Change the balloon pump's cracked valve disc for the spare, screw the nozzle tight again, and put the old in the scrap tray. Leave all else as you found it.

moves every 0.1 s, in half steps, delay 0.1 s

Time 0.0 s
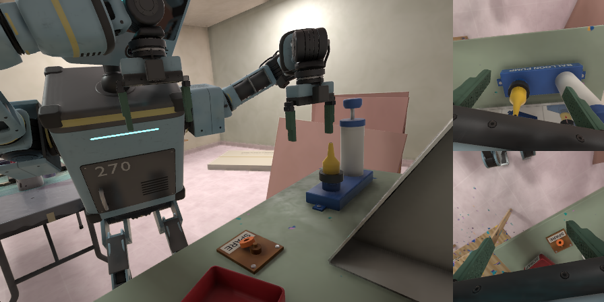C513 R467513378500600500591500541110e401477343 L553533405499600500591501541110e554483482

hold
L495486498
L487464494
L480438490
L473418488
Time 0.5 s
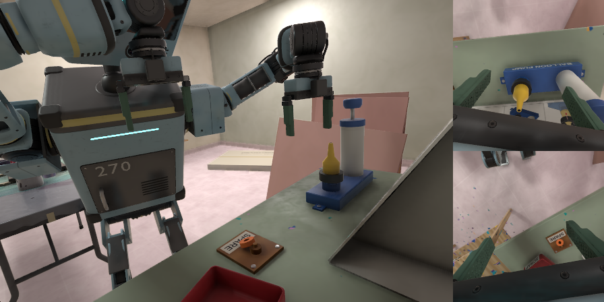C513 R467513378500600500591500541110e401477343 L551526404499600500591501542110e552478481

L473420490
L478438493
L488464496
L497486497
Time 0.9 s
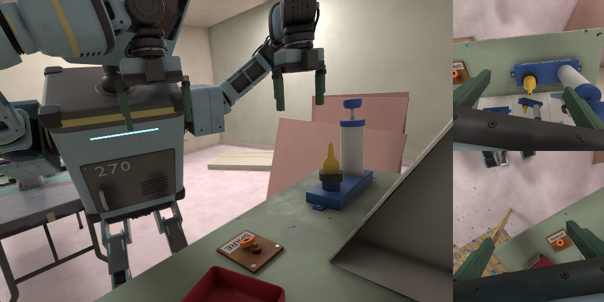C513 R466513378500600500591500541110e401477343 L546512402499600500591500542110e548470478

hold
L500500500
hold
Re505512496
Re513524493
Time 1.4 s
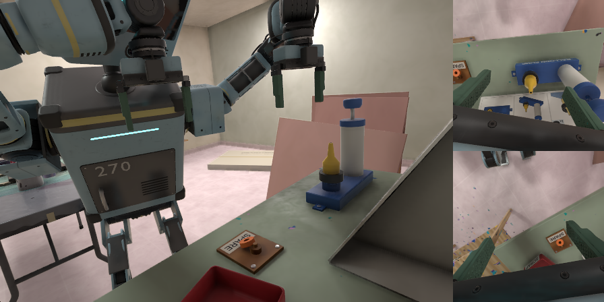C513 R467513378500600500591500541110e401478343 L546512402499600500591501542110e548469478

Re518534491
hold
hold
hold
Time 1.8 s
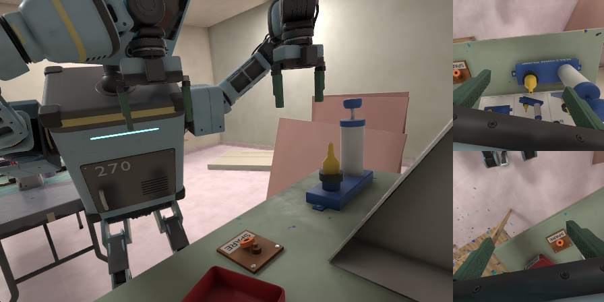C513 R467513378500600500591500541110e403482342 L546512402499600500591501542110e548469478

hold
B500502504
B500508512
B499514521
B499520530
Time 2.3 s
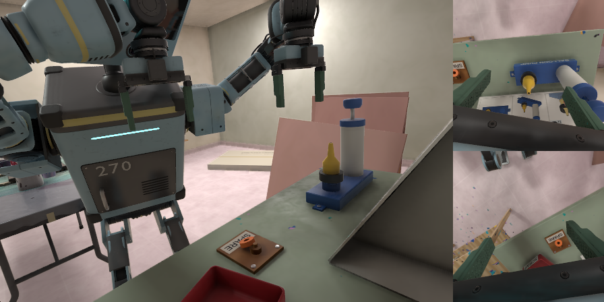C513 R470513379500600501590500544110e409482343 L549512406500600501590500544110e549469484

B498525538
B498530545
B498533550
B497534553
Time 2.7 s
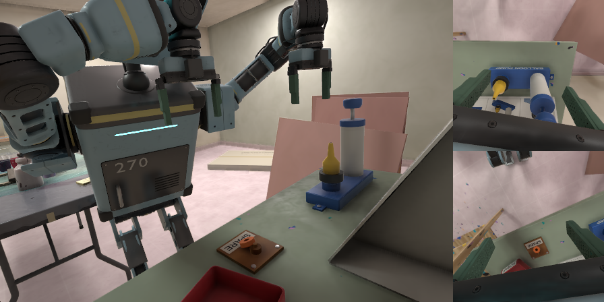C513 R488513393500600500584500554110e435482349 L563512428499600500584500554110e555469508

B497534553
B497534552
B498532549
B498529545
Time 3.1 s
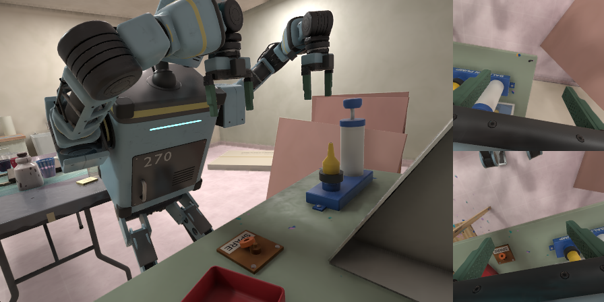C513 R510513413500600500574500567110e463482361 L578512460499600500574501567110e557469537

B498525539
B499521532
B499515523
B499508513
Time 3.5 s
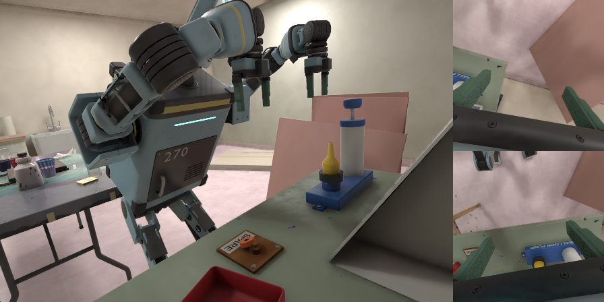C513 R524513431500600500566500575110e480482371 L586512485499600500566501575110e556469555

hold
hold
hold
hold
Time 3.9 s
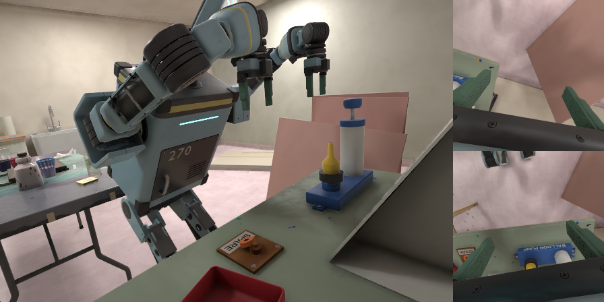C513 R524513431500600500566500576110e481482372 L586512486499600500565500576110e556469556

hold
hold
hold
hold
L501500502
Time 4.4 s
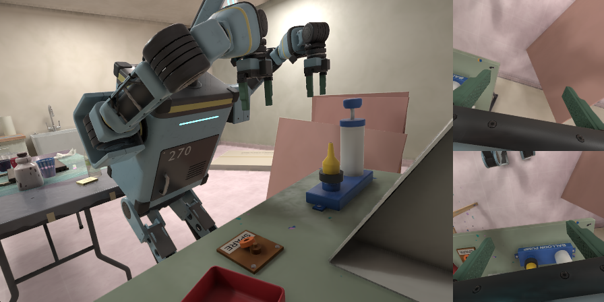C513 R524513431500600500566500576110e481482372 L586512486499600500565501576110e556469556

L501498504498498501500
L500496506
L499496509496496501500
L500494511494494502500e493506515
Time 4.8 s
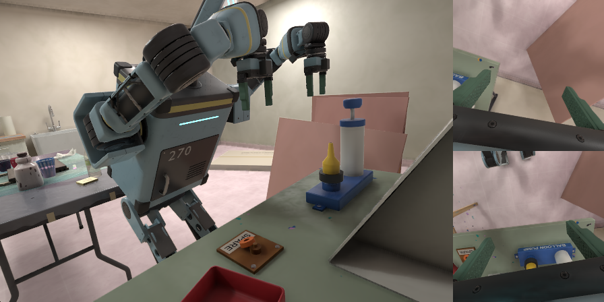C513 R524513431500600500566500576110e481482372 L586511488499600498564502577110e555471558

L501494515494494502500e490506519
L499492515492494501500e490510520
L500492517492492501500e491516522
L498492520491492503500e492518524
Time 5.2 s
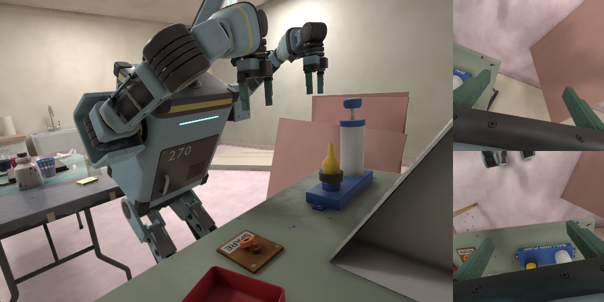C513 R524513431500600500566500576110e481482372 L586510492498600492559508580110e553473562

L498492520489492504500e492520524
L498490520489492504500e490522527
L497492520489492504500e490526527
L495492521487492505500e490528527
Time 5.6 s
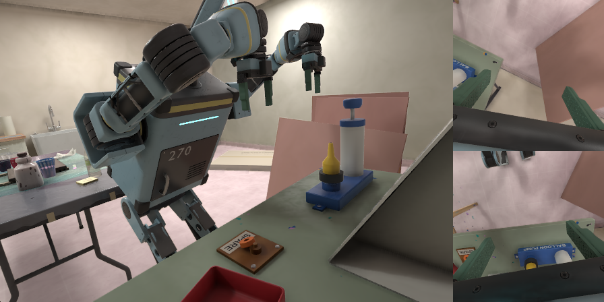C513 R524513431500600500566500576110e481482372 L585508496495598482554517582110e551478568

L494494519486492507500e492532526
L495494517484492508500e494536525
L494494513484494508500e497538522
L491494512484496508500e500542519
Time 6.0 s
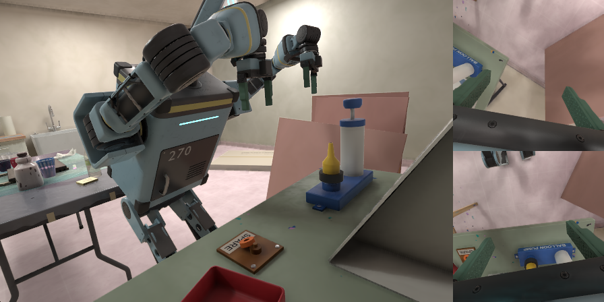C513 R524513431500600500566500576110e481482372 L584506499492595471549529582110e550486573

L490496508482498509500e502544516
L491496503482500509500e505546513
L490498501484502508500e511546507
L490502495484506508500e512546504
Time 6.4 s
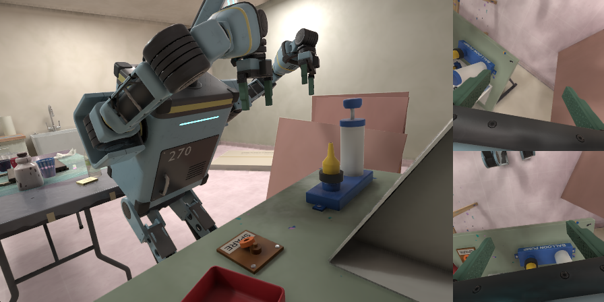C513 R524513431500600500566500576110e481482372 L582505500486590459546543578110e551496576

L490506489484512508500e516546498
L488512483485518505500e524546489
L487516475488524502500e530548483
L484516467489528500500e536544475
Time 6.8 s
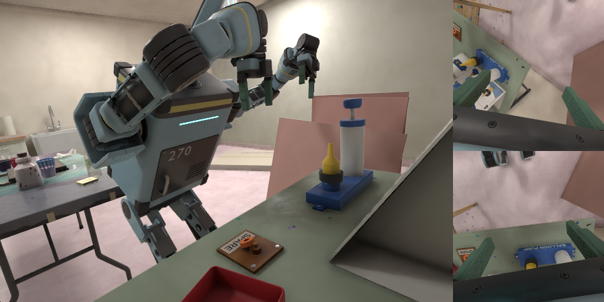C513 R524513431500600500566500576110e481482372 L579508496477584451553553566110e556506574

L485512463489530498500e537540468
Re498498501 L481508458490532495500e538532463
L478506455492534494500e539522461
L472500451493538492500e543516453
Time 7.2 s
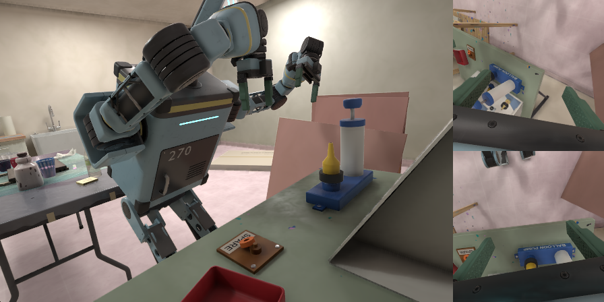C513 R524513431500600500566500576110e481481372 L575510487468581452568555547110e564513567

L472498451495536491500e540506450
L471496453496534489500e536498451
L467492454498534488500e533488450
L466490457499534485500e532482446
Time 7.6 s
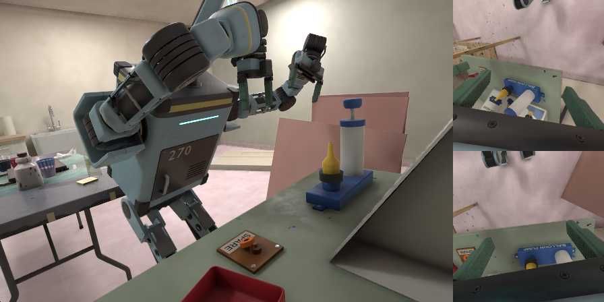C513 R524513431500600500566500576110e481482372 L569509477462583459583550525110e572513556

L466488459501534485500e528476448
Re497498499 L467488461502532482500e524470449
L467488465504530482500e517462452
L466488470506528481500e514458455
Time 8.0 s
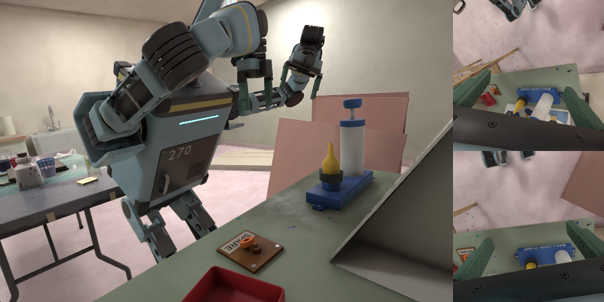C513 R524513431500600500566500576110e481481372 L561506468464588470592539505110e578507544

L467486471506528481500e510454456
L470488475506526481500e506454458
L472490480508524480500e503456461
L475490483508520480500e499454466
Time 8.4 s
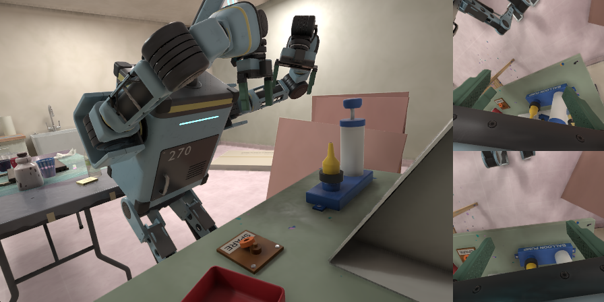C513 R524513431500600500566500576110e481481372 L555504463473594481596525487110e579497535

L478490485509518482500e496454470
L479490488509516482500e493456475
L481492490507516483500e492460477
L484492491507514485500e490460478
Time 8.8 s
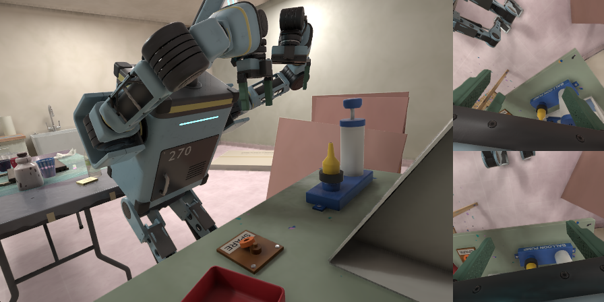C513 R524513431500600500566500576110e481481372 L550502460486599491596512475110e578487529

L487494494508512487500e490464482
L488494496508510487500e489466487
L490494497506508487500e488468489
L493496498505506490500e488474491
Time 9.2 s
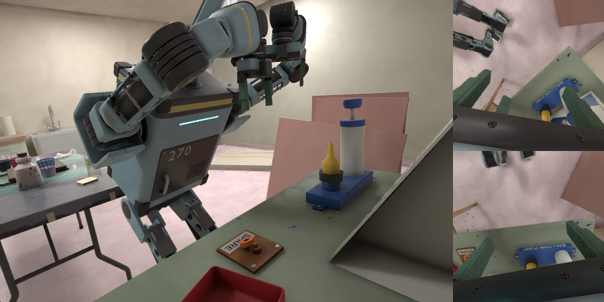C513 R524513431500600500566500576110e481481372 L548500459494600497595505469110e575479526

L493498498506504492500
L496496499504504492500
L497496499502502495500e493486498
L498498501501502497500e494488502
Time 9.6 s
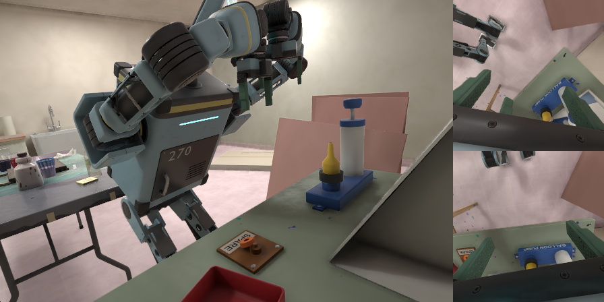C513 R524513431500600500566500576110e481481372 L547500459499600500594500466110e574476524

hold
hold
hold
hold
R497500499500500500460 L501502496500500500462
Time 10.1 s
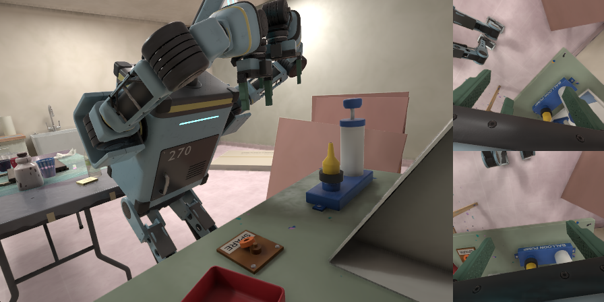C513 R524513431500600500566500576110e481481372 L546500459500600500594500466110e574475525

R490500489500500500460 L503508480
R481500477500500500460e479496476 L506516458
R477500472500500500460e478498474 L510528433
R479500476500500500467e488512477 L514534414
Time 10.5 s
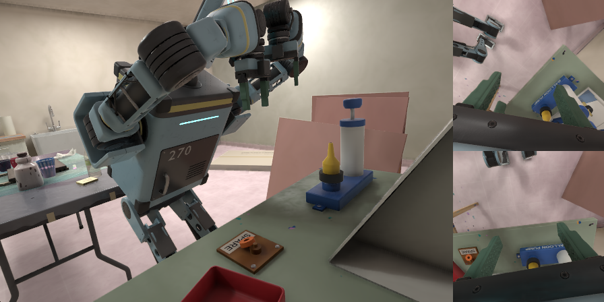C513 R521513428500600500566500576070e477481368 L548502453500600500594500466072e575475518

R489500487e495514485 L515538405
R498500494e498506494 L517540403
Re500502500 L517540403
L515540404
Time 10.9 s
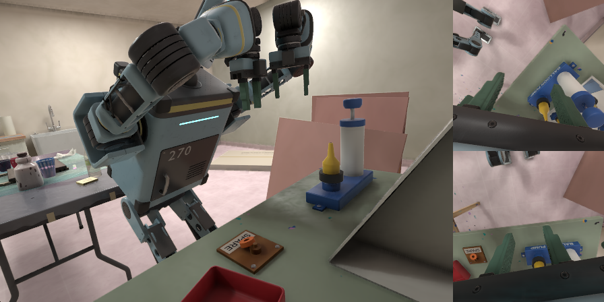C513 R519513425500600500566500576044e477483366 L552512430500600500594500466072e575477500

L515540404
L516538401e483512421
L516540401e478514419
L517540403e473518418
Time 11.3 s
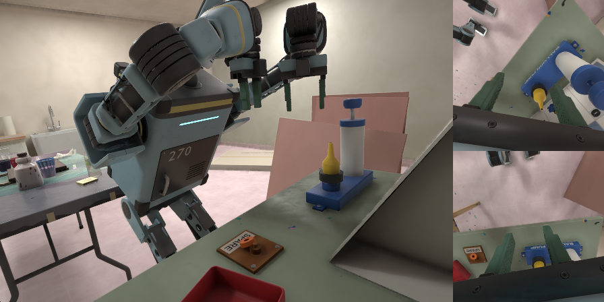C513 R519513426500600500566500576044e477482366 L555519412500600500594500466072e571480483

L516540407500500500500e470522420
L514536412
L511528430
L509520452
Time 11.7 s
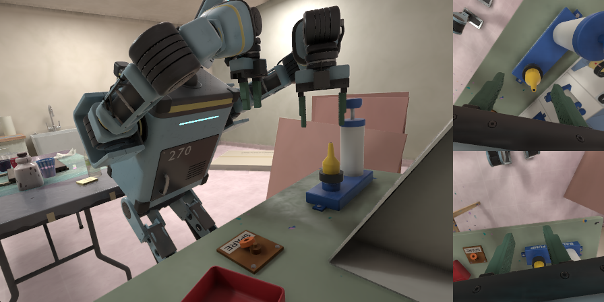C513 R519513425500600500566500576044e477482366 L558528392500600501594500465072e564485466

L505508477498498501500
hold
hold
L500500500
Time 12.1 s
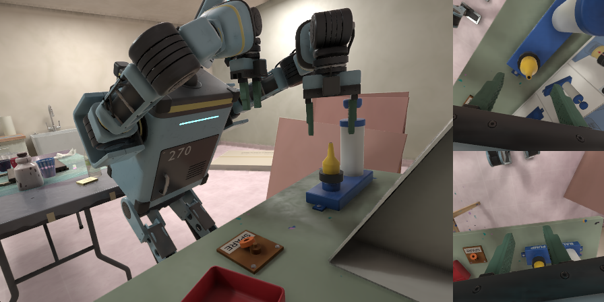C513 R519513426500600500566500576044e477482366 L559529388500600500594500466072e563487464

L499504498
L500522500
L502544499
L504568501
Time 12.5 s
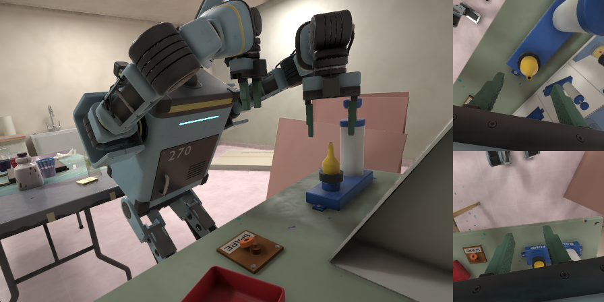C513 R519513425500600500566500576044e477482366 L559533388500600500594500466072e564489464

L503584501e516534503
L502580499
L499564498499500498494
L500548500
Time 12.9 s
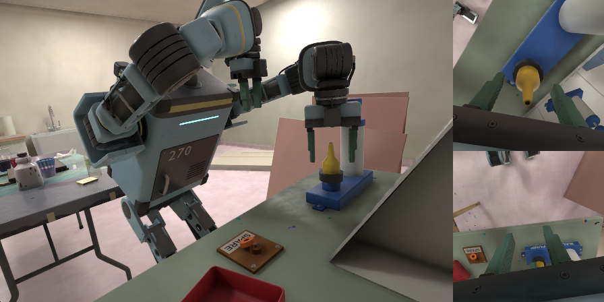C513 R519513425500600500566500576044e477482366 L559551388500600500594500466071e567496464

L500532500
L500516500
hold
hold
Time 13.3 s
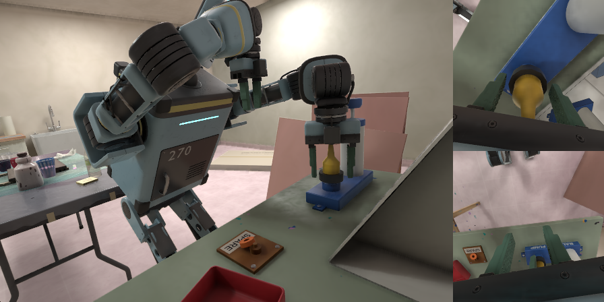C513 R519513425500600500566500576044e477482366 L559555388501600500594499466066e567499464

L500500500500500500492
hold
hold
L500500500500500500492
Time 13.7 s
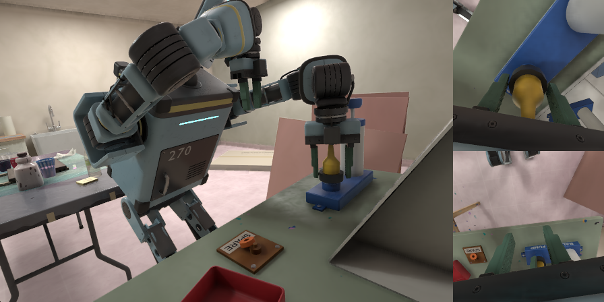C513 R519513426500600500566500576044e477482366 L559555388500600500594500466053e567499464

hold
L504500499500500500492
hold
hold
L502500499500476500500
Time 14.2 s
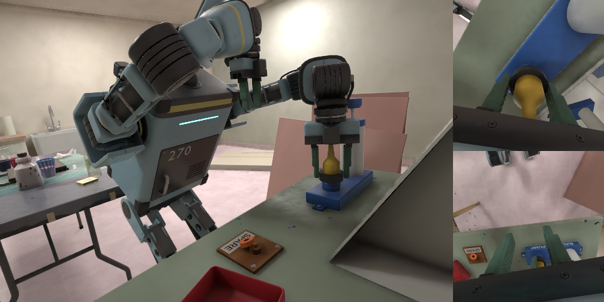C513 R519513426500600500566500576044e477482366 L559555388500600500594500466053e567499464

L502500499498430501500e499488504
L502500499498398501500
L502500499500388500500
L502500499500388500500e496486499
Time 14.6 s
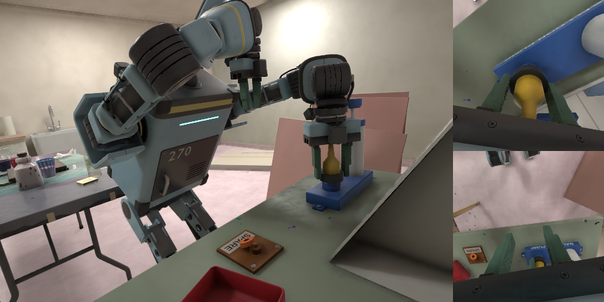C513 R519513426500600500566500576044e477483366 L559555388500600500598500520053e567497464

L500500500498388501500
L499500498498388501500
L499500498498388501500e496486499
L497500499498390501500
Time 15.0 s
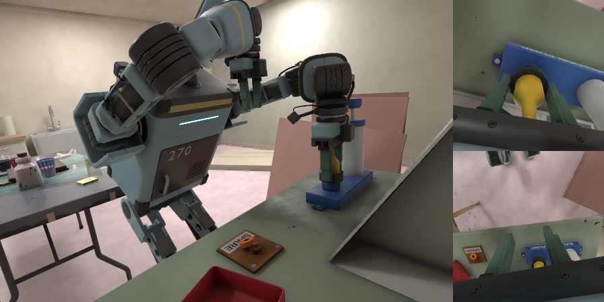C513 R519513426500600500566500576044e477483366 L559555388501600500551499586053e566494464

L497500497498390501500
L497500497498388501500e493482498
L496500495498388501500
L496500495498390501500
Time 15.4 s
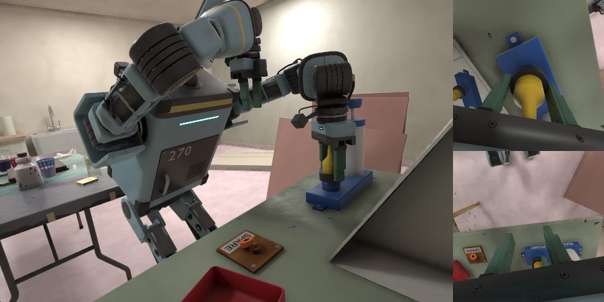C513 R519513426500600500566500576044e477483366 L560555389500600501461499592053e565491464

L498500494497388499500e492484496
L497500492497414499510
L497500492497460499509
L497500492498518501500
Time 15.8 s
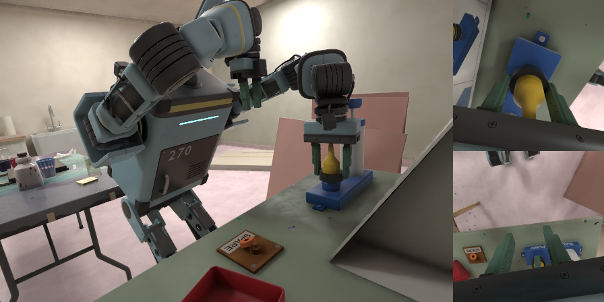C513 R519513426500600500566500576044e477482366 L559555388500600501416500555061e564489464

L502500499498570501500
L503500501498600501500e508512504
L501500502499610498500
L500500500501610497500
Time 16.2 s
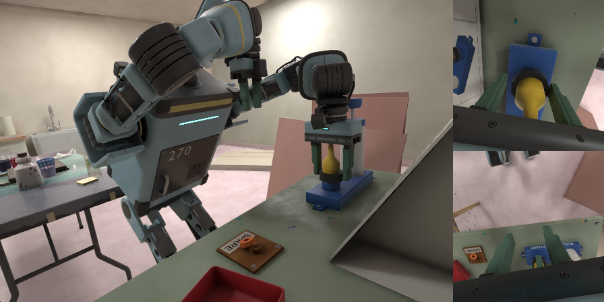C513 R519513426500600500566500576044e477483366 L559555388500600500466500594062e565491464

L500500500500610500500e504510499
L500500500500610500500
L501500502500610500500
L500502500502610499500
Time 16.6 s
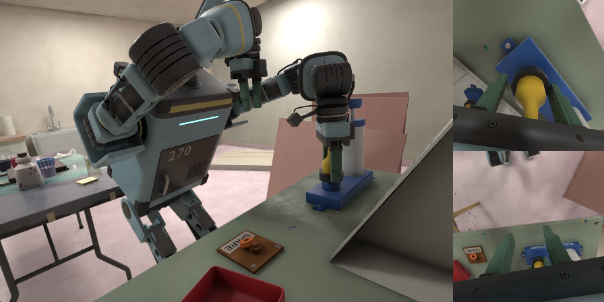C513 R519513425500600500566500576044e477483366 L559555388500600500537500593062e566495465

L502500499500610500500e503508501
L500500500500610500500
L500498500499610498500
L500500500500610500500e502508499
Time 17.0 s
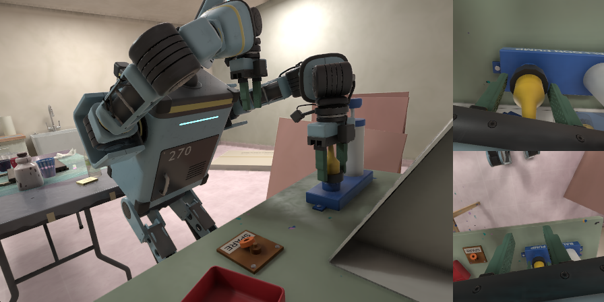C513 R519513426500600500566500576044e477483366 L559555388500600500596500527062e567497465

L500500500502610499500
L500502500502588499492
L500502500500546500500
L500500500500488500500
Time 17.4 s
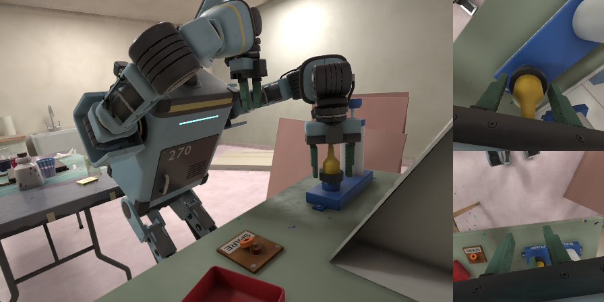C513 R519513425500600500566500576044e477482366 L559555388500600500595500468054e567499464

L502500499500432500492e497492499
L502500499500400500500
L502500499500388500500e496484501
L502500499500386500500
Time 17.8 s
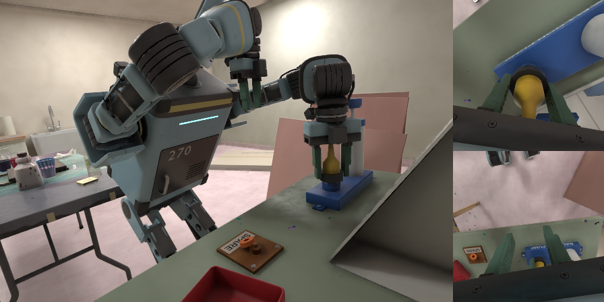C513 R519513425500600500566500576044e477483366 L559555388500600500596500529052e567497465

L500500500499388498492
L499500498499390498500e496488501
L499500498500388500500
L499500498500388500500e493482498
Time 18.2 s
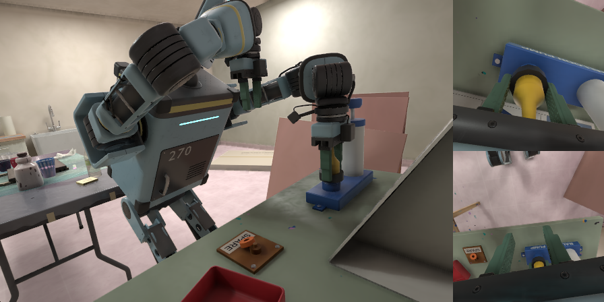C513 R519513426500600500566500576044e477483366 L559555388500600500551500586051e566495465

L497500497500388500500
L497500497500388500500
L497500497500390500500e494486500
L496500495500390500500
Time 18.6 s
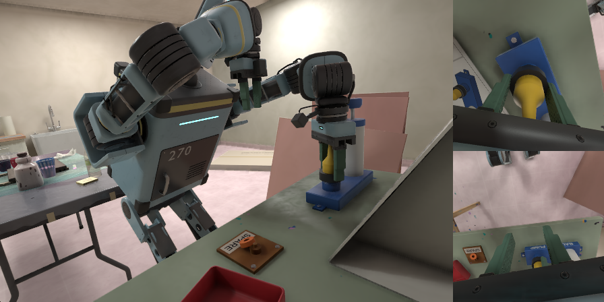C513 R519513426500600500565500576044e477483366 L560555389500600500461500592051e565491465

L498500494500388500500e490484497
R499500498 L497500492498414501500
L497500492500458500500
hold
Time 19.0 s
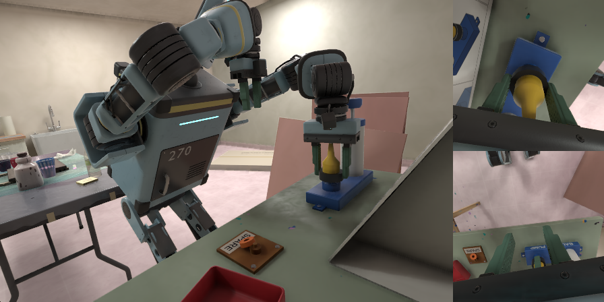C513 R519513426500600500566500576044e477483366 L559555389500600501416500554051e564489465

hold
L497500492498502501511
L497500492498512501500
L499500496500550500500
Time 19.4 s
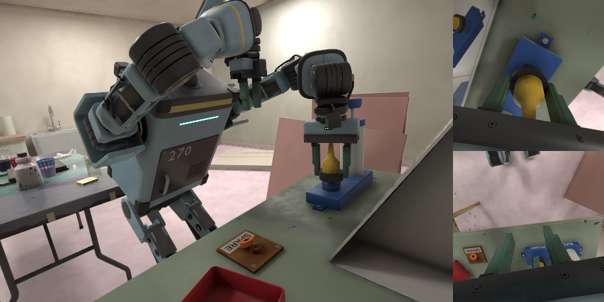C513 R519513425500600500566500575044e477483366 L559555388500600500417500556062e564489464

L501500502500588500500e504508501
L503500501500608500500
L501500502499610498500
L500502500500610500500e505512502
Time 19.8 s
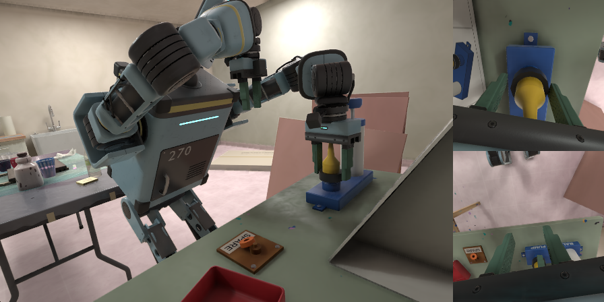C513 R519513425500600500566500576044e477483366 L559555388500600500475500597062e566492465

L500500500502610499500
L500500500502610499500
L500500500500610500500e504512501
L503500501500610500500
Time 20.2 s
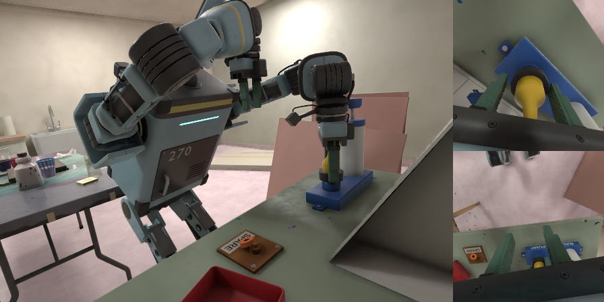C513 R519513425500600500566500576044e477483366 L559555388500600500546500589062e566495465

L501500502500610500500
L500502500500610500500e503508501
L500500500500610500500
L501498502500610500500
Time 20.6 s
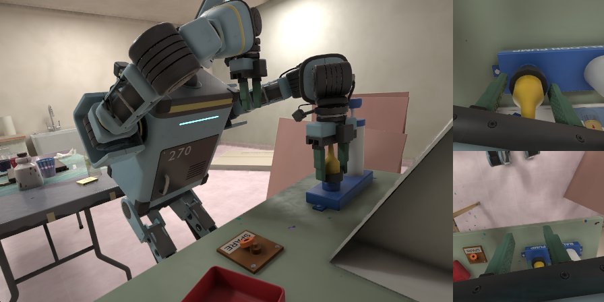C513 R519513425500600500566500576044e477483366 L559555388500600500596500527062e567497465

L501500502500604500492
L500502500499566498500e501500502
L500500500499520498500
L502500499500460500492
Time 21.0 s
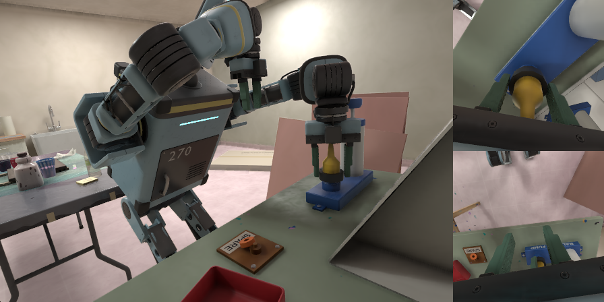C513 R519513425500600500566500576044e477483366 L559555388500600500595500467055e568498465

L502500499500412500500
L502500499500390500500e497492499
L502500499500386500500
L502500499500386500492e496486499
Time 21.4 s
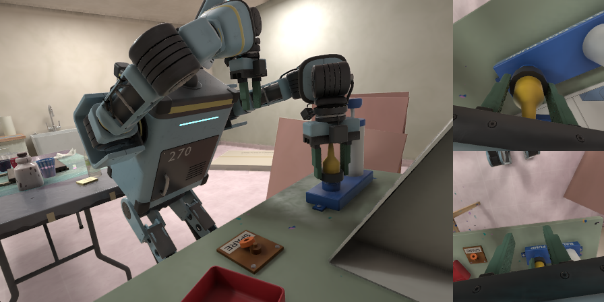C513 R519513426500600500565500576044e477482366 L559555388500600500596500528053e567497465

L502500499498386501500
L502500499498386501500e496482499
L502500499498386501500
L502500499498386501500
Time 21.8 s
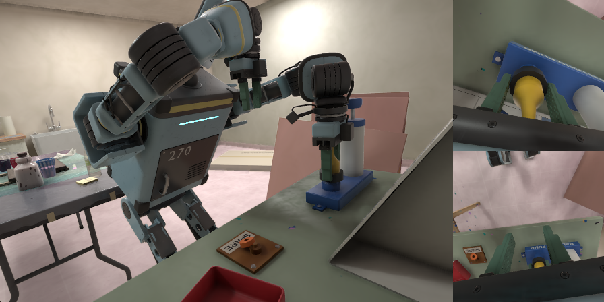C513 R519513426500600500566500576044e477483366 L559555389501600500543499590053e566494465

L501500497498388501500e496488501
L501500497498388501500
L501500497498388501500e494482500
L501500497497388499500
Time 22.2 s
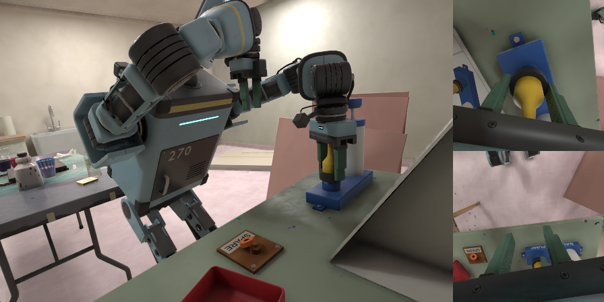C513 R519513426500600500566500576044e477483366 L559554389500600501451499587053e565491464

L501500497497396499510
L501500497497436499509
L500500500497488499500
L500500500500546500500e501500502
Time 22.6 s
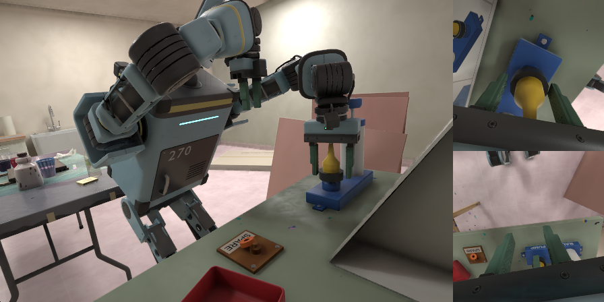C513 R519513425500600500566500576044e477483366 L559555388500600500416500555062e565489465

L500500500500588500500
L500500500500606500500
L500500500500610500500e505512502
L500500500500610500500
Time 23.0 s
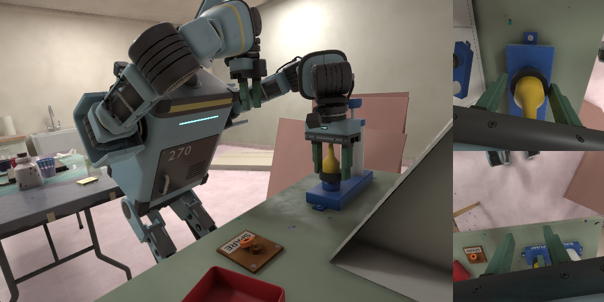C513 R519513425500600500566500576044e477483366 L559555388500600500466500594062e566492465

L500500500499610498500
L500500500499610498500e504510501
L500500500502612499500
L500500500502610499500
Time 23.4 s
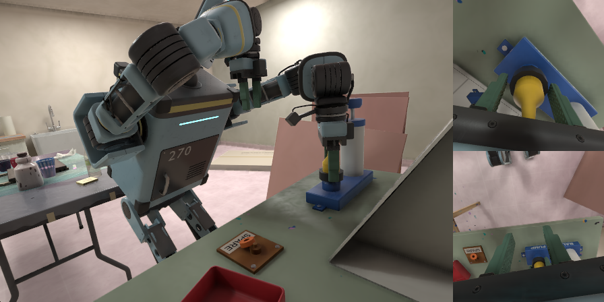C513 R519513426500600500566500576044e477482366 L559554388500600500546500589062e567494465

L500502500500610500500e505514502
L503500501500610500500
L500498500500610500500e502508499
L500500500502610499500
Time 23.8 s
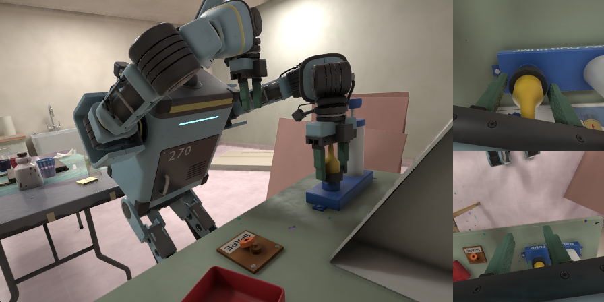C513 R519513425500600500566500576044e477483366 L559554388500600500599500516062e568497465

L500500500500604500500
L500502500500566500500e502506499
hold
hold
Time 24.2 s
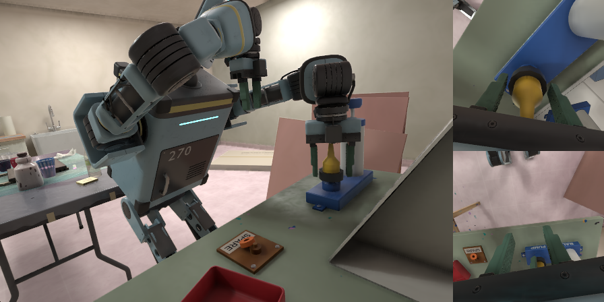C513 R519513426500600500566500576044e477482366 L559554388500600500595500467062e568498465

hold
L500498500500502500492
L500498500500496500500
L500498500500456500492
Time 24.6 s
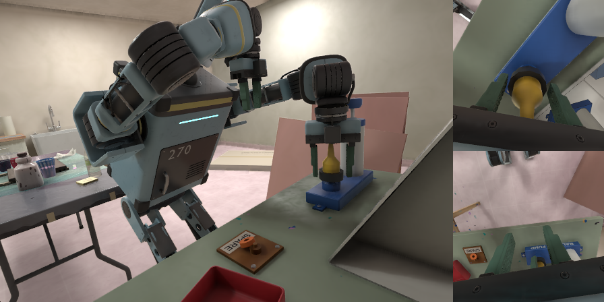C513 R519513426500600500566500576044e477482366 L559555388500600500595500468054e568499465

L502498499500412500500
L502498499500392500500e497490499
L502498499500388500500
L502498499500388500492e496484501
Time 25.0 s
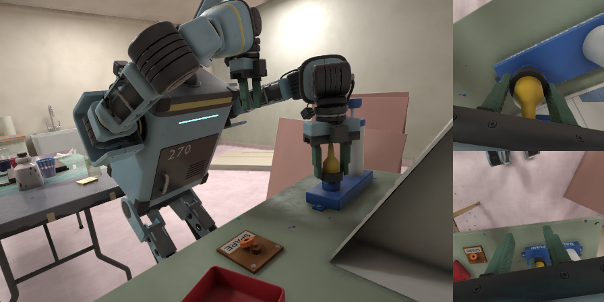C513 R519513426500600500566500576044e477482366 L559555388500600500592500539053e567498465

L502498499498388501500
L502498499500386500500
L502498499500388500500e496486499
L502498499497388499500
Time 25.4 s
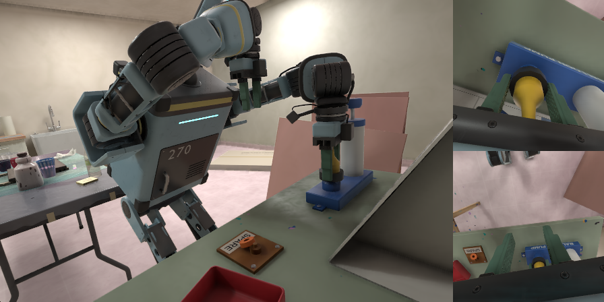C513 R519513425500600500566500576044e477482366 L559554389500600500542500591052e567495465

L501500497499388498500e493482498
L499500498500388500500
L499500498498388501500
L499500498500388500500e494484502
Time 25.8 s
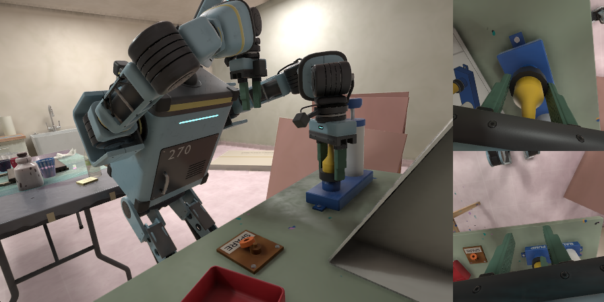C513 R519513426500600500566500576044e477482366 L559554389500600500461500592052e566492465

L499500498500396500510
L499500498499438498500
L500500500499488498500
L501500502500544500500
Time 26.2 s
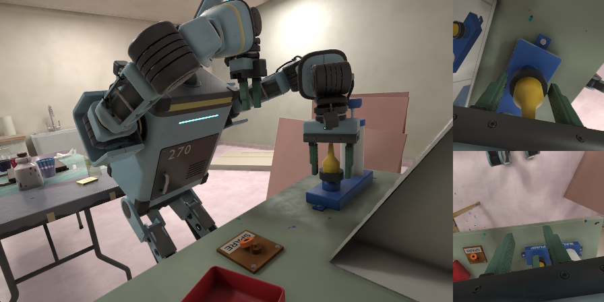C513 R519513425500600500566500576044e477482366 L559554388501600500417500556062e565490464

L501500502500588500500e505508502
L500500500500608500500
L499500498500610500500
L502500499500610500500e504512501
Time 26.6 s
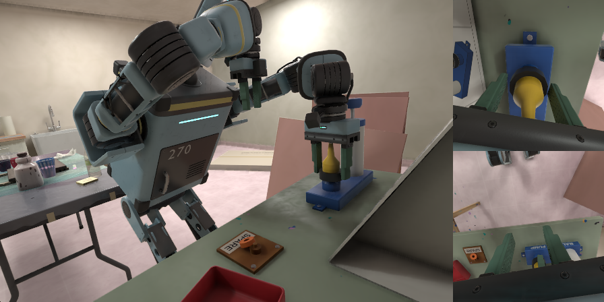C513 R519513426500600500566500576044e477482366 L559554388500600500466500594062e566493465

L502500499500610500500
L500500500502610499500
L501500502502610499500e501508497
L500500500500610500500
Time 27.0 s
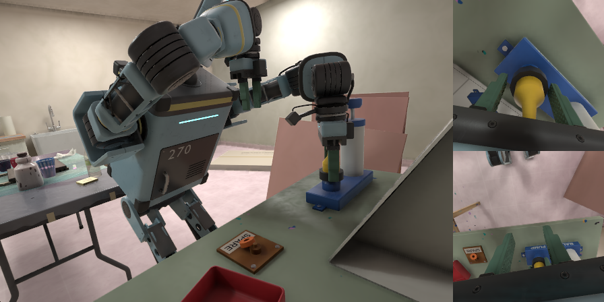C513 R519513425500600500566500576044e477482366 L559554388500600500546500589062e567495465

L500500500500610500500
L500500500500610500500e503508501
L500500500500610500500
L500500500500610500500
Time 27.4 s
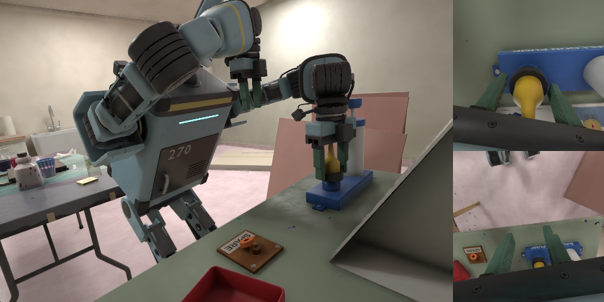C513 R519513426500600500566500576044e477482366 L559554388500600500599500516062e568497465

L500502500500602500492e502510499
L500500500499568498500
L500498500499520498492
L500500500500460500500
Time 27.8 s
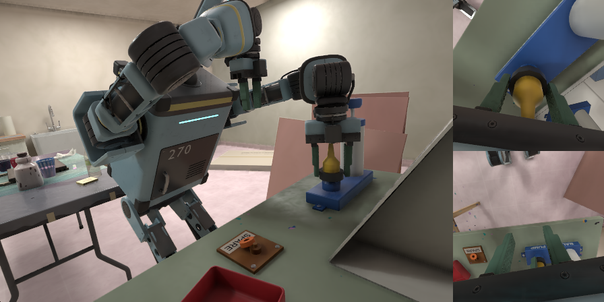C513 R519513425500600500566500576044e477482366 L559554388500600500594500467052e568499465

L503500501500412500492e497490499
L501500502500392500500
L500500500501388502492
L500500500501386502500e496486499
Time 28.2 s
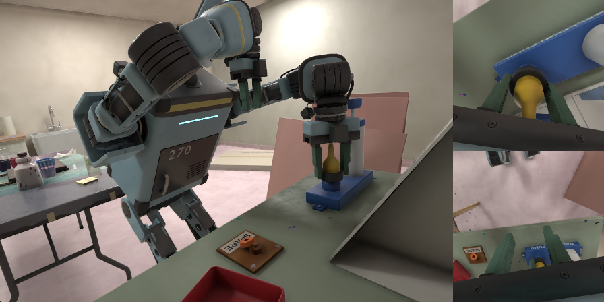C513 R519513425500600500566500576044e477482366 L559554388500600500596500529052e567498465

L500500500500388500500
L500500500500388500500
L500500500498388501500e499490504
L500500500498388501500
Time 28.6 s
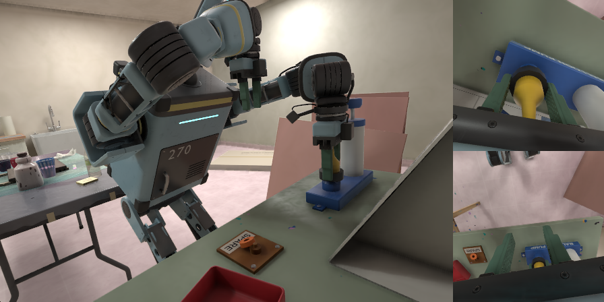C513 R519513426500600500566500576044e477482366 L559554388500600500532500595052e567495465

L500500500498390501500e496482499
L499500498498388501500
L497500499498388501500
L499500498497388499500
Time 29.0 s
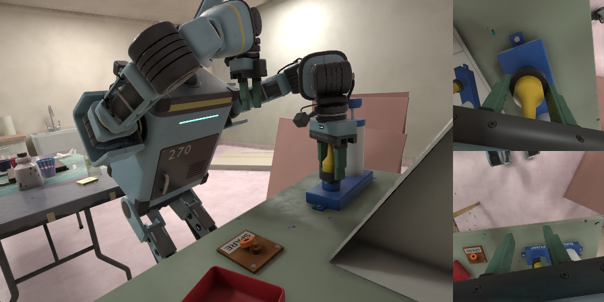C513 R519513426500600500566500576044e477482366 L559554389500600501461499592052e566492465

L499500498497396499500e495484498
L499500498497436499500
L499500498499476498500
hold
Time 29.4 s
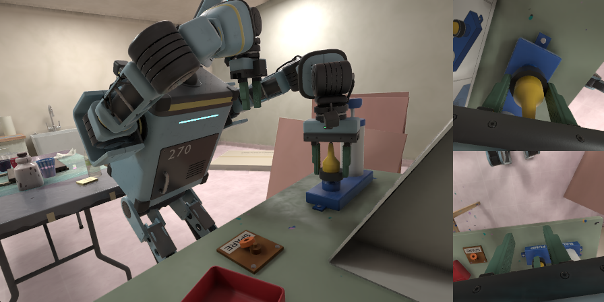C513 R519513426500600500566500576044e477482366 L559554389500600500416500554052e565490465

hold
L499500498499504498510
L499500498499512498500
L499500498497550499500
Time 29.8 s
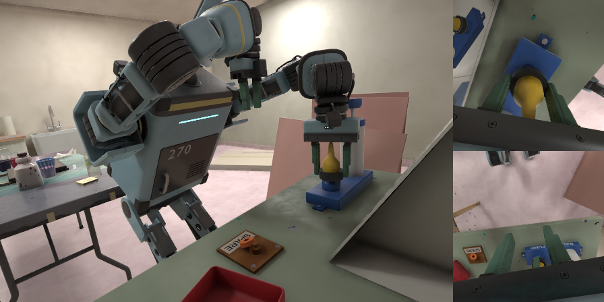C513 R519513426500600500566500576044e477482366 L559554389500600500416500554059e565490465

L500500500500588500500e505512502
L502500499500608500500
L500500500500610500500e504512499
L503500501499610498500
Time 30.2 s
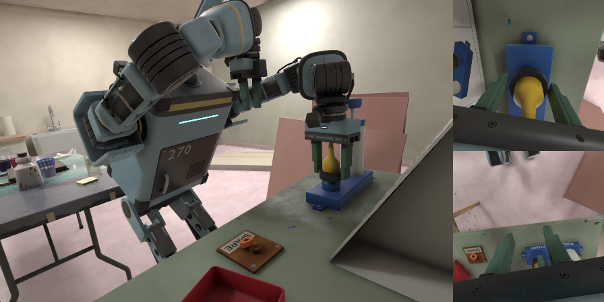C513 R519513425500600500566500576044e477482366 L559554388500600500466500594062e566493465

L500500500499610498500
L500500500500610500500e503508501
L500500500502610499500
L502500499502610499500
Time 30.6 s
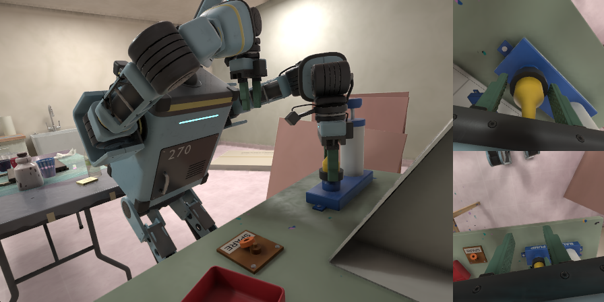C513 R519513425500600500566500576044e477482366 L559554388500600500546500589062e567495465

L500500500500610500500e503508501
L500500500500610500500
L501500502500610500500
L500502500500610500500e503508501
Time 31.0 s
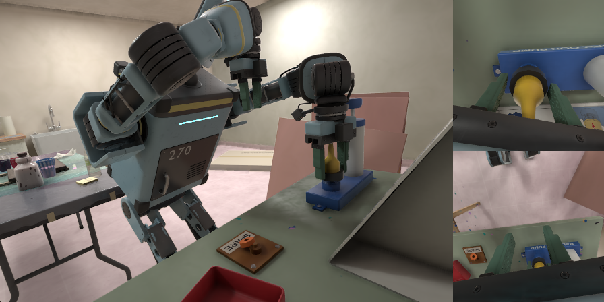C513 R519513426500600500566500576044e477482366 L559554388500600500597500526062e568498465

L502500499499602498492
L500500500499566498500
L500502500502518499492
L502500499500460500500
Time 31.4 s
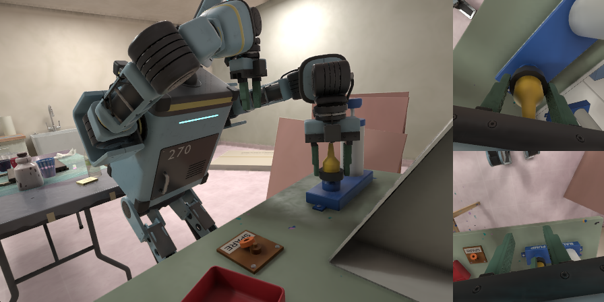C513 R519513426500600500566500576044e477482366 L559554388500600500594500467053e568499465

L502500499500414500492e497492499
L502500499500392500500
L500500500500386500500e496486501
L500500500500386500500
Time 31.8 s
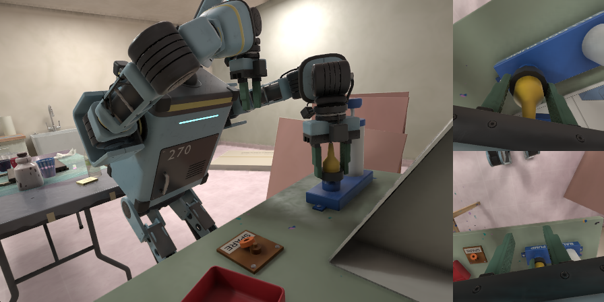C513 R519513425500600500566500576044e477482366 L559554388501600500596499529053e567497465

L500500500498388501500
L500500500498388501500e497486499
L500500500498388501500
L500500500498388501500
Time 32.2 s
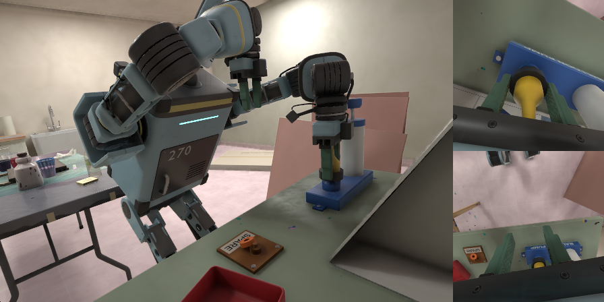C513 R519513426500600500566500576044e477482366 L559554388501600500532499595053e567494465

L499500498498390501500e497488503
L499500498498390501500
L499500498498388501500
L499500498498388501500e496486501
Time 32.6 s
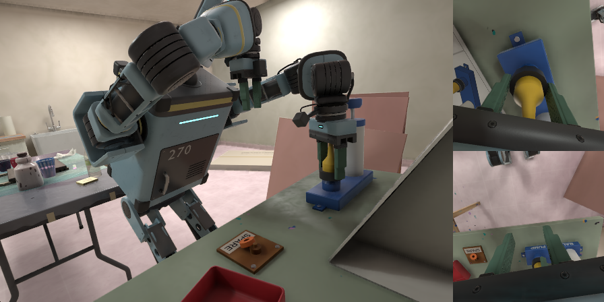C513 R519513426500600500566500576044e477482366 L559554389500600501461499592053e566492465

L499500498498396501510
L499500498497438499500
L499500498497486499500
L502500499498540501500e503502501
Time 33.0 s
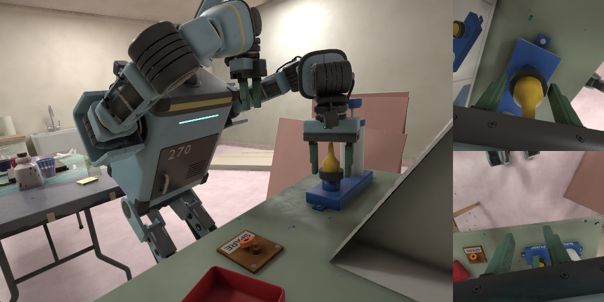C513 R519513425500600500566500576044e477482366 L559554388500600500417500556063e565490465

L501500502500580500500
L501500502500596500500
L500500500500598500500e505512502
L500502500500598500500
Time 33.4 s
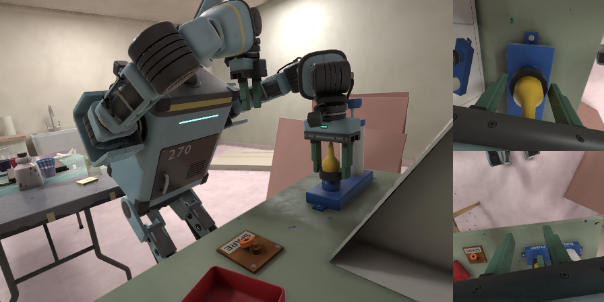C513 R519513426500600500566500576044e477482366 L559554388500600500468500595063e566493465

L500500500500598500500
L500500500502598499500e500506500
L500500500501598497500
L500500500499598498500
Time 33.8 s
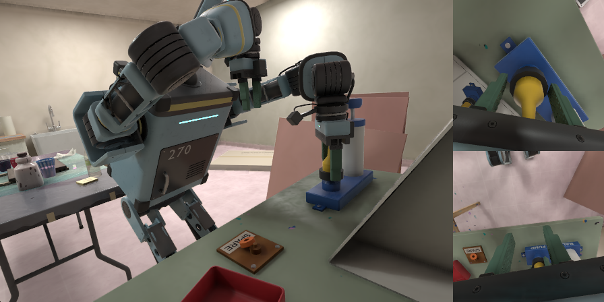C513 R519513425500600500566500576044e477482366 L559554388500600500531500595063e567495465

L500500500500598500500e504512499
L502500499500598500500
L502500499500598500500e502508499
L500502500502596499500
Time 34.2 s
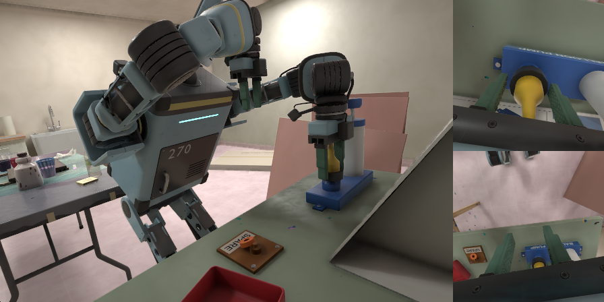C513 R519513426500600500566500576044e477482366 L559554388500600500587500549063e568497465

L500500500502590499500
L500500500500558500500e500500500
hold
hold
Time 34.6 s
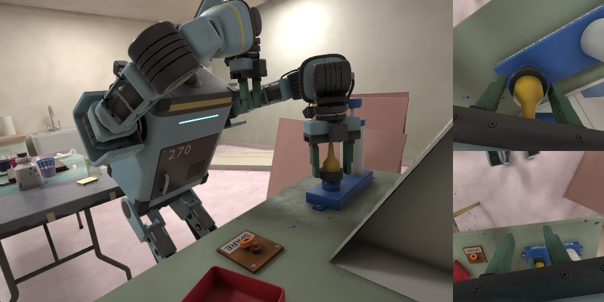C513 R519513425500600500566500576044e477482366 L559554388500600500600500498063e568498465

L500500500500500500500
L500500500
L500500500500500500492
L500500500500502500500
L500500500500496500500
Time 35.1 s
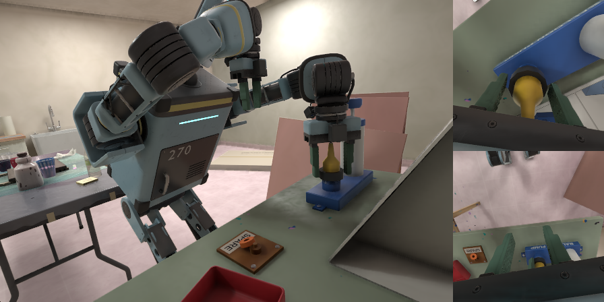C513 R519513425500600500566500576044e477482366 L559554388500600500600500498055e568498465

L500500500500460500492
L500500500500422500500
L500498500500404500500e497490499
L500498500500402500500
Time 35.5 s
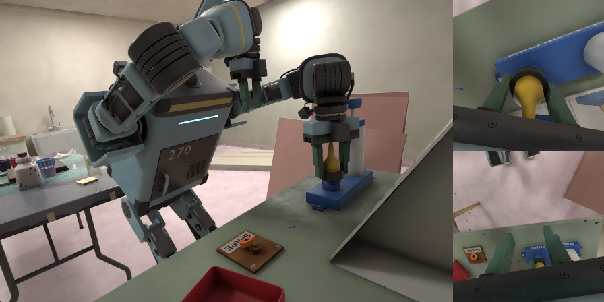C513 R519513426500600500566500576044e477482366 L559554388500600500594500535052e567497465

L500498500500402500492e497486503
L500498500500400500500
L500498500500400500500
L500498500498400501500e498488501
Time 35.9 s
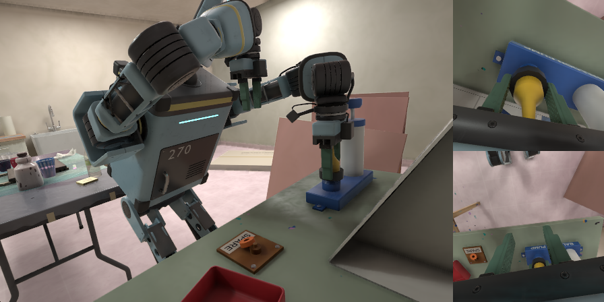C513 R519513425500600500566500576044e477482366 L559554388500600500536500593051e567495465

L500496500498400501500
L499496498500402500500e494484502
L499496498500402500500
L499496498498400501500
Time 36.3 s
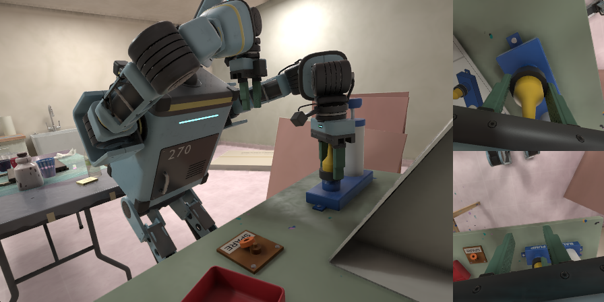C513 R519513426500600500566500576044e477482366 L559554389500600501472500596051e566492465

L499496498498400501500e496486501
L499496498500408500500
L499500498500442500500
L500500500
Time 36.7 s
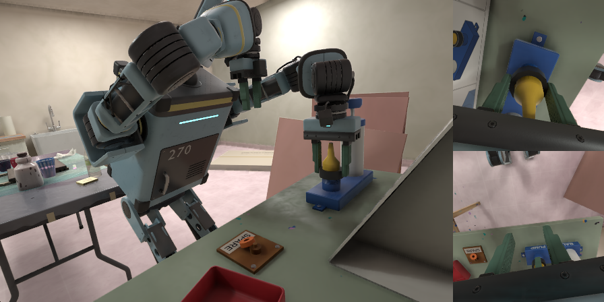C513 R519513425500600500566500576044e477482366 L559553388500600500416500555051e565490465

hold
hold
L500504500500496500505
L500508500500494500511
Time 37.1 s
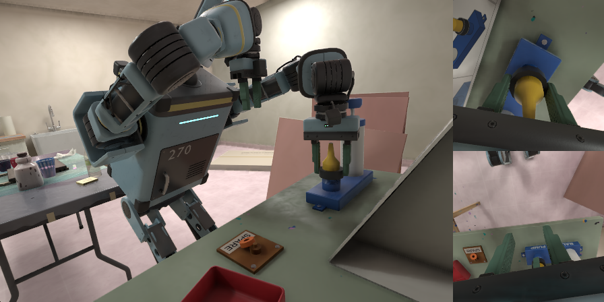C513 R519513426500600500566500576044e477482366 L559553388500600500415500553051e565490465

hold
L500500500
L500484500500502500500
L498472501500506500495e494480500
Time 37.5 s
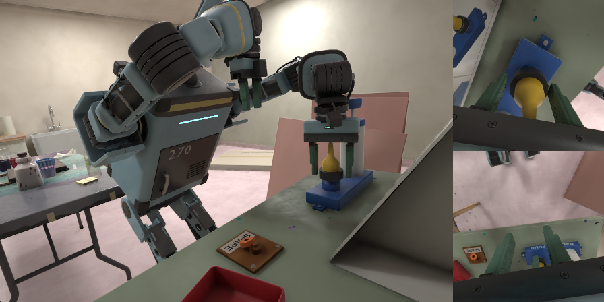C513 R519513425500600500566500576044e477482366 L559554388500600500414500552062e565490465

L500478500e494482502
L500492500500502500495e498494501
hold
L500500500500500500495
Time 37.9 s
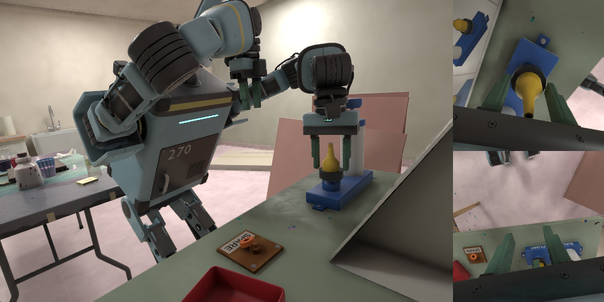C513 R519513426500600500566500576044e477482366 L559550388500600500416500554052e565488465

hold
L500500500500500500495
hold
L500500500500500500495
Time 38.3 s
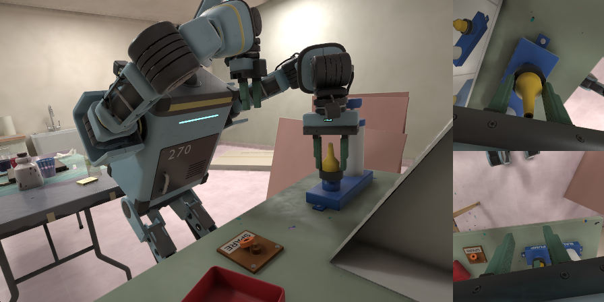C513 R519513425500600500566500576044e477482366 L559550388500600500416500554042e565488465

hold
L500500500500500500495
hold
L500498500
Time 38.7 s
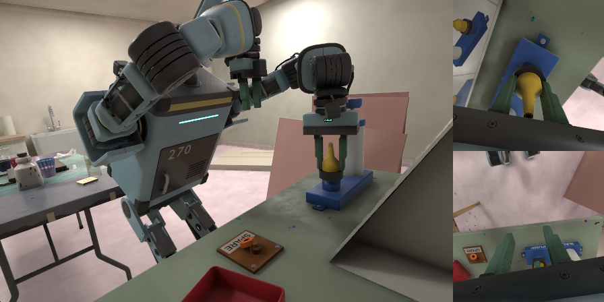C513 R519513425500600500566500576044e477482366 L559550388500600500416500554036e565488465

L500484500
R499502496 L500466500500500500495
R496508478e481494483 L500452500
R493518456e463490468 L499448503
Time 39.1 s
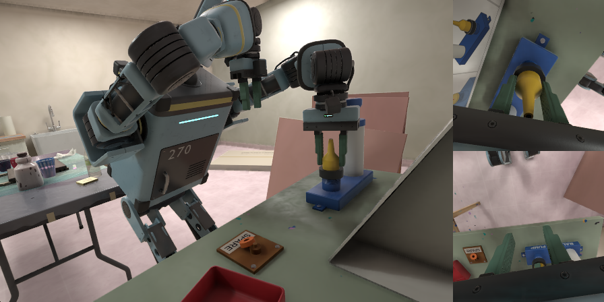C513 R519513425500600500565500576044e475482365 L559545388500600500416500554036e564485465

R487528428e443488452 L496458512500504500500
R485536410e434506440 L495472527500510500500
R484540402e438528439 L489484553500518500500
R486542399e441540442 L485490577500526500500
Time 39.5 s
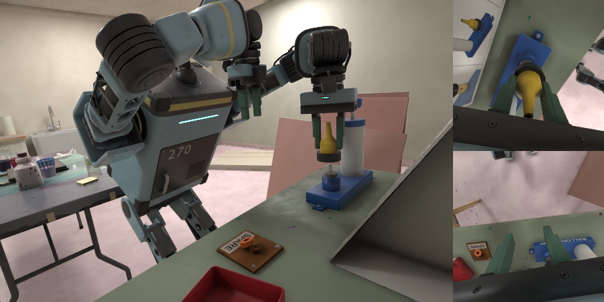C513 R516520408500600500566500576044e463483353 L558537393500600500419500558036e566481471

R497542401 L482492593500532500500
R514544406 L480492600502536499500
R541544424 L479494603502538499500e529492587
R569538448 L479494603502536499500e522492588
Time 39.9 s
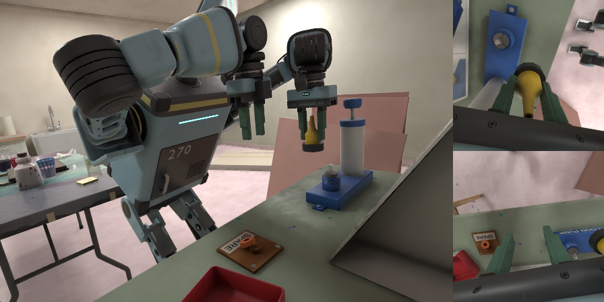C513 R517530388500600501565500576044e456492345 L554536413501600500435501576036e573479490

R592530478 L478494601502534499500e519498584
R604522501 L480494594503532501500e515502579
R609518515 L486496575503526501500
R609516521 L490496550501518502500
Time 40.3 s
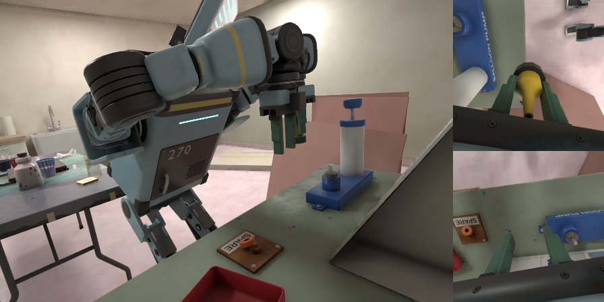C513 R537536383499600501565500576044e470495354 L549534433501600500456500590036e576479507

R599514522 L494498525500510500500
R586514521
R558520515
R531526510
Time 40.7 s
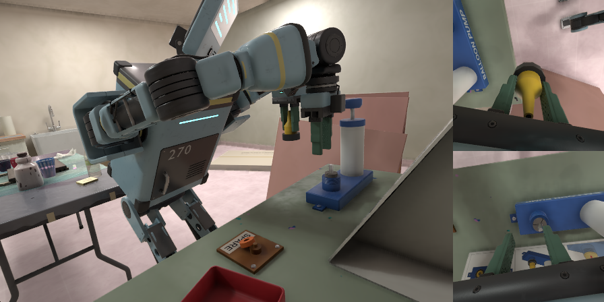C513 R556540387499600500565500576044e484497368 L548534438501600500462500592036e577479510

R512518504
hold
hold
hold
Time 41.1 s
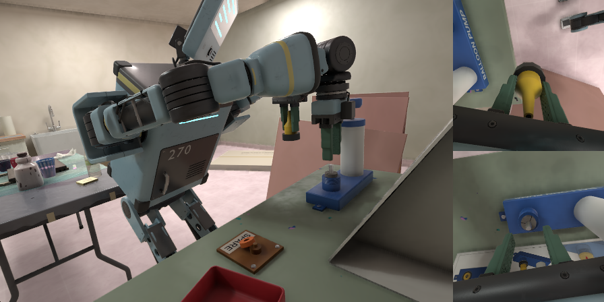C513 R559543388500600500565500576044e485498369 L548534438501600500462500592036e577479510

hold
R501500502
R501514502500500500497
R499538503
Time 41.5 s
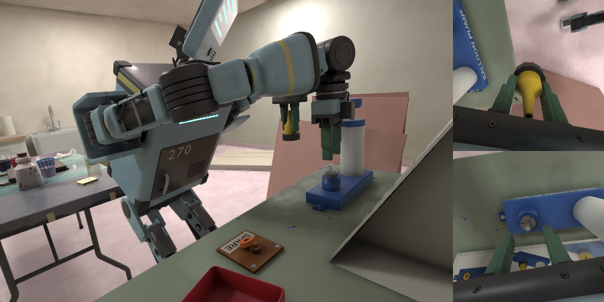C513 R559545388500600500565500576041e485499369 L548534438501600500462500592036e577479510

R496552501500500500496
R498548501
R500532500
R500514500
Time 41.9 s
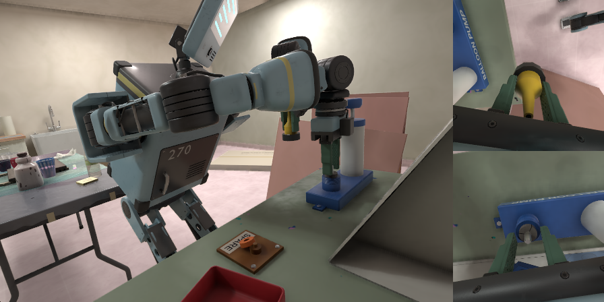C513 R558553388500600500565500576037e485504367 L548534438500600500462500592036e577479510

hold
R500500500
R500500500500500500496
hold
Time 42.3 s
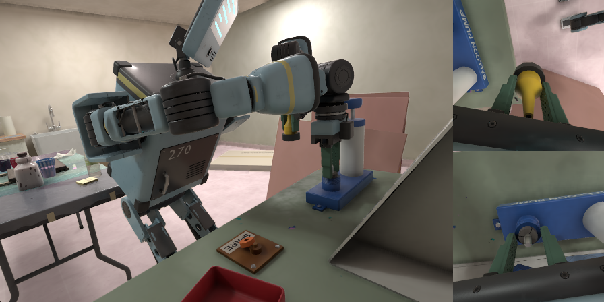C513 R558554388500600500565500576033e485504367 L548534438501600500462500592036e577479510

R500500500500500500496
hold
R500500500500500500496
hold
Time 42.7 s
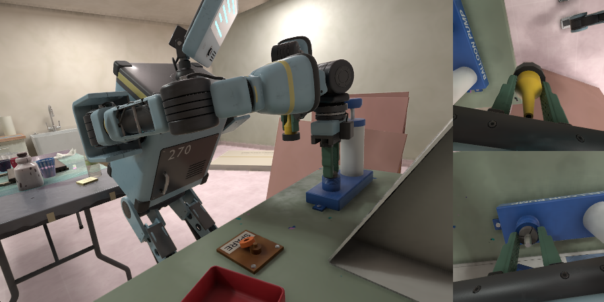C513 R558554388500600500565500576027e485504367 L548534438501600500462500592036e577479510

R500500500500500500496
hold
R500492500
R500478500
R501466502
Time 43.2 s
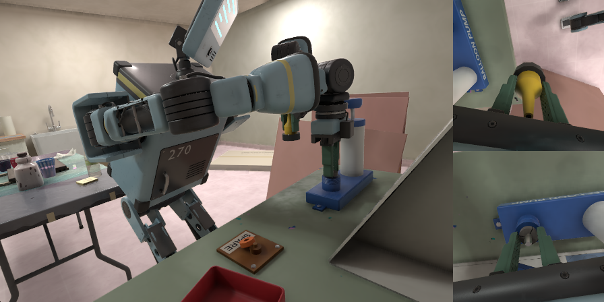C513 R559551388500600500565500576027e485503367 L548534438500600500462500592036e577479510

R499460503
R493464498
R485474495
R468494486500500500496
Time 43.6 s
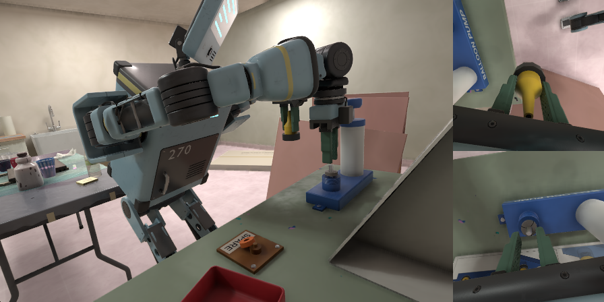C513 R557544388500600500565500576023e484499367 L548534438500600500462500592036e577479510

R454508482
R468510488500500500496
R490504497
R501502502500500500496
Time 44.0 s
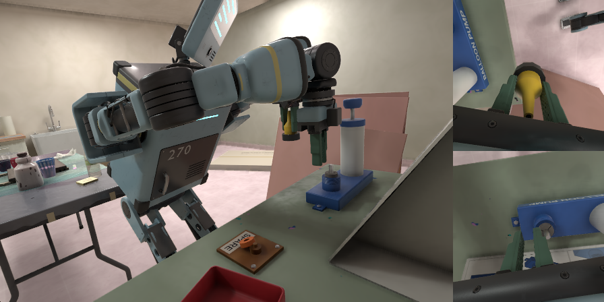C513 R551545386500600500565500576016e479500361 L548534438501600500462500592036e577479510

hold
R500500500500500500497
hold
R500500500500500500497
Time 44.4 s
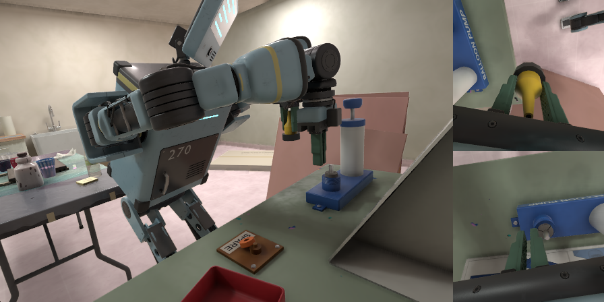C513 R551546386500600500565500576001e479500361 L548534438501600500462500592036e577479510

hold
R503500501500500500540
R517496507500500500540
R531492510500500500539
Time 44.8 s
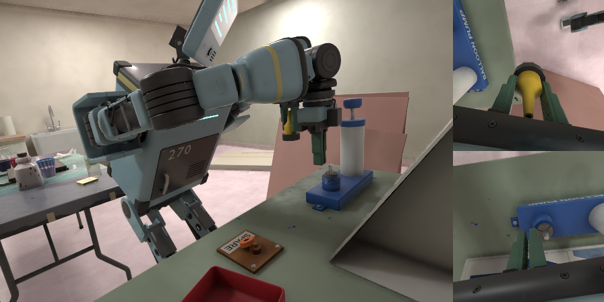C513 R553545387501600500565500576026e480500362 L548534438501600500462500592036e577479510

R536490513
R529490511
R517494505500500500500
hold
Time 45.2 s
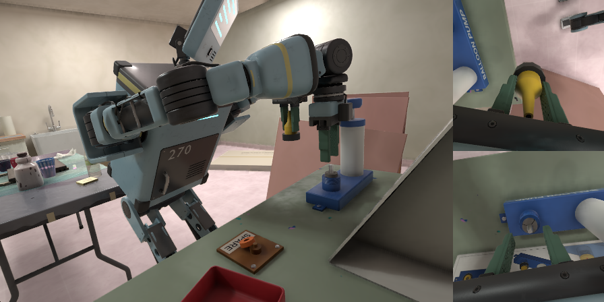C513 R558544388500600500565500576044e485499368 L548534438501600500462500592036e577479510

hold
hold
R500524500
R500548500500500500494
R499554498
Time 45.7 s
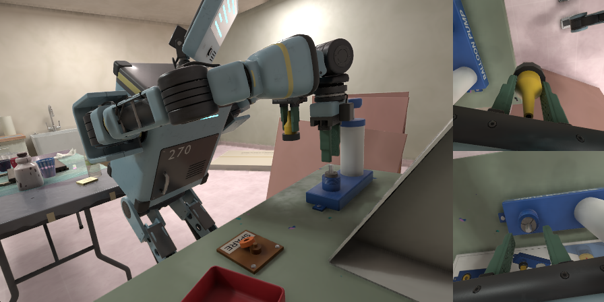C513 R558547388500600500565500576044e485501367 L548534438501600500462500592036e577479510

R502540499500500500497
R501522502
hold
hold
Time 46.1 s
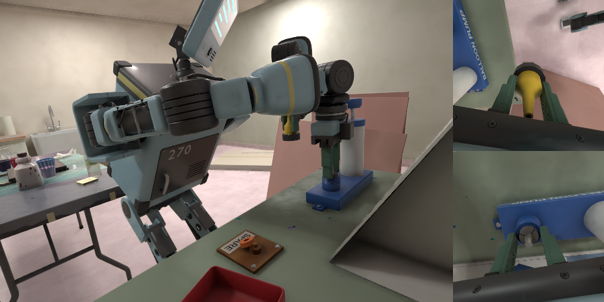C513 R558554388500600500565500576035e485504367 L548534438500600500462500592036e577479510

R499498498500500500494
hold
R500500500500500500494
hold
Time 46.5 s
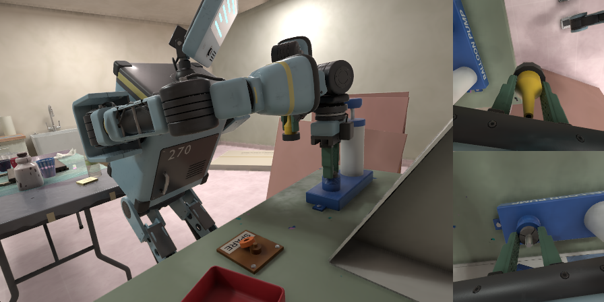C513 R558554388500600500565500576027e485504367 L548534438500600500462500592036e577479510

R500498500500500500494
R500486500
R500472500
R500462500
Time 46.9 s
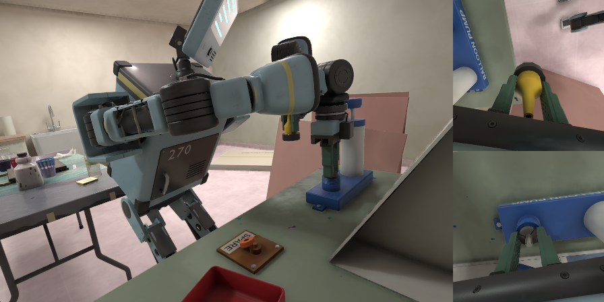C513 R558552388500600500565500576026e485503367 L548534438500600500462500592036e577479510

R498460501
R490468497
R478482493
R456504484
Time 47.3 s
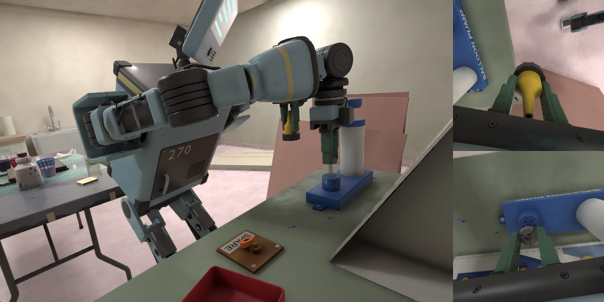C513 R557545388500600500565500576026e483499366 L548534438500600500462500592036e577479510

R434520475
R417528468
R408530467
R406532467
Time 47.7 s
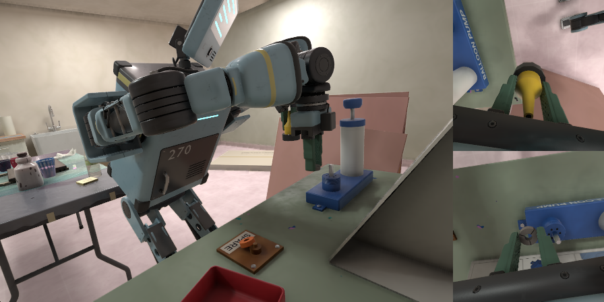C513 R542549382501600500565500576026e469503351 L548534438500600500462500592036e577479510

R406534467
R405534466e413512450
R408532467
R418532472
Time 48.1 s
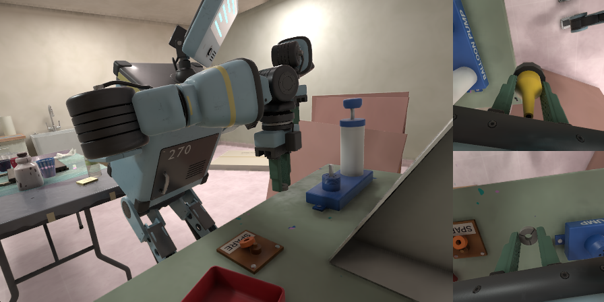C513 R519557374501600500565500576026e450506340 L548534438500600500462500592036e577479510

R434534476
R461540484
R483546493
R497540497
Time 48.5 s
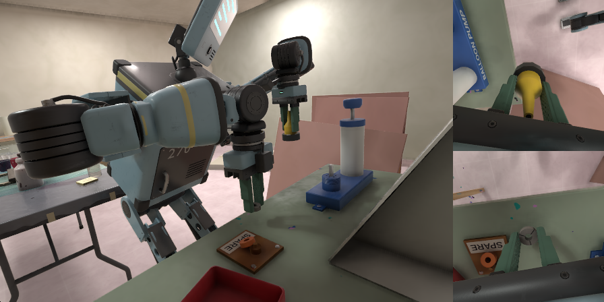C513 R509564371500600500565500576026e440511337 L548534438500600500462500592036e577479510

R500528500
hold
R500504500
hold
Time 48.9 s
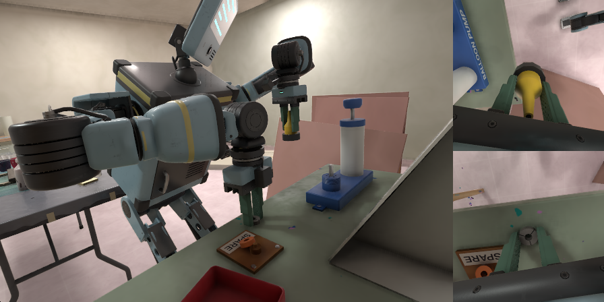C513 R509569371500600500565500576026e440513336 L548534438501600500462500592036e577479510

hold
R500502500500502500514
hold
R500500500500500500500
hold
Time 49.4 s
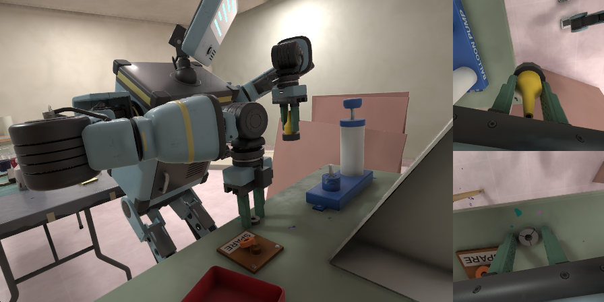C513 R509569371500600500566500575040e440513336 L548534438500600500462500592036e577479510

R500488500
R500470500
R499462496497500497500
R495468485494500494503
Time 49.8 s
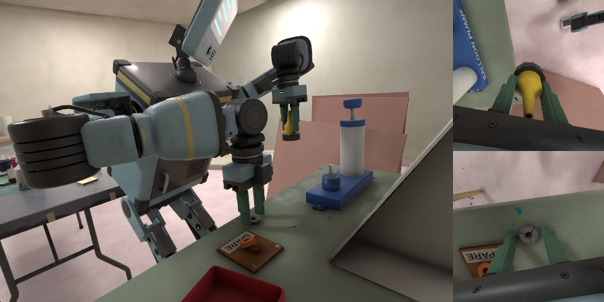C513 R509565371500600500566500575040e440511336 L548534438500600500462500592036e577479510

R489476468487500488500
R482482449481500481500
R478486438475500477500
R474486433472500474500e420492490
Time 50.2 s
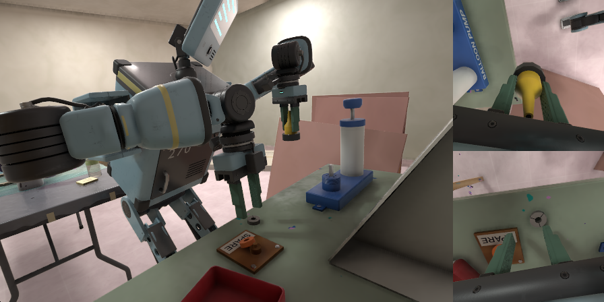C513 R506560362511599489566501575043e429509334 L548534438500600500462500592036e577479510

R477488440474500475500
R482490455481500481500
R493494473488500489500
R496500489
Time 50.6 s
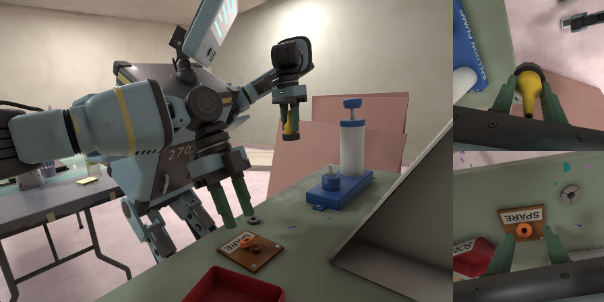C513 R502558351527592472566503575043e417509334 L548534438501600500462501592036e577479510

R499500498
hold
hold
R506520494498500501500
R511540488494500502495
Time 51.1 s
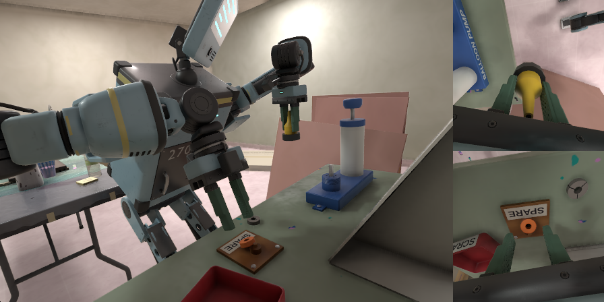C513 R502559350527592471566504575043e418509334 L548534438501600500462500592036e577479510

R512542487
R511530490498500501497
R504516494
hold
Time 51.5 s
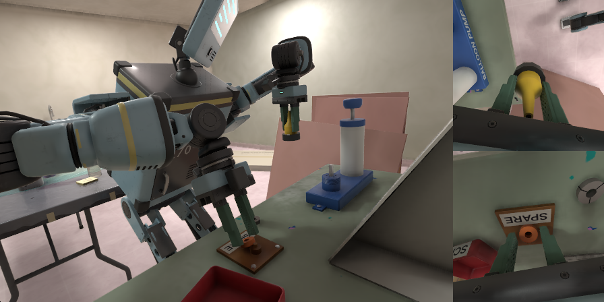C513 R504566348526591469566506575035e420512333 L548534438500600500462500592036e577479510

R500500500
R502500499500500500495
hold
R500500500500500500495
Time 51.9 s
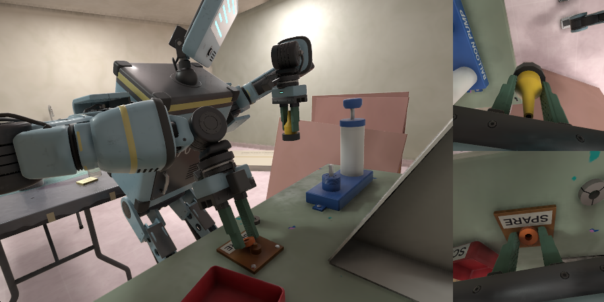C513 R504566348526591469566506575030e420512333 L548534438501600500462500592036e577479510

hold
R500500500500500500495
R500500500
R500498500
R500486500
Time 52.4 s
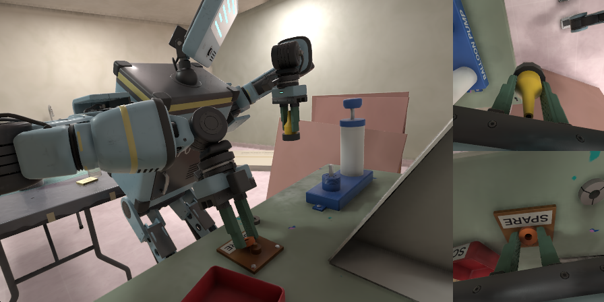C513 R504566348526591469566506575026e420512333 L548534438500600500462500592036e577479510

R501474502
R510470509503500501500
R524470519505500502500
R545470533508500506500e561474506
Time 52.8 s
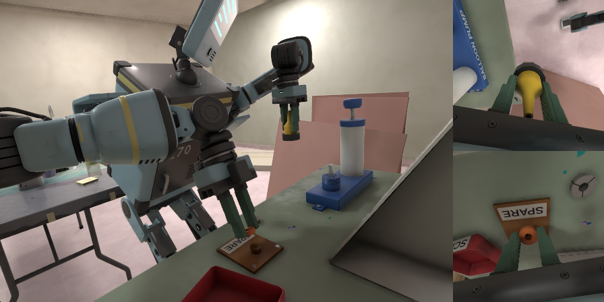C513 R508559350525592471566505575026e423510334 L548534438501600500462500592036e577479510

R566472549510500509500
R578472559513500512500
R581472563515500512500
R583470562515500512500
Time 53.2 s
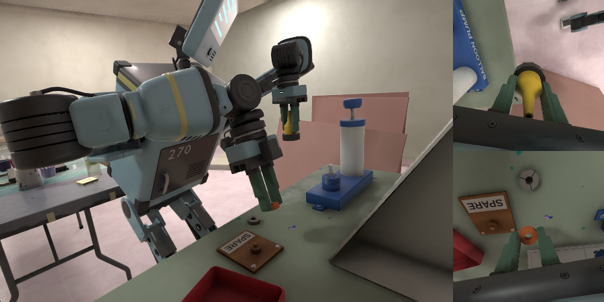C513 R523554361518596479566504575026e444505338 L548534438501600500462500592036e577479510

R583468562514500510500
R582468564514500510500
R582470564513500512500
R583470562513500512500
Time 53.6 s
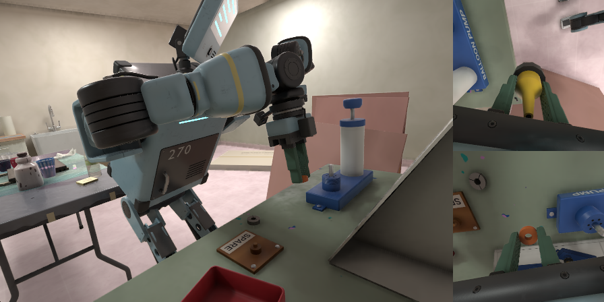C513 R541547375508599490566502576026e466502350 L548534438501600500462500592036e577479509

R581470561514500510500
R569474552512500509500
R557484541509500507500
R536502525506500504500
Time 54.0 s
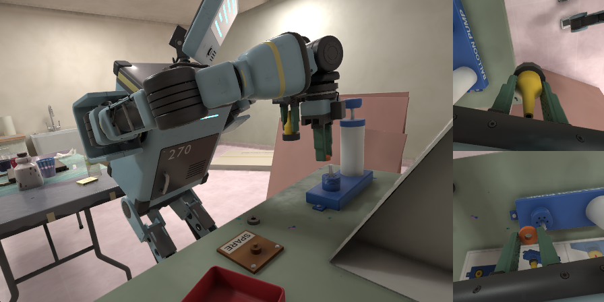C513 R556542386501600498565501576026e483499366 L548534438501600500462500592036e577479510

R519518512
R507518502502502499500
R502506499
hold
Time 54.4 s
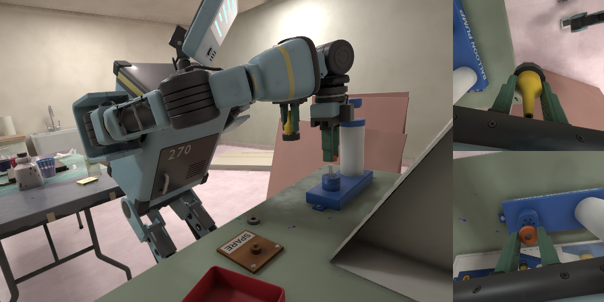C513 R559544388500600500566500575026e485501368 L548534438501600500462500592036e577479510

hold
R500508500
R500516500
R499520498
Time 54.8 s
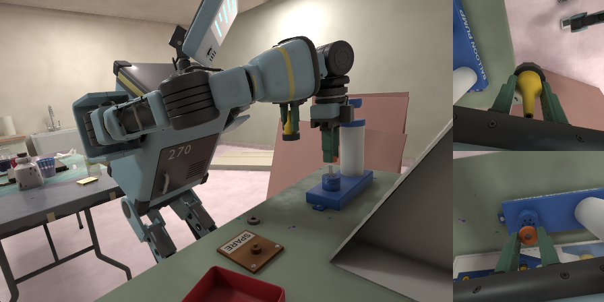C513 R559546388500600500566500575026e485502368 L548534438500600500462500592036e577479510

R499518498
R500524500
R500528500
R500528500
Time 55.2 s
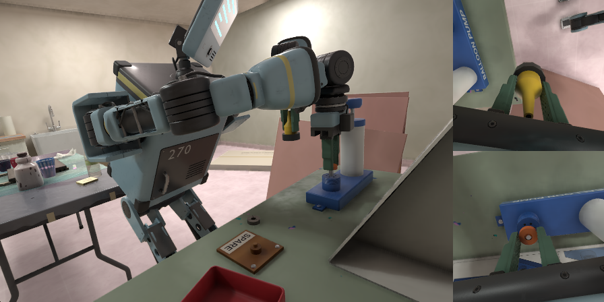C513 R558552388500600500566500575026e485504367 L548534438500600500462500592036e577479510

R500522500
R500512500
hold
hold
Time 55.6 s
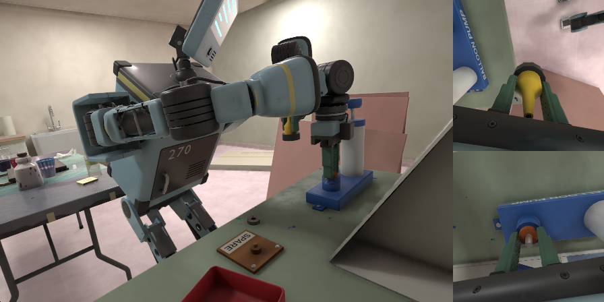C513 R558554388500600500566500575026e485506367 L548534438501600500462500592036e577479510

R500500500500500500518
hold
hold
hold
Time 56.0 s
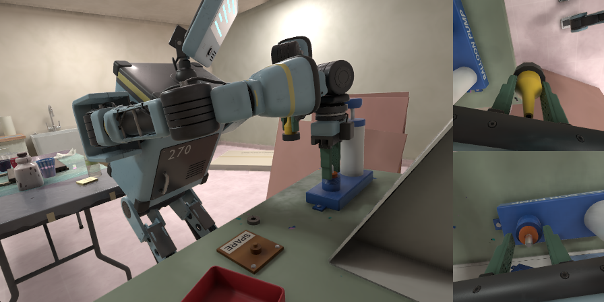C513 R558554388500600500566500575044e485506367 L548534438500600500462500592036e577479510

R500484500
R501452502
R496444499
R483464495
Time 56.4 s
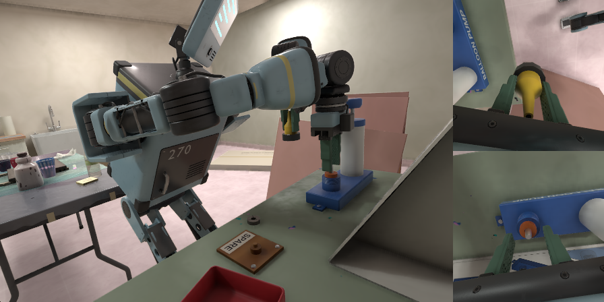C513 R558546388500600500566500575044e485502367 L548534438500600500462500592036e577479510

R461492484
R436512476
R417524468e430508427 L502500487500496500500
R405530466 L505500466500488500500
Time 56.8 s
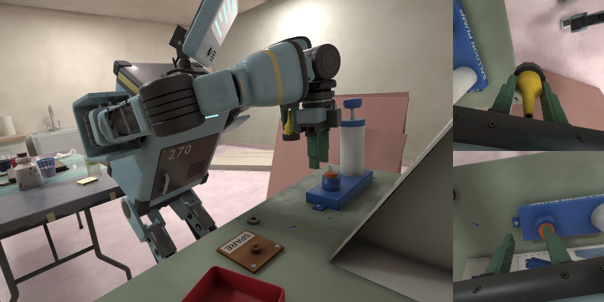C513 R546548383500600500566500575044e474503356 L548534437500600500460500592036e577479509

R400532463 L511502441500480500500
R398532462 L518504417500470500500
R400530463 L520504402500466500500
R401532465 L522504395498464501500
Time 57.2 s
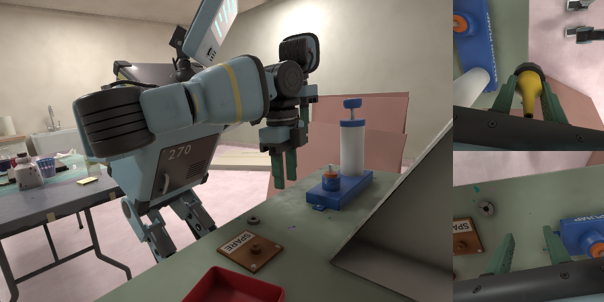C513 R524554376501600500566500575044e455507342 L552535421500600501443500582036e574479494

R415528470 L522504395498462501500e471502411
R437520478 L521504397500462500500e464504411
R464510487 L520504402500464500500e460506417
R485504495 L520504412497468499500
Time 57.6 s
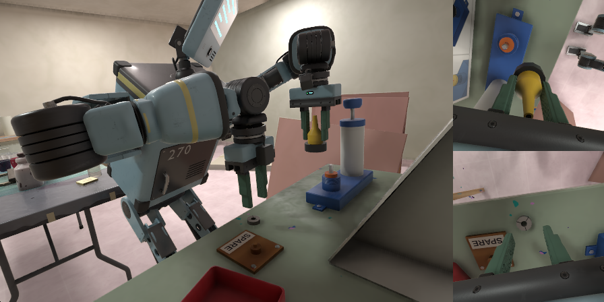C513 R510558371500600500566500575044e441510337 L557536398500600501422499563036e567480474

L515510433497478499500
R500500500 L508522461498486501500
L505522483
L502510495
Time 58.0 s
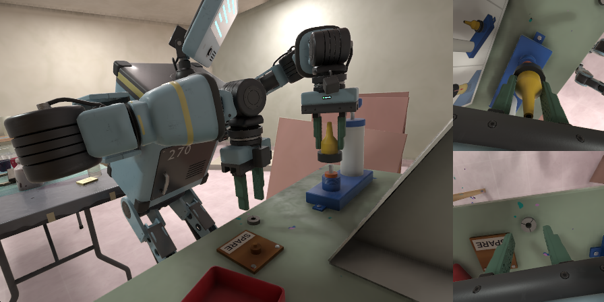C513 R509559371500600500566500575044e441510337 L559539389500600500415500553036e563484466

hold
hold
L501520502496500499500
L501540502492498501500
L501544502
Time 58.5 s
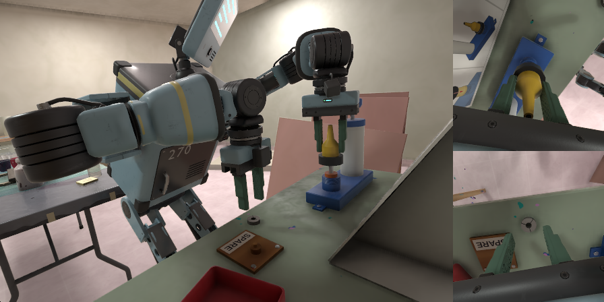C513 R509559371500600500566500575044e441510337 L559542389500600497415502553036e565485467

L500534500
L499528498
L499522498
L500512500
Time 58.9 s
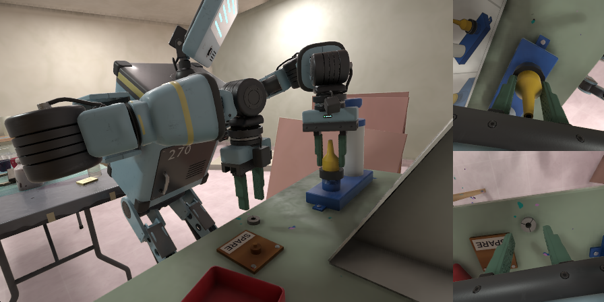C513 R509559371500600500566500575044e441510337 L559550389499600496415502553036e566489467

hold
hold
L500504500501500502530
hold
hold
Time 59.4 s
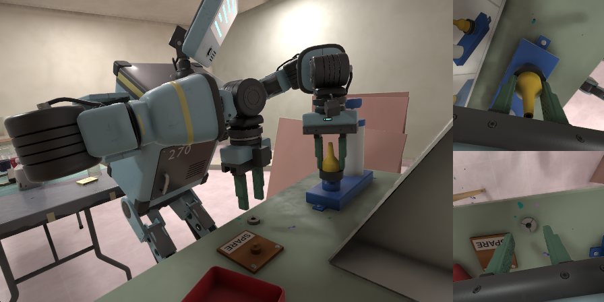C513 R509559371500600500566500575044e441510337 L559550388499600496415501553053e566489467

L498502501
hold
hold
L500506500502500499500
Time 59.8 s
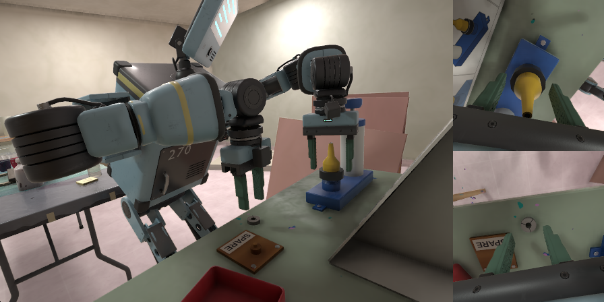C513 R509559371500600500566500575044e441510337 L559551389499600496415501553066e566489467

L500518500506500498500e491500486
L500520500508500497492
L502510499
L500502500502500499492
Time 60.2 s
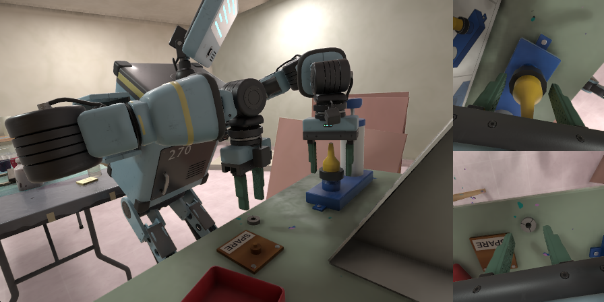C513 R509559371500600500566500575044e441510336 L559554389500600500415500553058e565489465

hold
L500500500500500500492
hold
L500500500500500500492
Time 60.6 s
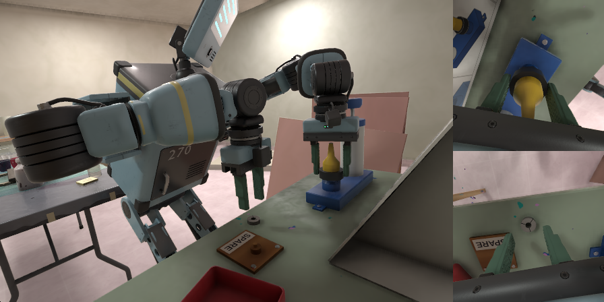C513 R509559371500600500566500575044e441510336 L559554388500600500415500553053e565490465

hold
L500500500500526500500
L500500500500570500500
L501500502500600500500
L501500502500610500500e506514500
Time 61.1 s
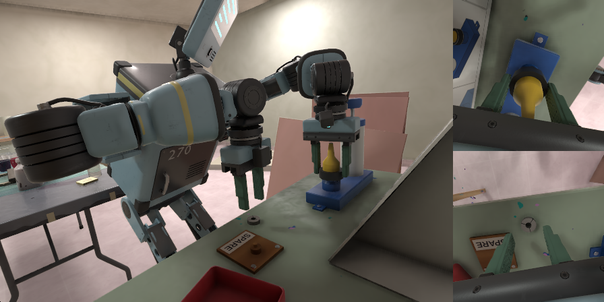C513 R509559371500600500566500575044e441510337 L559554388500600500446500584053e566492465

L501500502502612499500
L500500500502612499500e501510497
L500500500502612499500
L501500502502612499500e501508497
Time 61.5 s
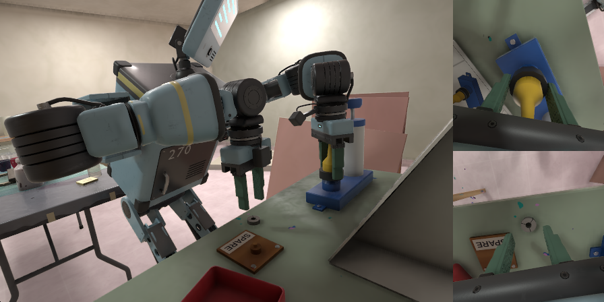C513 R509558371500600500566500575044e441510337 L559554389500600500516500599053e567495465

L501500502502612499500
L501500502502610499500
L502500499502610499500e500508500
L502500499501612497500
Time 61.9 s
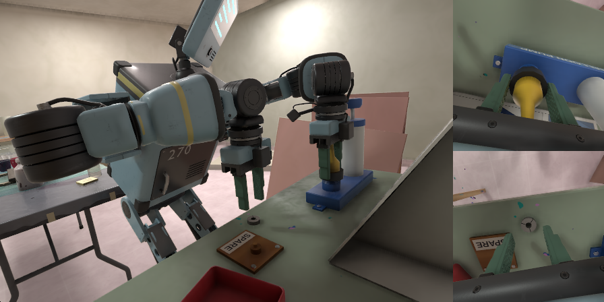C513 R509559371500600500566500575044e441510337 L559554389500600500584500554053e568497465

L502500499501612497500
L502500499501612497500e501506502
L500500500499586498510
L500500500499540498509
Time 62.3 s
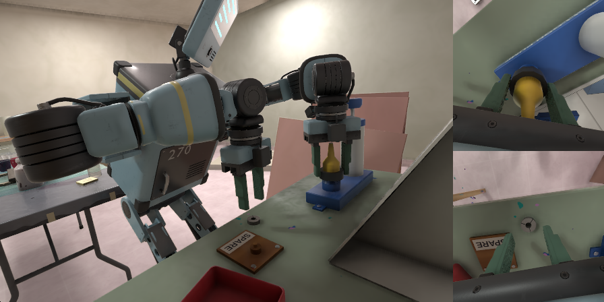C513 R509558371500600500566500575044e441510337 L559554389499600500597501476053e568499465

L500500500501484497500
L500500500501430497500e496488499
L500500500500400500500
L500500500498390501500
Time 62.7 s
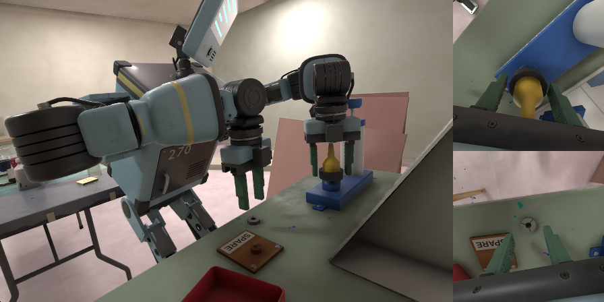C513 R509559371500600500566500575044e441510336 L559554389501600500600499500062e568498465

L500498500498390501500e498486501
L500500500500390500500
L500500500500390500500
L500502500500390500500e497492497
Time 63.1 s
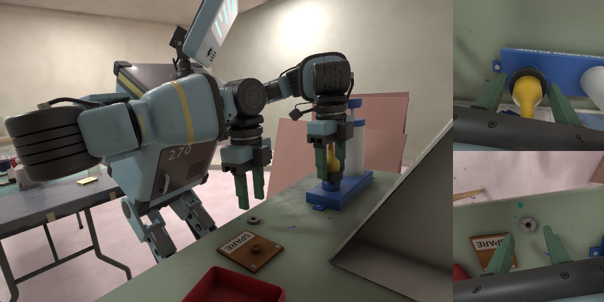C513 R509558371500600500566500575044e441510336 L559554389501600500567500574062e567496465

L500500500500390500500
L500500500498390501500e497484503
L500500500498388501500
L498498501500388500500
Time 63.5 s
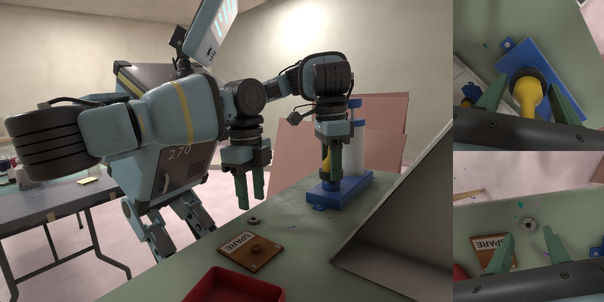C513 R509559371500600500566500575044e441510336 L559554389500600500491500600062e566493465

L499500498500390500500e493484498
L499500498500390500500
L500500500500414500492
L500502500500456500500
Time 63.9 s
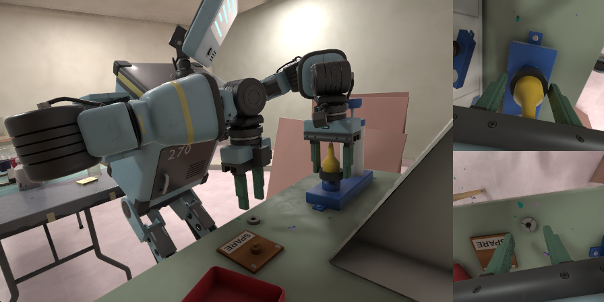C513 R509558371500600500566500575044e441510337 L559554388500600501422500562062e565490465

L500500500500512500500
L500498500500568500492e503506503
L501500502500600500500
L501500502500610500500e506510504
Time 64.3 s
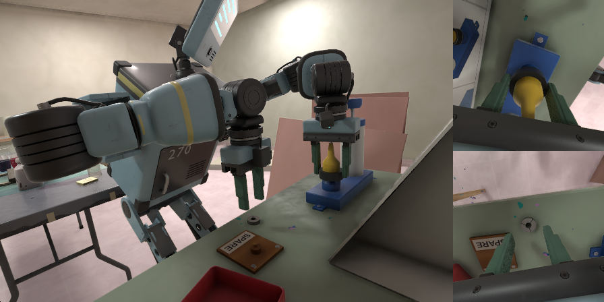C513 R509559371500600500566500575044e441510337 L559554388500600500437500578052e566492465

L501500502500612500500
L500500500500612500492
L500500500500612500500e504514501
L501500502500612500500
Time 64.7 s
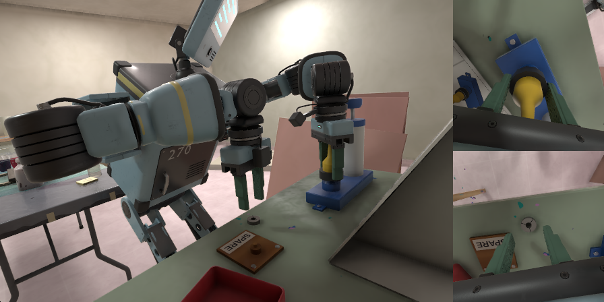C513 R509559371500600500566500575044e441510337 L559554389500600500516500599052e567495465

L503500501500612500500e503506501
L503500501502612499500
L502500499502610499500
L502500499500610500500e503508501
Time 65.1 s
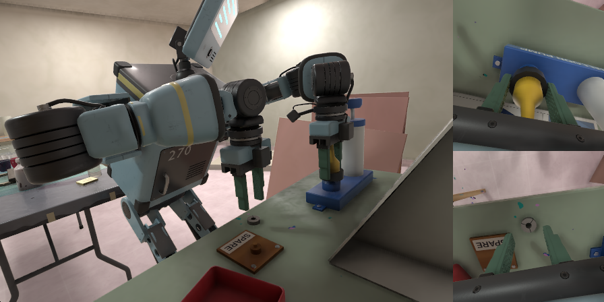C513 R509559371500600500566500575044e441510336 L559554389500600500584500554052e568497465

L502500499500612500500
L502500499501612497500
L502500499499586498500
L500500500500542500500
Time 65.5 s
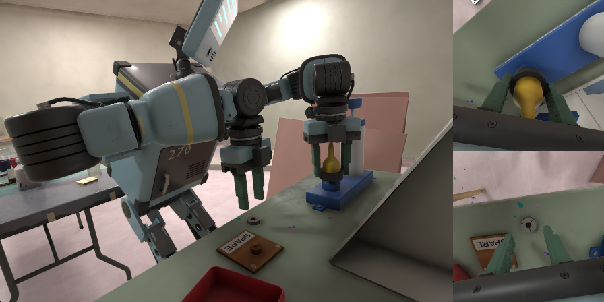C513 R509559371500600500566500575044e441510337 L559554389500600500597500476052e568500465

hold
L500500500499502498500
hold
hold
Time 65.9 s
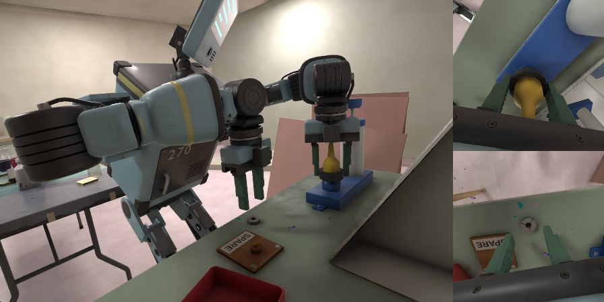C513 R509559371500600500566500575044e441510336 L559554389500600500594500466052e568500465

L500500500500498500510
L500500500500488500500e497490499
L500500500499452498500
L500498500499412498500
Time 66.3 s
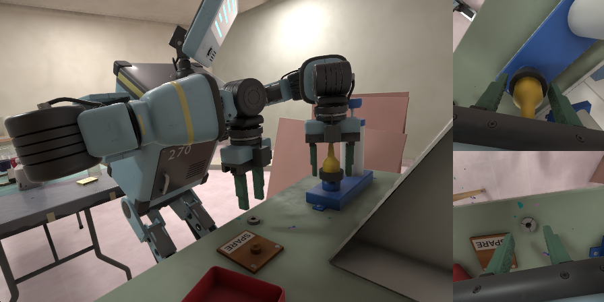C513 R509558371500600500566500575044e441510337 L559554389500600500598500482062e568499465

L500500500500394500500e498492501
L500500500500390500500
L500500500500388500500e496486501
L500500500500390500500
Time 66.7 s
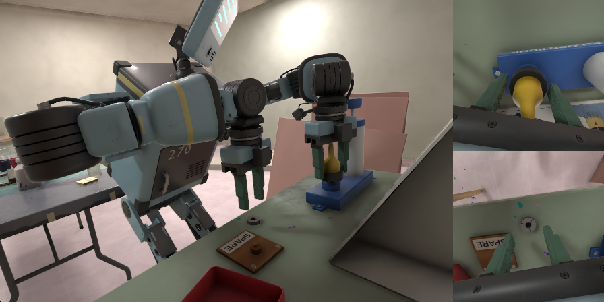C513 R509559371500600500566500575044e441510336 L559554389501600500581499559062e567497465

L500498500498390501500
L500500500498390501500e498488501
L500500500500390500500
L500500500500390500500
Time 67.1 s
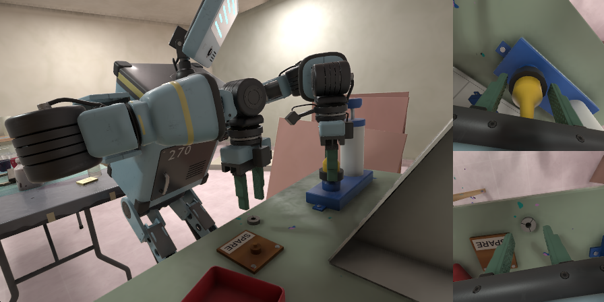C513 R509558371500600500566500575044e441510337 L559554389501600500512500599062e567494465

L500502500500390500500e496488501
L500500500498390501500
L499498498498390501500e496486499
L498500501500396500492
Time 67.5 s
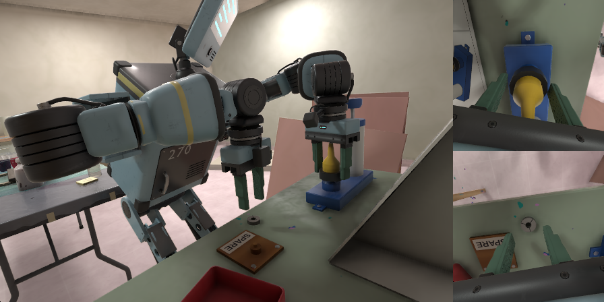C513 R509559371500600500566500575044e441510337 L559554389500600500435500576062e566492465

L500500500500434500500
L500500500500482500492
L500500500500540500500e500500500
L501500502500588500492
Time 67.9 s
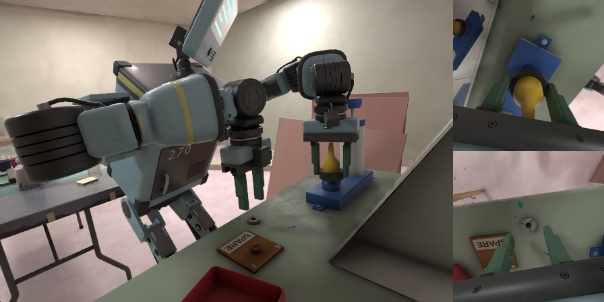C513 R509558371500600500566500575044e441510337 L559554388500600500430500571053e566491465

L501500502500608500500
L501500502502612499492e504514499
L501500502502612499500
L501500502500612500500e504510499
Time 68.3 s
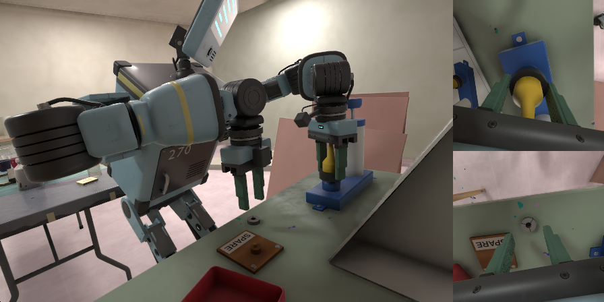C513 R509559371500600500566500575044e441510337 L559554389500600500495500600053e567494465

L503500501502612499500
L503500501502610499500
L502500499500610500500e503510501
L502500499502612499500
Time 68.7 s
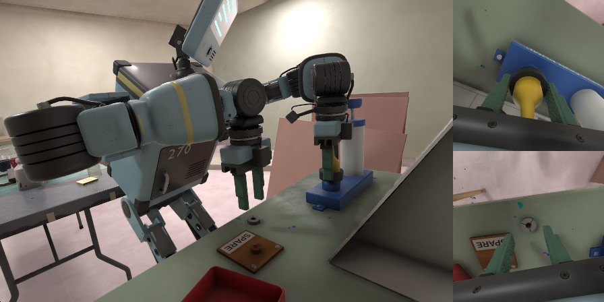C513 R509559371500600500566500575044e441510337 L559554389500600500570500571053e568497465

L502500499501612497500e499504498
L502500499499612498500
L502500499499612498500
L502500499501604497510e499506498
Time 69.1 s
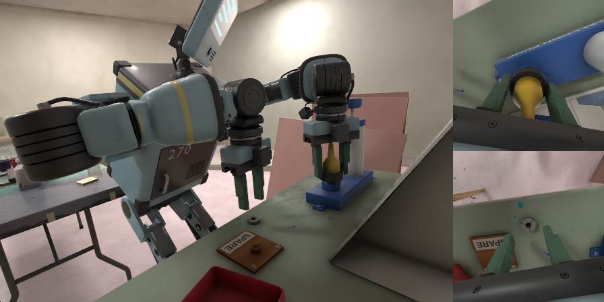C513 R509559371500600500566500575044e441510337 L559554389500600500599500485053e568499465

L502500499499564498500
L500500500500514500500
L498500501500456500500
L498500501500412500500e498490501
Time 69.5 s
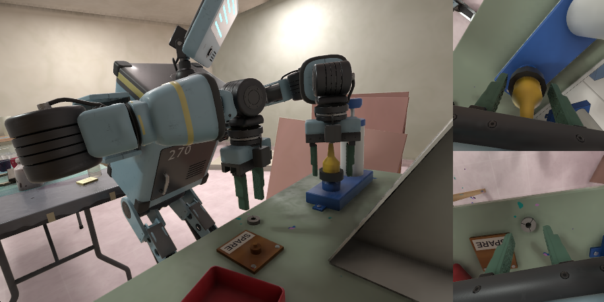C513 R509558371500600500566500575044e441510336 L559554389500600500600500490063e568499465

L500500500500392500500
L500500500500390500500
L500502500500390500500e497492499
L500500500500390500500
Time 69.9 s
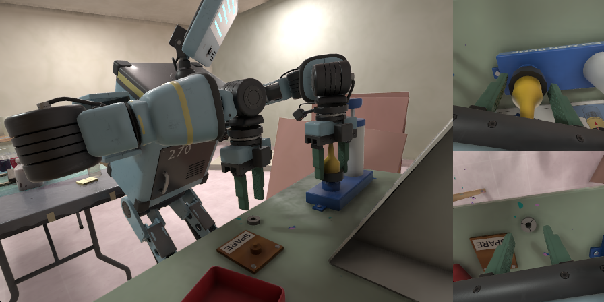C513 R509559371500600500566500575044e441510337 L559554389500600501575499566063e567497465

L498498501500390500500e496484501
L500500500500390500500
L500500500498390501500
L499500498497388499500e496484501
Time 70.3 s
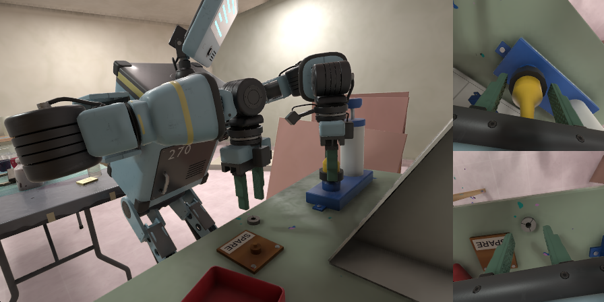C513 R509559371500600500566500575044e441510337 L559554389500600500512500599063e567495465

L500500500500388500500
L498500501500390500500
L500500500500390500500e494484500
L499498498500398500500
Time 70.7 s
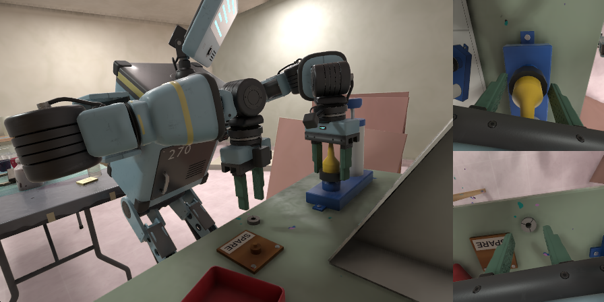C513 R509559371500600500566500575044e441510337 L559554389500600500435500576063e566492465

L500500500500436500500
L500500500500478500500
hold
hold
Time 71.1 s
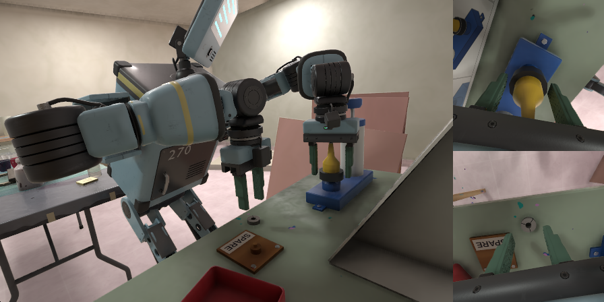C513 R509559371500600500566500575044e441510336 L559554389500600501416500554063e565491465

L500500500500498500492
L500500500500504500500
L500500500500544500500
L500500500500588500492
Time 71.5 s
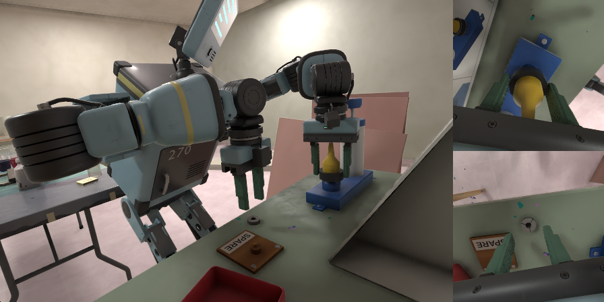C513 R509559371500600500566500575044e441510336 L559554389500600500424500565055e566491465

L500502500500608500500e506512504
L500502500500610500500
L500502500500612500500e504512501
L500502500500612500492
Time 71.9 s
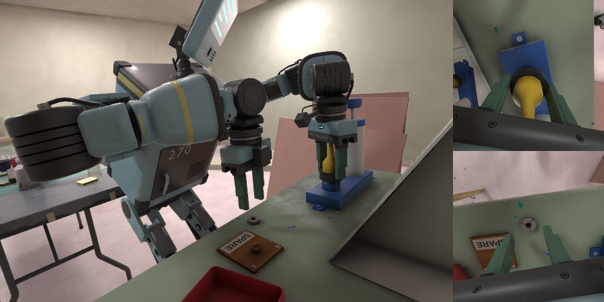C513 R509559371500600500566500575044e441510337 L559554389500600500495500600053e567494465

L500502500500612500500e504512501
L501502502502612499500
L501502502502612499500e502510499
L501502502502612499500
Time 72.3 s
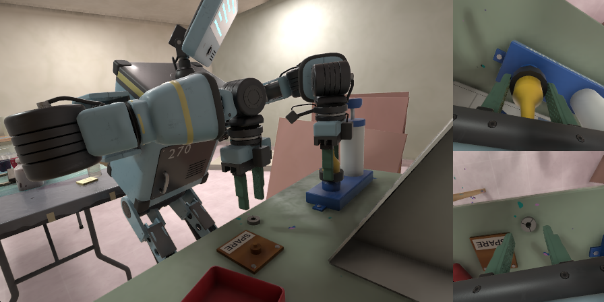C513 R509559371500600500566500575044e441510337 L559554388500600500571500570052e567497465

L501502502502610499500e501510497
L501502502502612499500
L501502502502612499500e499504496
L501502502501604497510
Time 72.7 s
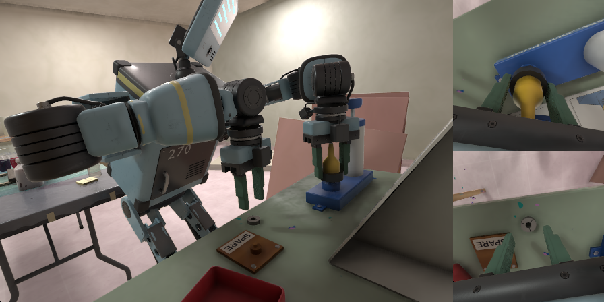C513 R509559371500600500566500575044e441510337 L559554388500600500600500494052e568499465

L501502502501562497500
L500500500500512500500
L499498498500456500500
L500500500500412500500e497490499
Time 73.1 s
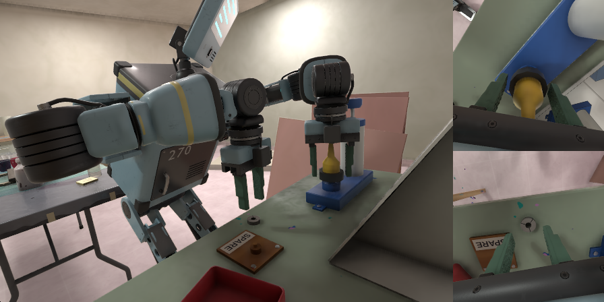C513 R509558371500600500566500575044e441510336 L559554389500600500598500481062e568499465

L500500500500392500500
L500500500500390500500
L500500500500390500500e497490497
L500500500500388500500
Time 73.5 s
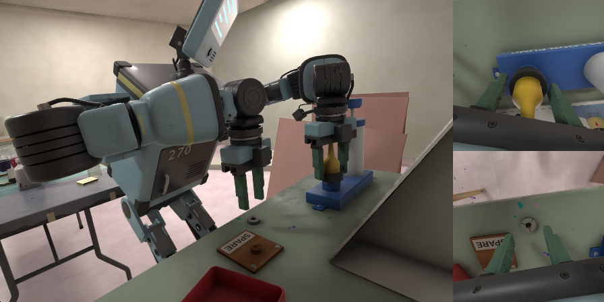C513 R509559371500600500566500575044e441510337 L559555389500600501581499558062e567497465

L500498500498390501500e497486499
L500500500500390500500
L500498500500390500500
L499500498498390501500e496484501
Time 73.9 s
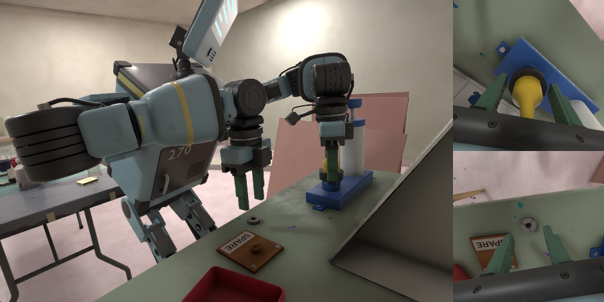C513 R509559371500600500566500575044e441510337 L559554389500600501512499599062e567495465

L500502500498390501500
L500500500500390500500
L500500500500390500500e495488498
L500498500500396500492
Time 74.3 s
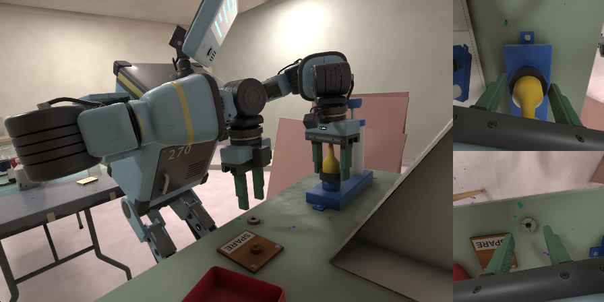C513 R509559371500600500566500575044e441510337 L559554389500600500435500576062e566492465

L498500501500434500500
L500500500500482500500
L500500500500540500492
L500500500500586500500e503506501
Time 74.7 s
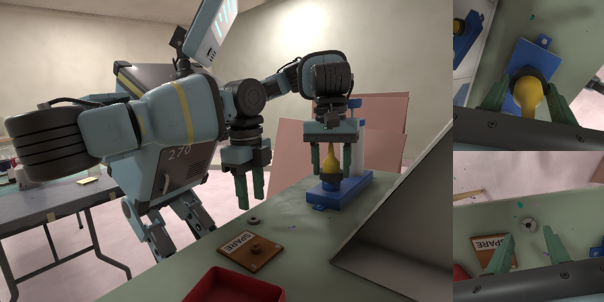C513 R509559371500600500566500575044e441510337 L559554389500600500430500571053e566492465

L500502500500608500500
L500502500500612500500
L500500500500612500492e504512501
L500500500500612500500
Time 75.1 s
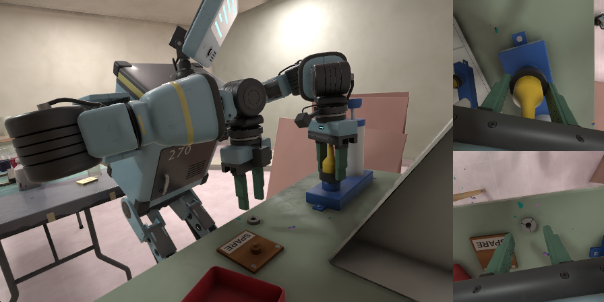C513 R509558371500600500566500575044e441510336 L559554389500600500505500600053e567494465

L500500500500612500500
L500500500502612499500e500506500
L501500502502610499500
L501500502500612500500
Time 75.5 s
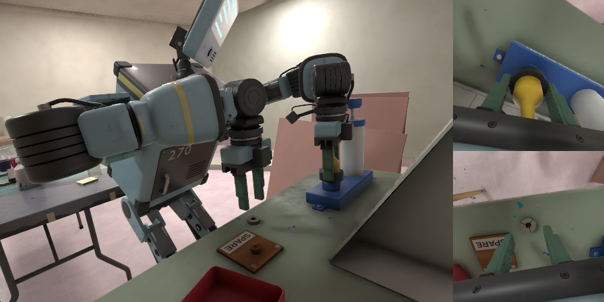C513 R509559371500600500566500575044e441510336 L559554388500600500571500571053e567497465

L501500502502612499500e502510499
L501500502501612497500
L501500502499612498500e502504499
L501500502501604497500
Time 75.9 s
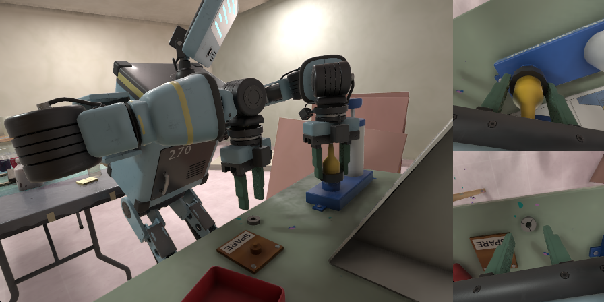C513 R509559370500600500566500575044e441510337 L559555388500600500600500495053e568499465

L501500502501566497500
hold
hold
hold
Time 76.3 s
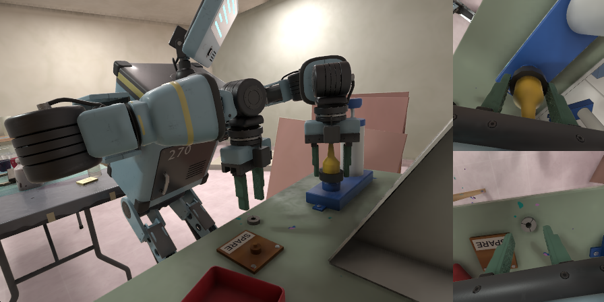C513 R509559370500600500566500575044e441510337 L559555388500600500594500466053e568500465

R500524500498498501495 L501500502501498497510
R500548500 L501500502501488497509
R500552500500500500500 L500500500499450498500
R500540500500500500495 L500500500499412498500e498490501
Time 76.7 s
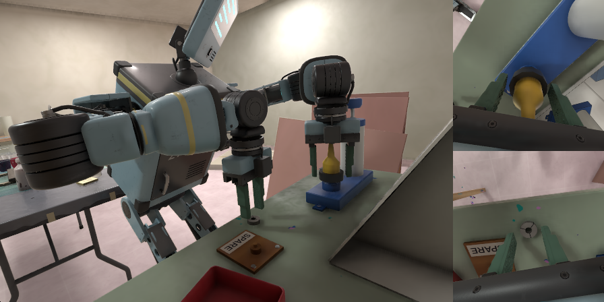C513 R509566371500600500565500576039e441514336 L559555389500600500598500482063e568500465

R500522500500500500500 L502500499500394500500
R501506502499500498495 L500500500500390500500e496484499
R500500500 L500500500500388500500
R500500500500500500495 L500498500498388501500
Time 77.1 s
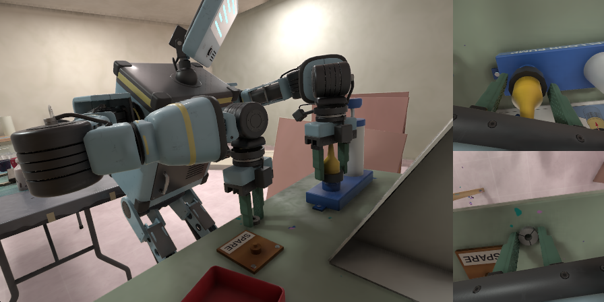C513 R509569371500600499565500576026e440515336 L559555389501600500574499567062e567497465

L500500500498390501500e498488501
R500500500500500500495 L500500500500390500500
L499500498500390500500
R500496500 L500500500500390500500e496488501
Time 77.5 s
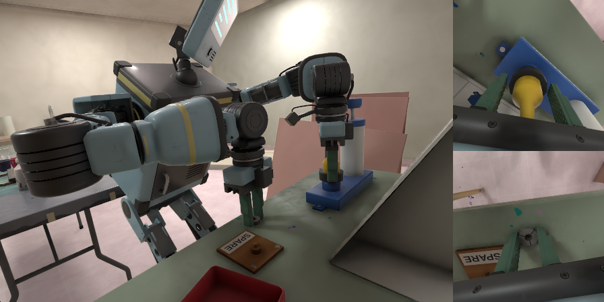C513 R509569371500600499565500576026e440515336 L559555389500600500512500599062e567495465

R500480500 L500500500498390501500
R500460500e500474500 L498500501498390501500
R500454500 L500500500500390500500
R500458500 L500498500500398500492e492482496
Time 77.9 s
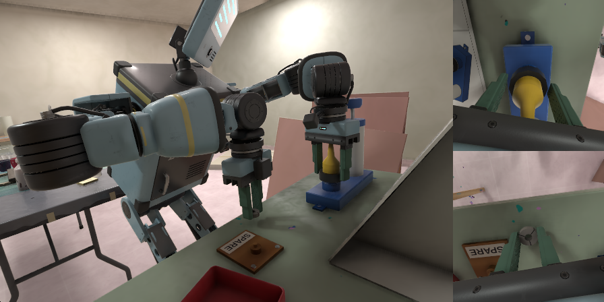C513 R509562370500600499566500576026e440511336 L559555389500600500435500576062e566493465

R500476500 L500500500500434500500
L500500500500480500492
L500502500500540500500
R500500500 L500502500500588500492
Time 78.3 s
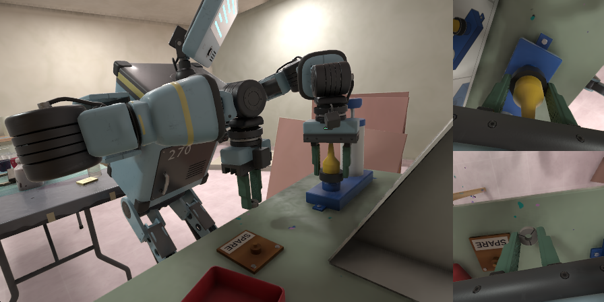C513 R509559370500600499565500576026e441510337 L559555389500600500423500564052e566491465

L500502500500608500500e505512502
L500500500500612500500
L500500500500612500500
L500500500500612500500e504512499
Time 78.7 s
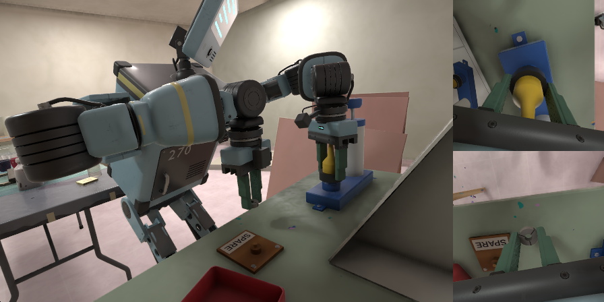C513 R509559370500600499565500576026e441510336 L559555389500600500495500600051e567495465

L500500500502612499500
L500500500502612499500
R500500500 L501500502502612499500e502510499
L501500502502610499500
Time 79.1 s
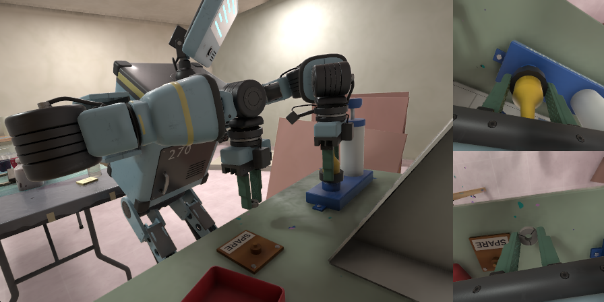C513 R509559370500600499566500576026e441510337 L559555388500600500571500571051e568497465

L501500502502612499500e500504500
L501500502501612497500
L501500502501612497500
L501500502501604497511e500504500
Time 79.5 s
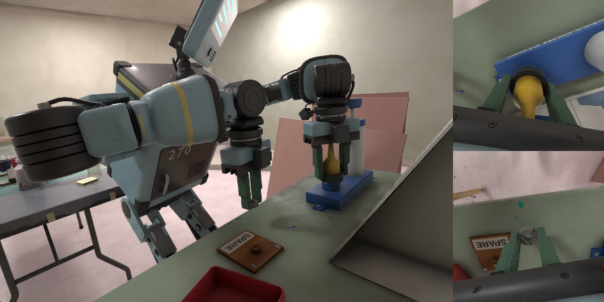C513 R509559370500600499566500576026e441510337 L559555388500600500599500485052e568500465

L501500502499564498500
L500500500499512498500
L500500500500456500500
L500502500500414500500
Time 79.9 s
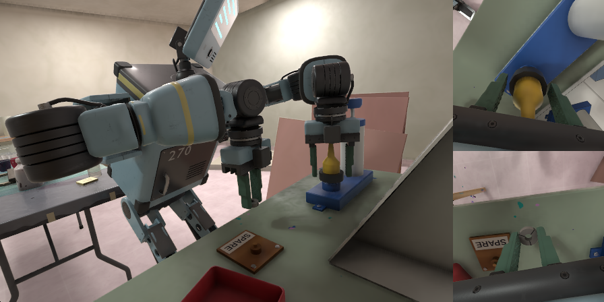C513 R509559371500600499565500576026e441510337 L559555389500600500598500481062e568499465

L500500500500396500500e497490499
L500500500500392500500
L499500498500392500500
L500502500500392500500e497492497
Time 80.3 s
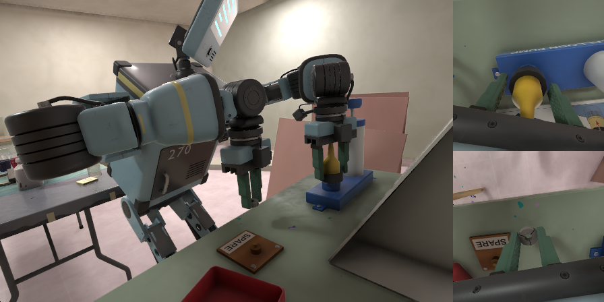C513 R509559371500600499565500576026e441510337 L559555389501600500582499557062e568498465

L500500500500392500500
L500498500498392501500e497482503
L500500500498392501500
L500498500500392500500
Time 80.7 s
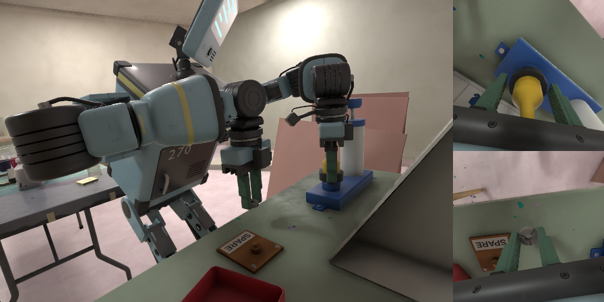C513 R509559371500600499565500576026e441510337 L559555389500600500515500599062e567495465

L500500500500392500500e495486498
L500500500500392500500
L498500501498392501500
L499500498498400501500
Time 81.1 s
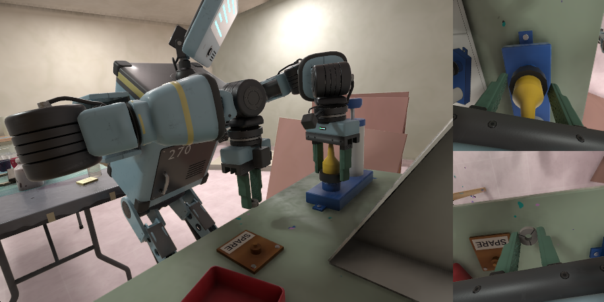C513 R509559370500600499565500576026e441510337 L559555389500600500439500579062e566493465

L500500500500438500500e495488498
L500500500
hold
L500500500500500500500
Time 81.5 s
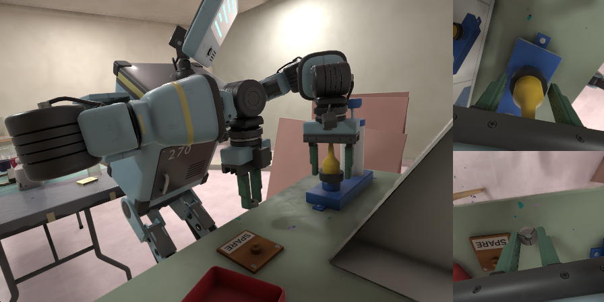C513 R509559370500600499566500576026e441510337 L559555389500600500420500559062e566491465

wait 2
L500500500500498500492
L500500500500504500500
L500500500500538500500
R499500498 L500502500500576500492
R495498480 L500502500500594500500
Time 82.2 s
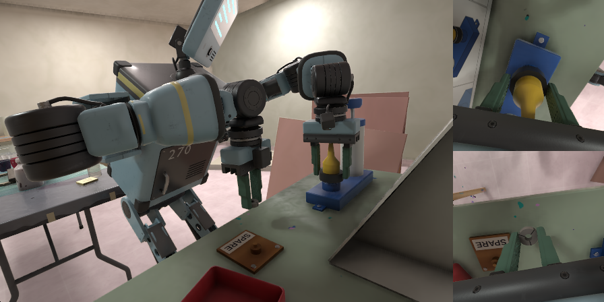C513 R509559370500600499565500576026e441510337 L559555389500600500439500579052e566493465

R491496457 L500502500500596500500e503506501
R484496431 L500502500500596500500
R480494412 L500502500502596499492
R478492402 L500502500500598500500
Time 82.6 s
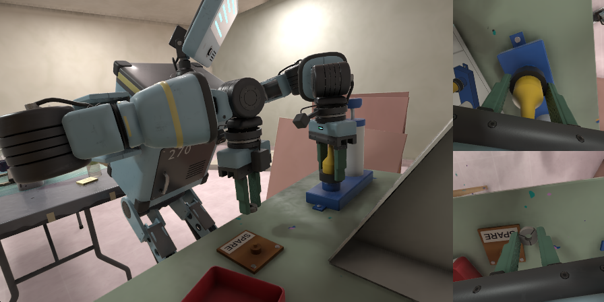C513 R507558359500600500565500576026e433510335 L559555389500600500497500600052e567495465

R477492398 L500502500500598500500e502506499
R477494398500500500500 L501502502502596499500
R479492399 L501502502502596499500
R479492399 L501502502502596499500
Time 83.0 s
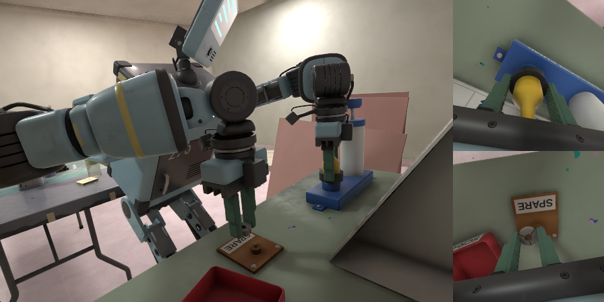C513 R502557337500600500565500576026e425510334 L559555388500600500565500576052e568497465

R477492400e485492499 L501502502502598499500e501508497
R479494404e496490499 L501502502502598499500
R481494409 L501502502501594497500
R484496429 L501500502501578497500
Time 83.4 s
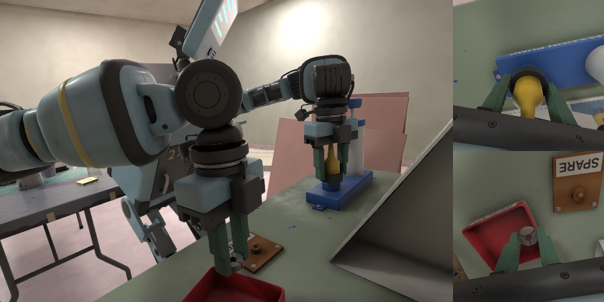C513 R497555316500600500565500576026e423509334 L559555388500600500599500515052e568499465

R490496453500500500500 L501500502501560497500
R496498476 L502500499500542500500
hold
hold
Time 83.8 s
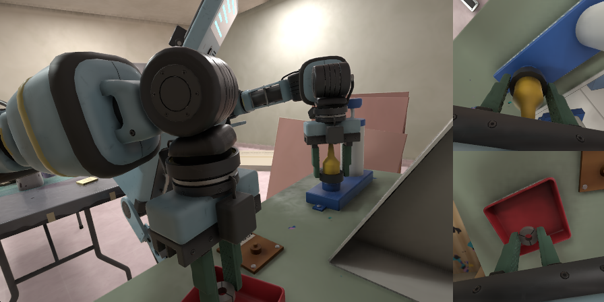C513 R495555307500600500565500576026e424509334 L559555389500600500598500481053e568500465

R501500502
hold
hold
L501500502499504498519
hold
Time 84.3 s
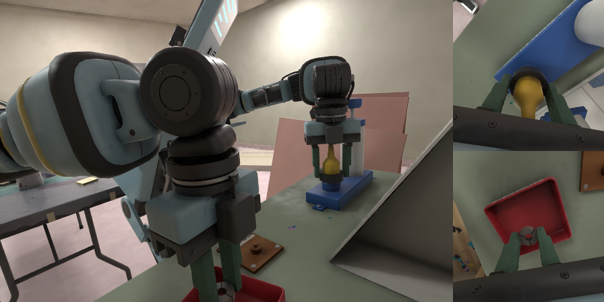C513 R495555307500600500565500576026e424509334 L559555389500600500598500480058e568500465

L500500500
hold
R500510500 L499490498
R500530500 L500472500e496480501
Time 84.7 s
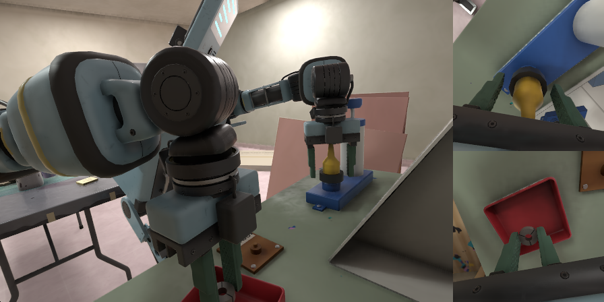C513 R495555307500600500565500576026e424509334 L559555389501600500598499479071e568500465

R500546500 L500454500e494472500
R500550500 L500442500e492468501
R500546500 L498436501
R500532500 L500432500
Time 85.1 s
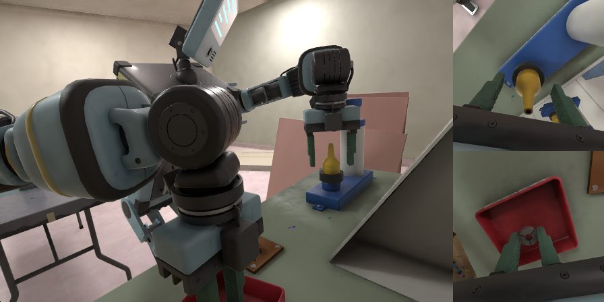C513 R495564307500600500565500576026e423513334 L559544388501600500598499478071e566493465

R500520500 L496440506
L489456512
R500502500 L480470522
L470476534e511482526
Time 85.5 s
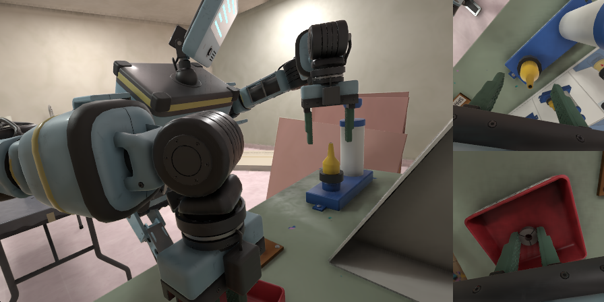C513 R495568307500600500565500576026e423514334 L557533390501600500598499479071e566489467

L466480537e512482528
L471486531e507484521
R500500500500500500516 L481492519
hold
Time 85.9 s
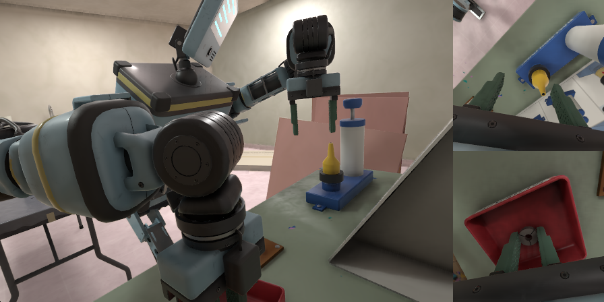C513 R495568307500600500565500576026e423515334 L551529397501600500598499479071e568485472

hold
hold
R500486500
R500462500 L498500501
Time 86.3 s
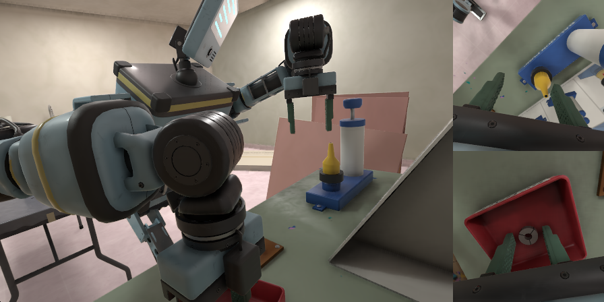C513 R495568307500600500565500576042e423514334 L550529398501600500598499479071e568485472

R500432500
R498410501
R501408502
R501428502
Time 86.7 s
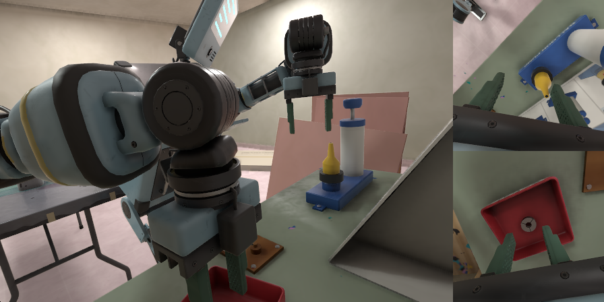C513 R495552307500600500566500576042e424508334 L550529398501600500598499479071e568485472

R500456500e507476502
Re502484499
R500498500
hold
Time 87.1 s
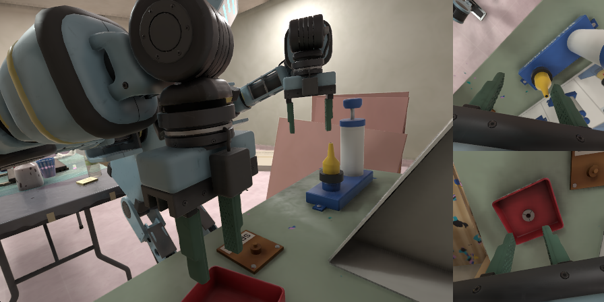C513 R495544307500600500565500576042e425504334 L550529398501600500598499479071e568485472

hold
hold
hold
hold
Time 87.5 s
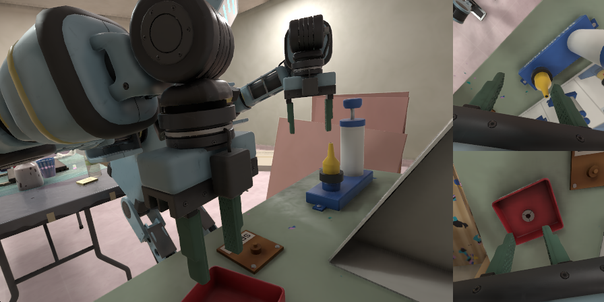C513 R495544307500600500565500576042e425504334 L550529398501600500598499479071e568485472

hold
hold
hold
hold
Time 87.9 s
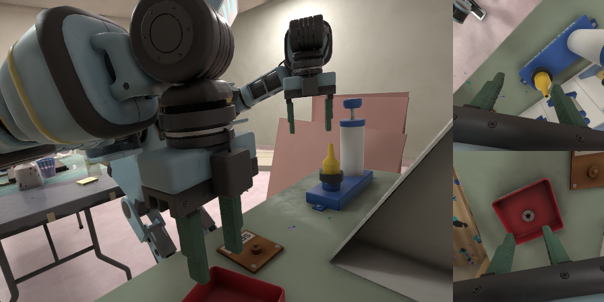C513 R495544307500600500565500576042e425504334 L550529398501600500598499479071e568485472

done
